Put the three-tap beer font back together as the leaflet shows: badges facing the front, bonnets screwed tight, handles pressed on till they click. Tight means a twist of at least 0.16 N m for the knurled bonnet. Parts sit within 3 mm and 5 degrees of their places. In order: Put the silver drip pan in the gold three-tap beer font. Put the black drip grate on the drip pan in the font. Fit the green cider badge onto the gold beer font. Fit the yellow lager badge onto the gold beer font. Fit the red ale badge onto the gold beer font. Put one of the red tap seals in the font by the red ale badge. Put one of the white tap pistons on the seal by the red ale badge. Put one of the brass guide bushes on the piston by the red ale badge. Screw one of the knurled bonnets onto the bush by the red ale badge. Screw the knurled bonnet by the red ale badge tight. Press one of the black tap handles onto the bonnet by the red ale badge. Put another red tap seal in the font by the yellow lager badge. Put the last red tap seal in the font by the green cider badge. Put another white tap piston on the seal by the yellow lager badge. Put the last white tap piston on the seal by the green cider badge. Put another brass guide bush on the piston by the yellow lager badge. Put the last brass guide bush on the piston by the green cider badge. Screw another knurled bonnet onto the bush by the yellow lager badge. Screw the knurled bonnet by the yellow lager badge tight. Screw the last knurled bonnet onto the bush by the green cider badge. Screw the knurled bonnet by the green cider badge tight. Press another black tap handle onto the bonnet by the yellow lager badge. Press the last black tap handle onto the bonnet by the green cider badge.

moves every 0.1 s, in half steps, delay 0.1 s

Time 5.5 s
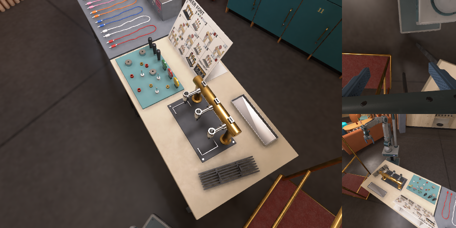C565 R554701190500600500419500558110e468638173

hold
R500496500
R500484500e500484500
R500468500e500466500
R500456500e500456500
R500448500e500456500
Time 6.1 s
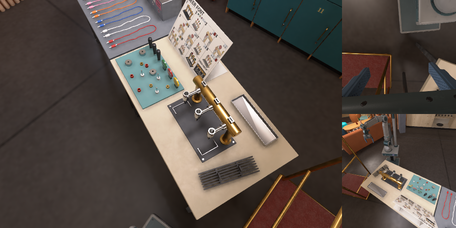C565 R554695189500600500418500558110e468633173

R500446500e500456500
R500450500e500456500
R500458500e500456500
R500458500e500456500
R500458500e500456500
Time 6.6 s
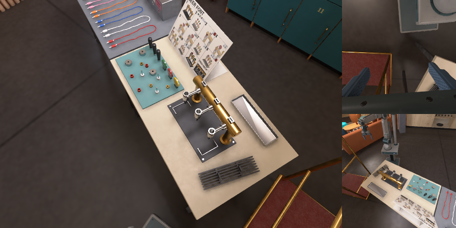C565 R554682189500600500418500558110e468621173

R500456500e500456500
R500458500e500456500
R500466500e500456500
R500480500e500468500
hold
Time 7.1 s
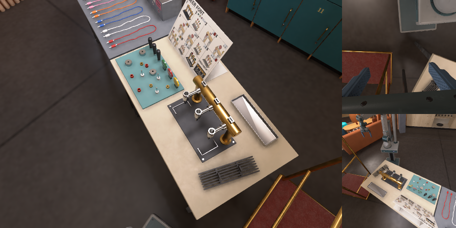C565 R554673190500600500418500558110e468612173

hold
hold
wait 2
B500500502
B500500507
B500500516
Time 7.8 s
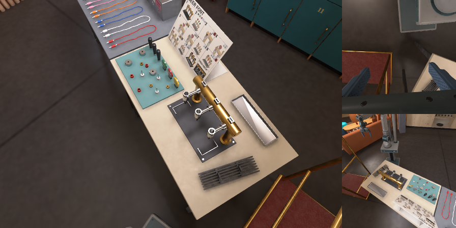C565 R554673190500600500418500558110e468610173

B500500526
B500500535
R500500502 B500500542
B500500549
B500500556
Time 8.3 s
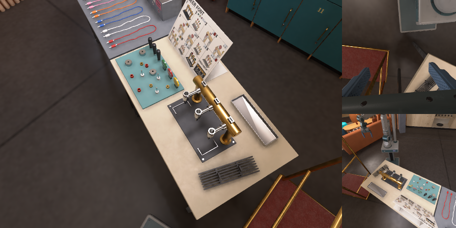C565 R552673199500600500412500548110e468610173

B500500562
B500500568
B500500573
B500500577
B500500581
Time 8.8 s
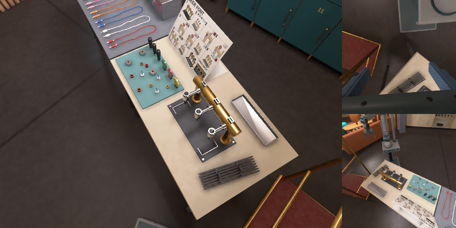C565 R545673216500600500404500529110e468610172

B500500584
R498500500 B500500586
B500500587
B500500587
B500500587
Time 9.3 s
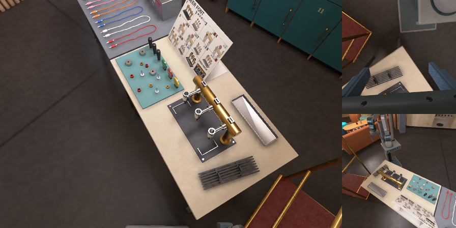C565 R527673237500600500400500496110e469610171

B500500585
B500500582
B500500578
B500500574
B500500569
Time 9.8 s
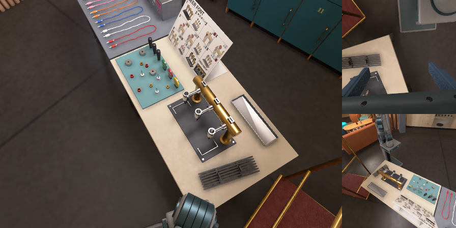C565 R508673250500600500405500469110e470610171

B500500563
B500500557
B500500550
R502500500 B500500542
B500500534
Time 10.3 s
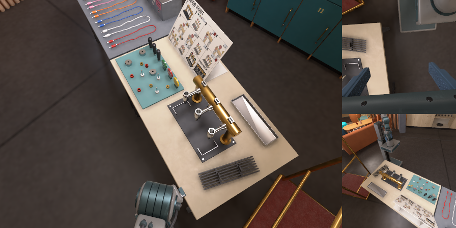C565 R489673257500600500415500447110e471610170

B500500526
B500500518
B500500509
B502500502
B508500499
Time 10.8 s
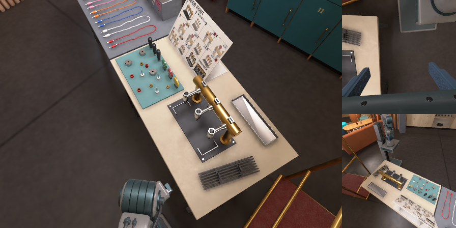C565 R483673258500600500419500441110e471610170

R500500502 B517500499
B527500500
B536500500
B543500500
B550500500
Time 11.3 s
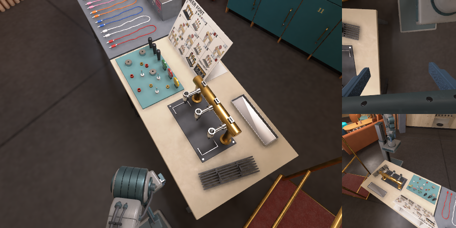C565 R476673268500600501419500441110e462610183

B556500500
B561500500
B566500500
B570500500
B572500500
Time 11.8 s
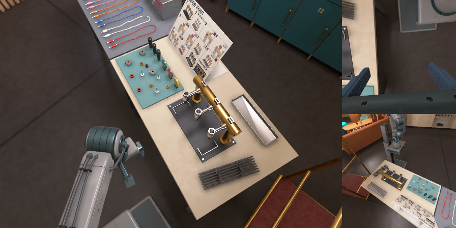C565 R458673293500600501419500441110e443610209

B573500501
B573500501
B572500501
B570500500
B567500500
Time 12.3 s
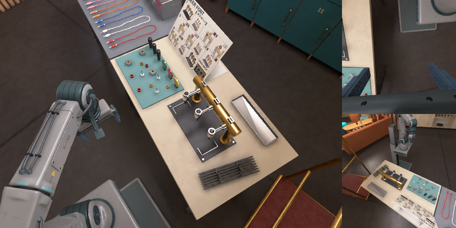C565 R437673321500600500419500441110e425610234

B562500500
B557500500
B551500500
B544500500
B536500500
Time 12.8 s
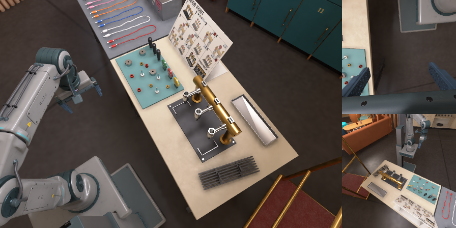C565 R417673349500600500419500441110e404610263

B528500500
B519500500
B510500500
B504500499
B502500494
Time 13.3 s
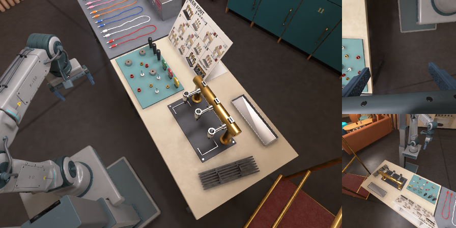C565 R411673358500600500419500441110e399610270

B503500486
B505500477
B507500470
B509500464
R502500500 B511500457
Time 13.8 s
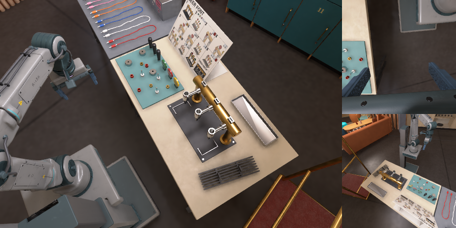C565 R415673359500600500415500447110e397610273

B513499450
B514499444
B516499439
B517499435
B518499430
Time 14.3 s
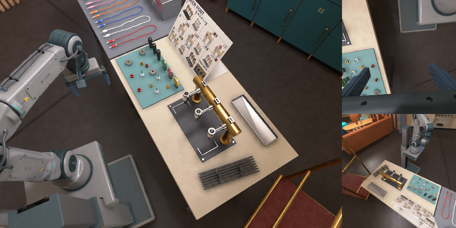C565 R428673360500600501407500464110e393610280

B519499425
B520498421
B521498417
B522498416
B522498415
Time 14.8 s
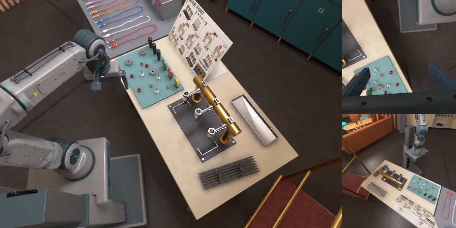C565 R446673358500600500400500492110e390610291

B522498413
B523498412
B523498413
B522498414
B522498415
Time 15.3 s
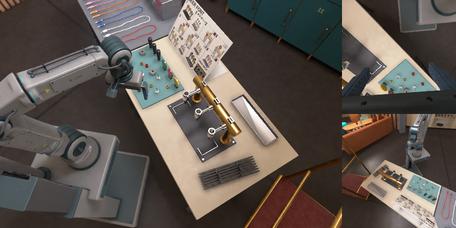C565 R464673350500600500403500524110e390610304

B521498417
B521498420
B520498423
B519498427
B518498432
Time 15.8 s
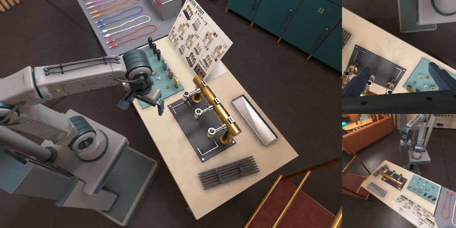C565 R478673337500600500414500551110e394610314

B517498437
B515499442
B513499447
B512499453
B510499459
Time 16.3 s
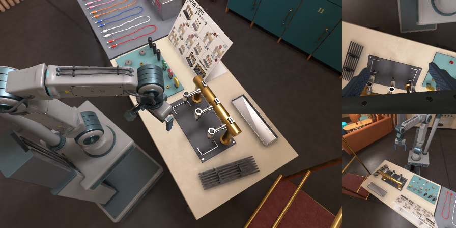C565 R486673326500600500426500567110e398610320

B509499466
B507499473
B505499480
R500500502 B503499488
hold
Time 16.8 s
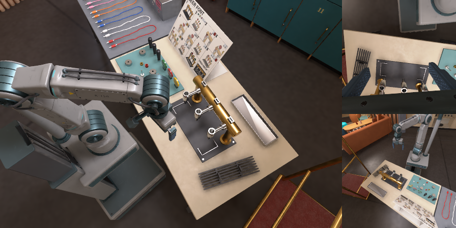C565 R489673319500600500434500575110e401610324

hold
hold
hold
R508504500498506500500 B500500500
R521508502498514502500
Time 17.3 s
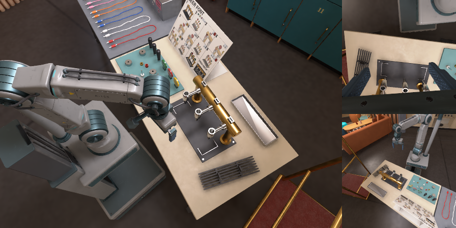C565 R489673319500600500435500576110e401610324

R540514504497526505500
R558522504495538507500
R579530505494554511500
R598536507495568515500
R613544510496578517500
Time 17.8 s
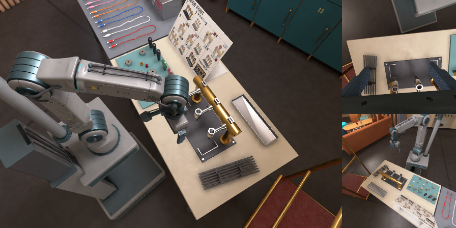C565 R503678320493600498465500594110e426609333

R621548513498584519500
R624548514500586520500
R626550514504586520500
R626554516508588517500
R627556518510588516460
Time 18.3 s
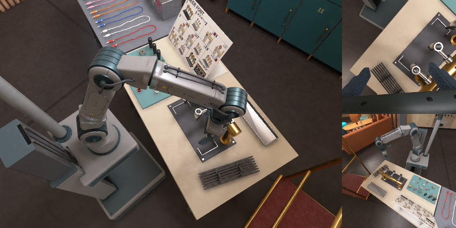C565 R532689323477597508533500595110e461620341

R625560518513586514460
R625564518515586511460
R621568519518588508460
R623572518520590506460
R623576518521590504481
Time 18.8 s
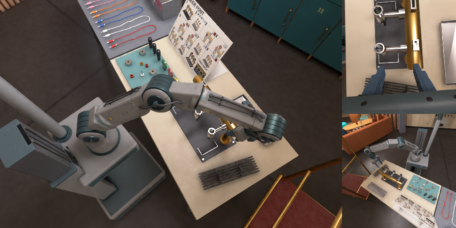C565 R568708329484591539593501536028e496651333

R620580517520590500500
R620582517520590496500
R622582515519590492500
R623582510516590490500
R620582507516590488500
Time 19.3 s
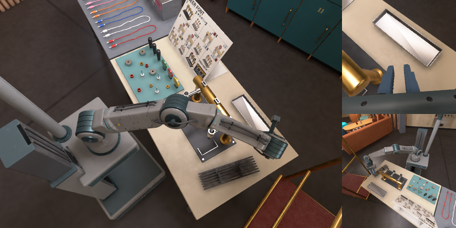C565 R599730333523582552591501458018e504667331

R608570505513586485500
R588562501509580484500
R563564499506552489500
R543572499501524494500
R526560498
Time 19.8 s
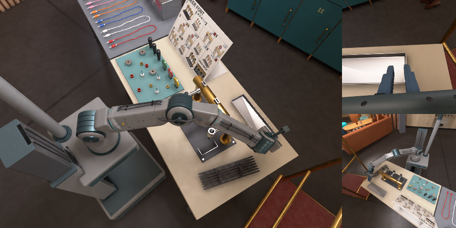C565 R621747334557574535551501414018e507675337

R511536502
R502514500e501512504
R500504498e501504506
hold
hold
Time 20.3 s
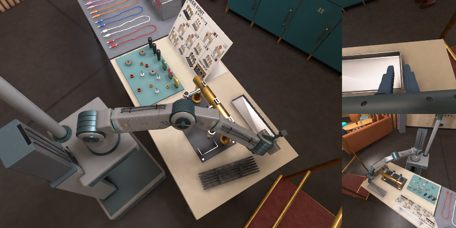C565 R624757334559574533548500412018e510684337

hold
hold
R500506498
R499516494
R498528492
R498534492502502500500
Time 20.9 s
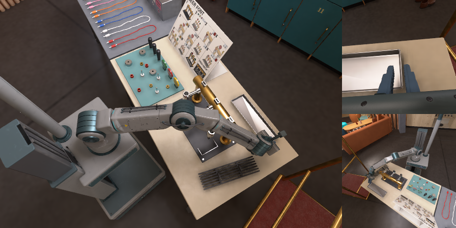C565 R624759333559574533548500412018e510684336

R499530494
R499522496
R500512498
hold
hold
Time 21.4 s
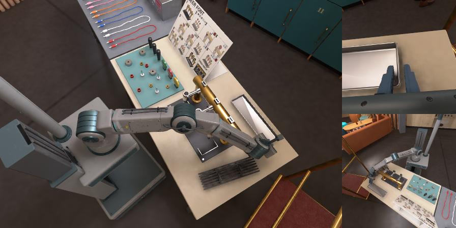C565 R624765332560573533548500412018e510688335

R500498500500500500482
hold
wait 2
R500500500500500500500
hold
hold
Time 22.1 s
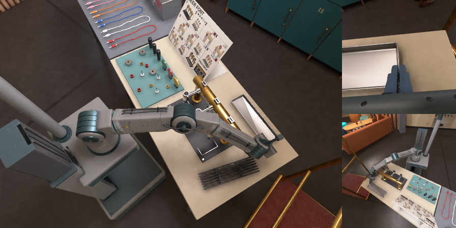C565 R624765332560573532548500412002e510688335

R500486500
R500468500
R498436502
R497410503504500501500
R498390500
R500384500505500503500
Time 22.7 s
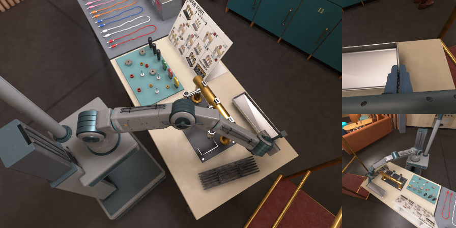C565 R624751332560573532548499412002e508678336

R498380498
R489382498504500501500
R472388492e472430510
R452398486504500501500
R428418479
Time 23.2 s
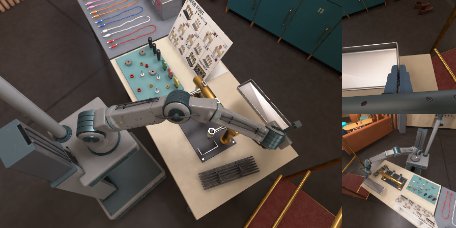C565 R621724331559573533548501412002e503665337

R406440471
R393464468
R387478467
R387488467
R387490467
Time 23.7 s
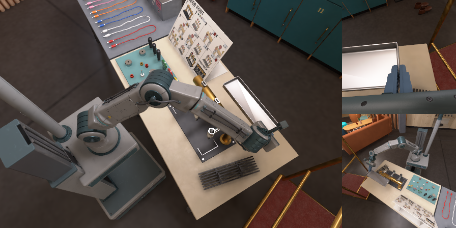C565 R595709322560573533548501412002e482635338

R386490465
R386490465
R386490465e428452489
R386490465
R386492465
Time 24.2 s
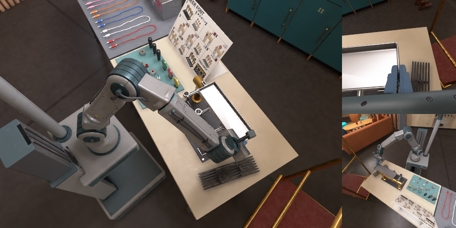C565 R568707314560573533548501412002e467623336

R386496465
R387514471
R395536478
R412564488
R433586500
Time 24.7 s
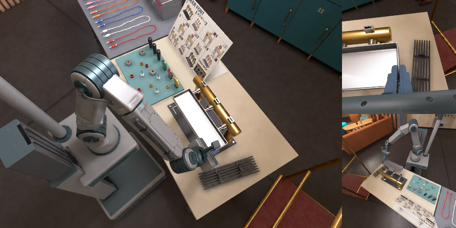C565 R537710306560573533548501412002e448614331

R458604513
R478612519
R491614523
R498612527
R512606534
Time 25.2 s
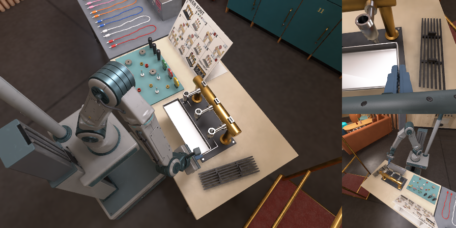C565 R529738310559573533547501412002e467623329

R529598541
R550574542
R561548544
R553522536
R534510523
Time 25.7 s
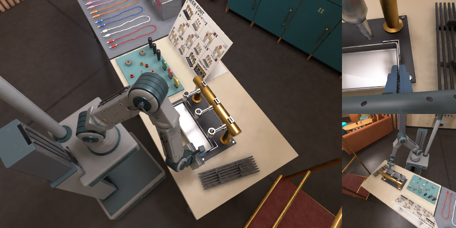C565 R539758319559574533548501412002e483635332

R517500511
hold
hold
R500498500504500501500
hold
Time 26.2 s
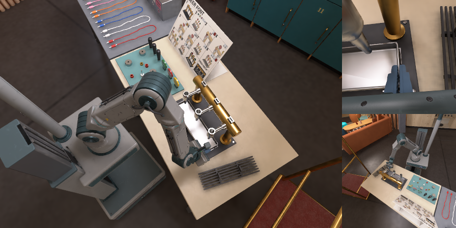C565 R544759322559574533548501412002e485637334

R498498500
R498498500504500499500
R500498500507500492500
R502500500508500488500
R502500500507500484500
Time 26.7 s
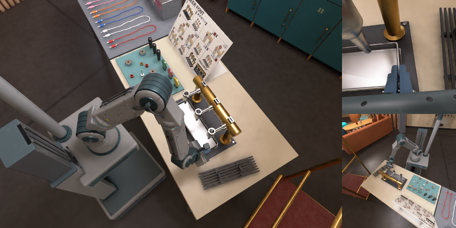C565 R544760322562570535548501412003e486639333

R502498500507500484500
R498498502
R497500505503498497500
R497504505504496499500
R498508502506498501500
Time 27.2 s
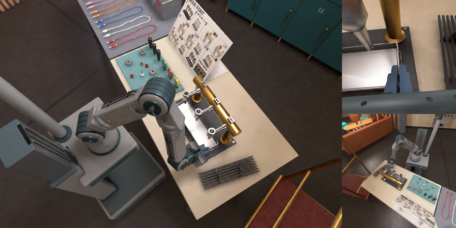C565 R544760323567564537549499413002e488641331

R498510500507498503500
R496508499
hold
R494500499
R494498499
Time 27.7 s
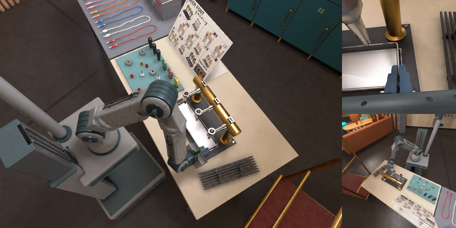C565 R543762322567564538549501413002e490643330

R493498497
hold
R496498499
R494498499
R493498497
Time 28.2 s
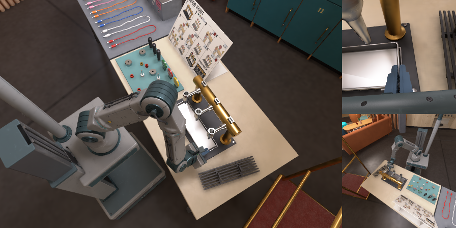C565 R543762322567564538549501413003e489643330

R491498498
R500498500502500502500
hold
hold
R498498500
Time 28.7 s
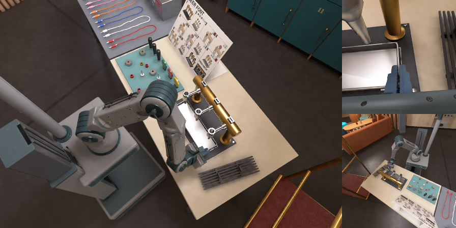C565 R543762322567564538548501412002e489643330

hold
hold
R500504500501498506500
R500508500499498513500
R500506500
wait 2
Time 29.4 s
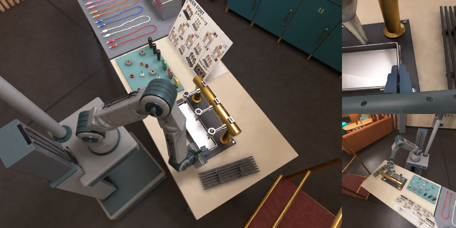C565 R543763322564568536548502412002e489642331

R500498500
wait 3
R498500500500500500514
R498500500500500500513
hold
hold
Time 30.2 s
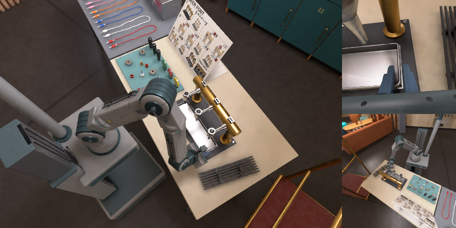C565 R543763322564568536548501412015e489642331

hold
hold
R493488497
R484474493
R473450481
R469434472498498500508
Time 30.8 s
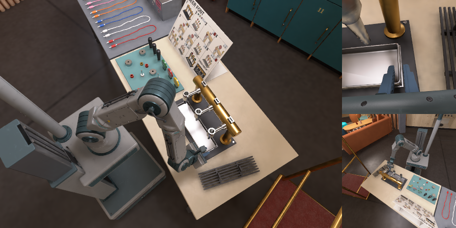C565 R541760321564568536548502412015e487640331

R480438465497486505500
R498452464495468507500
R516470462488444513500
R522480458483424516500
R531488452479412515500e552552487
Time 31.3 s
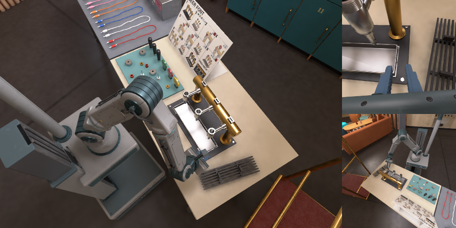C565 R539746312547574548571500430023e480634325

R539492443474408514500
R544494439473408508500
R543494442472412504500
R533500452475418499500
R525510464479430496500
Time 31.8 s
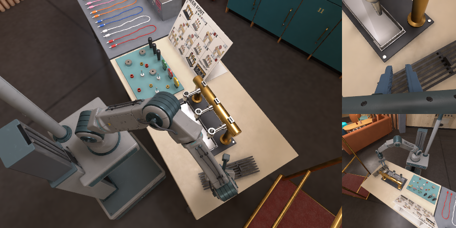C565 R549744297498589546600500504023e494651321

R522530471487458497500
R523548475
R517550482
R509538494
R502520500
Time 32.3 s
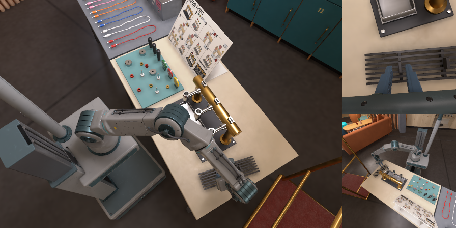C565 R554753290488592538596500529023e499660318

hold
hold
hold
R500508502
R500518502502498500500
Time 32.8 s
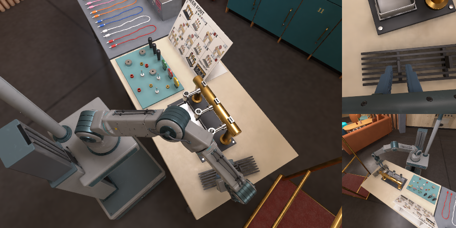C565 R555756290489592538596500529023e500662318

R500530500
R500534498
R500530500
R500522502
R500512500
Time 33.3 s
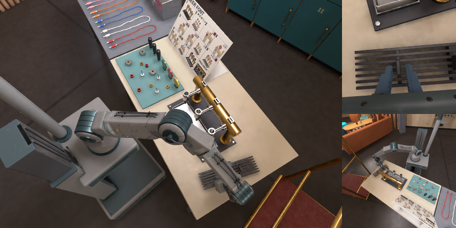C565 R555763291488592538595500530023e502665317

R500504500
hold
R500498502500500500477
hold
R500500500
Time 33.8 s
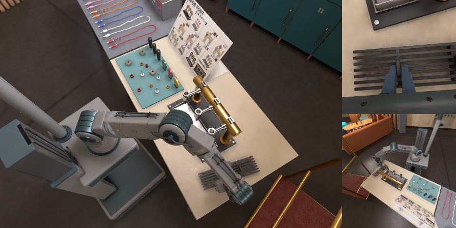C565 R555763291488592538595500530007e502666317

hold
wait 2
R500486500
R498470500
R495448505e487468517
R490434512500502500500
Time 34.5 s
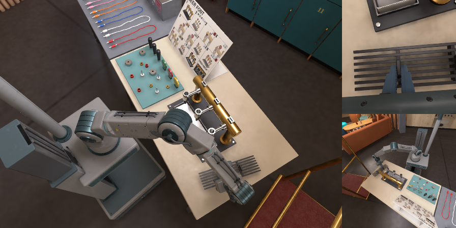C565 R554760291488592538595500530007e501665317

R483442526500510500500
R475462536500518500500
R466482552500530500500
R457494565500540500500
R447500577500546500500
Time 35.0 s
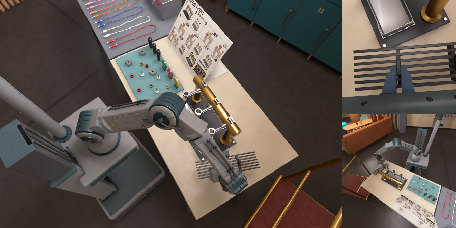C565 R547749302497592540600499509007e493647327

R444502584500548500500
R443502586500548502500
R441504584500546502500
R441504584500546500500e441448550
R441502584500548500500
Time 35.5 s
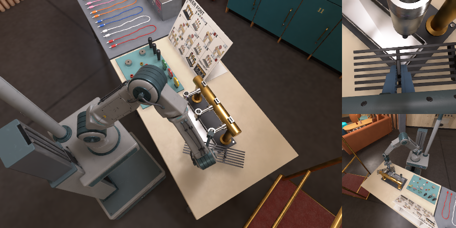C565 R532750324514592537594499466007e478632341

R441502584500548500500
R441504584500546500500
R442504582500546500500
R444504580500546502500
R454502569500546502500
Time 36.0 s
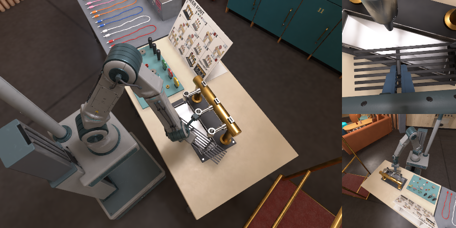C565 R518751344528592529574499432007e464623348

R468504558500544500500
R481506555500534500500
R497508560500524500500
R522510563500512500500
R543510558
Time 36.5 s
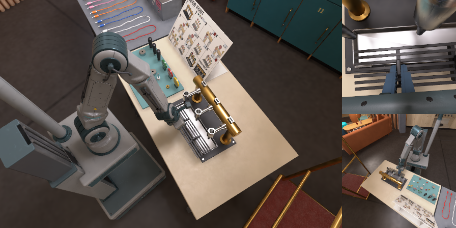C565 R514753362535592519549500413007e456620357

R546508541500500500500
R534504523
R517500511
R507500503
hold
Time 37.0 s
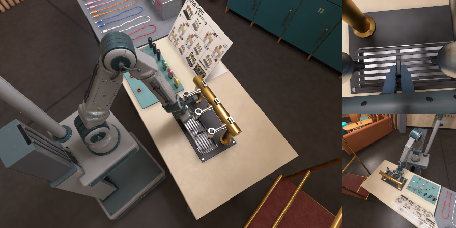C565 R521755368535592519549500413007e460623359

hold
R500500500
R502504502498502498500
R504508501
R502510502
R500510500
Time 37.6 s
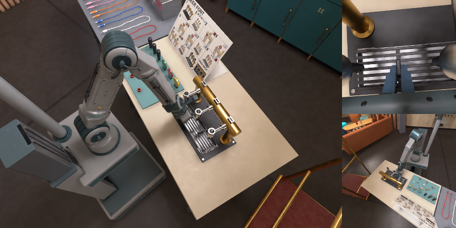C565 R521756368536592518548499412007e460623361

R500510500
R500510498500502500500
R500510498
R500510500
R500512502
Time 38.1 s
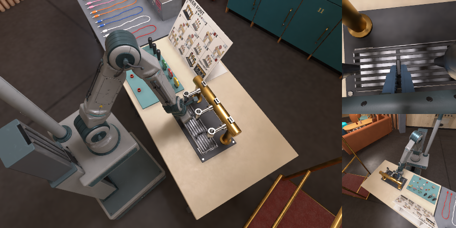C565 R521759368536592518547499412007e463626364

R500512500
R500510498
R500508500
R500506500
R500500500
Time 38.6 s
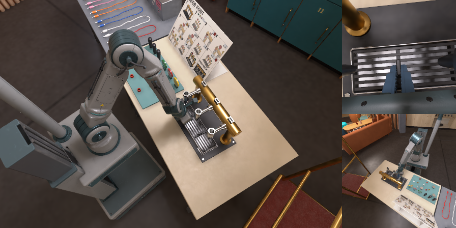C565 R522761368536591518547499412007e464628367

hold
hold
hold
hold
hold
R500500500500500500514
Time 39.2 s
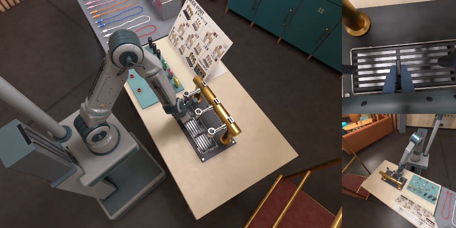C565 R522761368536592518547499412007e464628366

R498500500500500500513
hold
R500500500
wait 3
R493490497
R486476491
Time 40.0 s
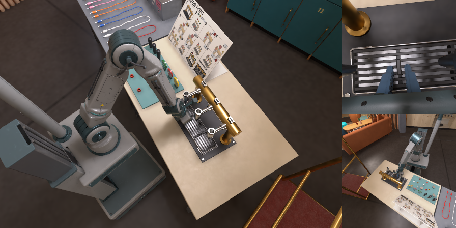C565 R521761368536592518547499412020e463627366

R470452484
R459434482
R453430492
R456436505
R461442517498496502507e420468472
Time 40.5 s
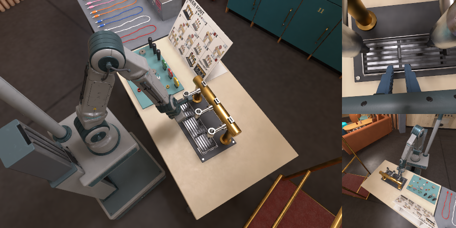C565 R513748365536591518547499412020e451617354

R464452530497484505500e431480501
R464464549496470509500e447488511
R466476571492452512500
R467484595488436513500
R468490617485430514500
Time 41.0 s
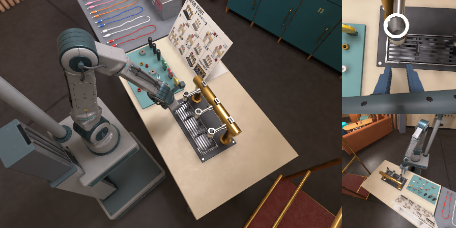C565 R504737376527594522564499424027e435612351

R471494629484430512500
R472496635486432509500
R472496635485434507500
R473494633485434505500
R475494632484434503500
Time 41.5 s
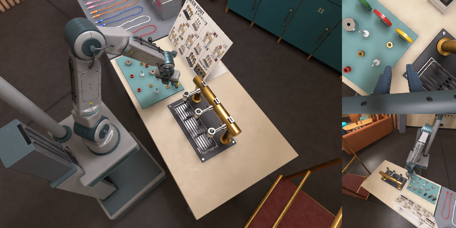C565 R495735412504599516598499482027e436619372

R477496630484436499500
R476496626485436497500
R480500607487440497500
R488504578489448496500
R492522557491464498500
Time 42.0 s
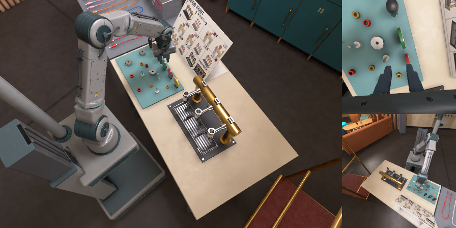C565 R490734444499600502593500538027e437630390

R493540544
R496546528
R498538511
R500522502
R500510500
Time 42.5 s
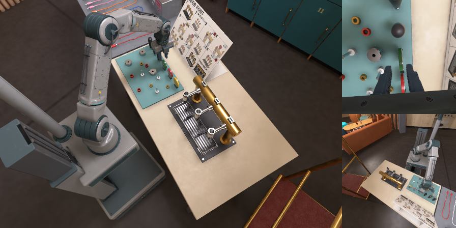C565 R488743452500600499588501548027e439636398

hold
hold
R504510501502498500500
R509524502
R506538501502498500500
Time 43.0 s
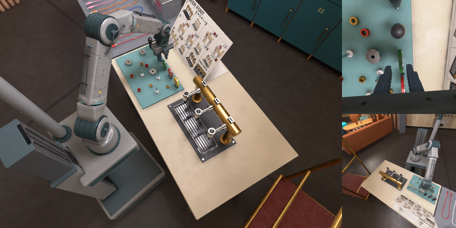C565 R489745452500600500587500549027e440638398

R502542500
R500538500
R500530500
R500518500
hold
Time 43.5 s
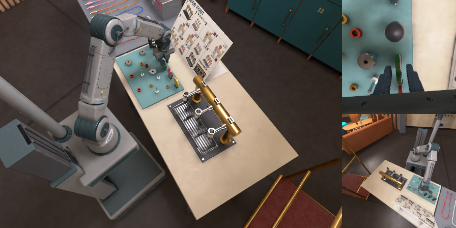C565 R489754452500600500587500549027e442641401

hold
R500500498500500500473
hold
R500500500
hold
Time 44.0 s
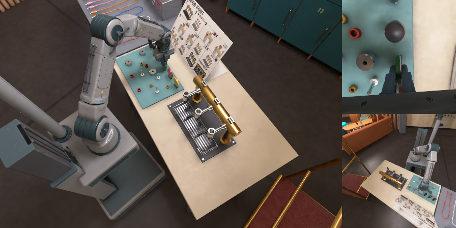C565 R489755452500600500587500549008e442641401

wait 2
R500486500
R500468500
R502438498
R503412495
R513386483
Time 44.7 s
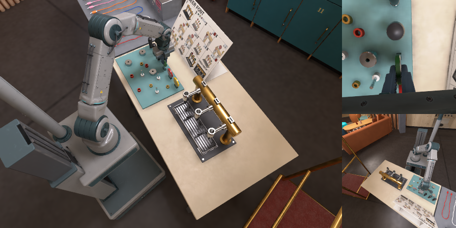C565 R490748452500600501587499549008e440638399

R525378464
R544390437
R561410415
R573434400
R577452391
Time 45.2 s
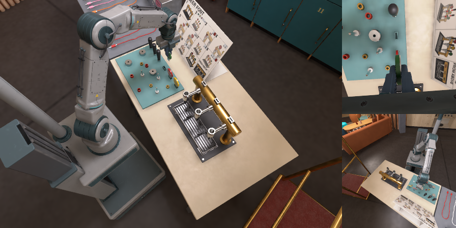C565 R498720440500600501587499549008e439626384

R580462387
R580462387
R580462389
R580462389
R580464389
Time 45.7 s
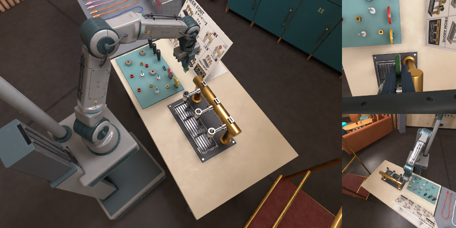C565 R521708408500600501587500549008e447621369

R580462389500502498500
R580462387
R580462387
R580464389
R580464389
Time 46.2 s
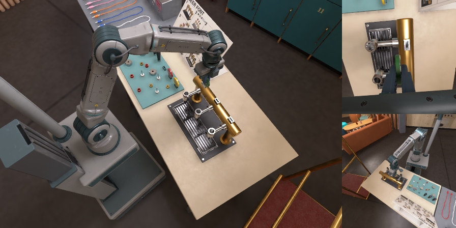C565 R542698378501600501587499549008e458622362

R578464389
R577466391
R568486406
R555510423500502500500
R538542447
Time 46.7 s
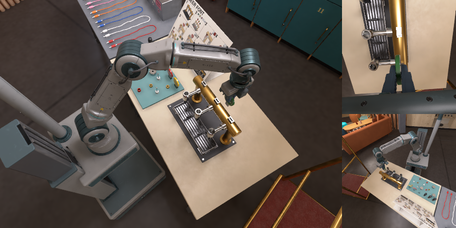C565 R561691351500600500587499548008e474631354

R522562469
R510558488
R503540497
R500520498
hold
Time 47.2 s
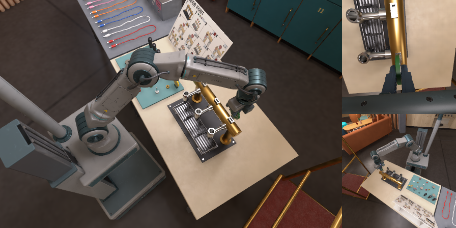C565 R565703345500600500588500548008e478634353

hold
hold
R500500500
R500504500
R500508500
R500512500
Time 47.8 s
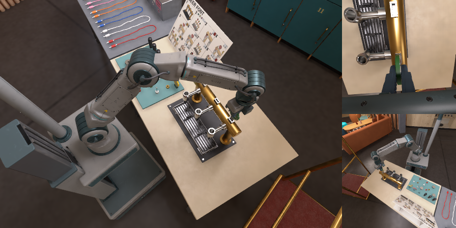C565 R565705345500600500588499548008e478634354

R498512500
R498510500
R500508502
R500510500
R500512500
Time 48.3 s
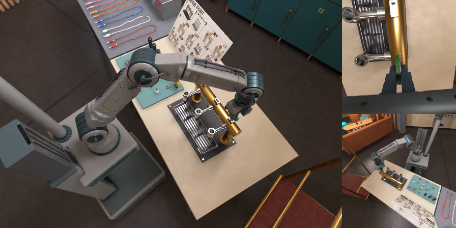C565 R565707345500600500588500548008e478634354

R500512500
R500510500
hold
hold
hold
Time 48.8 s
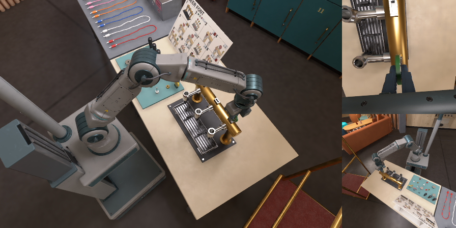C565 R565710345500600500588500548008e479634354

R500500500500498500516
hold
R500500500500500500500
hold
hold
hold
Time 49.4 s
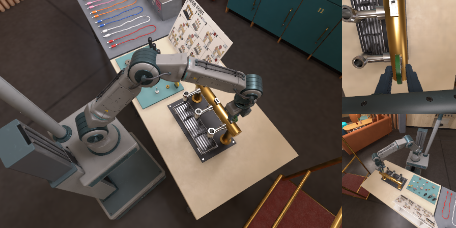C565 R565710345500600500588500548024e479635354

R500486500
R500470500
R500444500
R497428505500500500503
R487432515
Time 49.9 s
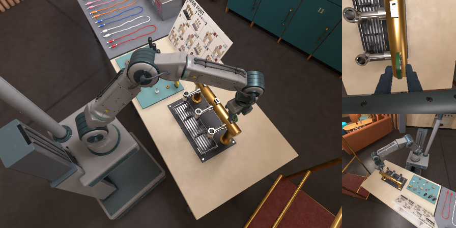C565 R565701345500600500588499548025e477633353

R474454532
R460486554
R446514571
R431534589
R423544598
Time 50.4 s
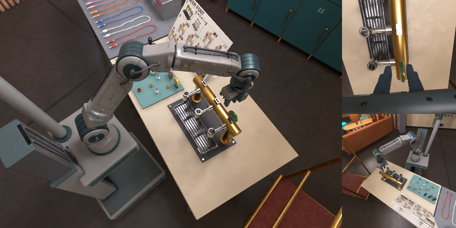C565 R557695355501600500588499548027e469628356

R420548603
R420548603e444482535
R420546601
R420546601
R420546601
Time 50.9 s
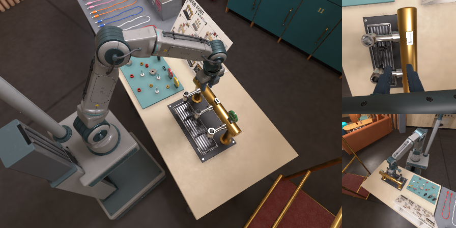C565 R534709384501600500588499548027e452621366

R420548601
R420548603
R423552598
R431564589
R442578574
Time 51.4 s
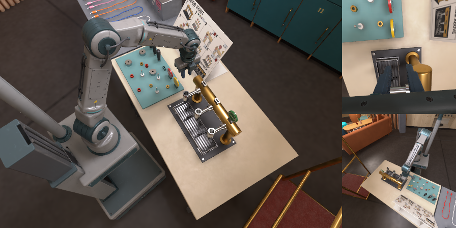C565 R514722411501600500588499548027e445623375

R460588550
R477586527500500500500
R492566510
R498542502
R502518498
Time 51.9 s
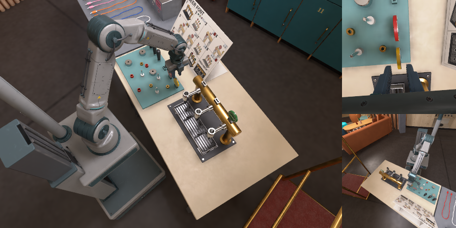C565 R507742421500600500588500548027e447629385

hold
R500500500
hold
R500502500
R500512500
R498524500
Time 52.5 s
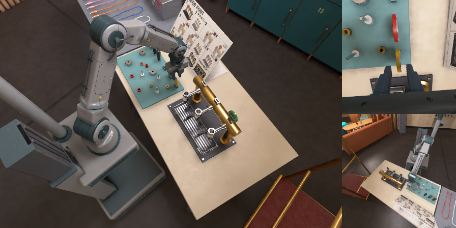C565 R507744420501600500588499548027e448630385

R498536500
R500542500
R500540500
R502532500
R500518498
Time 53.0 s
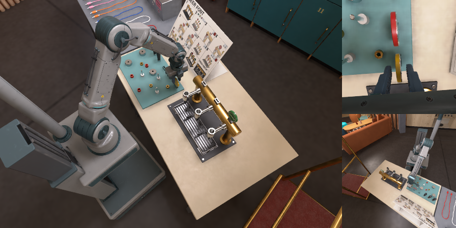C565 R507754420500600500588500548027e451634389

hold
hold
R500498500500500500473
hold
hold
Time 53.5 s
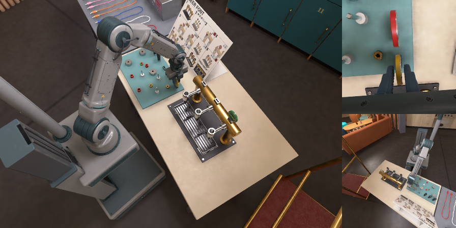C565 R507755420500600500588499548008e451634389

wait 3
R500488500
R500472500
R500446500
R502422498
R510396492
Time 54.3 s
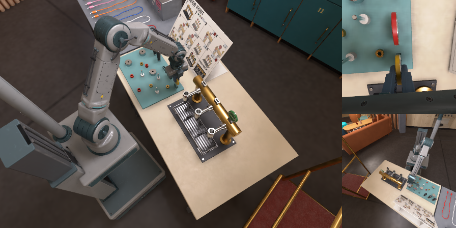C565 R506749420500600500588500548008e449632387

R518382480
R535382462
R550392446
R563410431
R571424421
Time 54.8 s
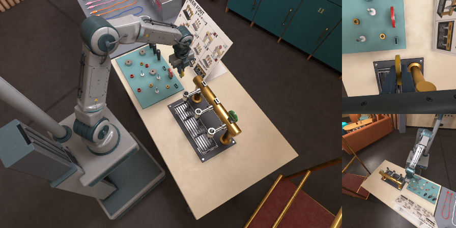C565 R513720413501600501588499548008e444622374

R576432414
R579436413
R579438413
R579440413
R576444416
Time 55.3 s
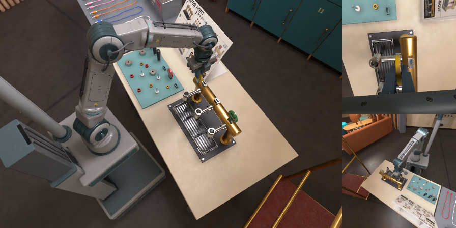C565 R533702391500600500588500548008e451621366

R571452419
R559476432
R548502447
R532534467
R520554479
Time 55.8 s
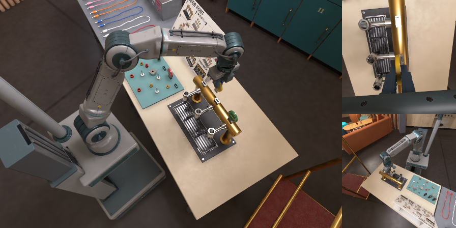C565 R550694371500600500588500548008e464626362

R508552490
R502536498
R498518500
hold
hold
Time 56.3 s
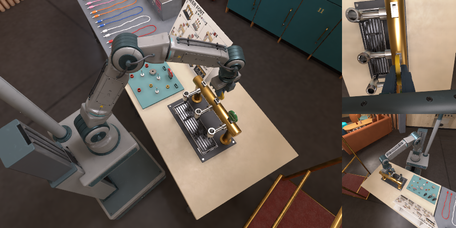C565 R552703369500600500588500548008e466627363

hold
R500502502
R502506502
R502510500
R500510500
R500510500
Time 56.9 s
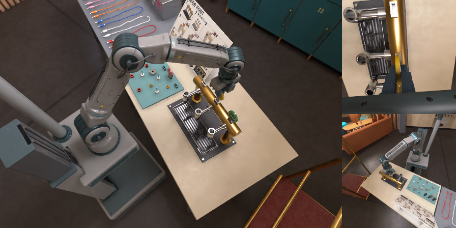C565 R552705369500600500588500548008e466628363

R500510500
R500510500
R500510500
R500512502
R500512500
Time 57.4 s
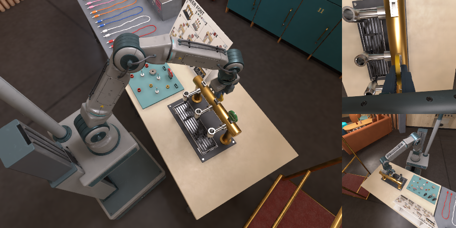C565 R552708369500600500588500548008e467628363

R500510500
R500510500
R500508500
hold
hold
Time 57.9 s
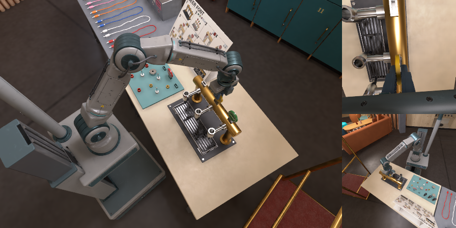C565 R552710369500600500588500548008e467629364

R502500500500500500516
hold
hold
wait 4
R498488500
R498470500
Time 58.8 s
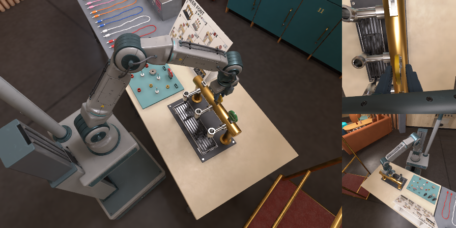C565 R552709369500600500588500548024e467628363

R498442502
R497424505500500500503
R487434517
R474460530
R458496552
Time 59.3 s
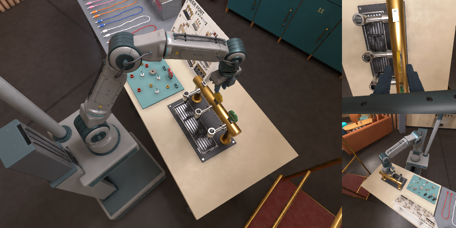C565 R549695373501600500588499548027e462625362

R443526570
R431548587
R422558595
R419562597
R419562597
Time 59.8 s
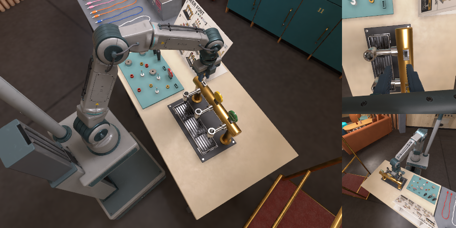C565 R534705392501600500588500548027e453622367

R419564599
R419564599
R419562599
R421562597
R422562595
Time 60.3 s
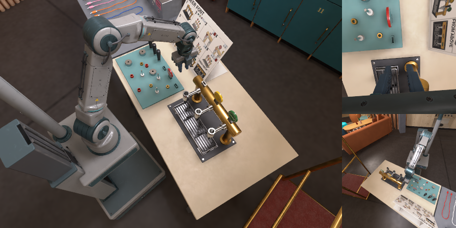C565 R513721418500600500588500548027e445623376

R429564587
R445570567
R464574543
R484562520
R493540508
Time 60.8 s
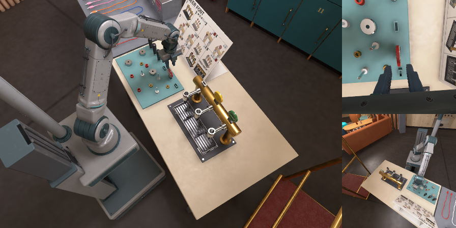C565 R498741436500600500588500548027e442631390

R500518500
R502506498
hold
hold
R500512500
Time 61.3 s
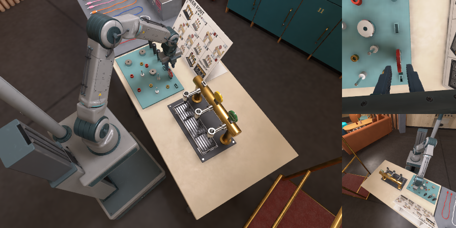C565 R498743436500600500588500548027e443632391

R502526500
R502538500
R500542500
R498538500
R500532498
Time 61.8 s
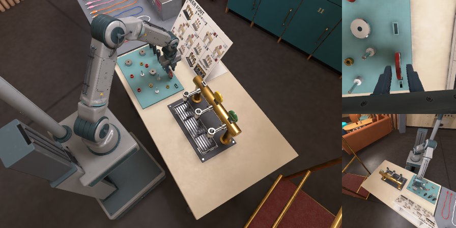C565 R498752436500600500588500548027e446636395

R500518498
hold
hold
R500500500500500500473
R502500500
hold
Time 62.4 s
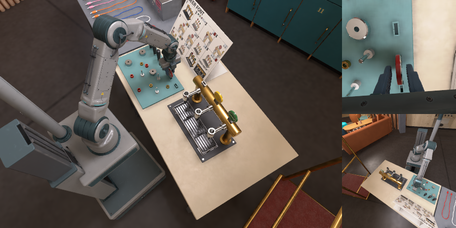C565 R498755436500600500588500548012e446637395

hold
hold
hold
R500488500
R500472500
R502446498
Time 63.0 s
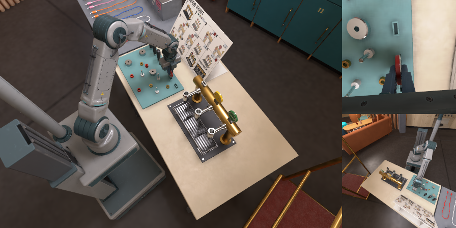C565 R498752436500600500588500548008e446636394

R505424495
R519408482
R535402464
R555406443
R567414430
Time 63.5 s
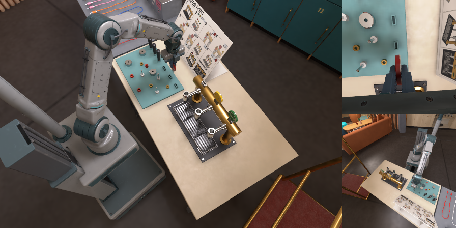C565 R503732431501600500588499548008e443628386

R574420425
R574422425
R574420425
R574420425
R572422427
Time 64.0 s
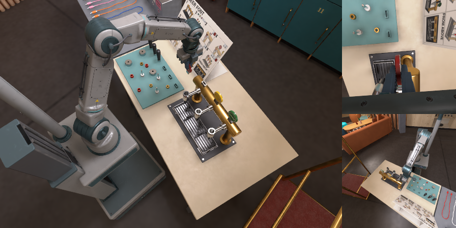C565 R524708409500600500588500548008e448623372

R567430432
R557448441
R547470453
R532504469
R520530479500500500500
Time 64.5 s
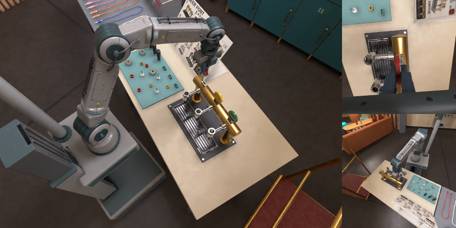C565 R537697395500600500588500548008e454623368

R510540490
R503532497
R500516500
hold
R500500500
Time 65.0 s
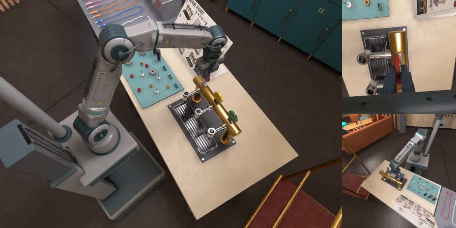C565 R539704394500600500588500548008e457625369

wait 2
R500504500
R500508500
R500512500
R500512500
R500512500
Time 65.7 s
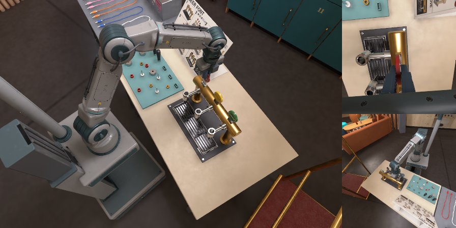C565 R539706394500600500588500548008e457625370

R500512500
R500512500
R500512500
R500510500
R500510500
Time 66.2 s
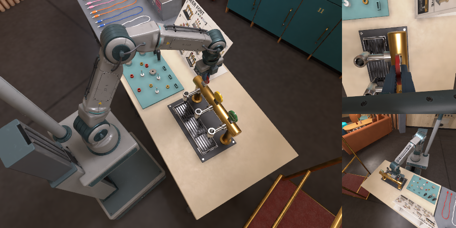C565 R539709393500600500588500548008e458626370

R500506500
hold
hold
R500500500500500500516
hold
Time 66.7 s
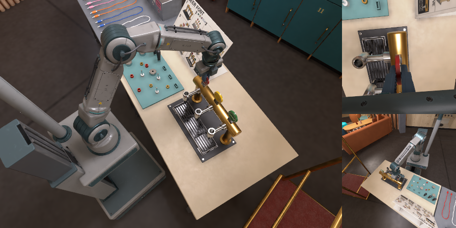C565 R539710393500600500588500548020e458626370

hold
hold
hold
hold
R502486500
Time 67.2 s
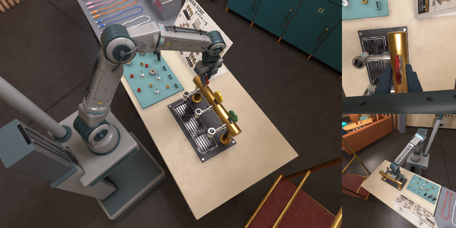C565 R539710394500600500588500548024e458626370

R500468500
R498442500
R494426501500500500511
R480436504
R465462508500494500500
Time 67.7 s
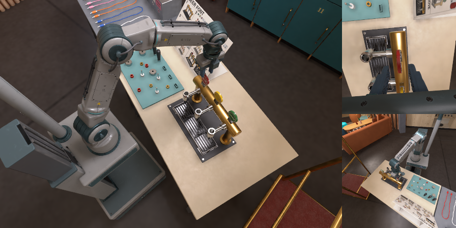C565 R538696394500600500588500548035e454623368

R452494513500476500500
R442520515500458500500
R418548518500448500500
R396566522500442500500
R385576527500440500500
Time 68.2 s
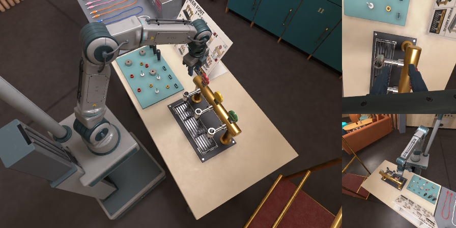C565 R522702398501600500569499573035e446618364

R383578527500438502500
R383578527500438502500
R381576528500440500500
R381578528500440500500
R381578528500438500500
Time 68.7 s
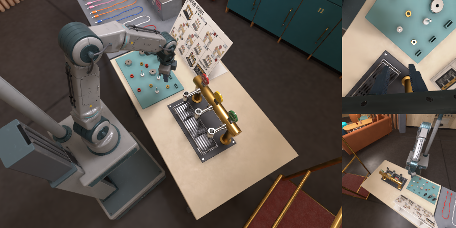C565 R491722405500600500520500598035e436614359

R383578525500438502500
R385576525500438502500
R394572523500436500500
R407568522500438500500
R428574518500460502500
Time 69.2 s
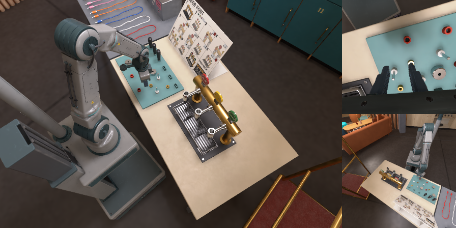C565 R462742412501600500463500593035e432615364

R451578511
R477564505
R492542502
R498520500
R500506500
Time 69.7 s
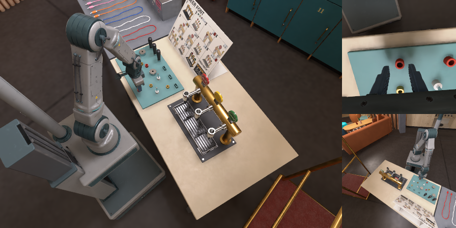C565 R453758414500600500452500588035e434621377

hold
hold
R500512500
R500524502
R500530502
R500528502
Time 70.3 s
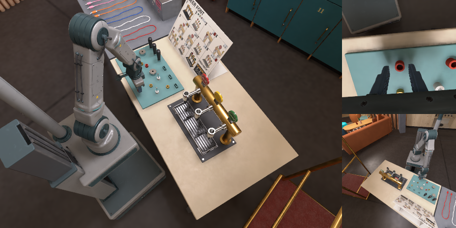C565 R453761414500600500452500588035e436624382

R500518500
hold
hold
R500498500500498500481
hold
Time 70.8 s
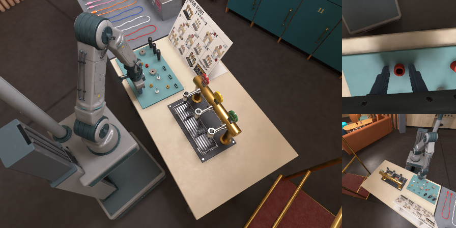C565 R453765414500600500452500588030e437625383

hold
hold
R500500500500500500496
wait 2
R500488500
R502472500
R511446494
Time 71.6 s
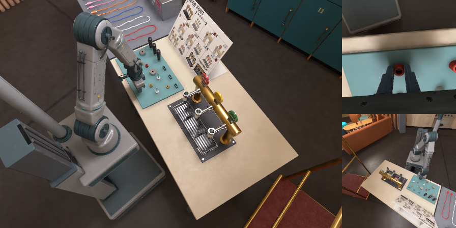C565 R453763414500600500452500587019e437624383

R524426487
R552418474
R576420463
R595422455
R600424450
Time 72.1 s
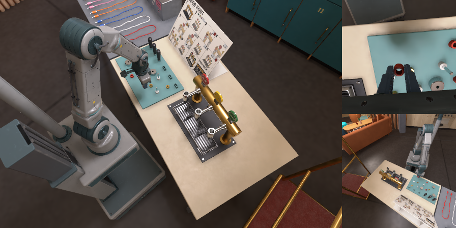C565 R465744408499600500452499587019e434616366

R603426447
R603428447
R604426449
R604426449
R602428449
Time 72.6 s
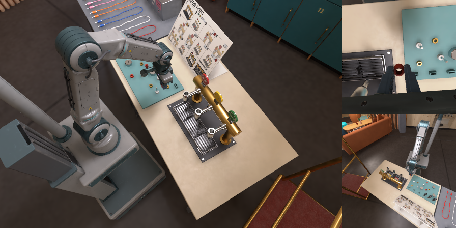C565 R492724394499600500452499587019e436612353

R598432452
R585446459
R570466466
R550500475e524510515
R533528485
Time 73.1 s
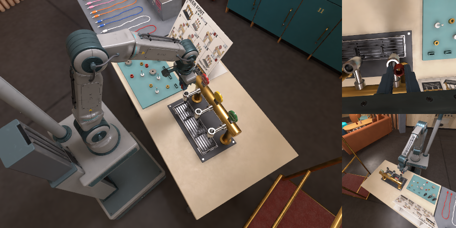C565 R514710383499600500452500587019e441613351

R515540495
R505534497
R500518498
hold
hold
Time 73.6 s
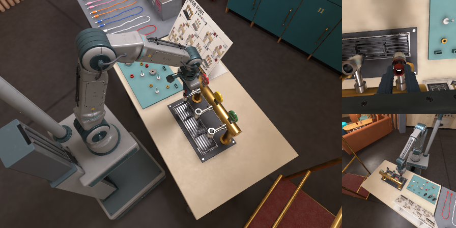C565 R517717382500600500452500587019e446616355

hold
R500504500
R500508500
R498510500
R498510500
R498508500
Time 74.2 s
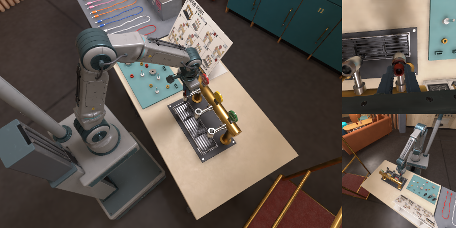C565 R517719382500600500452500587019e446616355

R500508500
R500510500
R500510500
hold
hold
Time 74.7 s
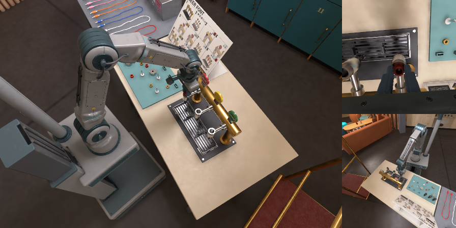C565 R517721382500600500452500587019e447616356

hold
R500500500502500500515
R500500500502500500513
hold
hold
hold
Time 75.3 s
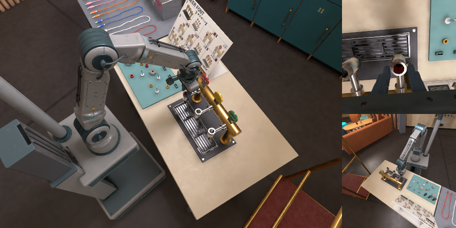C565 R517721382500600501452499588032e447616355

hold
R500486500
R500472500
R493456506
R482454512498500500494
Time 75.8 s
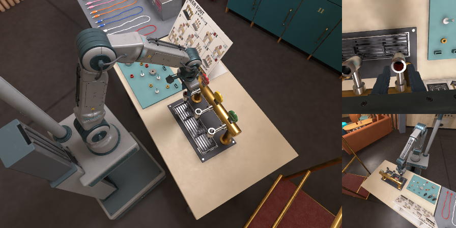C565 R517718382500600501452499587032e446616355

R467472526
R453504537
R437538548
R422560558
R412570564
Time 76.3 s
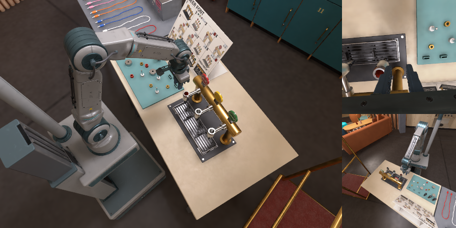C565 R505718391500600500452500588026e440614354

R410574567
R412576566502502500500
R417576563
R436576547
R459574529
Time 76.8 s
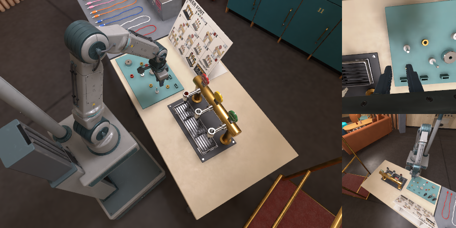C565 R481739409500600500452500588026e439617366

R482560512
R493538506
R498518500
hold
hold
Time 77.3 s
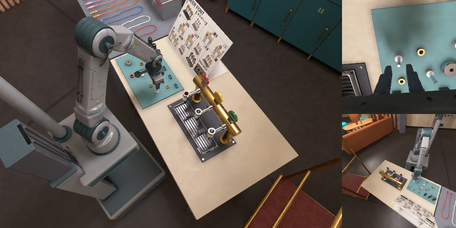C565 R479749410500600500452500588026e442620372

hold
R500508500
R500518500
R500528500
R500532500
R500530498
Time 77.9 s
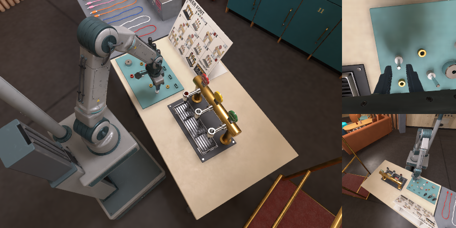C565 R479753411500600500452500588026e445622375

R500522498
R502512500
hold
hold
R500498500500500500474
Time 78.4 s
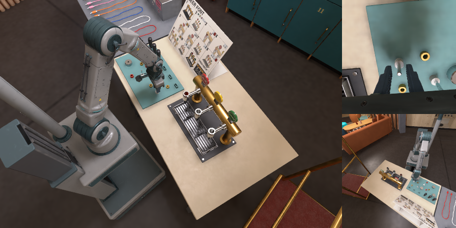C565 R479757410500600500452500588026e446624377

hold
hold
hold
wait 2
R500488498
R500472498
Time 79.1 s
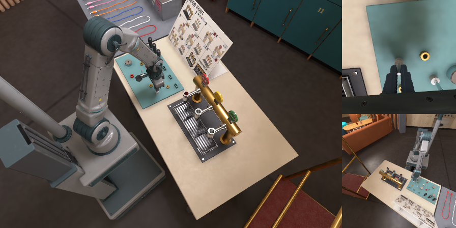C565 R479756410500600500452500588006e446623376

R505448495
R516428488
R537412474
R557404459
R571404448
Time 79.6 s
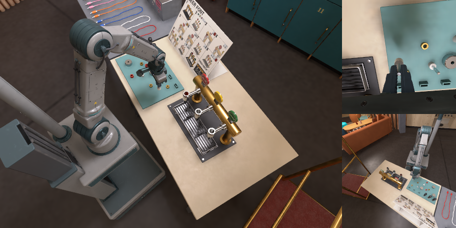C565 R484740407500600501452499588006e441618367

R576406443
R576408445
R576408445
R572412446
R569420448
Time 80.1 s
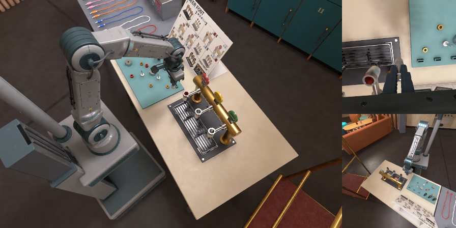C565 R504715392500600501452499588006e438613353

R558438457
R548462465
R534496476
R523526485
R511536494
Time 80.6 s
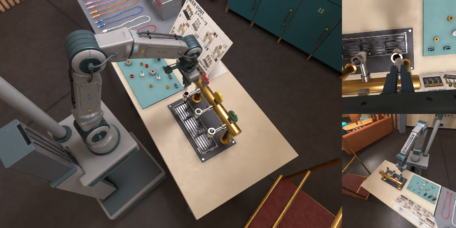C565 R517706382500600500452500588006e442613351

R503530497
R500516498
R500506500
hold
hold
R500500500
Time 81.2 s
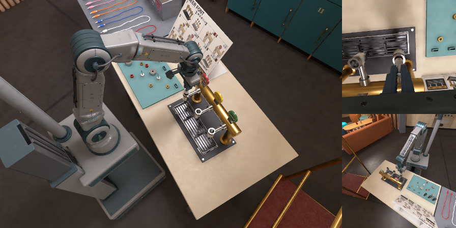C565 R517710382500600500452500588006e443614352

R500504500
R500508500
R500510500
R500510500
R500510500
R500510500
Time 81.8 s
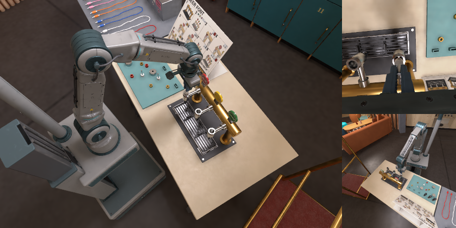C565 R517712382500600500452500588006e444614353

R500510500
R500512500
R500512500
R500510500
R500510500
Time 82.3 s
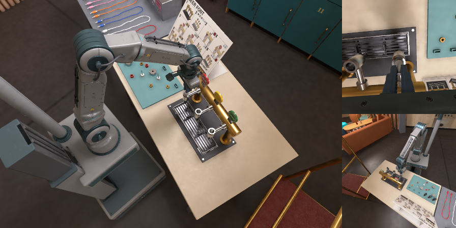C565 R517715382500600500452500588006e445615353

R500510500
R500510500
R500510500
R500510500
R500510500
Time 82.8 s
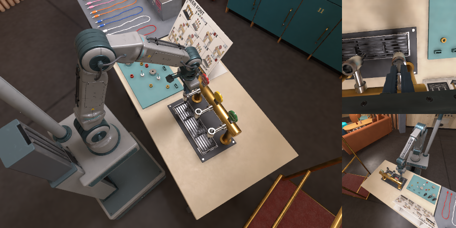C565 R517717382500600500452500588006e446615354

R500510500
R500510500
hold
hold
R500502500500500500517
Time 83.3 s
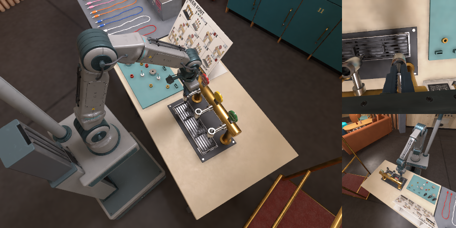C565 R517720382500600500452500588006e447616355

hold
hold
hold
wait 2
R500486500
R500470500
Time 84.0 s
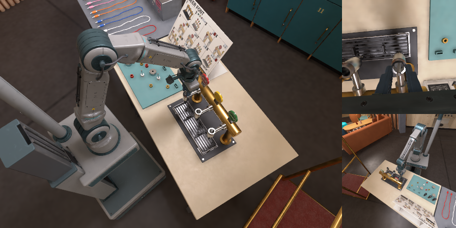C565 R517719382500600500452500588023e446616354

R498446502
R495434507500498500512
R489444517
R482472529500500500500
R473514545
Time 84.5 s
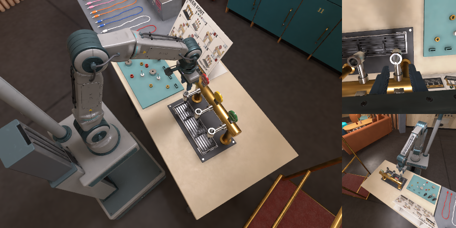C565 R516707384500600500452500588035e442614352

R465550557
R459580566
R454596573
R451604578
R451604578
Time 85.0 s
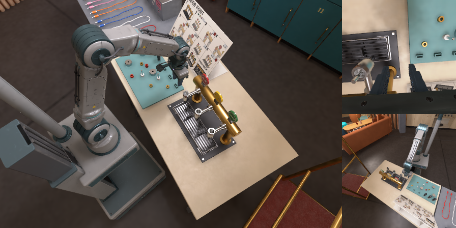C565 R504727403500600500452500588035e445617362

R451606576
R454606571
R465600555
R481590533e521542561
R491566514e518532543
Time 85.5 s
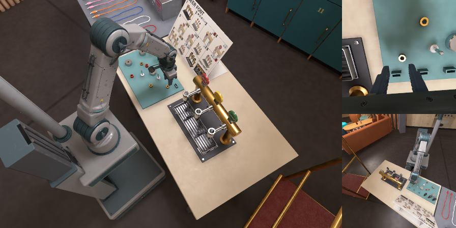C565 R494753419500600500452500588035e451628380

R497542505e513522524
R500518500e508510507
Re502504502
hold
hold
R500512500
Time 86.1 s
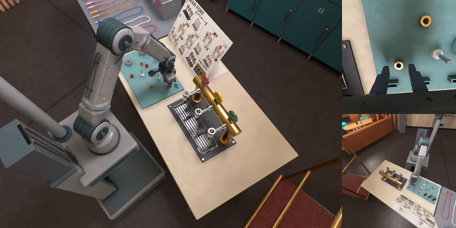C565 R494759419500600500452500588035e453631383

R500522500
R502528500
R502526500
R500516500
hold
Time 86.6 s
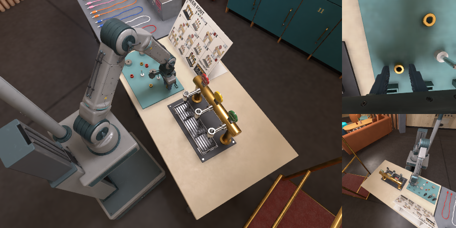C565 R494765419500600500452500588035e456634386

hold
R500500498500500500481
hold
hold
hold
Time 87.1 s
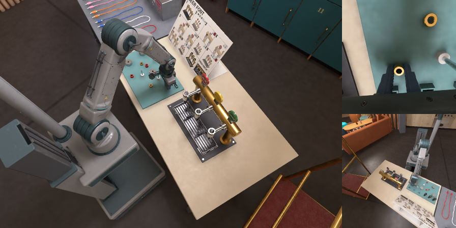C565 R494765419500600500452500588019e456634386

hold
R500500500500500500496
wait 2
R500488500
R502470500
R505444493
R511422483
R523404464
R535396445
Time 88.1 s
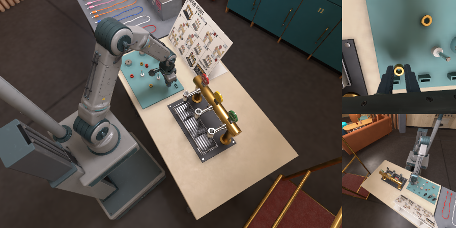C565 R495754418500600501452500588019e452628380

R541394432
R544396427498500500500
R546396427
R546398427
R544402429
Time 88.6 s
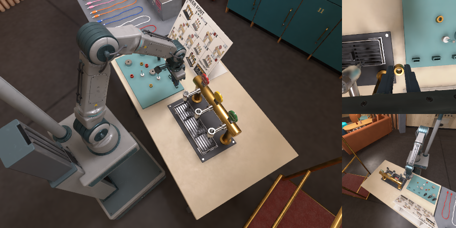C565 R507724399500600500452500588019e444616359

R541408434
R537428445
R529454455
R520492469
R512520479
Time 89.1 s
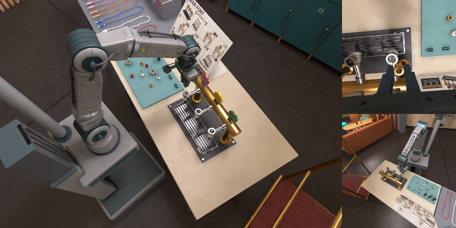C565 R515706385500600500452500588019e441613352

R508534488
R503532495
R500518500
hold
hold
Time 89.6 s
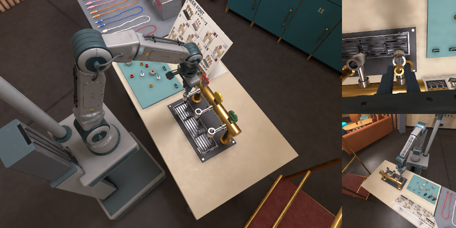C565 R517712382500600500452500588019e444614353

R500500500
hold
R500504500
R500508500
R500512500
R500512500
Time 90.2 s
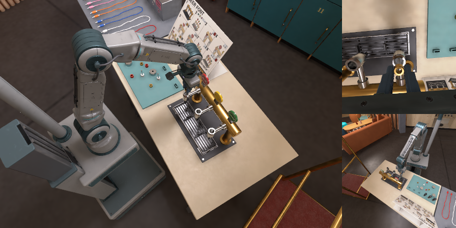C565 R517714382500600500452500588019e444615353

R500510500
R500510500
R500510500
R500512500
R500512500
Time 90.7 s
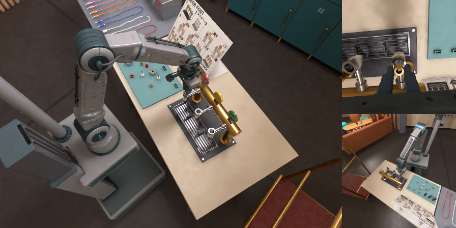C565 R517717382500600500452500588019e445615354

R500510500
R500510500
R500510500
R500512500
R500512500
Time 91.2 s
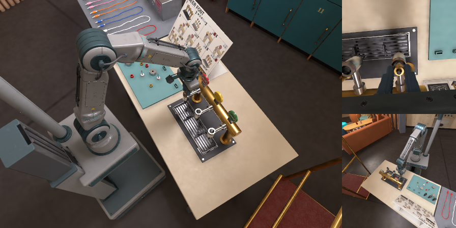C565 R517719382500600500452500588019e446616355

R500510500
R500510500
hold
hold
hold
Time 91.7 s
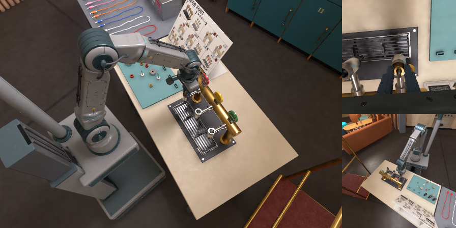C565 R517722382500600500452500588019e447616355

R500500500500500500515
R500500500500500500513
hold
hold
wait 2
R500486500
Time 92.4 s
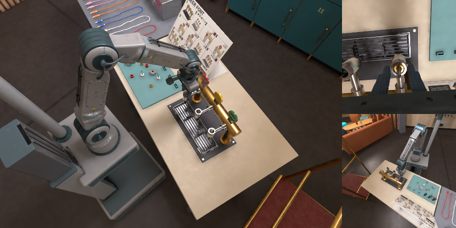C565 R517721382500600500452500588032e447616355

R500468500
R498444502
R493430508500500500525
R484440520500496500500
R477464534500490500500
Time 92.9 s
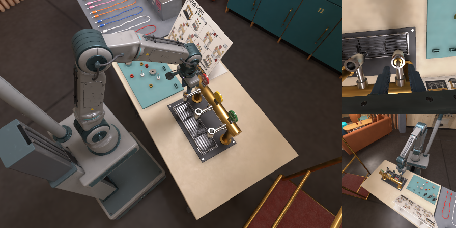C565 R516709383500600500452500588055e441614352

R471494545500470500500
R462518553500450500500
R449544568500438500500
R437562587500434500500
R429570599500432500500
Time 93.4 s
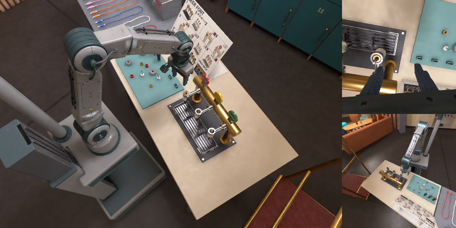C565 R506713397501600500423500563057e440614356

R427572600500430502500
R429572597500430502500
R429572597502432500500
R427570600502432500500
R429570597502430500500
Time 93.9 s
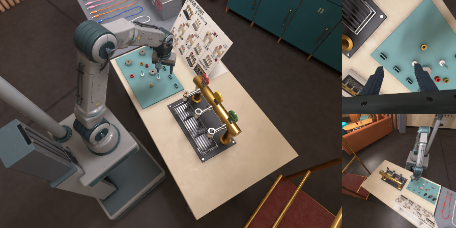C565 R487732424500600500400500506057e445620370

R437566587500430502500
R448560573500434502500
R462566553502458500500
R473574537
R484562522
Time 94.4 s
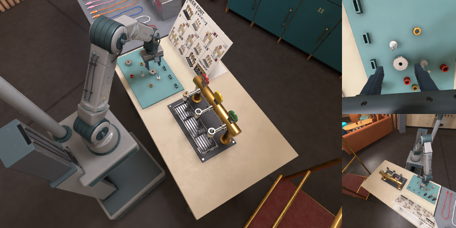C565 R473750443500600500410500456057e449631386

R495540507
R500518500
hold
hold
hold
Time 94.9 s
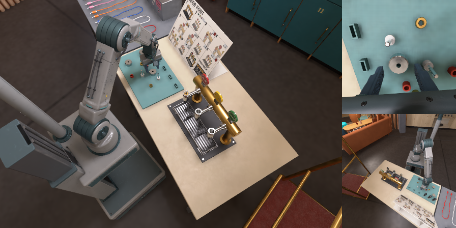C565 R472757445500600500410500456057e450634389

R502508500
R502518500
R502528500
R500532500
R500530500
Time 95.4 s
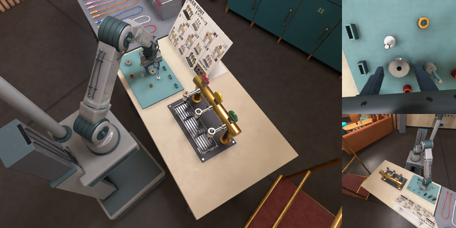C565 R472761445500600500410500456057e451635391

R500522500
R500510500
hold
R500500500
R500500500500500500479
hold
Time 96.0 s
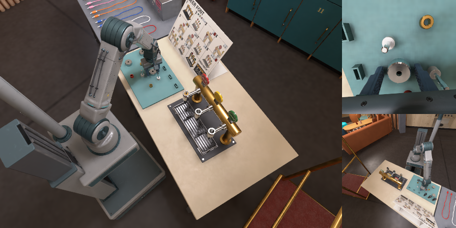C565 R472765445500600500410500456057e452638393

hold
hold
hold
R500500500500500500493
R500500500500500500504
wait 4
R502486500
R502470498
R506442490
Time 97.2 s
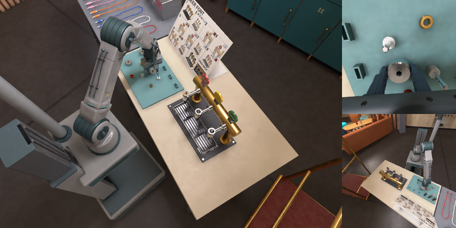C565 R472764445500600500410500456042e452638393

R511418483500496500500
R524408468500480500500
R536412449500462500500e495452429
R552420427498446502500
R561422413500436502500
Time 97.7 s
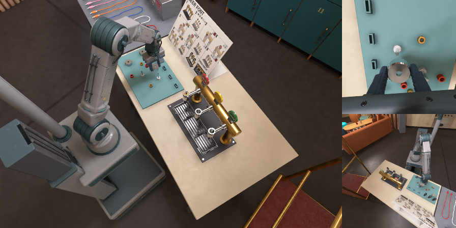C565 R480741434500600500424500436042e450624375

R570424405500432500500
R569424403500432500500
R567424404498432500500
R569424403500432500500
R570424405500432500500
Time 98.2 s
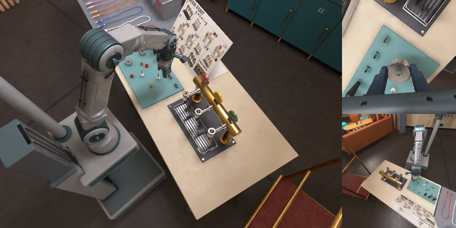C565 R498721409500600500475500403042e448616353

R568426406500434500500
R565432412500436500500
R558440420500440500500
R546458437500448500500
R531482454500458500500
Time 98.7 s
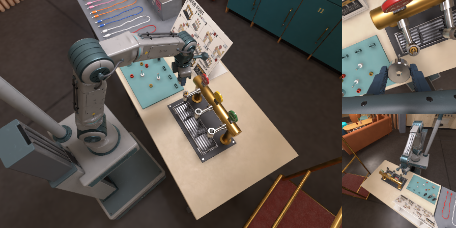C565 R513704387499600501529501404042e445613342

R522514469498474500500
R517536476
R511542485
R505532495
R500518500
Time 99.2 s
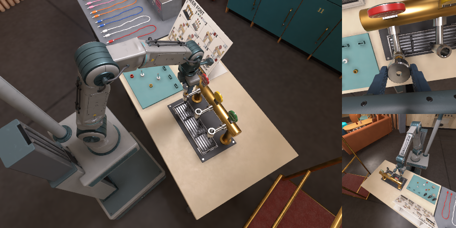C565 R517711382499600499540500408042e449614341

hold
hold
hold
R500502500
R500506498
R500510498
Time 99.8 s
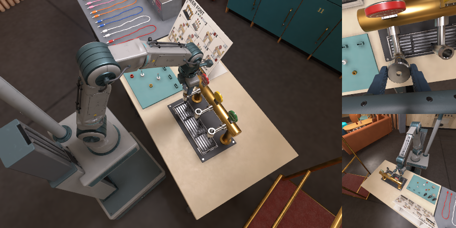C565 R517713382499600499540500408042e450615342

R500510500
R498510500
R498510500
R500512500
R502512500
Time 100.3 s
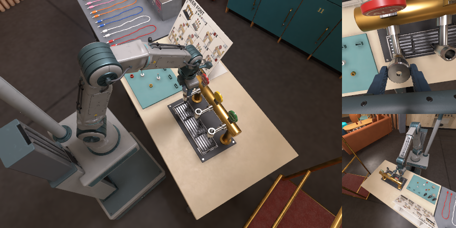C565 R517716382499600499539500408042e451615342

R500510500
R500510500
R500510500
R500512500
R500510500
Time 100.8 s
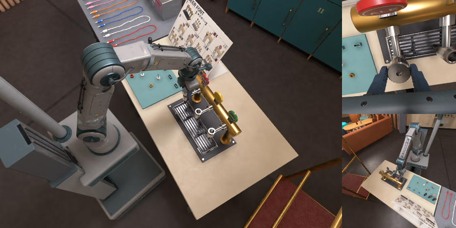C565 R517719382499600499539500408042e453616342

R500510500
R500510500
R500512498
R500510500
R500510500
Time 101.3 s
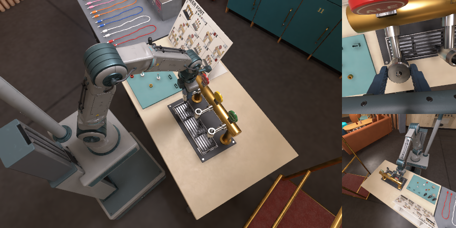C565 R517722381499600499539500408042e454617342

R500508500
R500504500502500498500
hold
R500502500500500500500
hold
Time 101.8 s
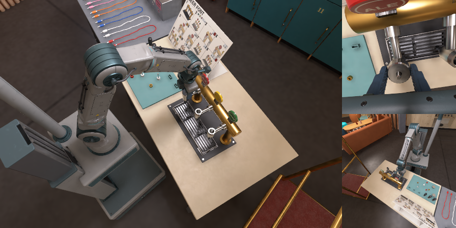C565 R517723382500600500539500408042e454617342

hold
R500502500500524500500
R500502500500552500500
R500502500500580500500
R500502500500600500500
R500502500498610500500
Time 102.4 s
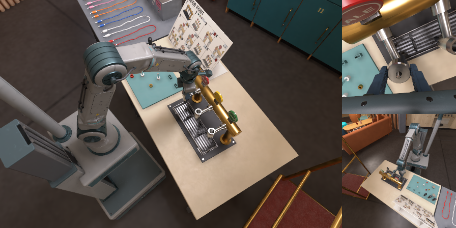C565 R517723382500600500508500400042e454616344

R500502498498610500500
R500502498498612500500
R500502498498612500500
R500502498498612500500
R500502498498610500500
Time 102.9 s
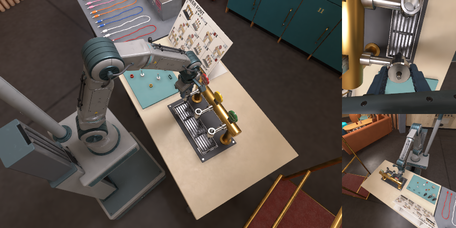C565 R517723382500600500415500448042e451616348

R500502498498610500500
R500502498498610500500
R500502498498612500500
R500502498498612500500
R500502498498610500500
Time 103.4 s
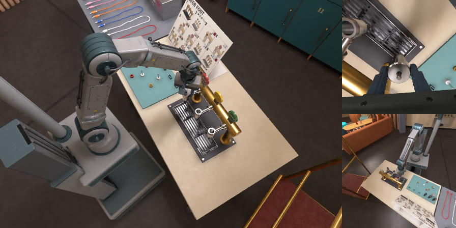C565 R517723382500600500406500535042e450616351

R500502498500610500500
R498502498500610500500
R498502498498610500500
R498502498498610500500
R498502498498610500500
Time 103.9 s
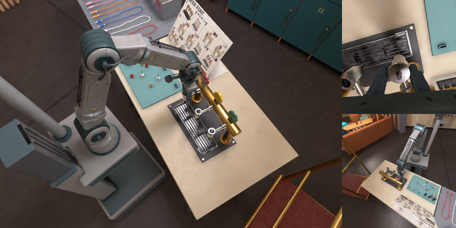C565 R517723382500600500488500599042e448616356

R498502498498612500500
R498502498498612500500
R498502498498610500500
R498502498498610500500
R498502498498610500500e491506526
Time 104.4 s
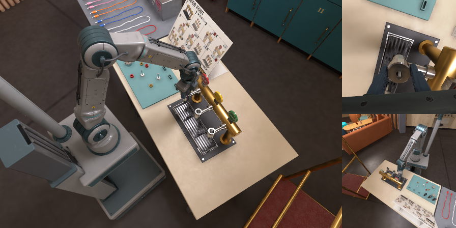C565 R517723382500600500571500571042e446617359

R498502498498610502500
R498502500498610502500
R500502500498610502500
R500502500498610500500
R500500500498612500500
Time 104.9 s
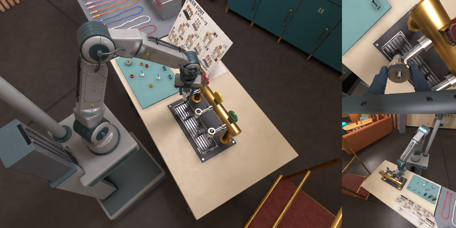C565 R517723382500600500598500479042e444618365

R500500500500612500500
R500500500500604500500
R500500500500574500500
R500500500500540500500
R500500500500524500500
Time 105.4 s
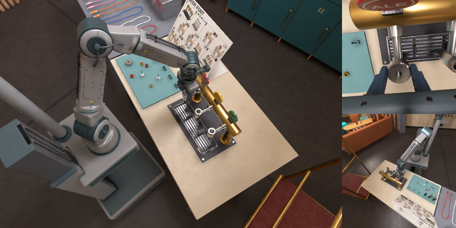C565 R517723382500600500544500410042e442620371

R500500498498520500500e495506515
R500500498498520500500e494508522
R500502498500518500514e493508524
R500502500500512500510
R500500500
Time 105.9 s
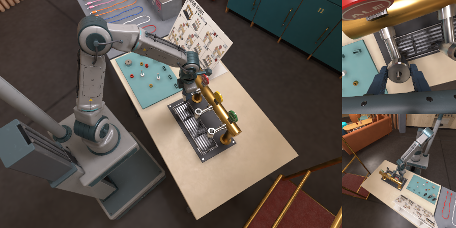C565 R517723381500600501524501403054e440621375

hold
hold
hold
R500500500500476500500
R500500500500448500500
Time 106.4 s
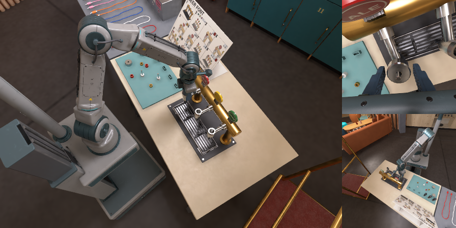C565 R517723382500600500529500404052e441621375

R500500498500420500500
R500500500500400500500
R500500500502392500500
R500500500502390500500
R500500500500390500500
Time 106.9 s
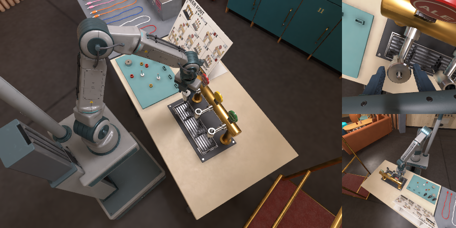C565 R517723382500600500592500461052e443619368

R500500500500390500500
R502498500500390502500
R500498498502390502500
R500500500502390502500
R500500500500390500500
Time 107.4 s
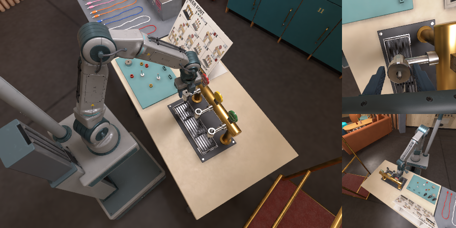C565 R517723381500600500583500556052e445617362

R500500500500390500500
R500500500502390500500
R500500500502390502500
R500500500500390500500
R500500500500390500500
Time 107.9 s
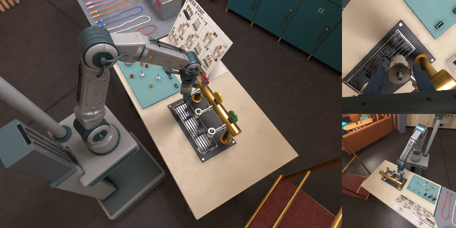C565 R517723381500600500507500600052e447617358

R500500500500390500500
R502500500500390500500
R500500500500390502500
R500498500502390502500
R500500500502390500500
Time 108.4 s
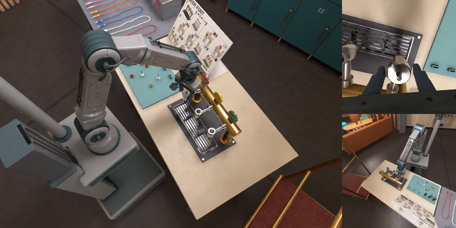C565 R517723382499600499420500560052e449616354

R500500500502390500500
R500500500500390500500
R500500500500390500500
R500500500500390500500
R500500500500390500500
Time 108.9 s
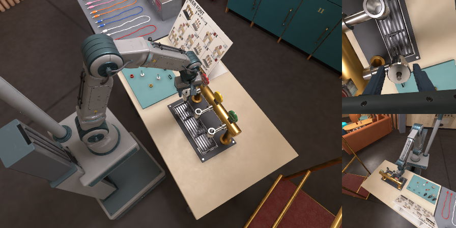C565 R517723382500600500410500456052e451616349

R500500500502390500500
R500500498502390500500
R500498498500390500500
R500498500500390500500
R500500500500392502500
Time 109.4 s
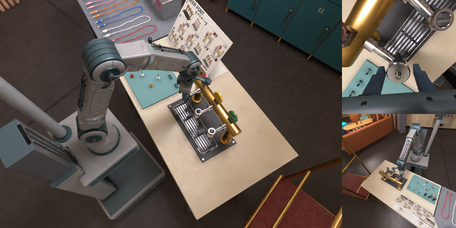C565 R517723381500600500479500402052e452616346

R500500500500410502500
R500500500502432500500
R500500500502462500500
hold
hold
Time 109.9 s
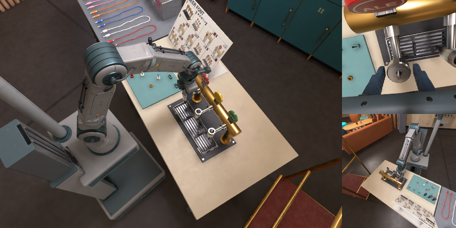C565 R517723381500600500540500408052e454616343

R500500500500500500485
R500500500
hold
hold
R500500500500502500494
hold
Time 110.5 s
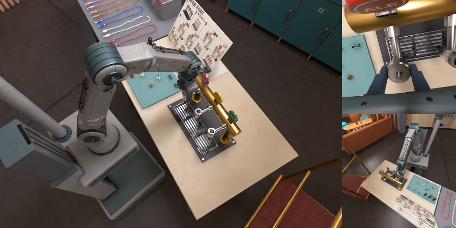C565 R517723382500600500540500408041e454617343

hold
R500500500500524500500
R500500500498552500500
R500500500498580500500
R500500500498598500500
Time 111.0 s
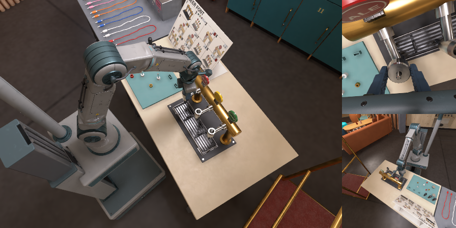C565 R517723382499600500507500400041e453616345

R500500500498608500500
R500500498498610500500
R500502498498610500500
R500502498498610500500
R500502498498610500500
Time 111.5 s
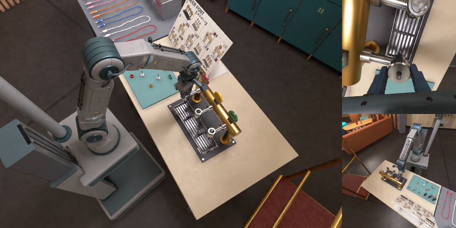C565 R517723382500600501420501440041e451616348

R500502498498610500500
R500502498498610500500
R500502498498612502500
R500502498498612502500
R500502498498610502500
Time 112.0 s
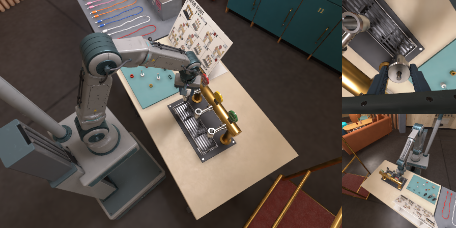C565 R517723382500600500406500535041e450616352

R500502498498610502500
R498502498498610500500
R498502498498610500500e491502523
R498502498500610500500
R498502498498610500500
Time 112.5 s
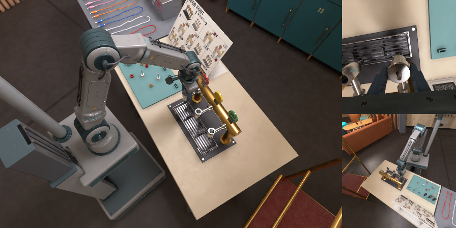C565 R517723382500600500479500598041e448616356

R498502498498610500500
R498502498498612500500
R498502498498610500500
R498502498498610500500
R498502498498610500500
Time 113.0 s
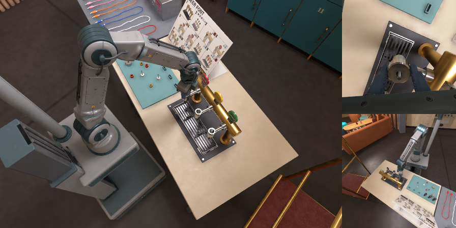C565 R517723382500600500563500578041e446617360

R498502498498610500500
R498502500498610502500
R498502500498612502500
R500502500498610500500
R500502500498610500500
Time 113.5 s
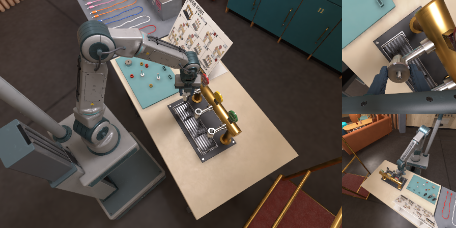C565 R517723382500600500598500479041e444618366

R500502500500610500500
R500502500500610500500
R500502500500608500500
R500502500498592500500e490514537
R500502498498568500514e487518546
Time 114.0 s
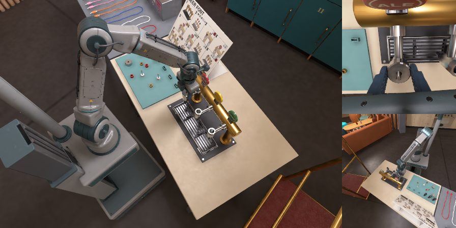C565 R517723382500600500546500411041e442620372

R500502500500538500511
R500502500
hold
hold
hold
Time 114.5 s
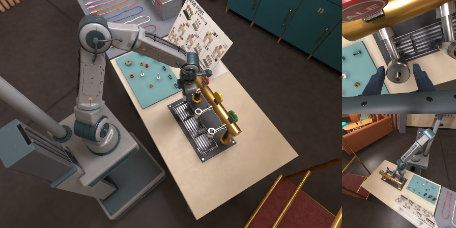C565 R517724381500600500523500403052e440622378

R500500500500476500500
R500500500500448500500
R500498500500420500500
R500498500500400500500
R500500500500392500500
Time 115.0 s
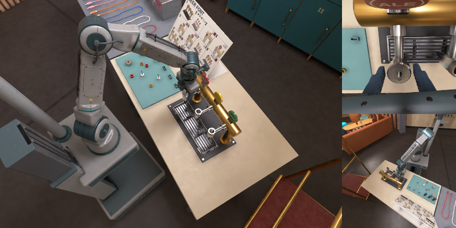C565 R517723382500600500562500421052e441621375

R500500500502390500500
R500500500502390502500
R500498498502390500500
R502500500500390500500
R500500500500390500500
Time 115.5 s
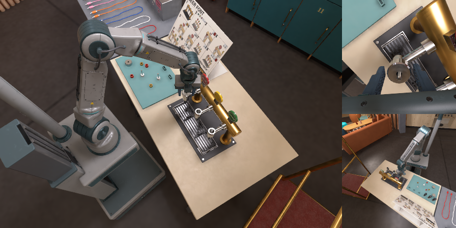C565 R517724381500600500598500519052e444618365

R500500500500390502500
R500500500502390502500
R500500500502390500500
R500500500500390500500
R500498500500390500500
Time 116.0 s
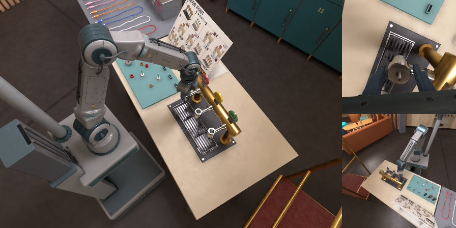C565 R517724382500600500537500593052e446617360

R500498500500390502500
R500500500502390502500
R500500500502390500500
R500500500500390500500
R500500500500390500500
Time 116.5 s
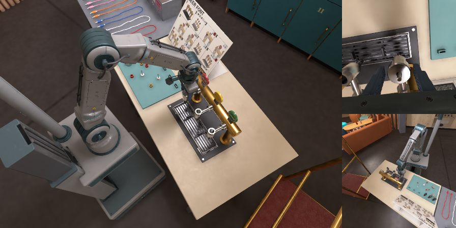C565 R517723382500600500441500581052e448616355

R500500500500390500500
R500500498502390500500
R500500500502390500500
R500500500500390500500
R500500500500390500500
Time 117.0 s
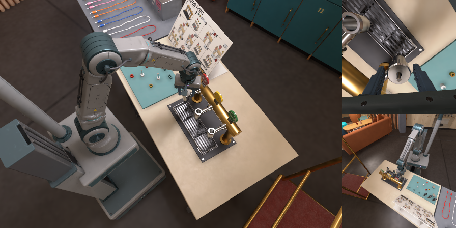C565 R517724382500600500400500504052e450616352

R500498500500388500500
R500498500500390502500
R500500500500390500500
R500502500502390500500e502502491
R500500500502390500500
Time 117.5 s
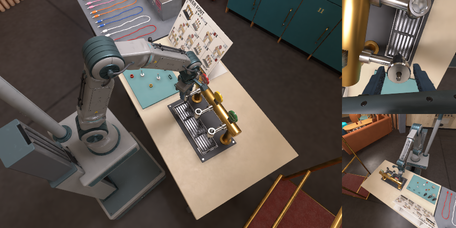C565 R517724382500600500443500418052e452616348

R500498500500390500500
R500500500500392500500
R500500500500410502500
R500500500500432502500
R500500500500462500500
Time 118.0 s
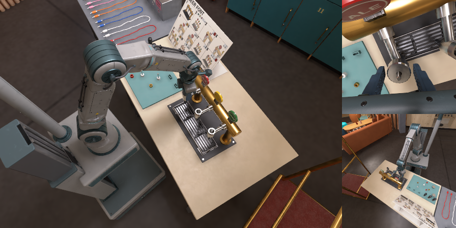C565 R517723382499600500534500406052e453617345

hold
hold
R500500500502500500484
hold
hold
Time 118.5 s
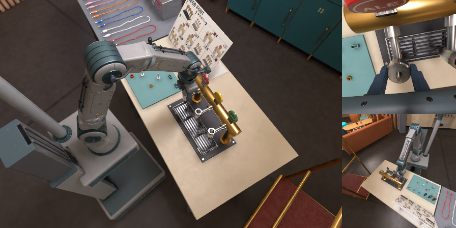C565 R517724382500600500540500408041e453617345

hold
R500500500500502500495
hold
R500500500500500500500
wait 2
R500500500500526500500
R500500500500554500500
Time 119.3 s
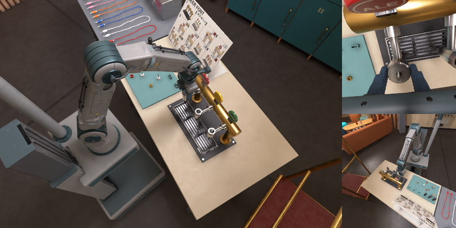C565 R517724382500600500538500408041e453617345

R500500500500582500500
R500500500498602500500
R500500500498612500500
R500500498498614500500
R500500498498616500500
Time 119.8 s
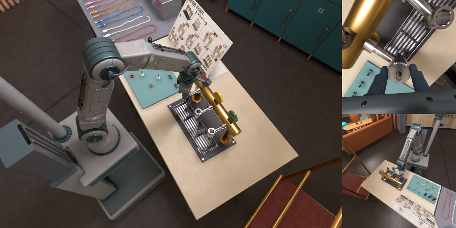C565 R517724382500600500448500415041e452616348

R500500498498616500500
R500500498498614500500
R500500498498614500500
R500500498498616500500
R500500498498616500500
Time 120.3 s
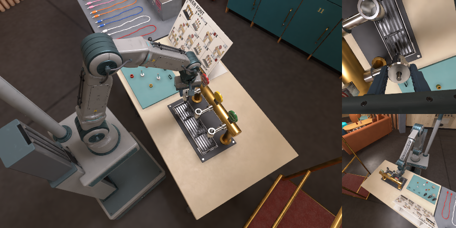C565 R517724382500600500400500492041e450616351

R500500498498614500500
R500500498500614500500
R500500498500614500500
R498500498498614500500
R498500498498616500500
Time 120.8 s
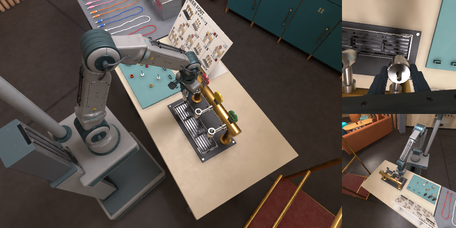C565 R517724382500600500451500587041e448617356

R498500498498616500500
R498500498498614500500
R498500498498614500500e491502526
R498500498498614500500
R498500498498614500500
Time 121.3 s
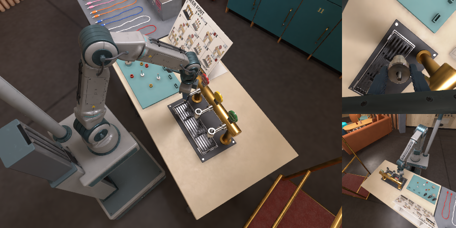C565 R517724382500600500542500591041e446617360

R498500498498614500500
R498500498498616500500
R498502498498616500500
R498502500500614502500
R500502500500614502500
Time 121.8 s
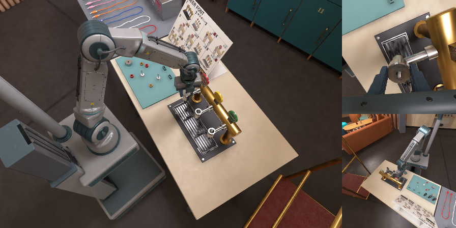C565 R517724382500600500600500499041e444618367

R500502500498612500500
R500502500498602500500
R500502500498586500500
R500502500500566500500
R500502500500550500500
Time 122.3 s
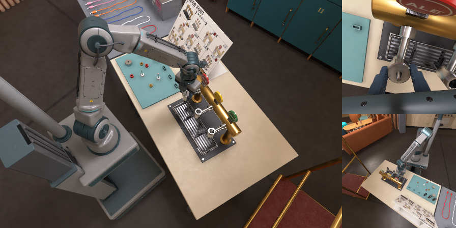C565 R517724382500600500567500426041e442620373

R500500500500484500500
hold
hold
hold
hold
R500500500500504500500
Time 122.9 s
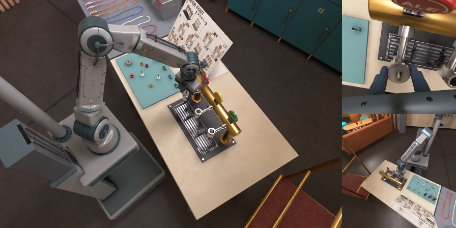C565 R517724382500600500571500430040e442620373

R500500500500512500500
R500500500500518500500
R500500500500518500500
hold
hold
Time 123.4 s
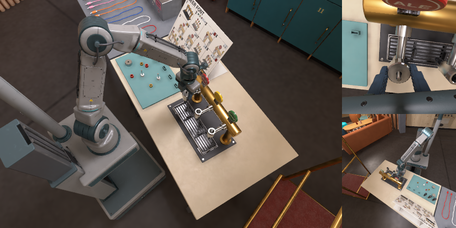C565 R517724382500600500564500423040e441620373

R500500500500502500514
hold
hold
R500500500500502500500
hold
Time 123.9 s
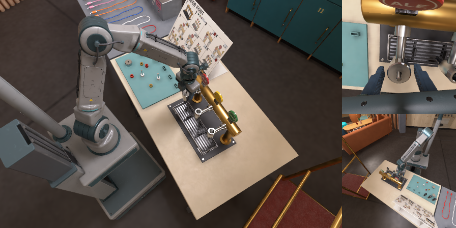C565 R517724382500600500563500423054e441621373

hold
R502486500
R500468500
R497444507
R493430516500498500488
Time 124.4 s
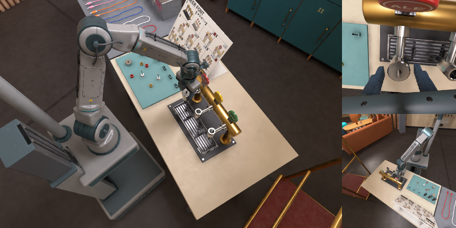C565 R517719382500600500563500422054e439619371

R486440532500490500500
R480464549500478500500
R469492576500460500500
R460510597500446500500
R449522615500438502500
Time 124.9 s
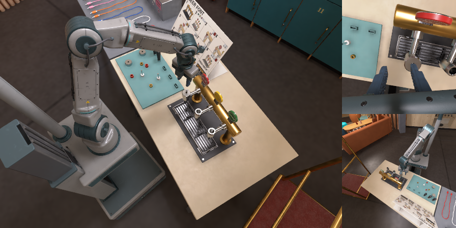C565 R512709395500600500578500437042e434617370

R447528626500436500500
R446530630500434500500
R444530631500434500500
R444530631502436502500
R444530631502436502500
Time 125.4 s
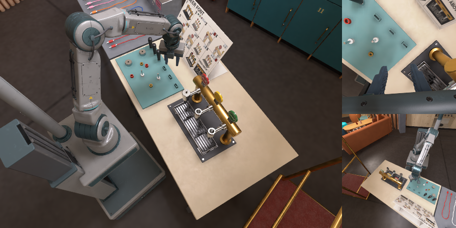C565 R498717428500600499600500491042e432623383

R446530630502436502500
R447528626502436500500
R454530608502438500500
R464534588502444500500
R477550562502466502500
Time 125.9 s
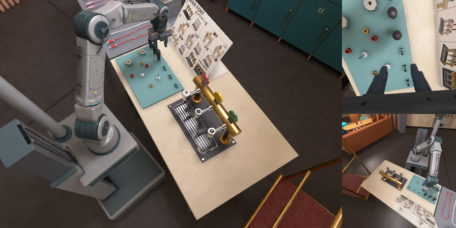C565 R485724458500600499590500543042e432632395

R485564542
R491560523500498500500
R495542507
R500520500
hold
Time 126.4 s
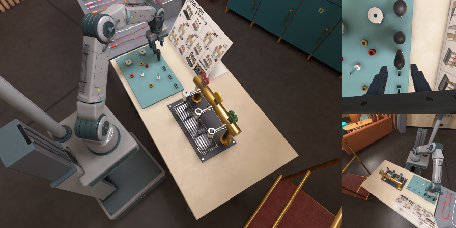C565 R481737468500600499583501556042e434641404

hold
hold
R500510500
R502520500500502500500
R502532500
R502536500
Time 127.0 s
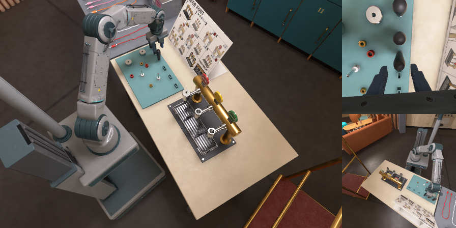C565 R481740468500600500583500556042e434642405

R500538500
R500538500
R500534498
R500524500
R500514500
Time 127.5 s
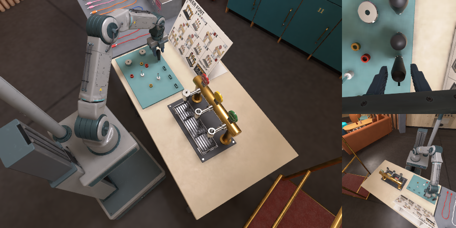C565 R481750468500600500583500556042e436646408

hold
hold
R500498500502500500474
hold
hold
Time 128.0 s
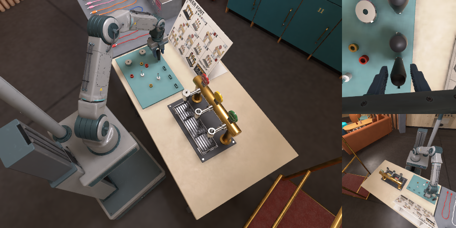C565 R481751468500600500583500556028e436647408

hold
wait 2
R500486498
R500470498
R501442496
R504420491500498500500
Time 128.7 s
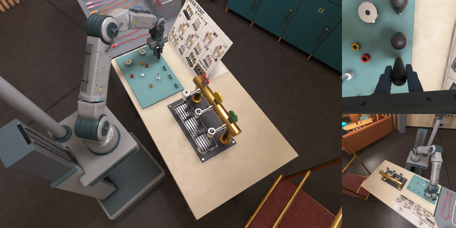C565 R481745467500600500583500556025e435644406

R513414473500488500500
R520424451498476500500
R533432423498460500500
R542436403500450500500
R545436388500444500500
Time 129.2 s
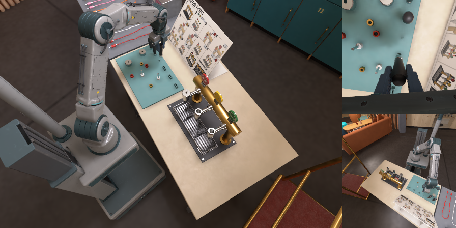C565 R487727455500600500569500572025e435633395

R547436386500442500500
R547436386498442500500
R549436385498444500500
R549436385498444500500
R549436385498444500500
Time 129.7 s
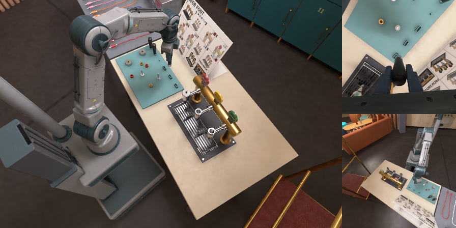C565 R500709422500600500519500598025e438617368

R549436385500442502500
R549436385500442500500
R546438390500444500500
R541444397498448500500
R536460419498452500500
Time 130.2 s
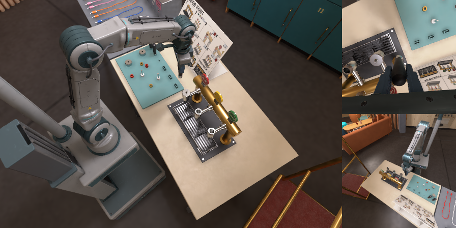C565 R511694395500600501474499596025e437613355

R526482441498460500500
R518512459500476500500
R514534468
R508540480
R503532493
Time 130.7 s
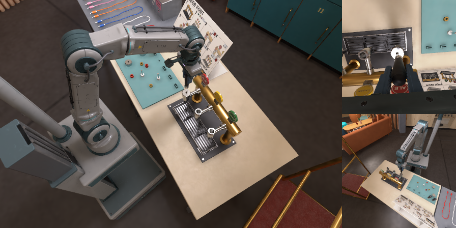C565 R517695382500600500452500588025e438612350

R500518500
hold
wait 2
R500500500
R500504500
R500508500
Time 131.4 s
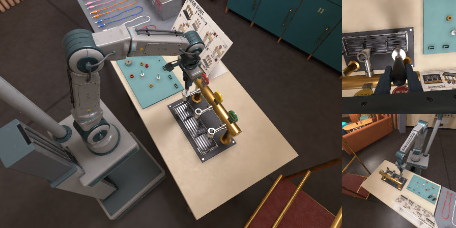C565 R517698382500600500452500588025e439613351

R500510500502500500500
R500510500
R500510500
R500510500
R500510500
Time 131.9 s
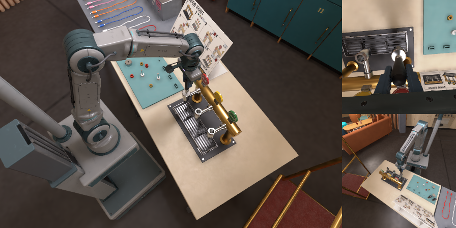C565 R517701382500600501452499588025e440613351

R500510500
R500510500
R500510500
R500510500
R500510500
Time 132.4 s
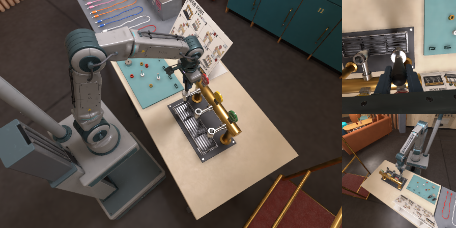C565 R517704382500600501452499588025e441613352

R500506500
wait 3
R500500500
R500498500
R500496500
R500494500
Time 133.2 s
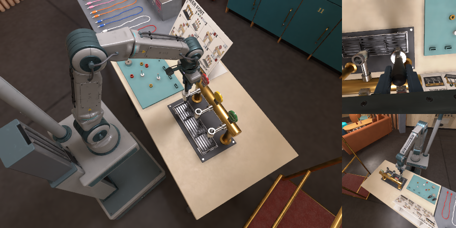C565 R517705382500600501452499588025e441613352

hold
hold
R500498500500500500514
hold
hold
hold
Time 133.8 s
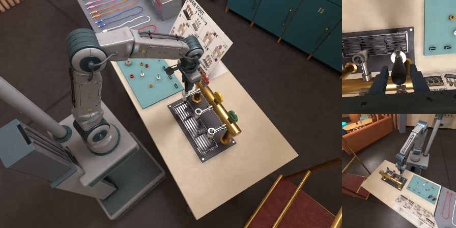C565 R517704382500600501452499588039e441613352

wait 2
R500488500
R500470500
R500444500
R498426500
R489426506
R477440515500500500496
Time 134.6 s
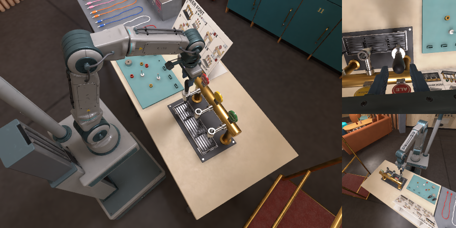C565 R517692382500600501452499588039e437612349

R461474529
R449510540
R433544551
R420564558498500500500
R412576564
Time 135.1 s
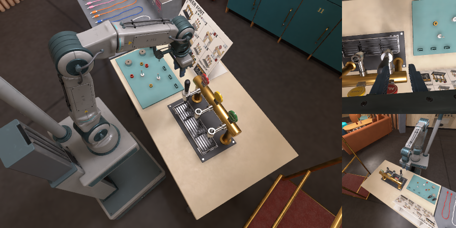C565 R506690390500600501452499588035e432610347

R410580567
R410580567
R410578565
R410578567
R412578566
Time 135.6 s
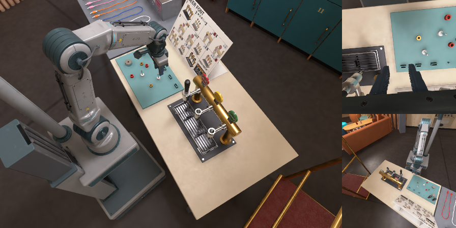C565 R480713409500600500452500588035e429611353

R412580566
R410578567e496518564
R410578567
R410578567
R415580561500500500500
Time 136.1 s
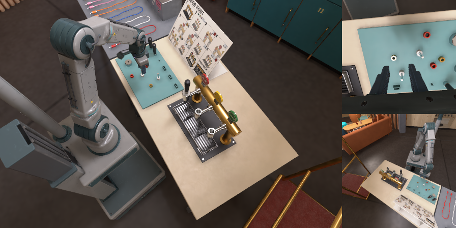C565 R459732425500600500452500588035e429615366

R420580558
R440582546
R463580528
R484560512
R495538503
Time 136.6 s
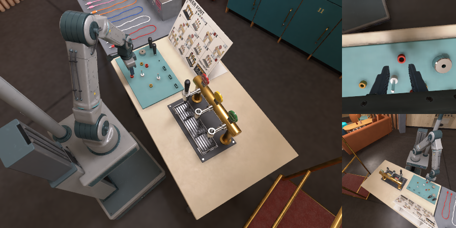C565 R441755438500600499452501588035e427626389

R500518498
hold
hold
hold
R500512502
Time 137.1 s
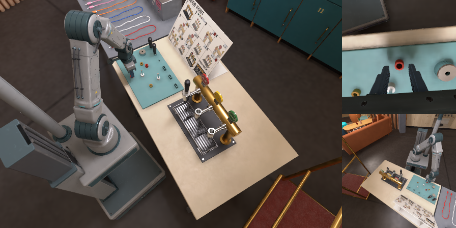C565 R441758439500600500452500588035e427627390

R502524502
R502530500
R500526500
R500516500
hold
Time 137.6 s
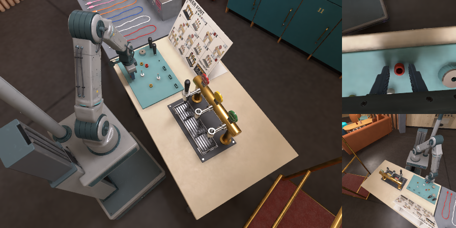C565 R441765439500600500452500588035e428631394

R500500500
R500500498500500500481
hold
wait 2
R500500500500500500496
hold
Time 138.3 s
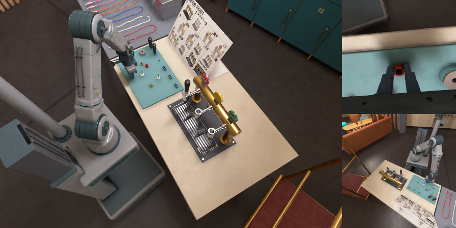C565 R441765439500600500452500588019e428631395

hold
R500486500
R502470500
R510448490
R520430477
R537424453
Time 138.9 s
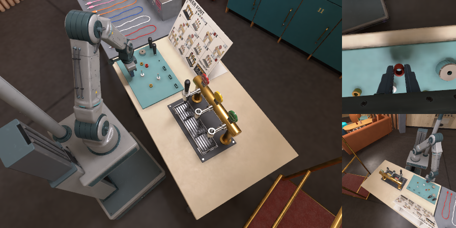C565 R443755437500600500452500588019e428625387

R555426431
R568430418
R573430411
R572430409
R574430408
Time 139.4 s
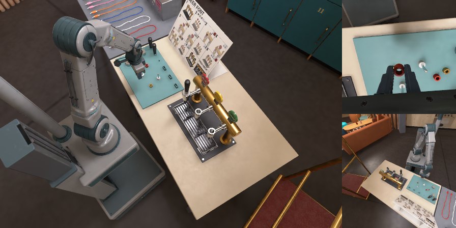C565 R458738418500600500452500588019e430615368

R577432410
R577432410
R581436409
R587442410
R594450414
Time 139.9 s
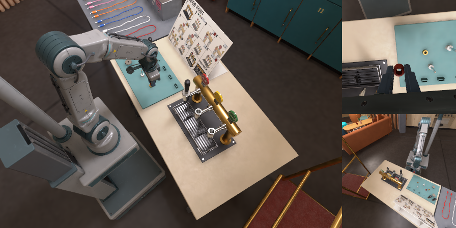C565 R480719392500600501452500588019e426609344

R601458417
R605468420
R610474423
R615482428
R616488430
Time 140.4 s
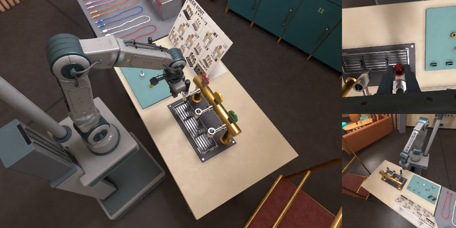C565 R505710373500600500452500588019e431610344

R607494436
R592500443
R567518459
R545536474
R522542489
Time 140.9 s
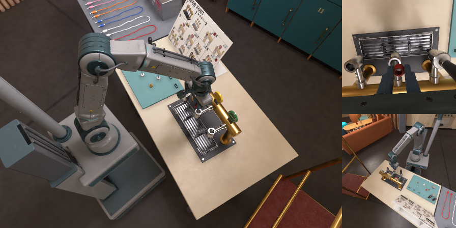C565 R529713358500600500452500588019e450616351

R507534496
R500518500
R500506500502500500500
hold
hold
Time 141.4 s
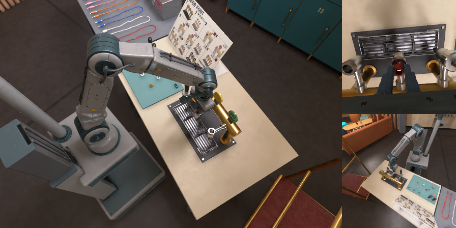C565 R530718357500600500452500588019e453617352

hold
R498502500
R498506500
R498510500
R500510500
R500508498
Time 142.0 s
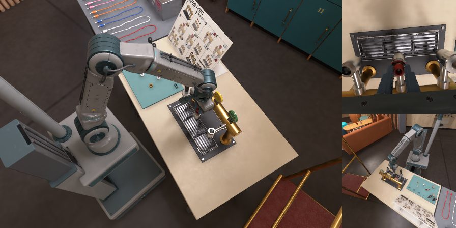C565 R530719357500600500452500588019e453617352

R500508500
R500510500
R500510500
hold
hold
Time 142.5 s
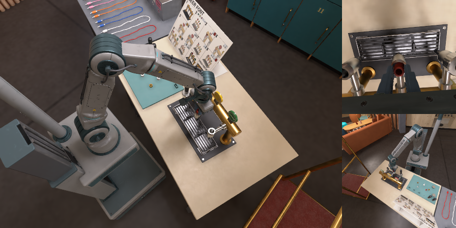C565 R530721357500600500452500588019e454618352

hold
R500500500500500500515
R500500500500500500513
hold
hold
hold
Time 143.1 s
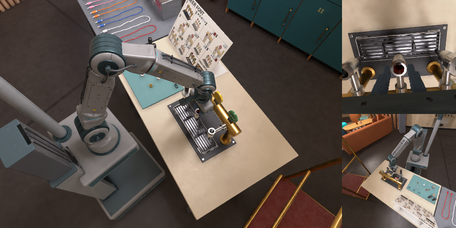C565 R530721357500600500452500588032e454618352

hold
R500488500
R498472500500500500503
R487452505
R470442515500502500500
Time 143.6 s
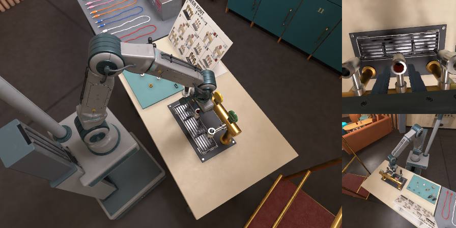C565 R530719357500600500452500588035e453617352

R441444531500504500500
R418456544498506500500
R407476563498508500500
R409498579500508500500
R420524595500508502500
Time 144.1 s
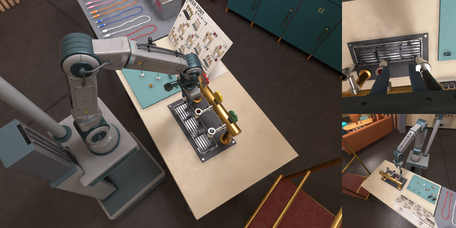C565 R514707367501600500456501590035e436611346

R433542605500508502500
R440552611500506502500
R443554613500506500500
R442554611500508500500
R440554611502508500500e508518566
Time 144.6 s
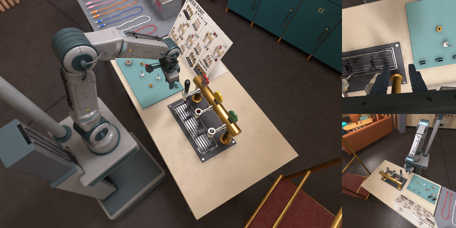C565 R494719397500600499462501593035e435613355

R440554611502506500500
R441554613502506500500
R443554613500506500500
R442554611500506502500
R442554611502506502500
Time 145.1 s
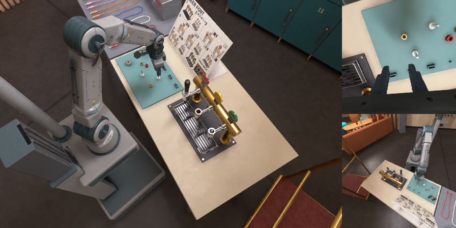C565 R479733426500600499468501595035e436620376

R444554608502508500500
R445554604502508500500
R449554597502508500500
R464562571
R477566546
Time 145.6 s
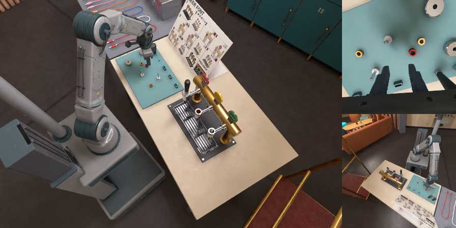C565 R464747454500600500475500597035e433633396

R490556521
R497538507
R500518500
R502506500500500500500
hold
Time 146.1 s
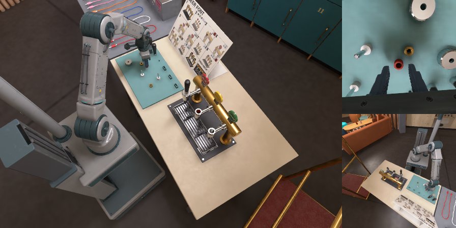C565 R462758458500600500475500597035e434638401

hold
R500510498
R500524498
R500530500
R502528500
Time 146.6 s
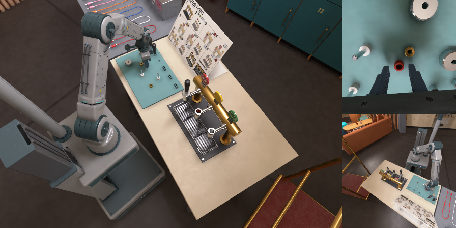C565 R462762458500600500475500597035e435640403

R502516500
R500506500
R500500500
R500500500500500500481
hold
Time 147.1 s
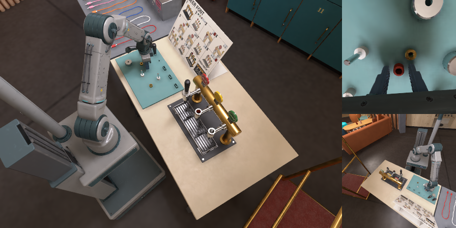C565 R462765458500600500475500597035e435642404

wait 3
R500500498500500500497
hold
R500500500500500500497
R500500500500500500497
R500492500500500500497
R500478500500500500497
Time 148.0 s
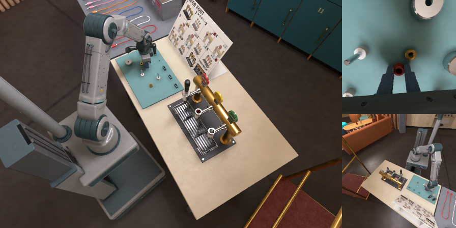C565 R462764458500600500475500597019e435641404

R505456493500500500497
R510430481500500500497
R523418456500498500497
R537420426500492500497
R551430403500488500497
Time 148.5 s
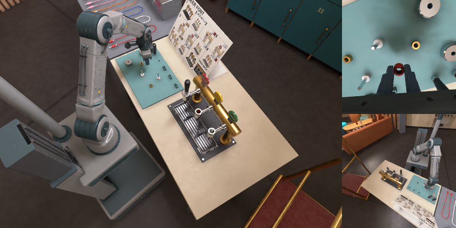C565 R467747449500600500473500596019e435630392

R558434391500486500497
R561438384498486500497
R561438383498486500497
R561438383498488500497
R561436384500488500497
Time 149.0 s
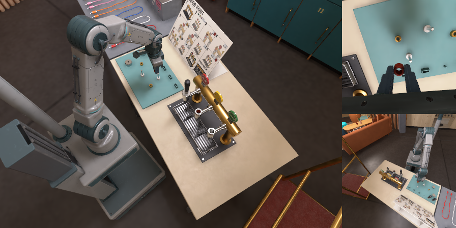C565 R482731419500600500461500592019e437617368

R561438384500488500497
R561438384498488500497
R563440384498488500497
R565442384498486500497
R569448383500488500497
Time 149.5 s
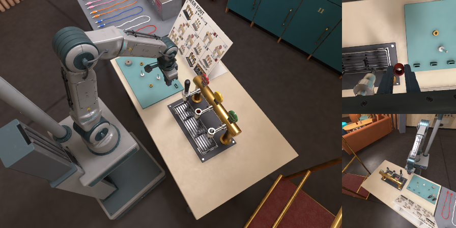C565 R497716392500600501452500588019e434612352

R575458383500490500497
R582468386498494500497
R586480387498500500500
R590492388500504500500
R595502391500506498500
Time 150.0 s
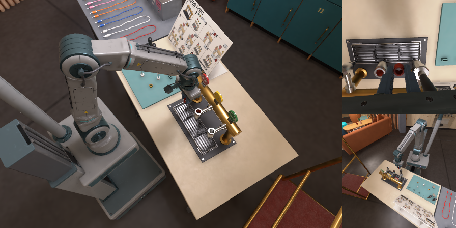C565 R520707358499600501448499585019e441612346

R596508395500506498500
R593510402500506498500
R578518418e575534504
R557534441500504500500e562530505
R534542466
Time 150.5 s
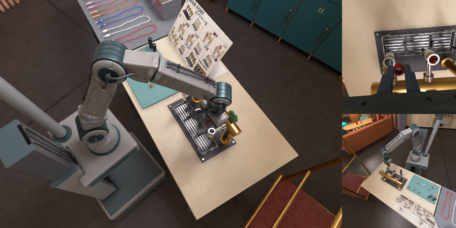C565 R541711335500600501451499587019e460620347

R515540484
R505528495
hold
hold
R498500500
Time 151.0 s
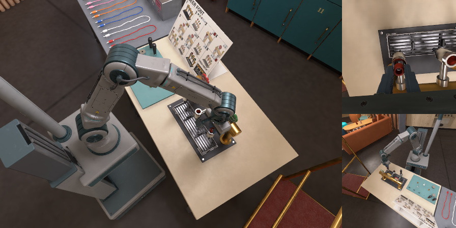C565 R543717333500600500452500588019e464622347

hold
R500502500
R500506502
R500508502
R500510500
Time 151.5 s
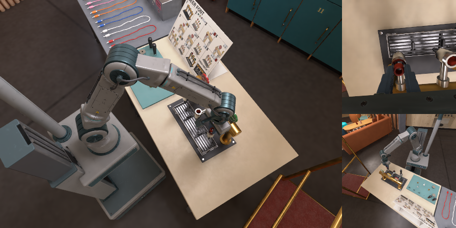C565 R543718333500600500452500588019e464622347

R500508500
R500508500
R500508500
R500510500
R500508500
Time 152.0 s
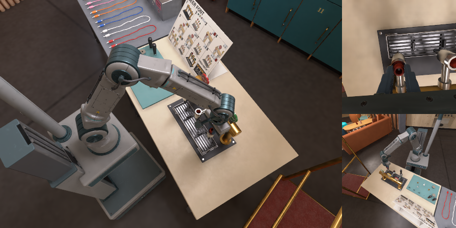C565 R543721333500600500452500588019e466623347

hold
hold
hold
R500500500500500500514
R500500500500500500513
hold
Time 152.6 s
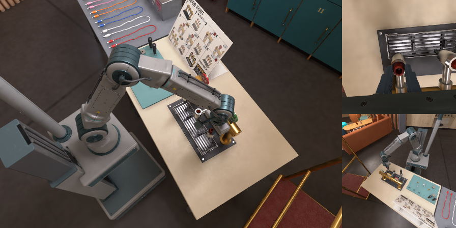C565 R543721333500600500452500588032e466623347

hold
hold
hold
R500486500
R498470502
R488450511
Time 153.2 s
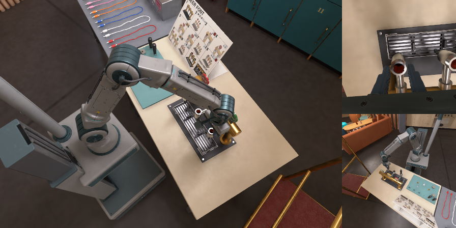C565 R543721333500600500452499588032e465623347

R475444526500500500494
R451456549
R432476572498500500500
R415490590
R405494600
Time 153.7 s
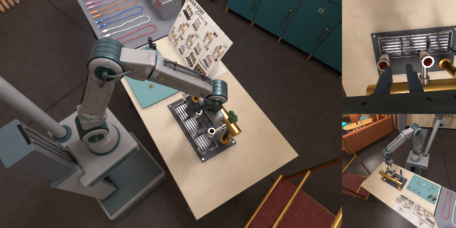C565 R532709345500600500452500588026e449615348

R402498605
R402502607
R409510610
R414518613
R423530615
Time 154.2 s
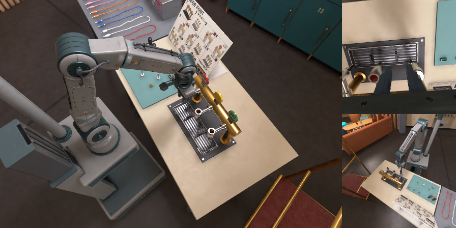C565 R509710370500600500452500588026e435611346

R429540618
R440550619
R448558620
R454564620
R458568620
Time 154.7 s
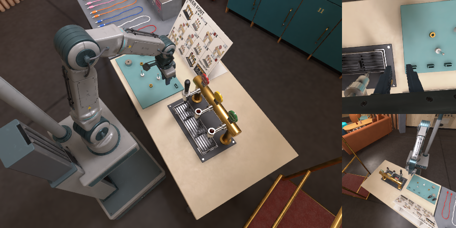C565 R490723405500600499452500588026e436614360

R462570619
R467570612
R474572587
R482570559
R492558530
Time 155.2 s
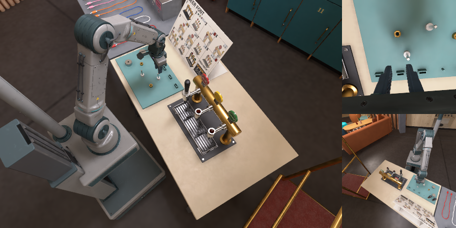C565 R482739430500600499452500588026e441623379

R498540511
R500520500
hold
hold
R500500500
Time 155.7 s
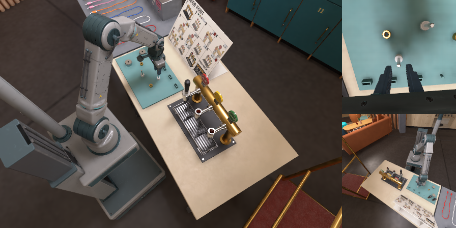C565 R481749434500600500452500588026e443627385

R500502500
R500508500
R500516500
R500528500
R500534500
R500530498
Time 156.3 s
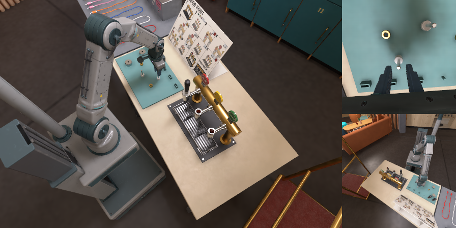C565 R481752434500600500452500588026e444629387

R500522498
R500510500
R500504500500500498500
hold
R500500500
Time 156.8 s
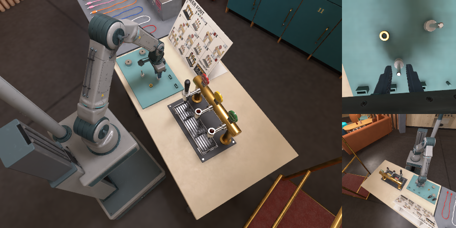C565 R481757434500600500452500588026e445631389

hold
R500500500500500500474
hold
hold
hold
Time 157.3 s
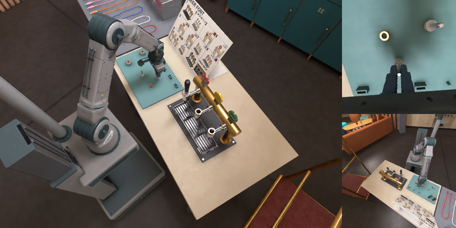C565 R480757434501600500452500588006e445631389

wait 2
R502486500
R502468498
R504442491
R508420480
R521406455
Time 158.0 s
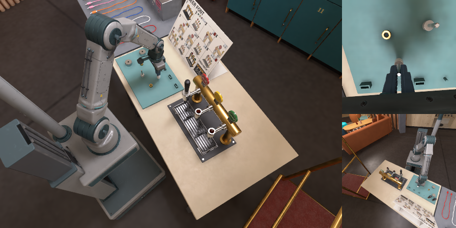C565 R481748433501600500452500588007e442626383

R533404427
R543412405
R545420396
R546426392
R548426391
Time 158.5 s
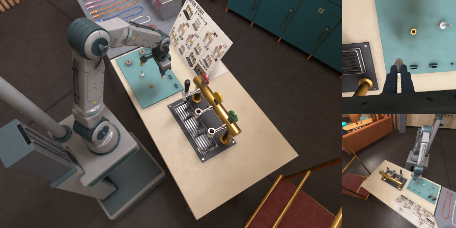C565 R490725411501600500452500588006e437614361

R549426393
R549426393
R549428393
R552430392
R567446395
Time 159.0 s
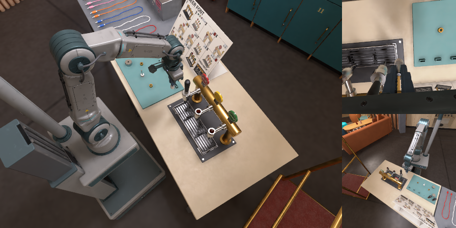C565 R503706383501600500452500588006e432610345

R585466402
R596492416
R595512430
R575532449500500500500
R550544467e550520524
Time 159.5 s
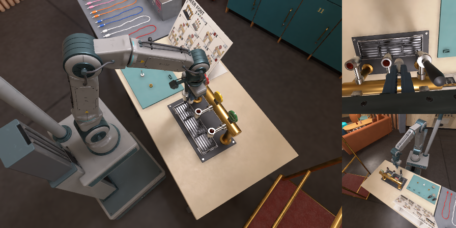C565 R523701362500600500452500588006e441612347

R525544484
R509534496
R502518500
R500506500
hold
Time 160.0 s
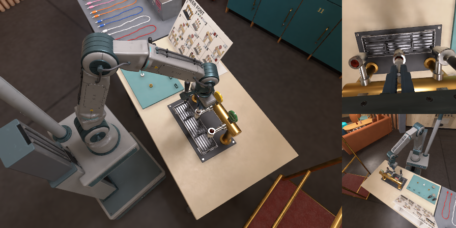C565 R530710357500600500452500588006e450616351

hold
hold
R498504500
R498508500
R500510500
R500512500
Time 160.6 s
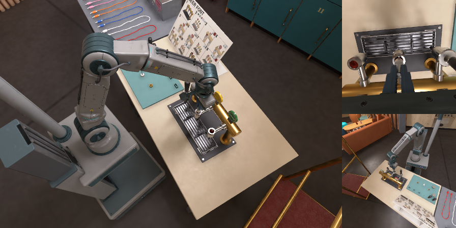C565 R530711357500600500452500588006e450616351

R500512500
R500510500
R500510500
R500510500
R500510500
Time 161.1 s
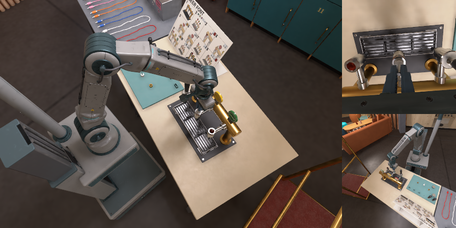C565 R530714357500600500452500588006e451617352

R500510500
R500512500
R500512500
R500512500
R500510500
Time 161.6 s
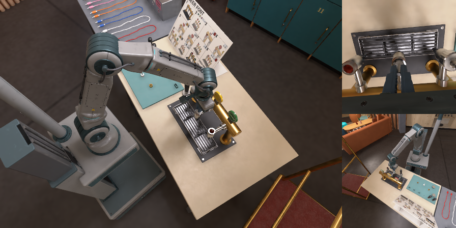C565 R530717357500600500452500588006e452617352

R500510500
R500510500
R500510500
R500510500
hold
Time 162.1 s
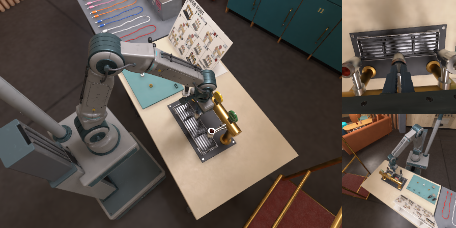C565 R530720357500600500452500588006e453618353

hold
R500500500
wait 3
R500500500500500500517
hold
hold
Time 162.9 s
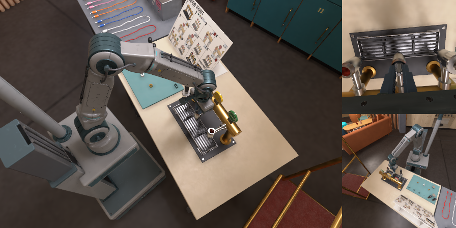C565 R530720357500600500452500588023e453618353

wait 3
R500490500
R498474500
R493452504
R482436510500500500506
R460446523
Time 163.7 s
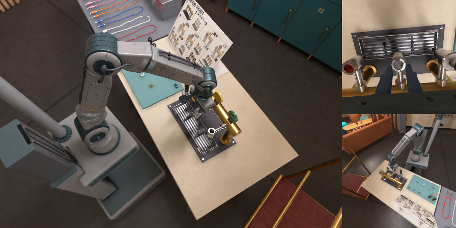C565 R529713358500600500452500588023e448615350

R437466538
R409486554
R389496565500500500506
R383506574500500500506
R387516584500500500497
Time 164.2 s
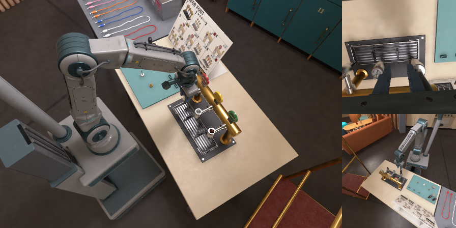C565 R511706369501600500452500588029e434611345

R397528592
R405536598
R416546604
R427554608
R434558610
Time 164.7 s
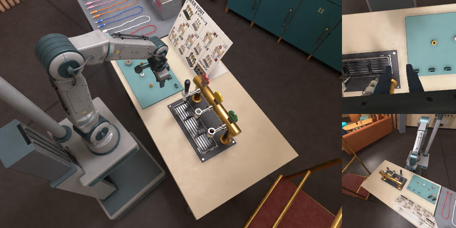C565 R484714393501600500452501588026e427609345

R434560610
R434560612
R436560612
R440560609
R442560601
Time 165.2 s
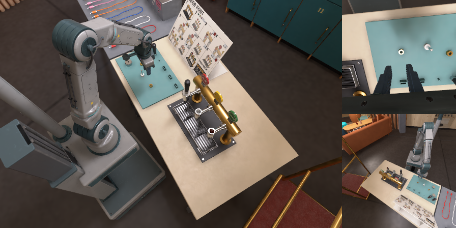C565 R465731425501600499452501588026e432616370

R455564577
R472568551
R489558527
R498540511
R500518502
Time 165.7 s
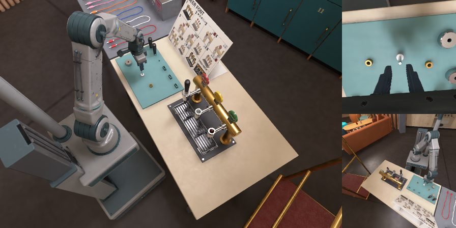C565 R456747440501600500452501588026e433625385

R502506498
hold
hold
R500508500
R500518500
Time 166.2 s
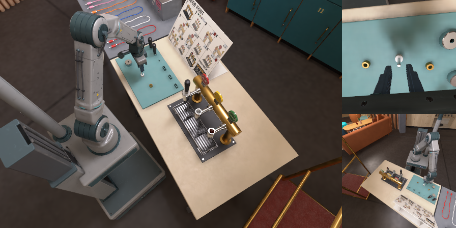C565 R457749440501600500452500588026e434625385

R500528498
R500532498
R500530500
R500522500
R500512500
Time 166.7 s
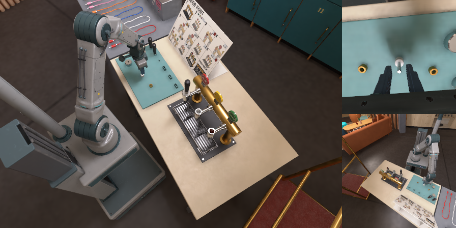C565 R457755440501600500452500588026e435628389

hold
hold
R502500500500500502474
hold
hold
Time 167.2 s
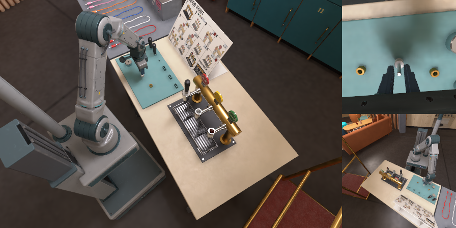C565 R457757440500600500452500588007e436629390

hold
hold
hold
R500486500
R500470498
R506446489
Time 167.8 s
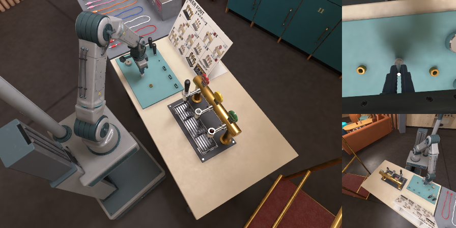C565 R457755440500600500452500588007e436628390

R515430476
R534424450
R551428425
R562432407
R565434402
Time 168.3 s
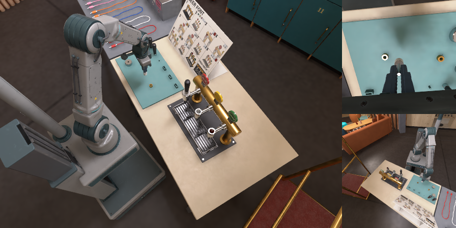C565 R465738428500600501452499588007e434619374

R566436400
R568436399498498498500
R570436397
R570438399
R574444398
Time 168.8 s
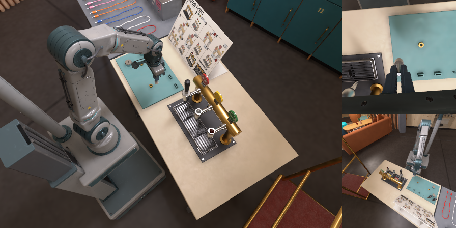C565 R482721401500600500451500587007e431611353

R580450399
R582456398
R585462400
R589468401
R593472400
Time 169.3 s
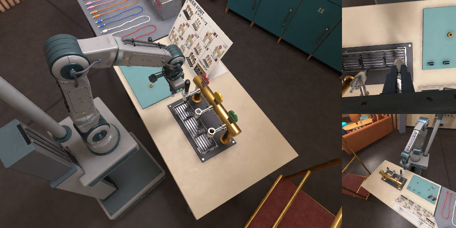C565 R506708372500600500451500587007e432610343

R595476402500502500500
R595480402
R596482404
R594482404e568522512
R583486412
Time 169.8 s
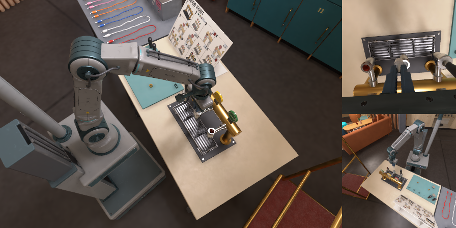C565 R530702346500600500452500588007e448614346

R572496425
R552520446
R534540466
R517544484
R505534495
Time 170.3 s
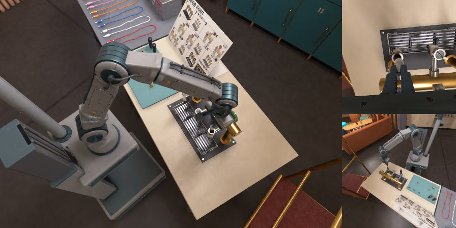C565 R543708333500600500452500588007e461620346

R500518500
hold
R500500500
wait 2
R500504500
R500508500
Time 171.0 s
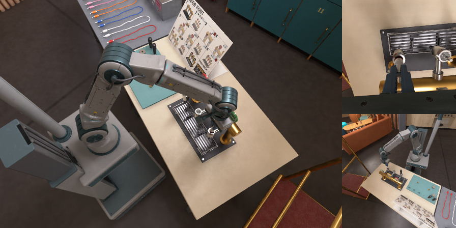C565 R543710333500600500452500588007e461620346

R500512500
R500512500
R500510500
R500510500
R500510500
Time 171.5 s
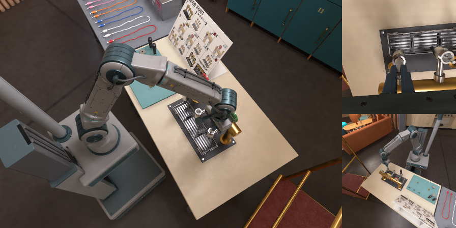C565 R543713333500600500452500588007e462621346

R500512500
R500510500
R500510500
R500510500
R500512500
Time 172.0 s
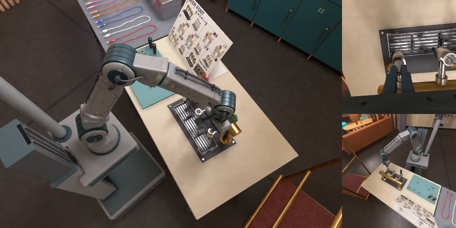C565 R543716333500600500452500588007e463621346

R500512500
R500510500
R500510500
R500510500
R500512500
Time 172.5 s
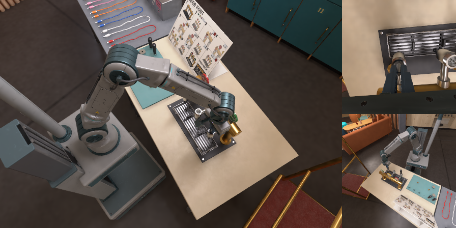C565 R543719333500600500452500588007e465622347

R500510500
R500506500
hold
hold
R500500500
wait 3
R500500500500500500516
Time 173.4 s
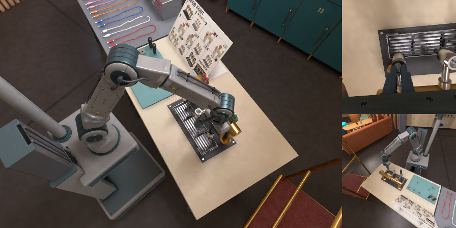C565 R543720333500600500452500588007e465622347

hold
hold
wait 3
R500490500
R500476500
R495452505
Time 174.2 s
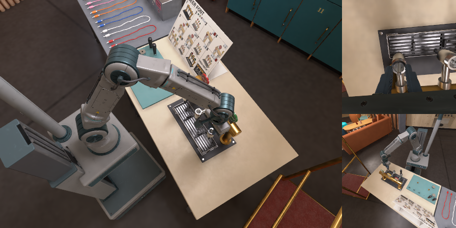C565 R543719333500600500452500588023e465622347

R488438511500500500512
R471444525
R451464539
R428486563
R410500577
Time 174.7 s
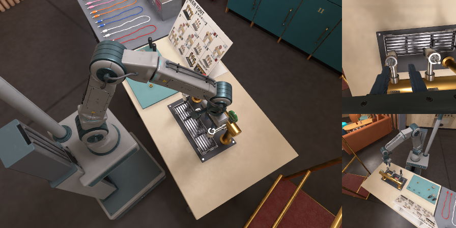C565 R535707339501600500452501588035e451615346

R400508585
R399512589
R401520593
R406528594
R412538595
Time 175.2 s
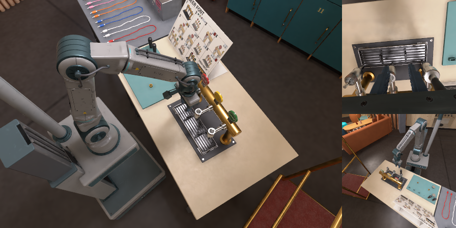C565 R510710363501600500452501588035e433610343

R418548595
R425558598
R431564597
R437570597
R439574597
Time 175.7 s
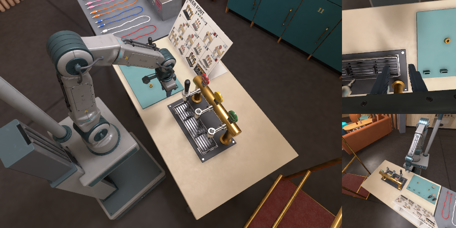C565 R490724388501600500452501588035e433611351

R441576597
R443576596
R445576594
R448574589
R459574568
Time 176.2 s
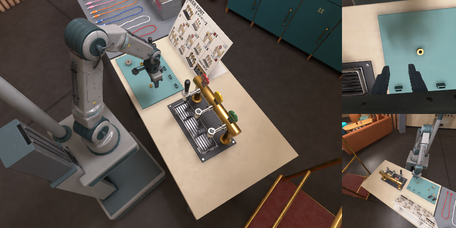C565 R475745413500600500452500588035e439619373

R473572545
R488556521
R495536507
R500518502
R500506500
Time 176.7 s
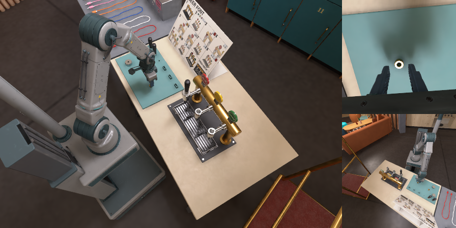C565 R470758422500600500452500588035e442626383

hold
hold
R500512500
R500522500
R502528500
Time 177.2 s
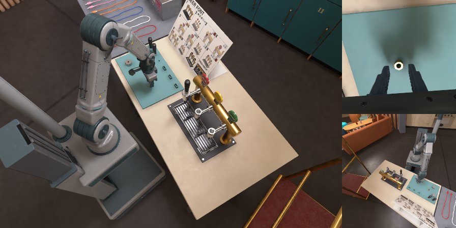C565 R469761422500600500452500588035e443627385

R502524500
R500516500
hold
hold
R502500500500500500481
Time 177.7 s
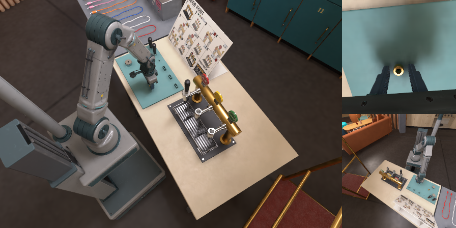C565 R469765422500600500452500588035e444629387

hold
hold
hold
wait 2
R500486498
R501470496
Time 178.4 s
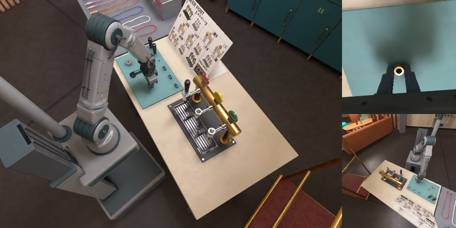C565 R470765422500600500452500588019e444629387

R507446486
R516428470
R527416445
R537410424
R545406413
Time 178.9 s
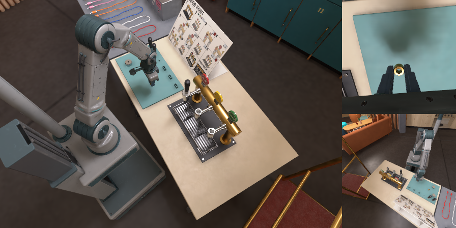C565 R473750416500600501452500588019e440621375

R548404410
R548406410
R554410410
R565416412
R575422412
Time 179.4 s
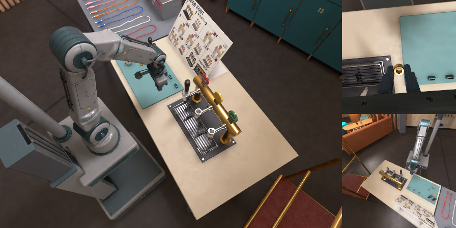C565 R485726392500600501452499588019e432611350

R588432415
R597442420
R607456426
R612464431
R605472436
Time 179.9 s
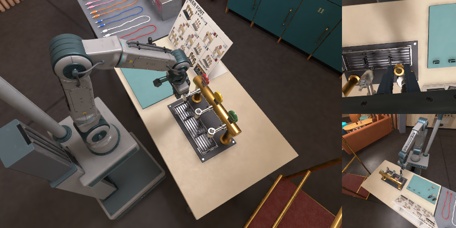C565 R508709371500600501452499588019e434610345

R591482446
R565506459
R544530474
R522538487
R509532496
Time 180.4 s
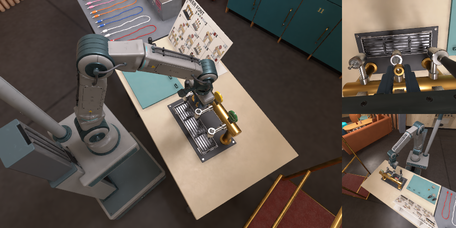C565 R530709357500600500452500588019e450615349

R500518500e506504511
hold
hold
hold
R500500500
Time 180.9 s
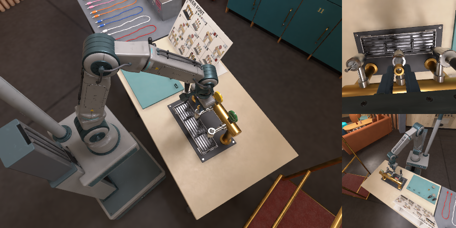C565 R530712357500600500452500588019e450616350

R500504502
R502508502
R502512500
R500512500
R498512500
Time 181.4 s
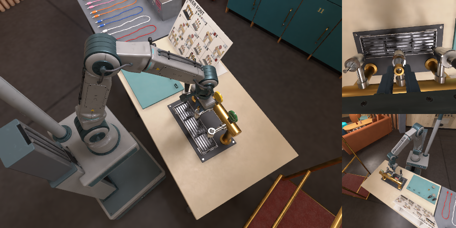C565 R530714357500600500452500588019e451616351

R500510500
R500510500
R500510500
R500512500
R500512500
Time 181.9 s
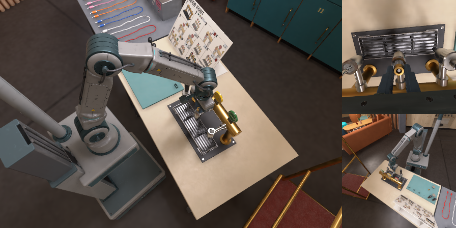C565 R530717357500600500452500588019e452617351

R500510500
R500510498
R500510498
R500512500
R500510500
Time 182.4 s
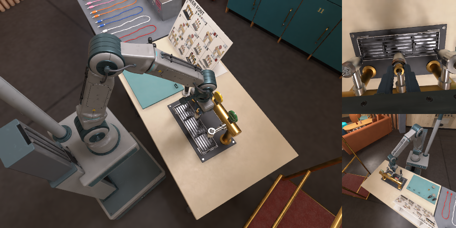C565 R530720357500600500452500588019e454618352

R500510500
R500506500
hold
hold
R500500500500500500515
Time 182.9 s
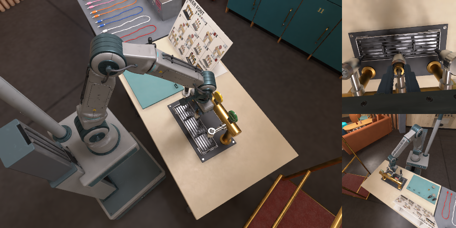C565 R530722357500600500452500588019e454618352

R500500500500500500513
hold
hold
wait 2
R500488500
R500472500
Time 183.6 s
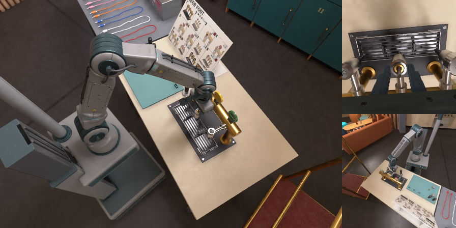C565 R530721357500600500452500588032e454618352

R494448501
R487432505500500500503
R467436515
R443452531
R417472551
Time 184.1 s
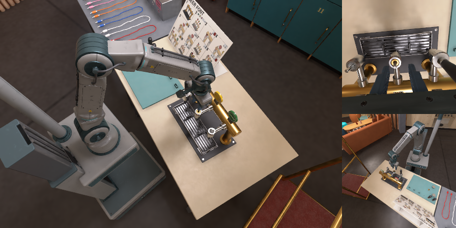C565 R525708360501600500452500588035e447614349

R404488566
R408512583
R419534597
R429548605
R433550607
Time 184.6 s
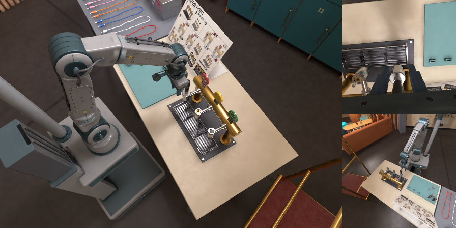C565 R501711383501600500452500588035e432610347

R435552608
R435552608
R433552609
R435552608
R435552608
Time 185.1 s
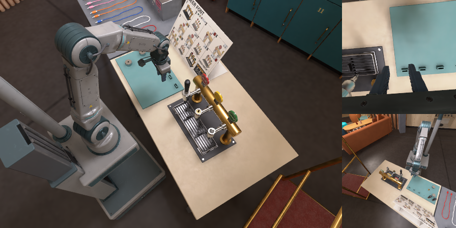C565 R485723409500600500452500588035e434613357

R435552608
R435552608
R435552608
R435552606
R435552606
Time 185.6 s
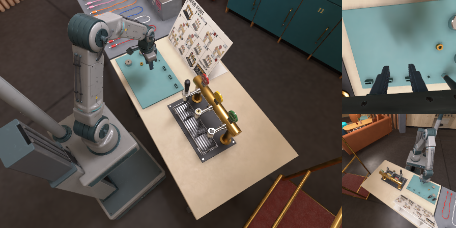C565 R469737437500600500452500588035e436620377

R440552601
R446554591
R461562568
R476568542
R490556519
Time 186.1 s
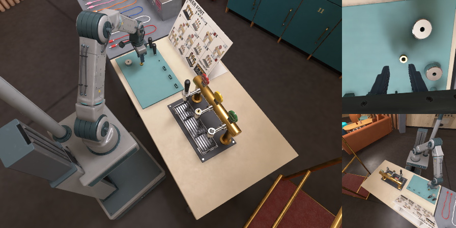C565 R454754461500600500452500588035e433636400

R497536507
R500518500
hold
hold
hold
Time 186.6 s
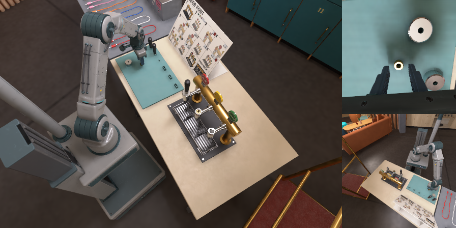C565 R454759462500600500452500588035e434639402

hold
R500510498
R500522498
R500528500
R502526500
R502514500
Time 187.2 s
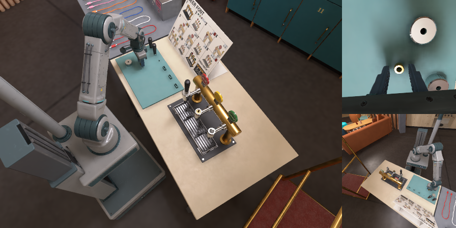C565 R454764461500600500452500588035e434642404

hold
R500500500
R500500500500500500481
hold
hold
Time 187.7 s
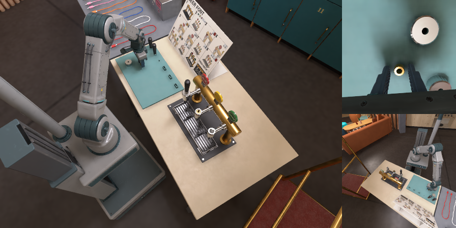C565 R454765462500600500452500588020e434642405

hold
hold
R500500500500500500496
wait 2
R500486500
R502470498
R507446486
R516428472
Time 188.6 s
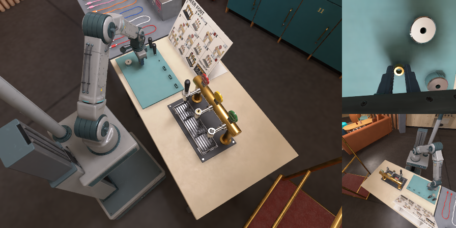C565 R455759461500600500452500588019e434638401

R533426446
R548434418
R558438399
R563440392
R564440390
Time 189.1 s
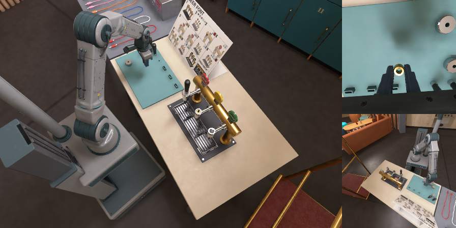C565 R467742439500600501452499588019e437623382

R566442390
R566442388
R566442388
R564440390
R564440390
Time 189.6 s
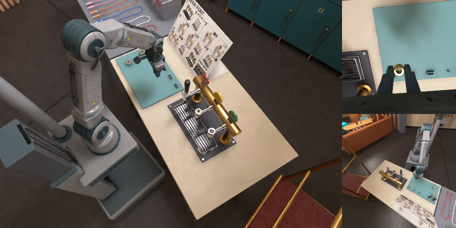C565 R482728413500600501452499588019e436615364

R566442390
R568444389
R570448391
R575452392
R579460391
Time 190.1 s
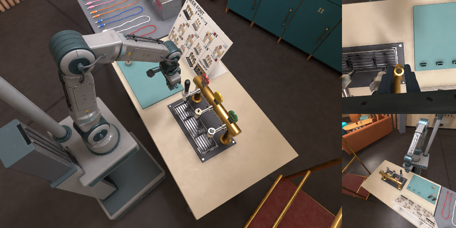C565 R500713384500600501452499588019e433611348

R583466392
R587472393
R590476395
R592484396
R593488398e567522508
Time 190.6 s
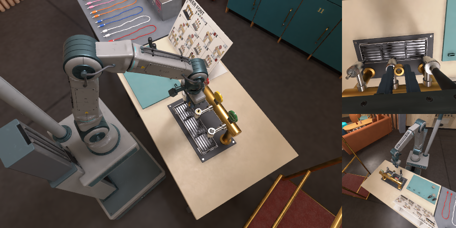C565 R524705353500600500452500588019e444613345

R588492405e571526505
R578498416e567528500
R556518437
R536536459
R519540482
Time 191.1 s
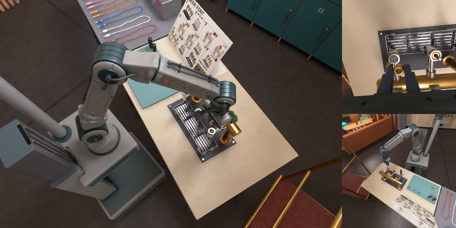C565 R542707334500600500452500588019e460619345

R507534494
R500520500
hold
R500500500
hold
hold
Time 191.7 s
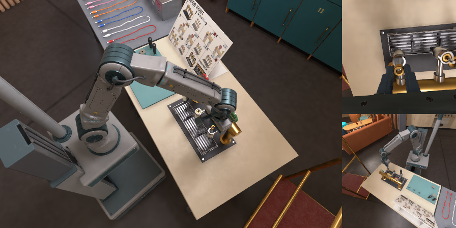C565 R543712333500600500452500588019e462621345

R500504502
R500508502
R500512502
R500512500
R500510500
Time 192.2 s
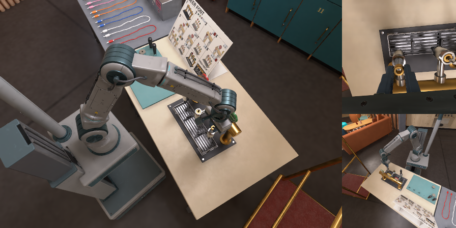C565 R543714333500600500452500588019e463621346

R500510500
R500510500
R500510500
R500510500
R500512498
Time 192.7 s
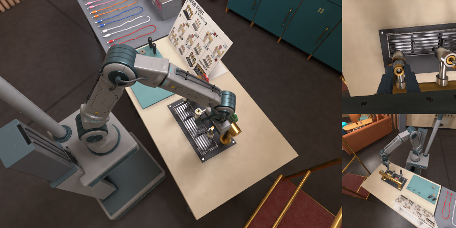C565 R543717333500600500452500588019e464622346

R500512498
R500512500
R500510500
R500510500
R500510500
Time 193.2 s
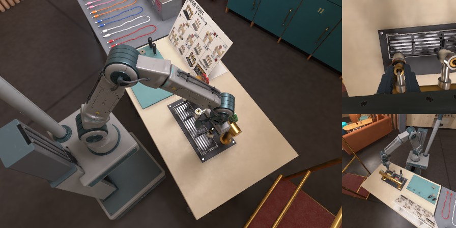C565 R543720333500600500452500588019e465622346

R500510500
R500506500
hold
hold
hold
R500500500502500500515
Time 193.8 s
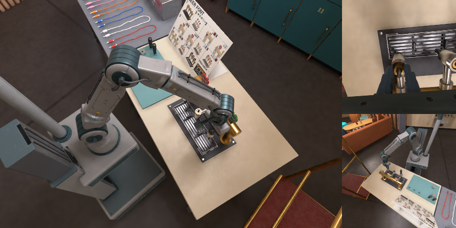C565 R543721333500600500452500588019e466623346

R500500500502500500513
hold
hold
hold
hold
R500486500
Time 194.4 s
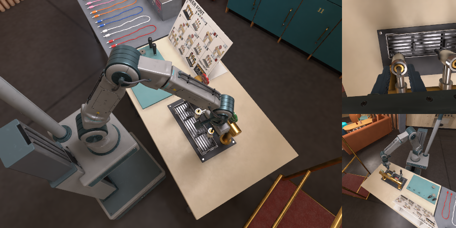C565 R543721333500600501452500588032e466623346

R498468500
R495444505
R490432512498498500525
R474442530498496500500
R455464549500494500500
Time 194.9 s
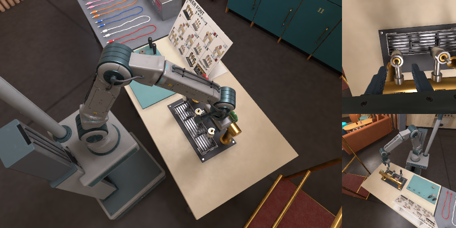C565 R540709336500600500451500587057e458619346

R434486574500492500500
R417502592500490500500
R407512602500490502500
R404514605500490502500
R406514604500488500500
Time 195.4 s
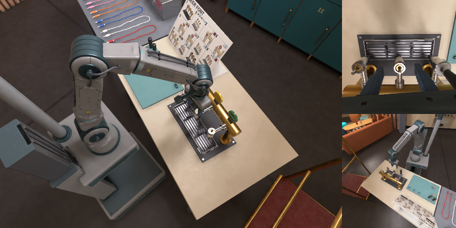C565 R519709359500600500444500583057e441612346

R404514607500488500500
R404516607500488502500
R406520606500488502500
R408524606500486502500
R410530605500480500500
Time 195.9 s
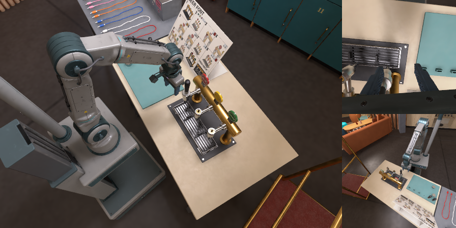C565 R495714387500600500435500576057e431610347

R412536605500466500500
R414540605502454502500
R414544605502448502500
R416546604500448502500
R418550604500450500500
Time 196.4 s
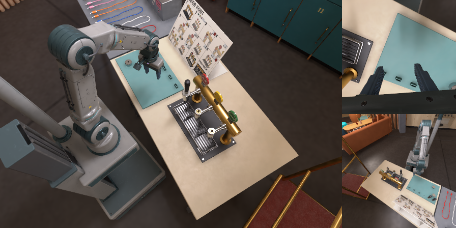C565 R474723412500600500413500549057e431612354

R418552606502450500500
R416552604502448502500
R416550604500448502500e502536584
R418550606500450502500e496542587
R420550603502450500500e496546587
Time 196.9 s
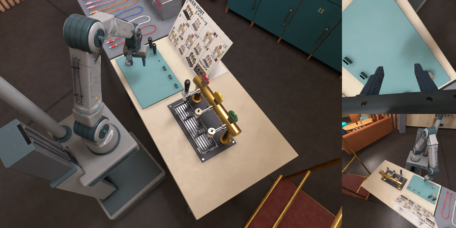C565 R450738443500600499400500500057e433621379

R427550596502450500500e497548579
R436548583502452500500
R450554564502468502500
R466560542502486502500
R486554521
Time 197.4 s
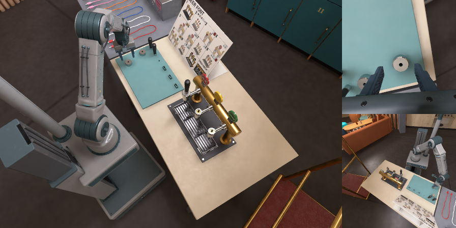C565 R435752462500600500405500467057e432634397

R496540509
R500520500500500500500
hold
hold
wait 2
R502508500
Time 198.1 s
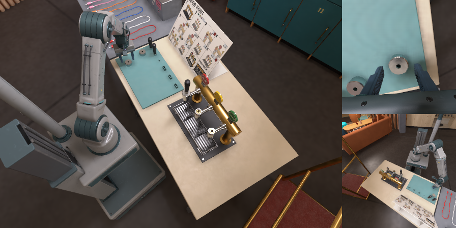C565 R434758463500600500406500467057e432637401

R502516502
R502526502
R500530500
R500528500
R500522500
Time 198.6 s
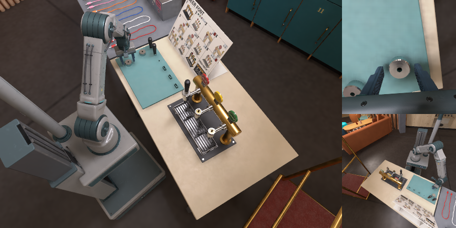C565 R434762463500600500406500467057e433640403

R500512500502500500500
hold
hold
hold
R500500500500500500479
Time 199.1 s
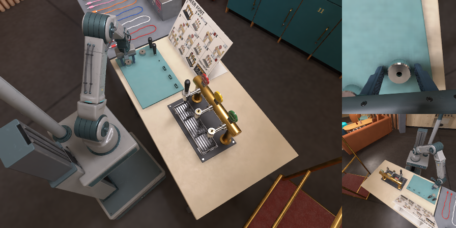C565 R434765463500600500406500467057e433641404

hold
hold
hold
R502500500500500500494
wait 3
R500486500
R502468498
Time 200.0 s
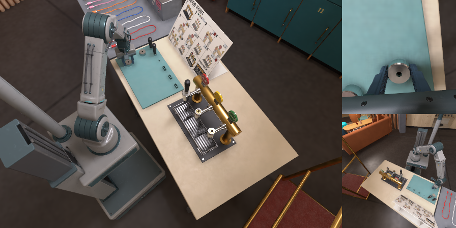C565 R434765463500600500406500467041e433641404

R509444486
R522430471500496500500
R540432448500480500500
R554442429500462500500
R569444411498452500500
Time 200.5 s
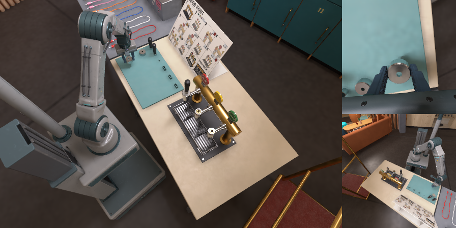C565 R439752457500600501408500462041e435632394

R577440402498452500500
R580438397500454500500
R580440395500454500500
R580440395498454500500
R580440397498454500500
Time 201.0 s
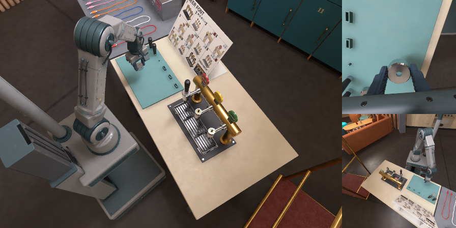C565 R460735429500600501435500424041e441616364

R580438397500452500500
R578438397500452500500
R580440395500454500500
R580440397498454500500
R580440397498454500500
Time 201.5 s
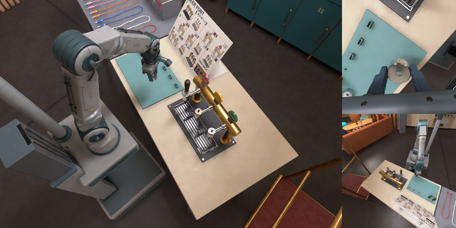C565 R479721405500600501468501405041e435611348

R580440399500452500500
R580440397500452500500
R577442402500454498500
R559462430500468498500
R537482461498484500500
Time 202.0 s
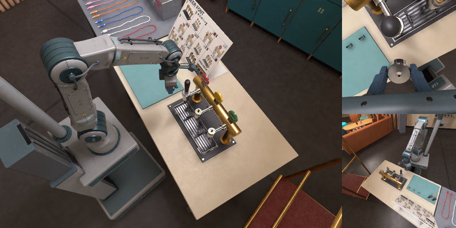C565 R500705378500600500509501400041e430609340

R526494480498492500500
R524494480500494500500
R524494478500494500500
R524494480500494500500
R524496480500494500500
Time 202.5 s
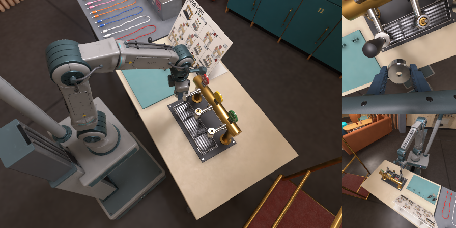C565 R508702369499600500520500402041e434610339

R526496478500494500500e517502486
R554502468500500498500e546508476
R588514452500508500500
R591532456502510500500
R569544469500508500500
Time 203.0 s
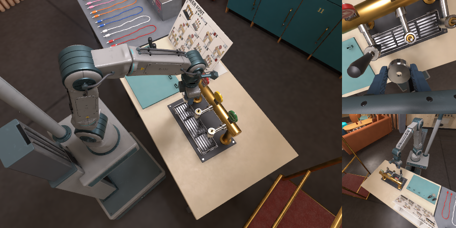C565 R520702362500600500520500402041e443612335

R537542484
R517538494
R504524499
hold
hold
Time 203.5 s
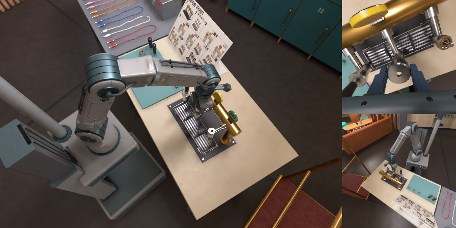C565 R530712357499600500517500401041e455616334

hold
hold
R498502500
R498508500
R498510500
R500512500
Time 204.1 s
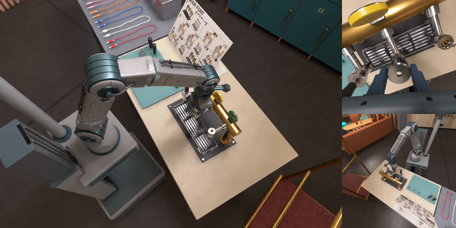C565 R530714357499600500517500401041e455616334

R500510500
R500510500
R500510500
R500512500
R500512500
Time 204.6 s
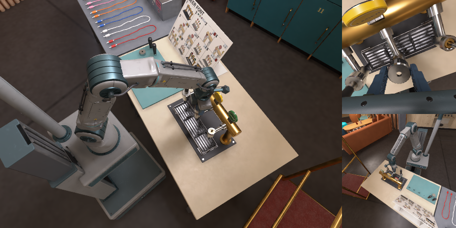C565 R530717357499600500517500401041e456617334

R500510500
R500510500
R500510500
R500510500
R500510500
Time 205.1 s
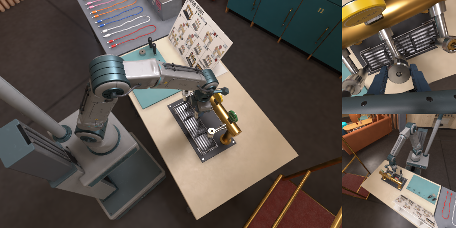C565 R530720357499600500517500401041e458618334

R500512500
R500512500
R500510500
R500510500
hold
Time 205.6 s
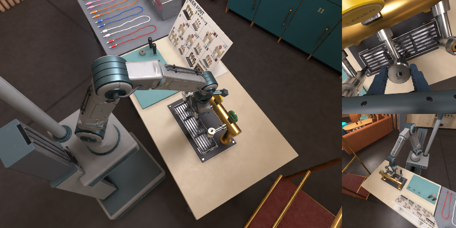C565 R530723357499600500517500401042e459618334

hold
R500502500500524500500
R500502500500552500500
R500502500500580500500
R500502500500600500500
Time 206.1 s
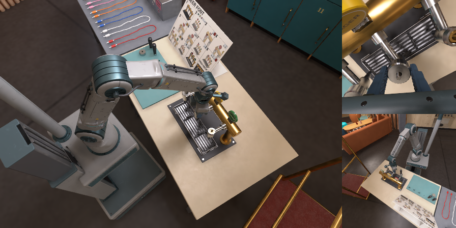C565 R530723357499600500493500400041e459618334

R500502500500610500500
R500502500500612500500
R500502500498610500500
R500502500498610500500
R500502500498610500500
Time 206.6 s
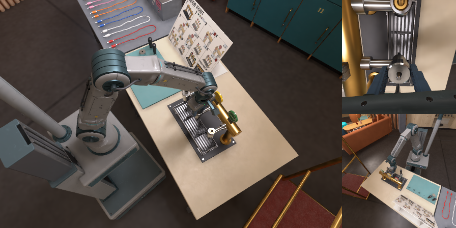C565 R530723357500600500408500460041e457618340

R500502500498610500500
R500502500498610500500
R500502500498610500500
R500502500500610500500
R500502500500610500500
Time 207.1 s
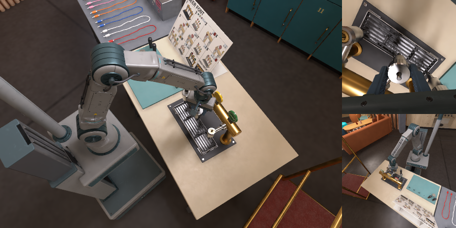C565 R530723357500600500417500555041e456617345

R500502500500612500500
R500502500498612500500
R500502500498610500500
R500502500500610500500
R500502500500610500500
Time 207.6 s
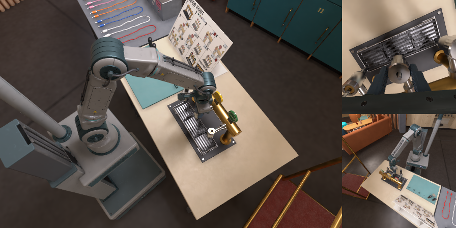C565 R530723357500600500502500600041e455618349

R500502500498610500500
R500502500498610500500
R500502500498610500500
R500502500498610500500
R500502498498610500500
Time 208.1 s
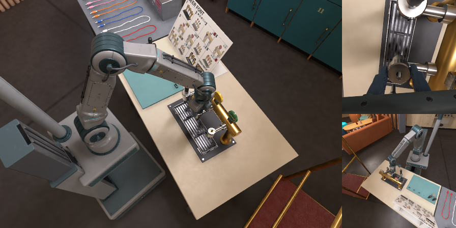C565 R530723357500600500585500552041e455619355

R500502498498610500500
R500502498498610500500
R500502498498612502500
R500502498500612502500
R500502498500610500500
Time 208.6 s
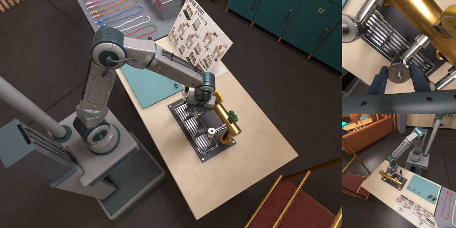C565 R530723357500600500594500465041e454620360

R500502500498610500500
R500502500498610502500
R500502500498606500500
R500502500500590500500
R500502498500568500514e499514533
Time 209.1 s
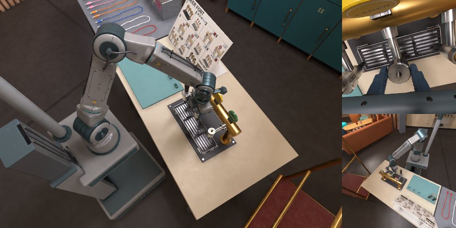C565 R530723357500600500518500402041e453623370

R500502498500538500511
R500502500500514500500
hold
hold
hold
R500500500500476500500
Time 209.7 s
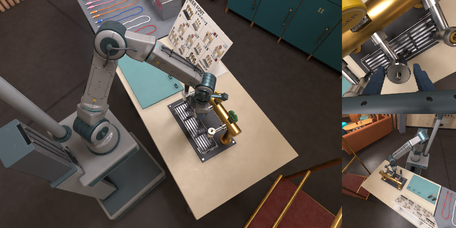C565 R530723357500600500500500400052e453624373

R500500500500448500500
R500500500500420500500
R500500500500400500500
R500498500500392500500
R500498500502390500500
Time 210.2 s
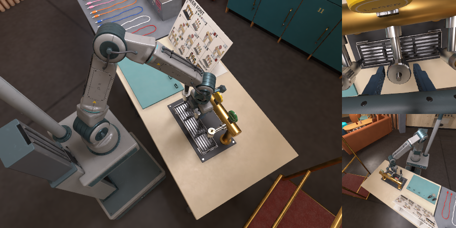C565 R530723357500600500551500414052e453622368

R500500500502390500500
R500500498500390500500
R500500500500390500500
R500500500500390502500
R500500500500390502500
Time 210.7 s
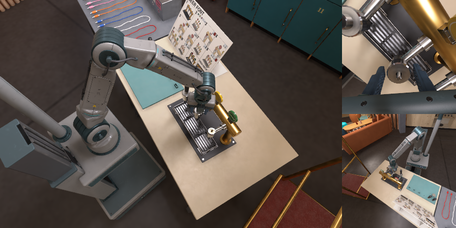C565 R530723357500600500600500506052e455619358

R500498500502390500500
R500498500502390500500
R500500500502390500500
R500500500500390500500
R500500500500390500500
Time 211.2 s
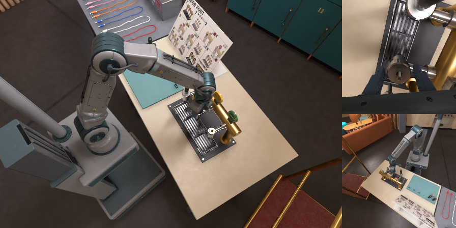C565 R530723357500600500549500587052e455618352

R500500500500390500500
R500500500500390500500
R498500500500390502500
R498500500500390502500
R500500500502390500500
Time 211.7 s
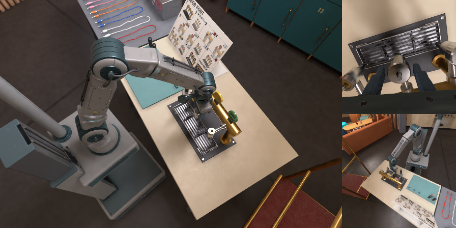C565 R530723357500600500462500592052e456618348

R500500500502390500500
R500500500500390500500
R502500500500390500500
R500500500500390500500
R500500500502390500500
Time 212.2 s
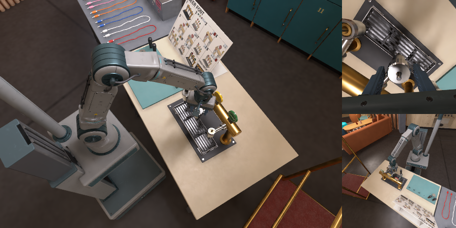C565 R530723357500600500402500517052e457618343

R500500500502390500500
R500500500500390500500
R500500500500390500500
R500500500500390500500
R500500498500390500500
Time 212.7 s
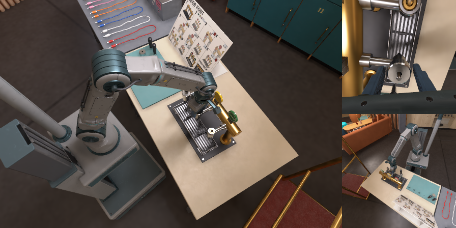C565 R530723357500600500440500420052e458618337

R498500500502394500500
R500500500502410500500
R500498500500432500500
R500498500500462500500
R500500502500486500500
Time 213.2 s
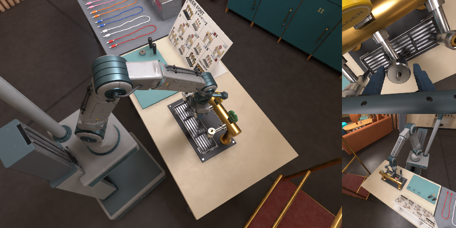C565 R530723357500600500515500401052e459618334

hold
R500500500500500500484
hold
hold
hold
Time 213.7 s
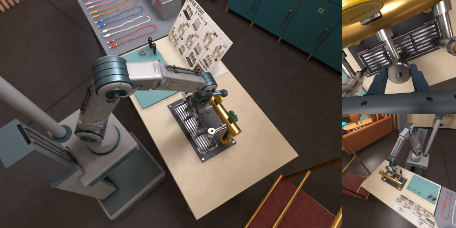C565 R530723357500600500517500401042e459618333

hold
R500500500500502500493
R500500500500502500504
R500500500500500500500
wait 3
R500500500500524500500
R500500500500552500500
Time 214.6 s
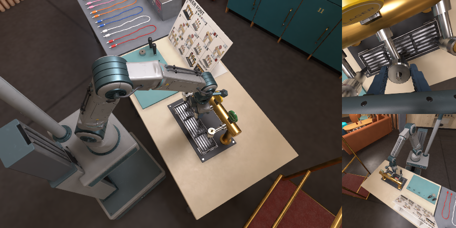C565 R530723357500600500515500401042e459618334

R500500500500580500500
R500500500500598500500
R500500500500608500500
R500500500500610500500
R500500500498610500500
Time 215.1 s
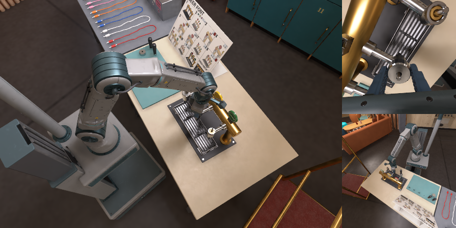C565 R530723357500600500447500415042e458618337

R500500500498610500500
R500500500500612500500
R500500500500610500500
R500500500498610500500
R500500500498610500500
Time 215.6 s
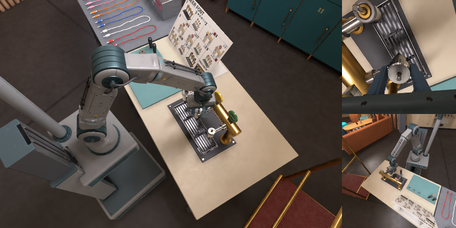C565 R530723357500600500400500509042e457617343

R500500500500610500500
R500500500500610500500
R500500500500610500500
R500500500500610500500
R500500500500612500500
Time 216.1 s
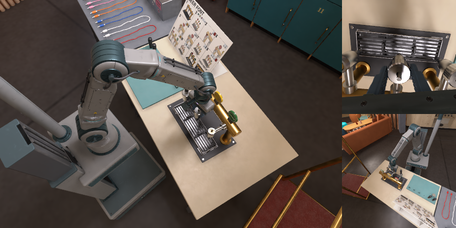C565 R530723357500600500445500583042e456618347

R500500500500612500500
R500500500500610500500
R500500500498610500500
R500500500498610500500
R500500500500610500500
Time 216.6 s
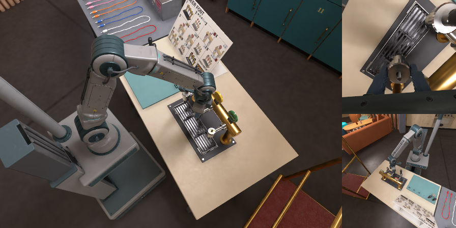C565 R530723357500600500550500587042e455618353

R500502500498610500500
R500502500498610500500
R500502500500610500500
R500502500500610502500
R500502500498610502500e497510535
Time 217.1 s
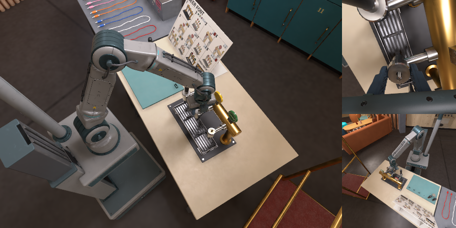C565 R530723357500600500600500505042e454619359

R500502500498610500500
R500502500498610500500
R500502500500606500500
R500502500500582500500
R500502500500554500500
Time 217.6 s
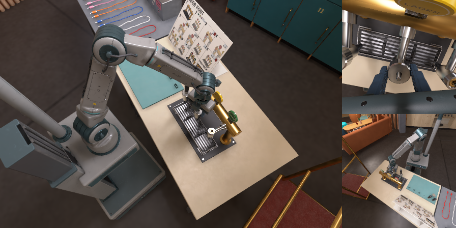C565 R530723357500600500561500421042e454622367

R500502500500540500500
R500502500500536500500
R500502500500536500500
R500502500500538500500
R500502500500546500500
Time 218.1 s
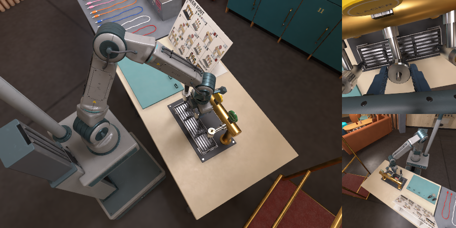C565 R530723357500600500528500404042e453623370

R500502500500550500514
R500502500500534500510
hold
hold
R500500498500500500500
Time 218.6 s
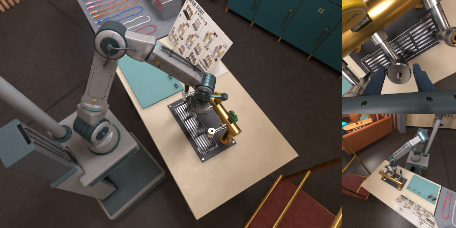C565 R530724357500600500500500400052e453625373

hold
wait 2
R500498500500476500500
R500498500500448500500
R500500500500420500500
R500500500500400500500
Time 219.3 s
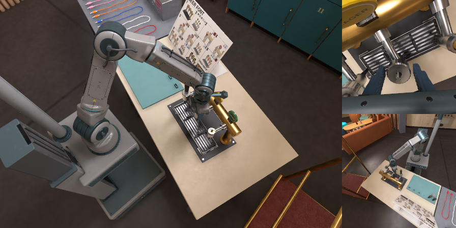C565 R530724357500600500525500403052e453623370

R500500500500392500500
R500500500500390500500
R500500500502390500500
R500498500502390502500
R500498500500390502500
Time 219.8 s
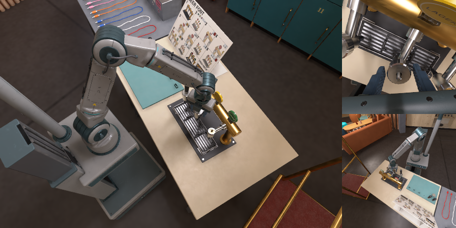C565 R530724357500600500594500467052e454620361

R500500500500390500500
R500500500502390500500
R500500500502390500500
R500500500500390500500
R500500500500390500500
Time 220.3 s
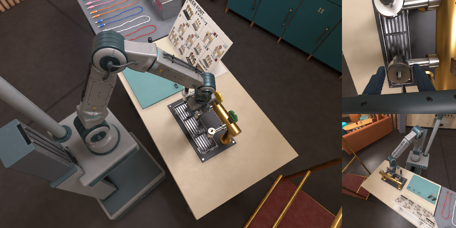C565 R530724357500600500579500562052e455619354

R500500500500390500500
R500500500502390500500
R500500500502390500500
R500498500500390500500
R500500500500390500500
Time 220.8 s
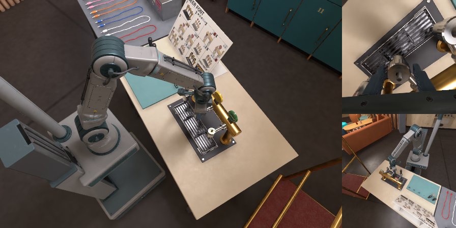C565 R530724357500600500501500600052e456618350

R500500500500390500500
R500500500500390500500
R500500500500390500500
R500500500500390500500
R500500500500390500500
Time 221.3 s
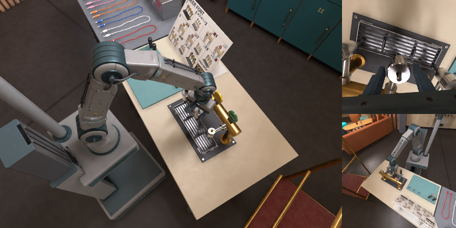C565 R530724357500600500411500546052e457618344

R500500500500390500500
R500500500500390502500
R500500498500390502500
R500500500502390500500
R498500500502390500500
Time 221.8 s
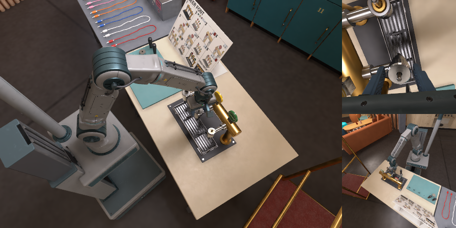C565 R530724357500600500409499459052e458618340

R500498500500390500500
R500500500500390500500
R500500500502394500500
R500500500502410500500
R500500498500432500500
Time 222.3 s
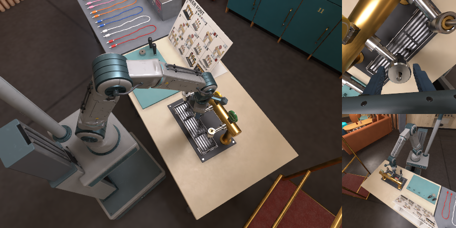C565 R530724357500600500493500400052e459618334

R500500500500462500500
R500500500500486500500
hold
R500500500500500500485
hold
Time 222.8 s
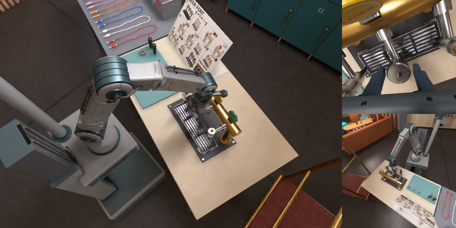C565 R530724357500600500517500401049e460618333

hold
hold
R500498500500502500494
hold
R500498500500500500500
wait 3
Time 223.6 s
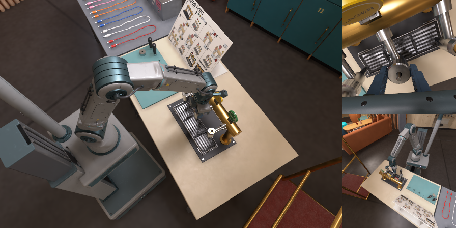C565 R530724357500600500517500401041e459618333

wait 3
R500496500500526500500
R500498500500554500500
R500498500500582500500
R500498500500602500500
R500498500500612500500
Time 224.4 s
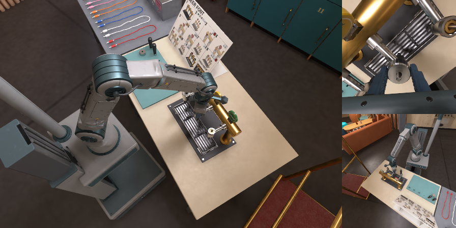C565 R530724357500600500473500404041e459618335

R500498500498616500500
R500498500498616500500
R500498500498614500500
R500498500498614500500
R500498500498614500500
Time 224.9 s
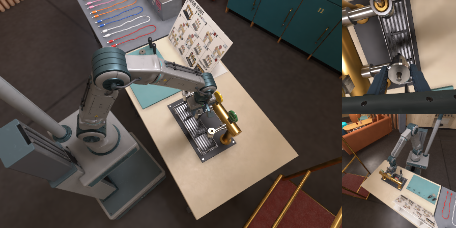C565 R530724357500600500401500485041e457618341

R500498500500614500500
R500498500500614500500
R500498500500616500500
R500498500500616500500
R500498500500614500500
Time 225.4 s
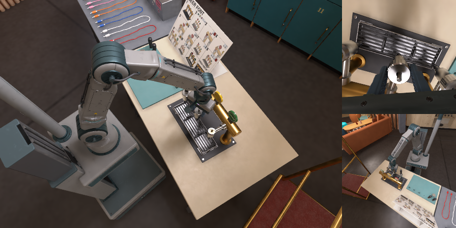C565 R530724357500600500429500571041e457618345

R500498500500614500500
R500498500498614500500
R500498500498616500500
R500498500500616500500
R500498500500614500500
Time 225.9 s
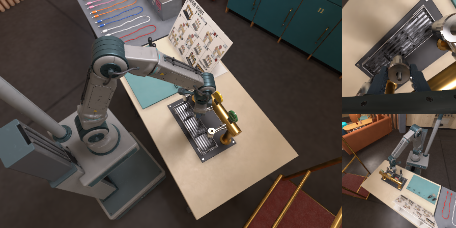C565 R530724357500600500525500597041e456618350

R500498500498614500500
R500498500498614500500
R500498500498614500500
R500498500498614500500
R500498500500616502500
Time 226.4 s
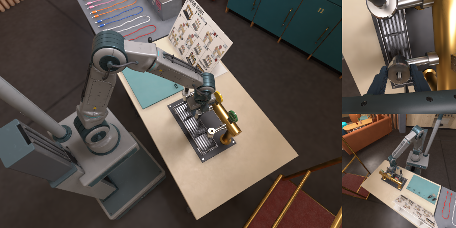C565 R530724357500600500598500518041e455619358

R500498500500616500500
R500500500498614500500
R500500498498612502500e498512537
R500500500500600500500
R500500500500586500500
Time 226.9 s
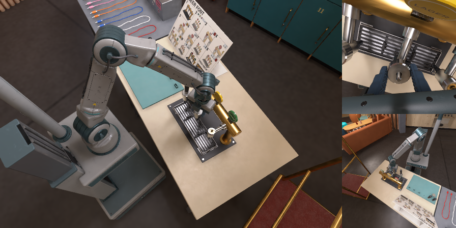C565 R530724357500600500573500432041e454621364

R500500500500566500500
R500500500500548500500
R500500500500494500500
hold
hold
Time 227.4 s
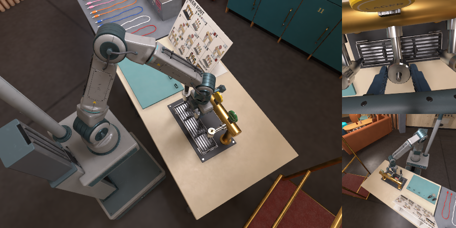C565 R530724357500600500549500413041e454622368

hold
hold
R500500500500506500500
R500500500500512500500
R500500500500518500500
R500500500500518500500
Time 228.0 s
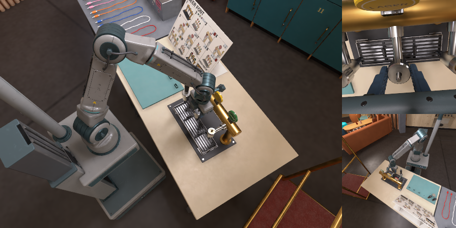C565 R530724357500600500545500411041e454623368

R500500500500512500500
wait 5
R500502500
hold
hold
R500502500500504500514
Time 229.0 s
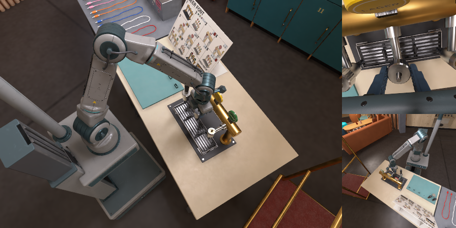C565 R530724357500600500540500409041e454623369

R500502500500504500513
hold
hold
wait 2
R500488500
R498472500
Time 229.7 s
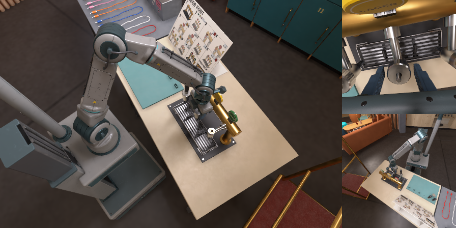C565 R530724357500600500539500408054e453623369

R492450502
R487438505500498500503
R476446513500484500500
R461464521500466500500
R440482534500448502500
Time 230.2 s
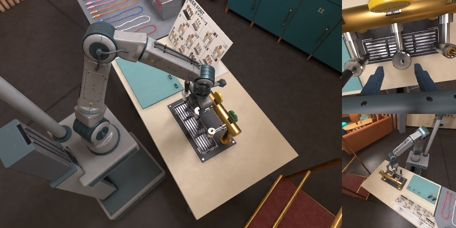C565 R526712359500600500546500411057e444617363

R420492546500434502500
R402500560500426500500
R395504572500420500500
R403510582500422500500
R417520592500426502500
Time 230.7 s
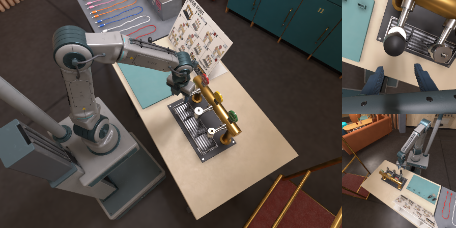C565 R506711372500600500586500449057e431611351

R432530601500426502500
R442536609500426502500
R447538616500428502500
R452542619500432502500
R452544621502434500500
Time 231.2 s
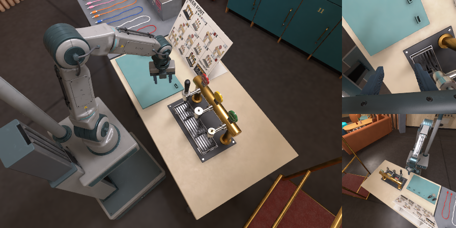C565 R488718399500600499599500515057e428612357

R452544621502434500500
R452542619502434502500
R454542620502436502500
R454542620502436502500
R452544621502434500500
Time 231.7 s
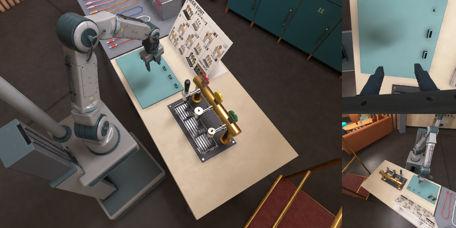C565 R474731434500600500569501573057e430621381

R452544621502434500500
R452542621500434500500
R454542620500434500500
R456542616502436502500
R462538600502438502500
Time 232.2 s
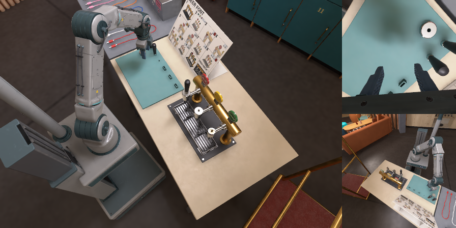C565 R461742465500600499515501599057e431637401

R472534578502444500500
R480544558502464500500
R486556540
R493552522
R498536509
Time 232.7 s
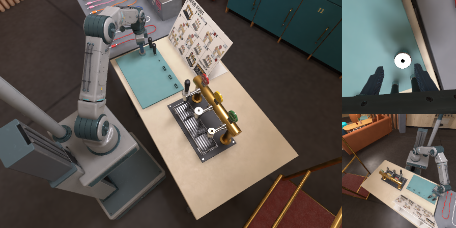C565 R455754482500600499481501598057e432650412

R500518502
hold
hold
hold
hold
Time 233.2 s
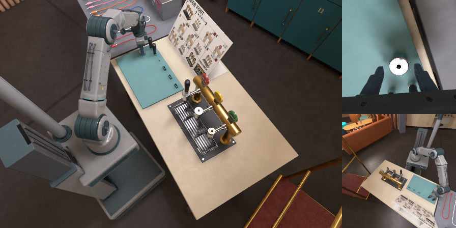C565 R455758483500600500482500598057e432652413

hold
R502514500
R502528500502502500500
R502536500
R500532498
R500520498
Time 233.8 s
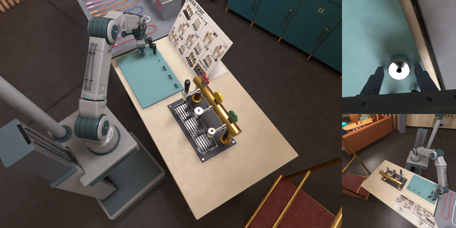C565 R455763483500600500483500599057e433654414

R500508500
hold
hold
R500500500500500500479
hold
hold
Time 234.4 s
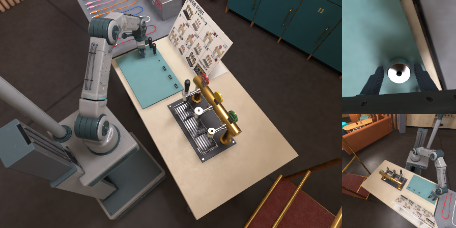C565 R455765483500600500483500599041e433655415

hold
hold
R500498500500500500494
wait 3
R500486500
R501470496
R505448485
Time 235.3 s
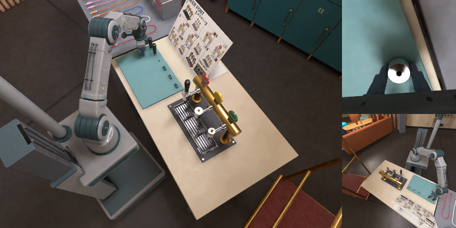C565 R455762483500600501483500599042e433653414

R510434471500496500500
R517438453500474500500
R521452438498450500500
R530456414498434500500
R538450392500426500500
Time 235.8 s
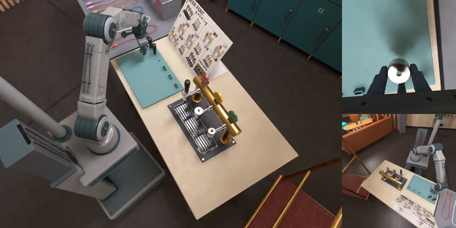C565 R459750472500600500460500592042e435642405

R541446377500422500500
R543446376498422500500
R543448378498422500500
R543448376498422500500
R542446374498422500500
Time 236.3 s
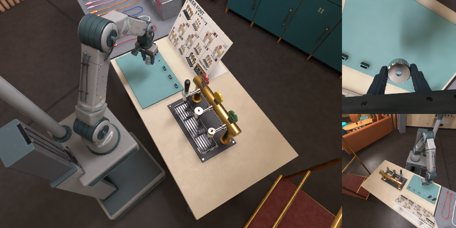C565 R471735437500600501407500537042e442621374

R543446376498422500500
R543446376498422502500
R543448378500422502500
R545448378500420500500
R550450381500418500500
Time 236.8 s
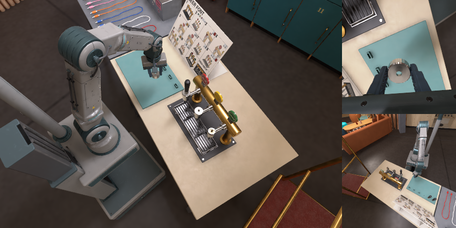C565 R482721405500600501406500467042e435611350

R555456386498418500500
R563462392498422500500
R571466393500438500500
R581466392500456500500
R590470395500464500500
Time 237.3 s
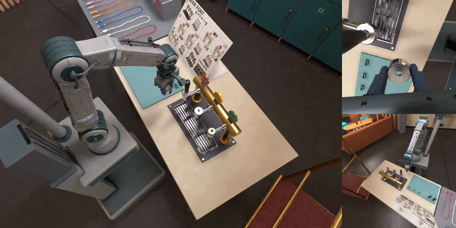C565 R499711375499600501441500419042e431609340

R595476400500464500500
R600482403500462498500
R602484404500462498500
R602484406500462500500
R599484411500462500500
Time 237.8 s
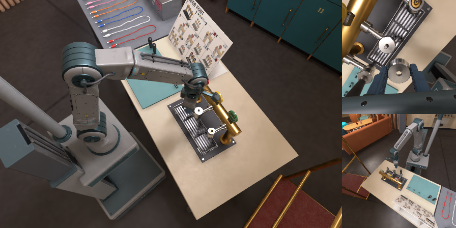C565 R525705350499600500471500404042e445613338

R575490433500468498500
R549494455500476498500
R536496468500480498500e529512475
R534502470500482500500e531514454
R534522468500490500500e535518454
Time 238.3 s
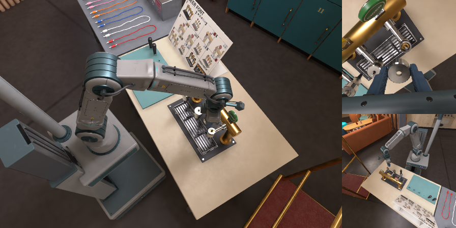C565 R539704337499600500494500400042e456617331

R529538473e534520468
R516540488
R505530497
R500514500
R500504500
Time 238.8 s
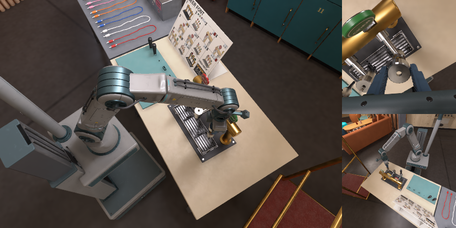C565 R543712333500600500495500400042e462620327

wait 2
R498500500
R498504500
R498510500
R500512500
R500510500
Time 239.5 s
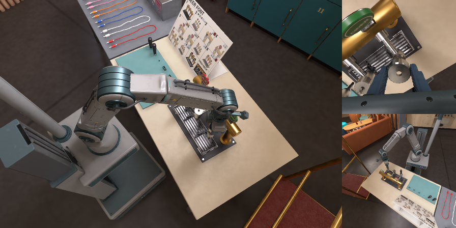C565 R543714333500600500495500400042e462620327

R500510500
R498512500
R500512500
R500510500
R500510500
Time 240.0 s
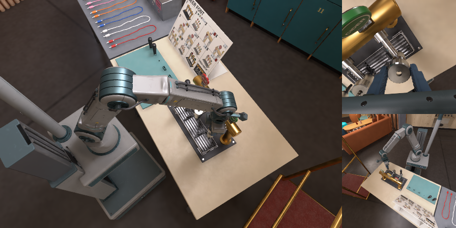C565 R543717333500600500495500400042e463621327

R498512500
R498512500
R500510500
R502510500
R500510500
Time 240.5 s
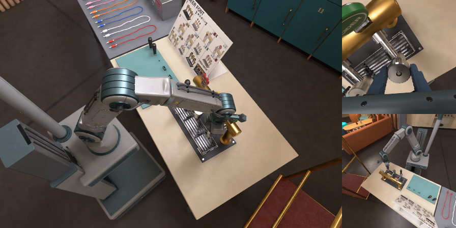C565 R543720333500600500495500400042e464622327

R500510500
R500510500
R500512500
R500510500
Re502502491
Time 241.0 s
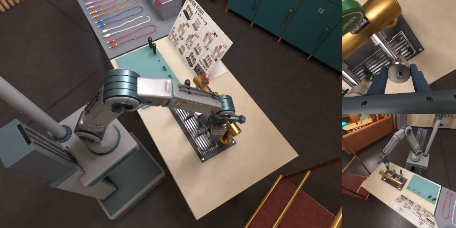C565 R543723333500600500495500400042e466622327

R500504500
hold
hold
R500504500500524500500
R500504500500552500500
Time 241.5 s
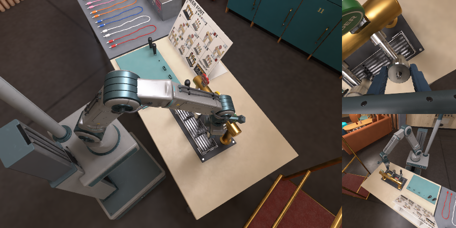C565 R543723333500600500494500400042e466623326

R500504500500580500500
R500504500500600500500
R500504500498610500500
R500504500498612500500
R500504500498612500500
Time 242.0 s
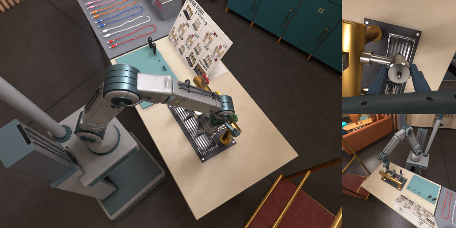C565 R543723333500600500424500435042e466622330

R500504498498612500500
R500504498500612502500
R500504498500612502500
R500504498498612502500
R500504498498612502500
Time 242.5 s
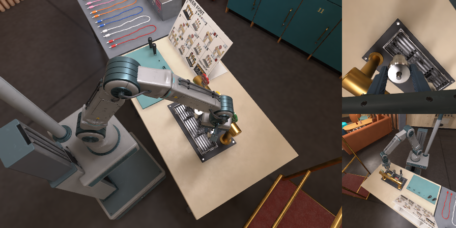C565 R543723333500600501404500529042e466622336

R498504500498612502500
R498504500500612502500
R498504500500612502500
R498504500500612502500
R498504498500612502500
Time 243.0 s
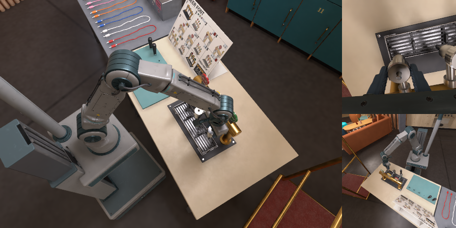C565 R543723333500600500473500596042e466622342

R498504498500612502500
R498504500498612502500
R498504500498612500500
R498504500498612500500
R498504500500612502500
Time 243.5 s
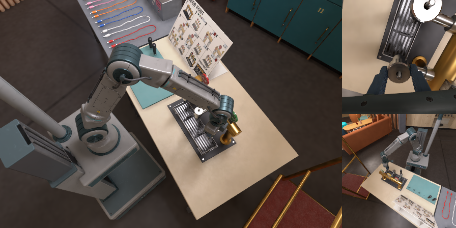C565 R543723333501600500574500568042e466624350

R498504500500612502500
R498504500498612502500e507514540
R498504500498612502500
R500504500498612502500
R500504500498612502500
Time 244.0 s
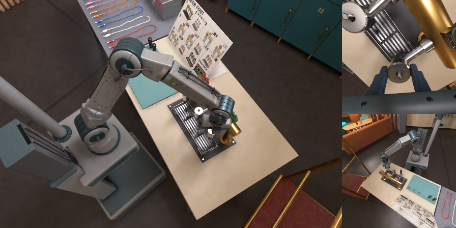C565 R543723333500600500597500475042e467627359

R500504500498612500500
R500504500500612500500
R500504500500612500500
R500504498498612500500
R500504498498606500500
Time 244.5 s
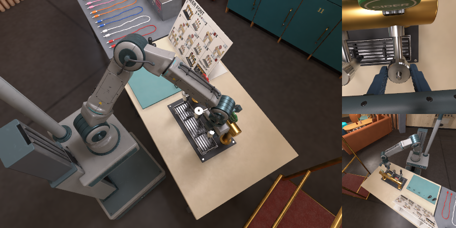C565 R543723333500600500531500405042e469632368

R500504498500576500500
R500504498500544500500
R500504498498526500500
R500504500498522502500
R500504498500520502500
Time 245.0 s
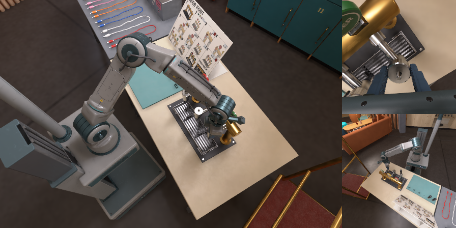C565 R543723333500600500490500400042e469634372

R500504498500520500514
R500504498500514500511
hold
hold
hold
hold
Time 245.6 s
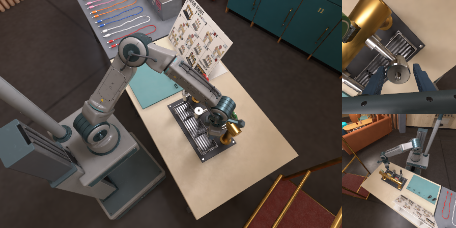C565 R543723333500600500479500402053e470635373

R500500500500476500500
R500500500500448500500
R500498500500420500500
R500500500500400500500
R500500500502392500500
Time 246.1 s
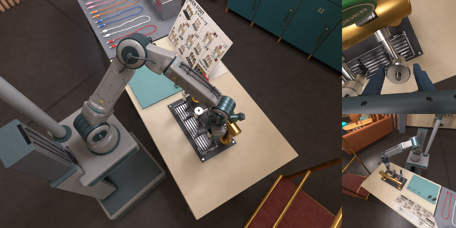C565 R543723333499600500531500405053e469632368

R500500500502390500500
R500498500502390500500
R500498500500390498500
R500500500500390498500
R500500500502390500500
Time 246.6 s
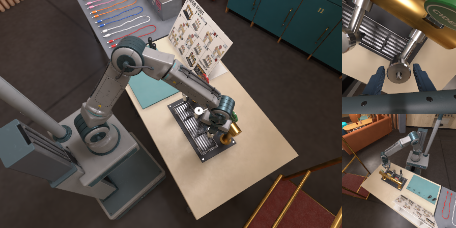C565 R543723333500600499597500475053e467627358

R500500500502390502500
R500500500500390500500
R500498502500390500500
R498498500502390500500
R500500500502390500500
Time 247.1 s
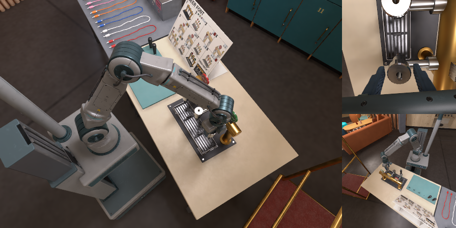C565 R543723333500600500573500568053e466624350

R500500500500390500500
R500500500500390500500
R500500500502390500500
R500500498502390500500
R500500500500390500500
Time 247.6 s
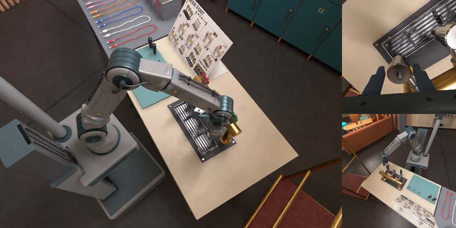C565 R543723333500600500482500598053e466623342

R500500500500390500500
R500500500500390500500
R500500500500390500500e499498484
R500500502502390500500
R500500502502390500500
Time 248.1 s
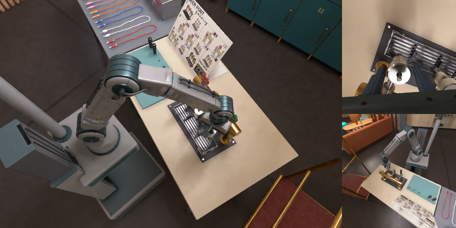C565 R543723333500600500407500538053e466622337

R500498498500390500500
R500498498500390500500
R500500500500390500500
R500500500502390500500
R498500500502390500500
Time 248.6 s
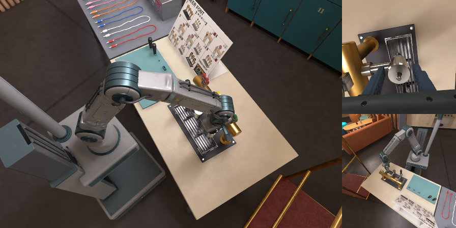C565 R543723333500600500418500443053e466622331

R498500500500390500500
R500500500500394500500
R500500500502410500500
R500500500502432500500
R500500500500462500500
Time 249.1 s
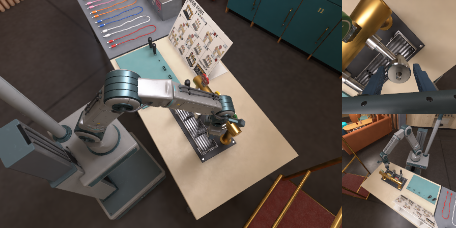C565 R543723333500600500490500401053e466623325

R500500500500486500500
R500500500
R500500500500502500484
hold
R500500500500500500500
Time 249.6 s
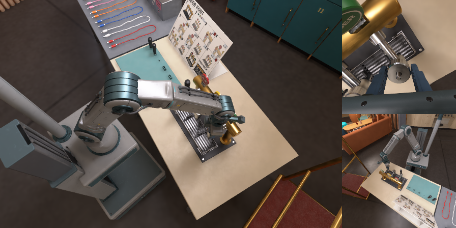C565 R543723333499600500495500400041e466623325

hold
hold
R500500500500500500494
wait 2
R500500500500524500500
R500500500500552500500
R500500500500580500500
R500500500500600500500
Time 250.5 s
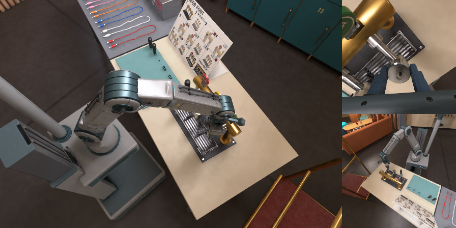C565 R543723333500600500471500404041e466622327

R500500500498608500500
R500500500498610500500
R500500498498610500500
R500500498498610500500
R500500498498610500500
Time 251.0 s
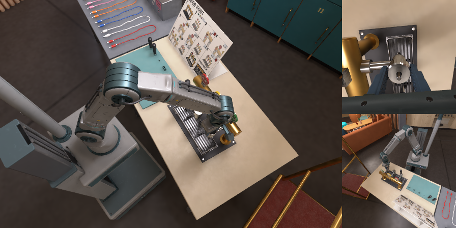C565 R543723333500600500404500470041e466622333

R500500498498610502500
R500500498500612502500
R500502498500612500500
R498502500500610500500
R498502500498610502500
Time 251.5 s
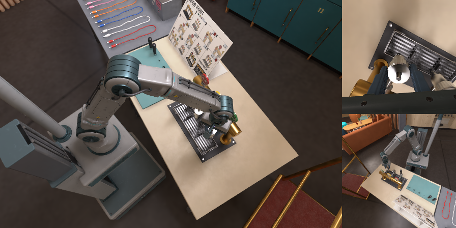C565 R543723333501600500424500565041e466622339

R498502500498610502500
R498502498500610502500
R498502498500610500500
R498502498498610500500
R498502500498610500500
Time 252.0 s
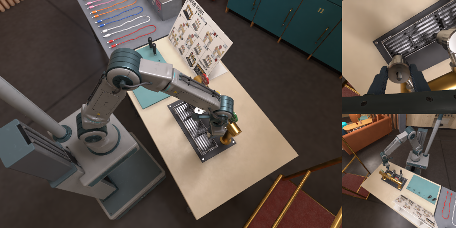C565 R543723333500600500513500599041e466623346

R498502500498610502500e504508536
R498502500500610502500
R498502500498610500500
R498502498498610500500
R498502498498610502500
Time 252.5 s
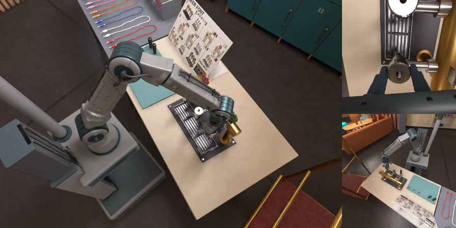C565 R543723333501600500591500542041e467625354

R498502500500610502500
R498502500500610502500
R500502500498612502500
R500502500498612502500
R500502500498610500500
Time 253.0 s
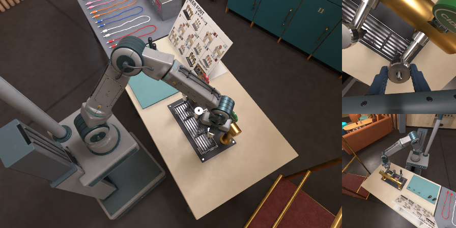C565 R543723333500600500584500446041e468629363

R500502500500610500500
R500502498500610500500
R500502498498606500500
R500502498498590500500
R500502498498568500514e509524531
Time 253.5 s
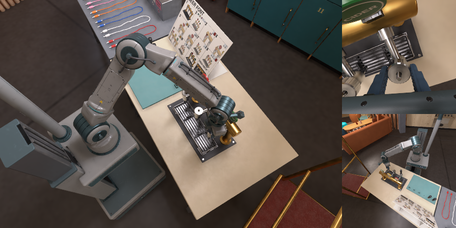C565 R543723333500600500503500400041e470634371

R500502498498538500511
R500502500
R500500500500502500500
hold
hold
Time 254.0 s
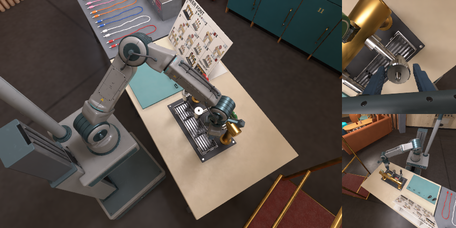C565 R543724333500600500479500402052e470636374

R500500502500474500500
R500500500500448500500
R500500500500420500500
R500500500502402500500
R500500500502392500500
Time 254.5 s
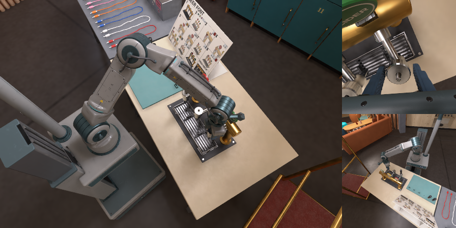C565 R543724333500600500531500405052e469632369

R500498498500390500500
R500498500500390500500
R500498502502390500500
R500500500502390500500
R500500498500390500500
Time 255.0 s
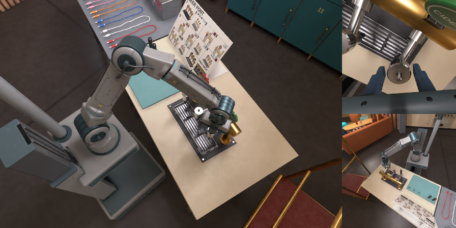C565 R543724333500600500597500475052e468627359

R498500500500390500500
R500500500502390500500
R500500500502390500500
R500498500500390500500
R500500500500390500500
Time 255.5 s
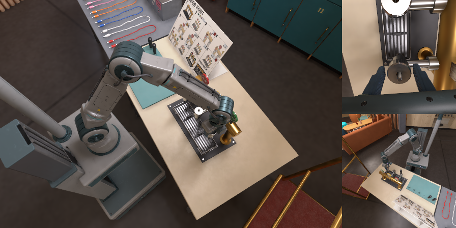C565 R543724333500600500573500568052e467624350

R500500500500390500500
R500500500502390500500
R500498500502390500500
R500498500500390500500
R500500500500390500500
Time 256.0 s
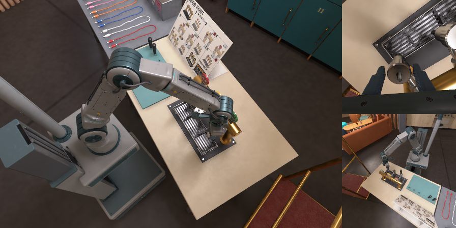C565 R543724333500600500492500600052e466623344

R500500500500390500500
R500500500500390500500
R500500500502390500500
R500500500502390500500
R500500498500390500500
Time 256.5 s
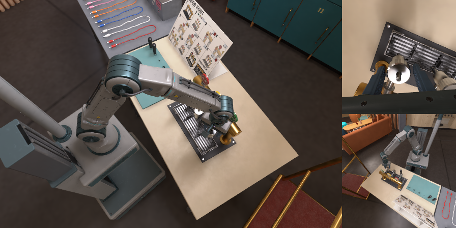C565 R543724333500600500408500538052e466622336

R498500500500390500500
R500500502500390500500
R500500500502390500500
R500500500502390500500
R500500500500390500500
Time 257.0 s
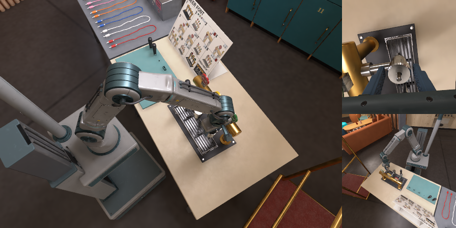C565 R543724333500600500413500451052e466622331

R500500500500390500500
R500500500502392500500
R500500500502410500500
R500500500500432500500
R498498500500462500500
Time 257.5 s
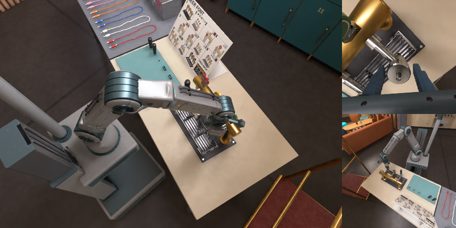C565 R543724333500600500490500401052e466623325

hold
R500500500
R502500500500500500484
R500500500
hold
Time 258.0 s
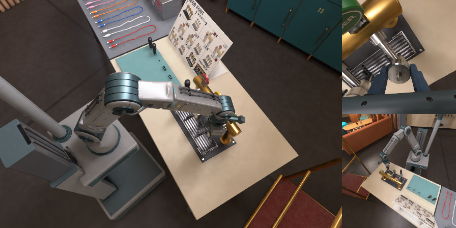C565 R543724333499600500496500400040e466623324

hold
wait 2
R500500500500526500500
R500500500500556500500
R500500500500584500500
R500500500500602500500
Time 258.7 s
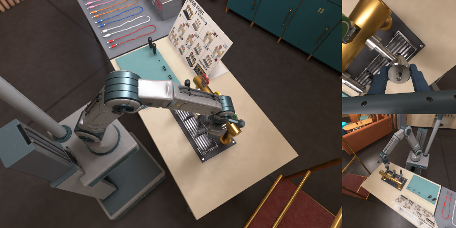C565 R543724333500600500470500405040e466623325

R500500500498612500500
R500500500498614500500
R500500500498614500500
R500500500498614500500
R500500500498616500500
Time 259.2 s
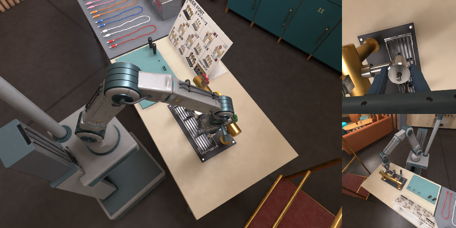C565 R543724333500600500403500475040e466622332

R500500500498616502500e501500533
R500500500500614502500
R500500500500614502500
R500500500500614502500
R500500500498614502500
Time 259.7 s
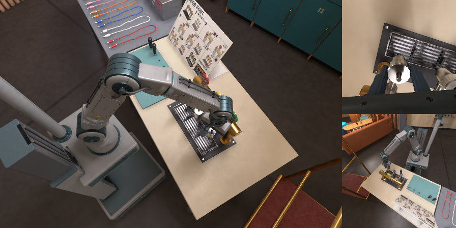C565 R543724333501600500437500578040e466622340

R500500500498616502500
R500502500500616502500
R500502500500614500500
R500502500500614500500
R500502500500614500500
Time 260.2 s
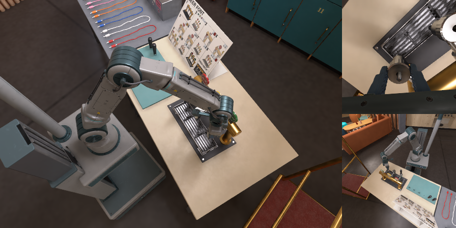C565 R543724333500600500536500593040e467623347

R500502500500614500500
R500502500498616500500
R500502500498616500500
R500502498498614500500
R500502498498614502500
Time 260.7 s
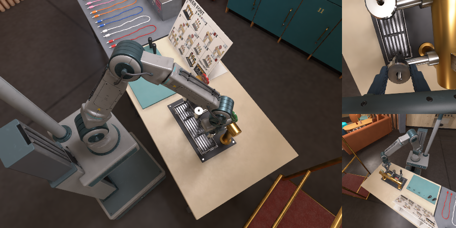C565 R543724333500600500599500516040e467625355

R500502498498614502500
R500502498498614502500e507518543
R500502500498614502500
R500502500498614502500
R500502498498602502500
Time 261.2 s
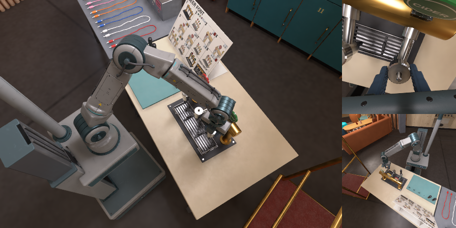C565 R543724333500600500572500431040e468629363

R500502498500586500500
R500502498500566500500
R500502498500548500500
R500502498498532502500
R500500500500488500500
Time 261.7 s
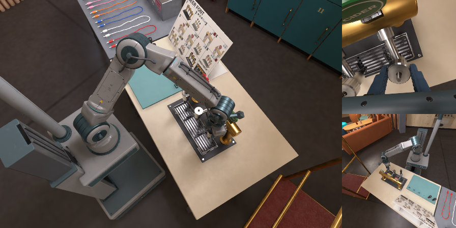C565 R543724333500600500516500401041e470633370

hold
hold
hold
hold
R500500500500504500500
R500500500500510500500
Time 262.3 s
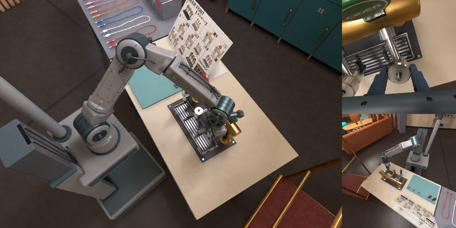C565 R543724333500600500524500403040e469632369

R500500500500516500500
R500500500500518500500
hold
hold
hold
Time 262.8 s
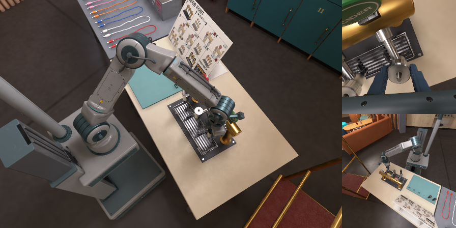C565 R543724333500600500516500401040e469633370

R500500500500504500515
R500500500500504500514
hold
hold
hold
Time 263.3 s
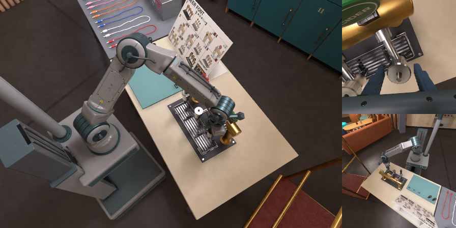C565 R543724333500600500514500401054e469633370

hold
R500488500
R500472500
R499450506
R496440517500498500488
R491446543500492500500
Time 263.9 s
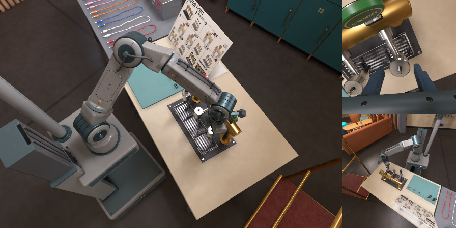C565 R543717334501600500514500401052e467631370

R484460569500486500500
R479470601500482502500
R473472620500478502500
R471474629500478500500
R467478630500478500500
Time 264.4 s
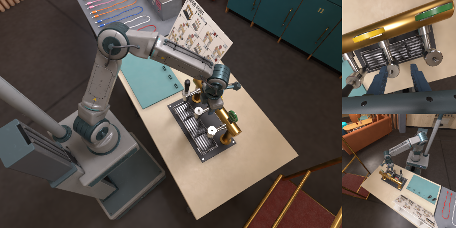C565 R537706361500600500530500405042e453625375

R463484631500478500500
R458490630500478502500
R453498625500470502500
R449508622500460500500
R442516619502450500500
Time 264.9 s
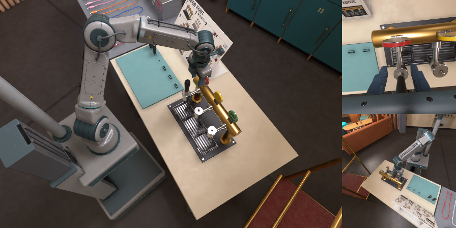C565 R526705394500600500554500416042e441624382

R437520616502446500500
R433526615500446502500
R431530615500448500500
R431532615502448500500e470516533
R430530613502450500500
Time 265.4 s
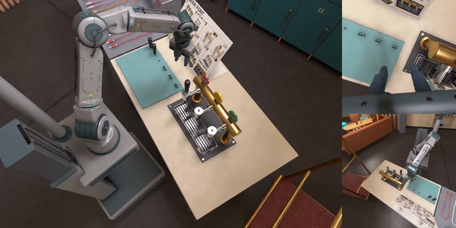C565 R508711425500600500587500451042e432626388

R430530613500450502500
R430530613500450502500
R432532613502450500500
R430532613502450500500
R430532613500450500500
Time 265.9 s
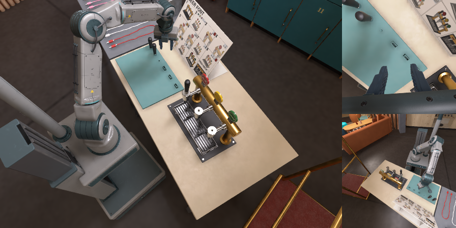C565 R490719455500600500600500494042e428634398

R434530610500452502500
R443532594502454502500
R454536573502458500500
R468550552502474500500
R479562535
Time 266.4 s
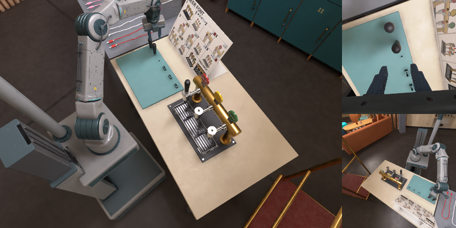C565 R476728476500600500595500531042e426643407

R491556516
R497536507
R500518500
hold
hold
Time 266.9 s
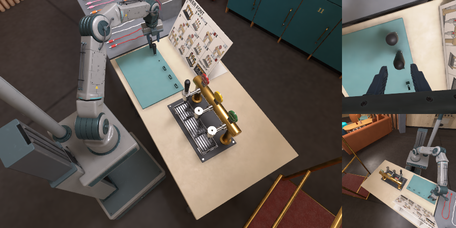C565 R475738480500600500595500532042e427649412

hold
hold
R500508500
R500518500
R500530500
R500536500
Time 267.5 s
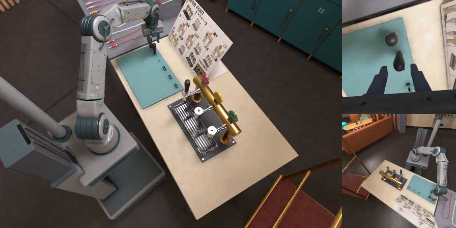C565 R475741480500600500595500532042e427650413

R500540498
R500538500
R502532500
R500524500
R500512500
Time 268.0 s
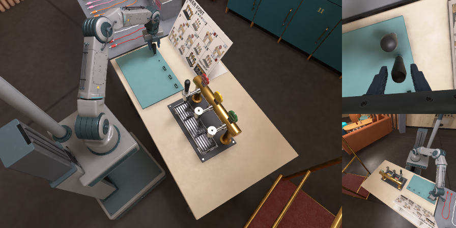C565 R475751480500600500595500532042e428655415

hold
hold
R500500498500500500474
hold
hold
R500500500
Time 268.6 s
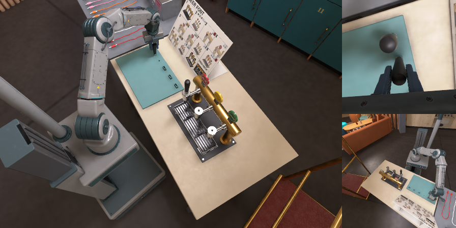C565 R475751480500600500595500532025e427655415

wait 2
R500488500
R500472500
R502444498
R502422491500498500500
R506416472500492500500
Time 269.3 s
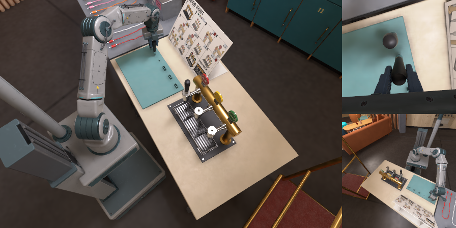C565 R475741479500600500595500532025e427650412

R510424451498484500500
R516436425498468500500
R522444403500452500500
R524446386500446500500e503422418
R525446378500446500500e501426412
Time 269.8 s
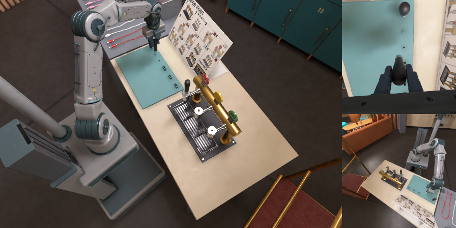C565 R479724458500600501580500560025e427631396

R527446378498446500500
R528446375498446500500
R528446375498446500500
R527446378498446500500
R527446378498446500500
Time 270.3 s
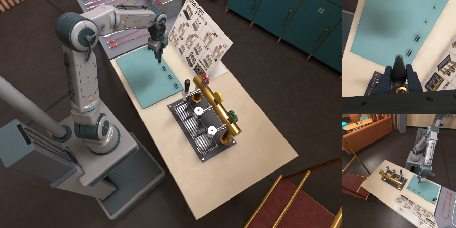C565 R486710426500600500542500591025e428616370

R529446377500446500500
R529446377500446500500
R531448377498446500500
R538452383498442500500
R549458387498442500500
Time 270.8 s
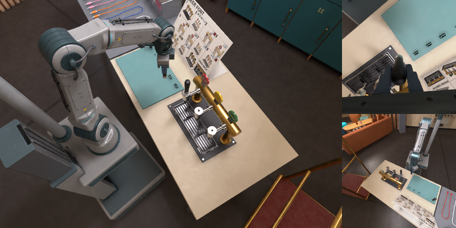C565 R494697394500600501492499600025e426609346

R567466391498454500500
R580472397500470500500
R594480406500476500500
R602488414498476500500
R598496425498476500500
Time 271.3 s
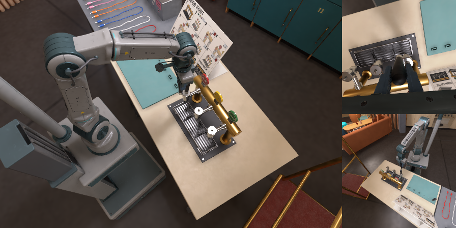C565 R515690368500600500462500593025e433610347

R585502439500478498500
R562518454500484498500e550518532
R540536469500492498500
R522540487
R507532494
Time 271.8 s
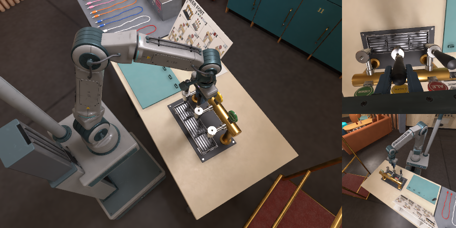C565 R530696357500600500451500587025e445615355

R500516498500500500500
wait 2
R500500500
hold
R500504502
R502508502500500498500
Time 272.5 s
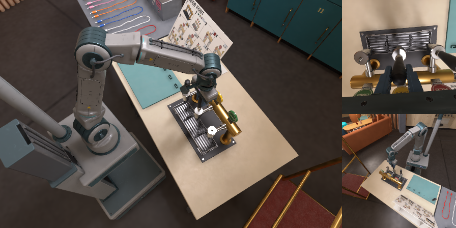C565 R530698357500600500451500587025e445615355

R502510502
R500510500
R500510500
R500510500
R500510500
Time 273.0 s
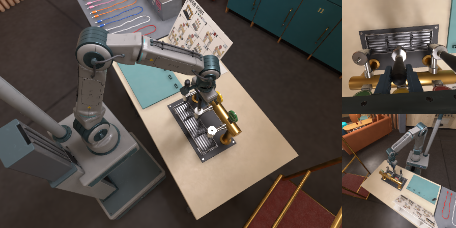C565 R530701357501600499451501587025e446615356

R500510500
R500510500
R500510500
R500510500
R500510500
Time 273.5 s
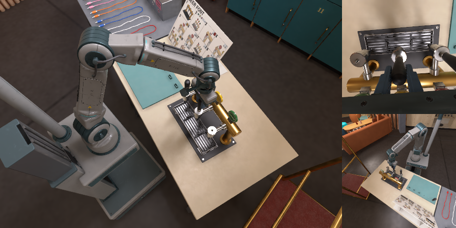C565 R530704357501600499451501587025e447616356

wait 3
R500500500
R500498500
R500496500
R500494500
hold
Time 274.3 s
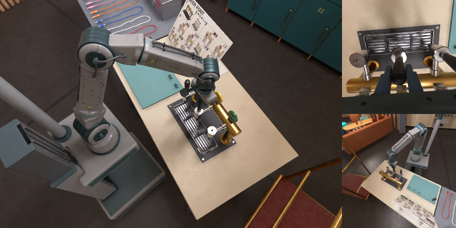C565 R530704357501600499451501587025e447616356

hold
R500498500502500500514
hold
hold
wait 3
R500486500
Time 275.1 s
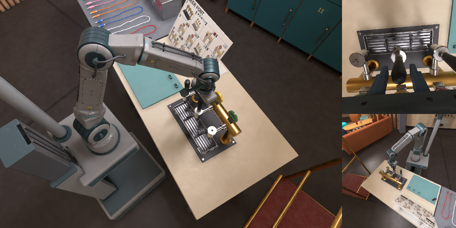C565 R530704357501600500451500587039e447616356

R500468500
R500438500
R499416504
R492410518
R481424537498500500503
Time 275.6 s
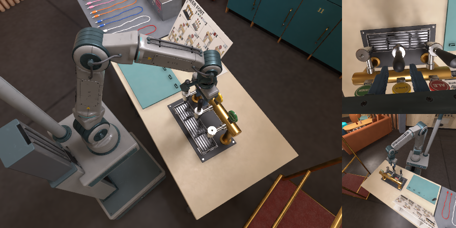C565 R530690358501600500451500587039e442613353

R470458562
R461492586
R451522607
R446538618
R443546623
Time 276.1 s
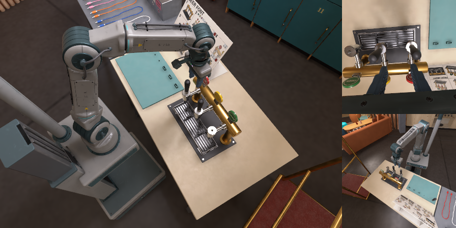C565 R520685379501600499451501587042e436612355

R443546623e486508540
R443546623e488512548
R441546623
R443546623
R443546623
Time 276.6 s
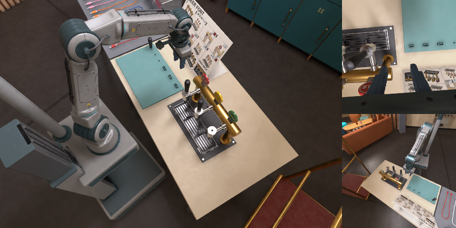C565 R505697411501600499451501587042e434615367

R443546623
R443546623
R443546623
R443546623
R443546623e489550580
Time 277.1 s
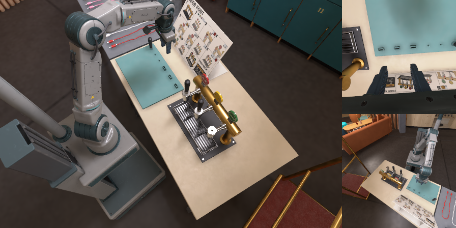C565 R490709444501600499451501587042e432624385

R445546622e487558583
R443546623
R445546622502500502500
R448548618
R451550607
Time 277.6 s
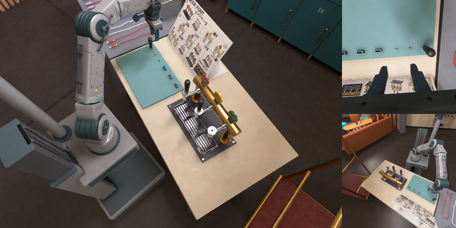C565 R475721476500600500451500587042e430642406

R462560580
R478566552
R493558524
R498540509
R500518500
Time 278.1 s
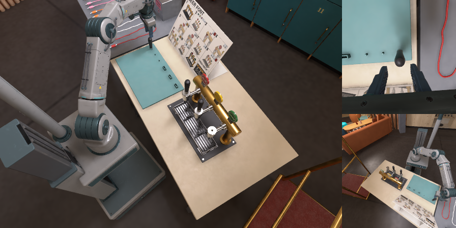C565 R468736492500600500451500587042e430656416

R502506500
hold
hold
R502510498
R502520500
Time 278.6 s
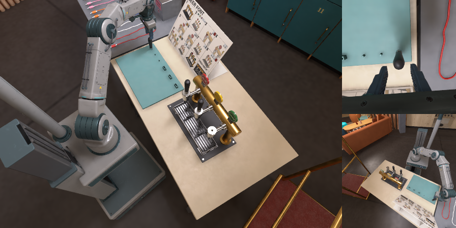C565 R468738492500600500451500587042e430656416

R500532500
R500536500
R500538500
R500538500
R500534500
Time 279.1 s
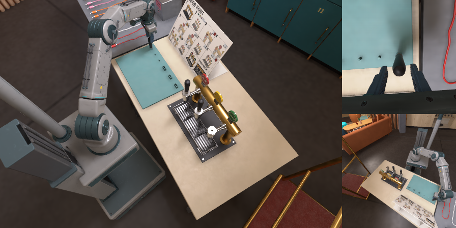C565 R468747492500600500451500587042e431660418

R500524500
R500512500
hold
hold
R500500498500500500474
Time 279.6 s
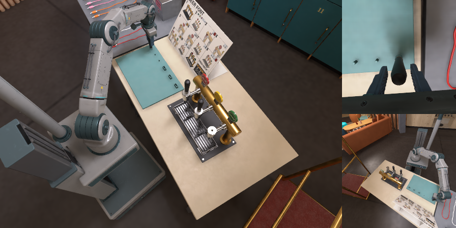C565 R468751492500600500451500587042e431661418

hold
hold
hold
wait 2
R500486500
R502470500
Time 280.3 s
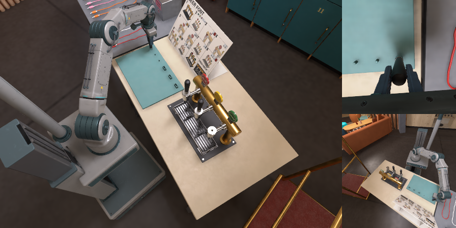C565 R468751492500600500451500587025e431661418

R503442497
R504424489e490464482
R511420465
R517430439
R530442410
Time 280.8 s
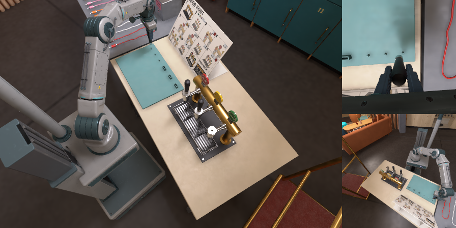C565 R470735487500600500451500587025e429653414

R537450388
R541456377
R542456374
R540456375
R542454372
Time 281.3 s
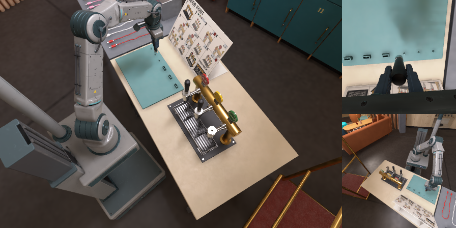C565 R481722454500600501451499587025e430628391

R542456372
R542456374
R542456374
R542454372
R542456372
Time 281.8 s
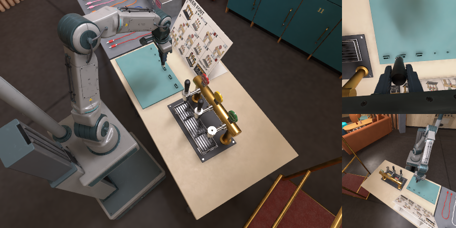C565 R490711424500600501451499587025e431617372

R542456374
R543456376
R542454374
R542454374
R542456374
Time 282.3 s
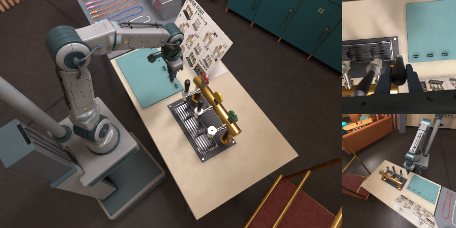C565 R501700391500600501451499587025e430611352

R545458376
R549460377
R558466379
R572474386e534508523
R588488395
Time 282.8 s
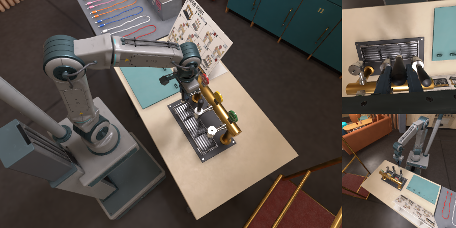C565 R516689356500600501452499587025e432610344

R599498407
R600506415
R595510426
R571526448
R546540468
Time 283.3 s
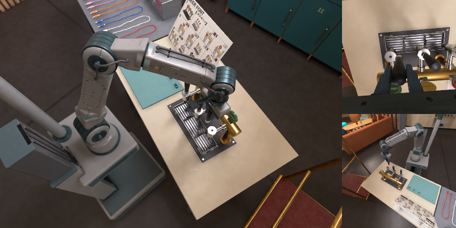C565 R540691335499600500451500587025e455618354

R523542485
R509534494
R502518500
hold
hold
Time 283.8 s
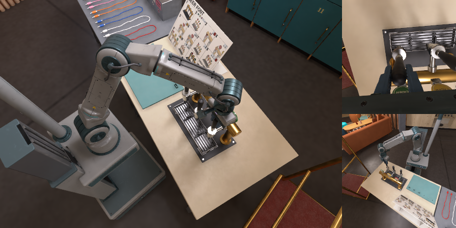C565 R543698333500600500451500587025e459621355

R498500500
R498502500
R500504500
R502508502
R500510502
R500512500
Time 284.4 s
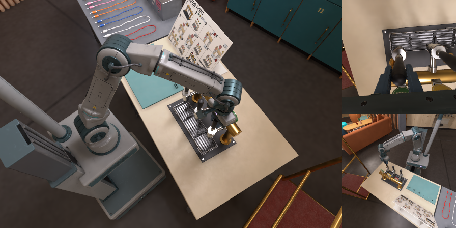C565 R543699333500600500451500587025e460621355

R500510500502500498500
R500510500
R498510500
R500512500
R500512500
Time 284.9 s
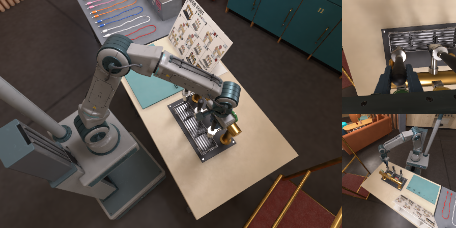C565 R543703333501600500451500587025e460621355

R500510500
R500510500
R500510500
hold
hold
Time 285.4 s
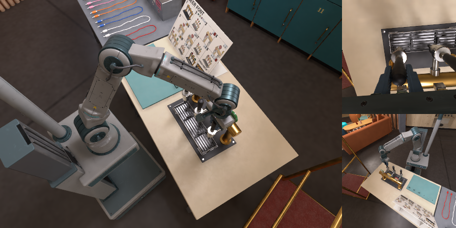C565 R543705333501600500451501587025e461622355

R500502500
R500498500
hold
R500496500
hold
R500496500
hold
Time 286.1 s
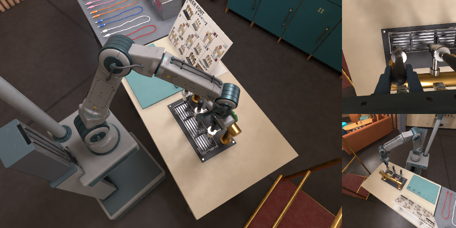C565 R543704333501600500451500587025e461622355

hold
R500498500500500500514
hold
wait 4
R498488500
R498472500
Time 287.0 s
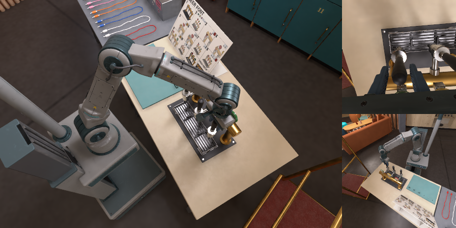C565 R543703333501600500451500587039e460621355

R500446500
R500428500500500500540e487492497
R487420497500500500540e476486495
R469422497500500502539
R439436491
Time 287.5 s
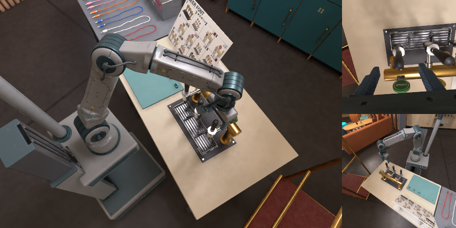C565 R540686333501600500451500587080e454618353

R417450485500500500500
R406462483
R415470484
R438480489
R462488494
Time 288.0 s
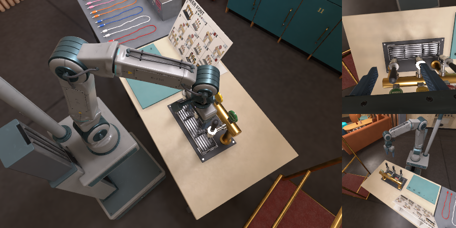C565 R521676329501600501452500587080e435610342

R483494498
hold
R500500500
hold
hold
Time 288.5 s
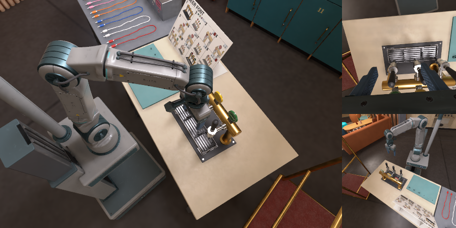C565 R517675329501600500452500587080e430609337

hold
hold
hold
hold
hold
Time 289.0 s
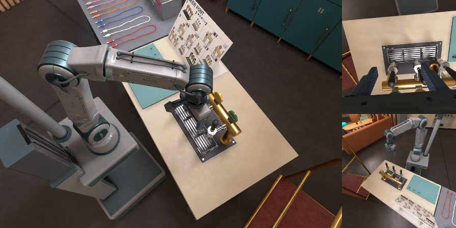C565 R517675329500600500452500587080e430609337

hold
hold
hold
hold
hold
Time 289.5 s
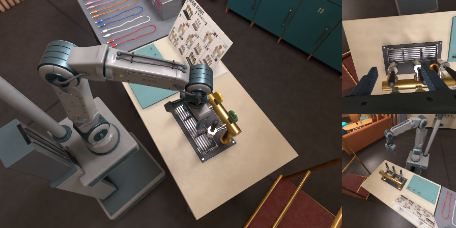C565 R517675329500600500452500587080e430609337

done
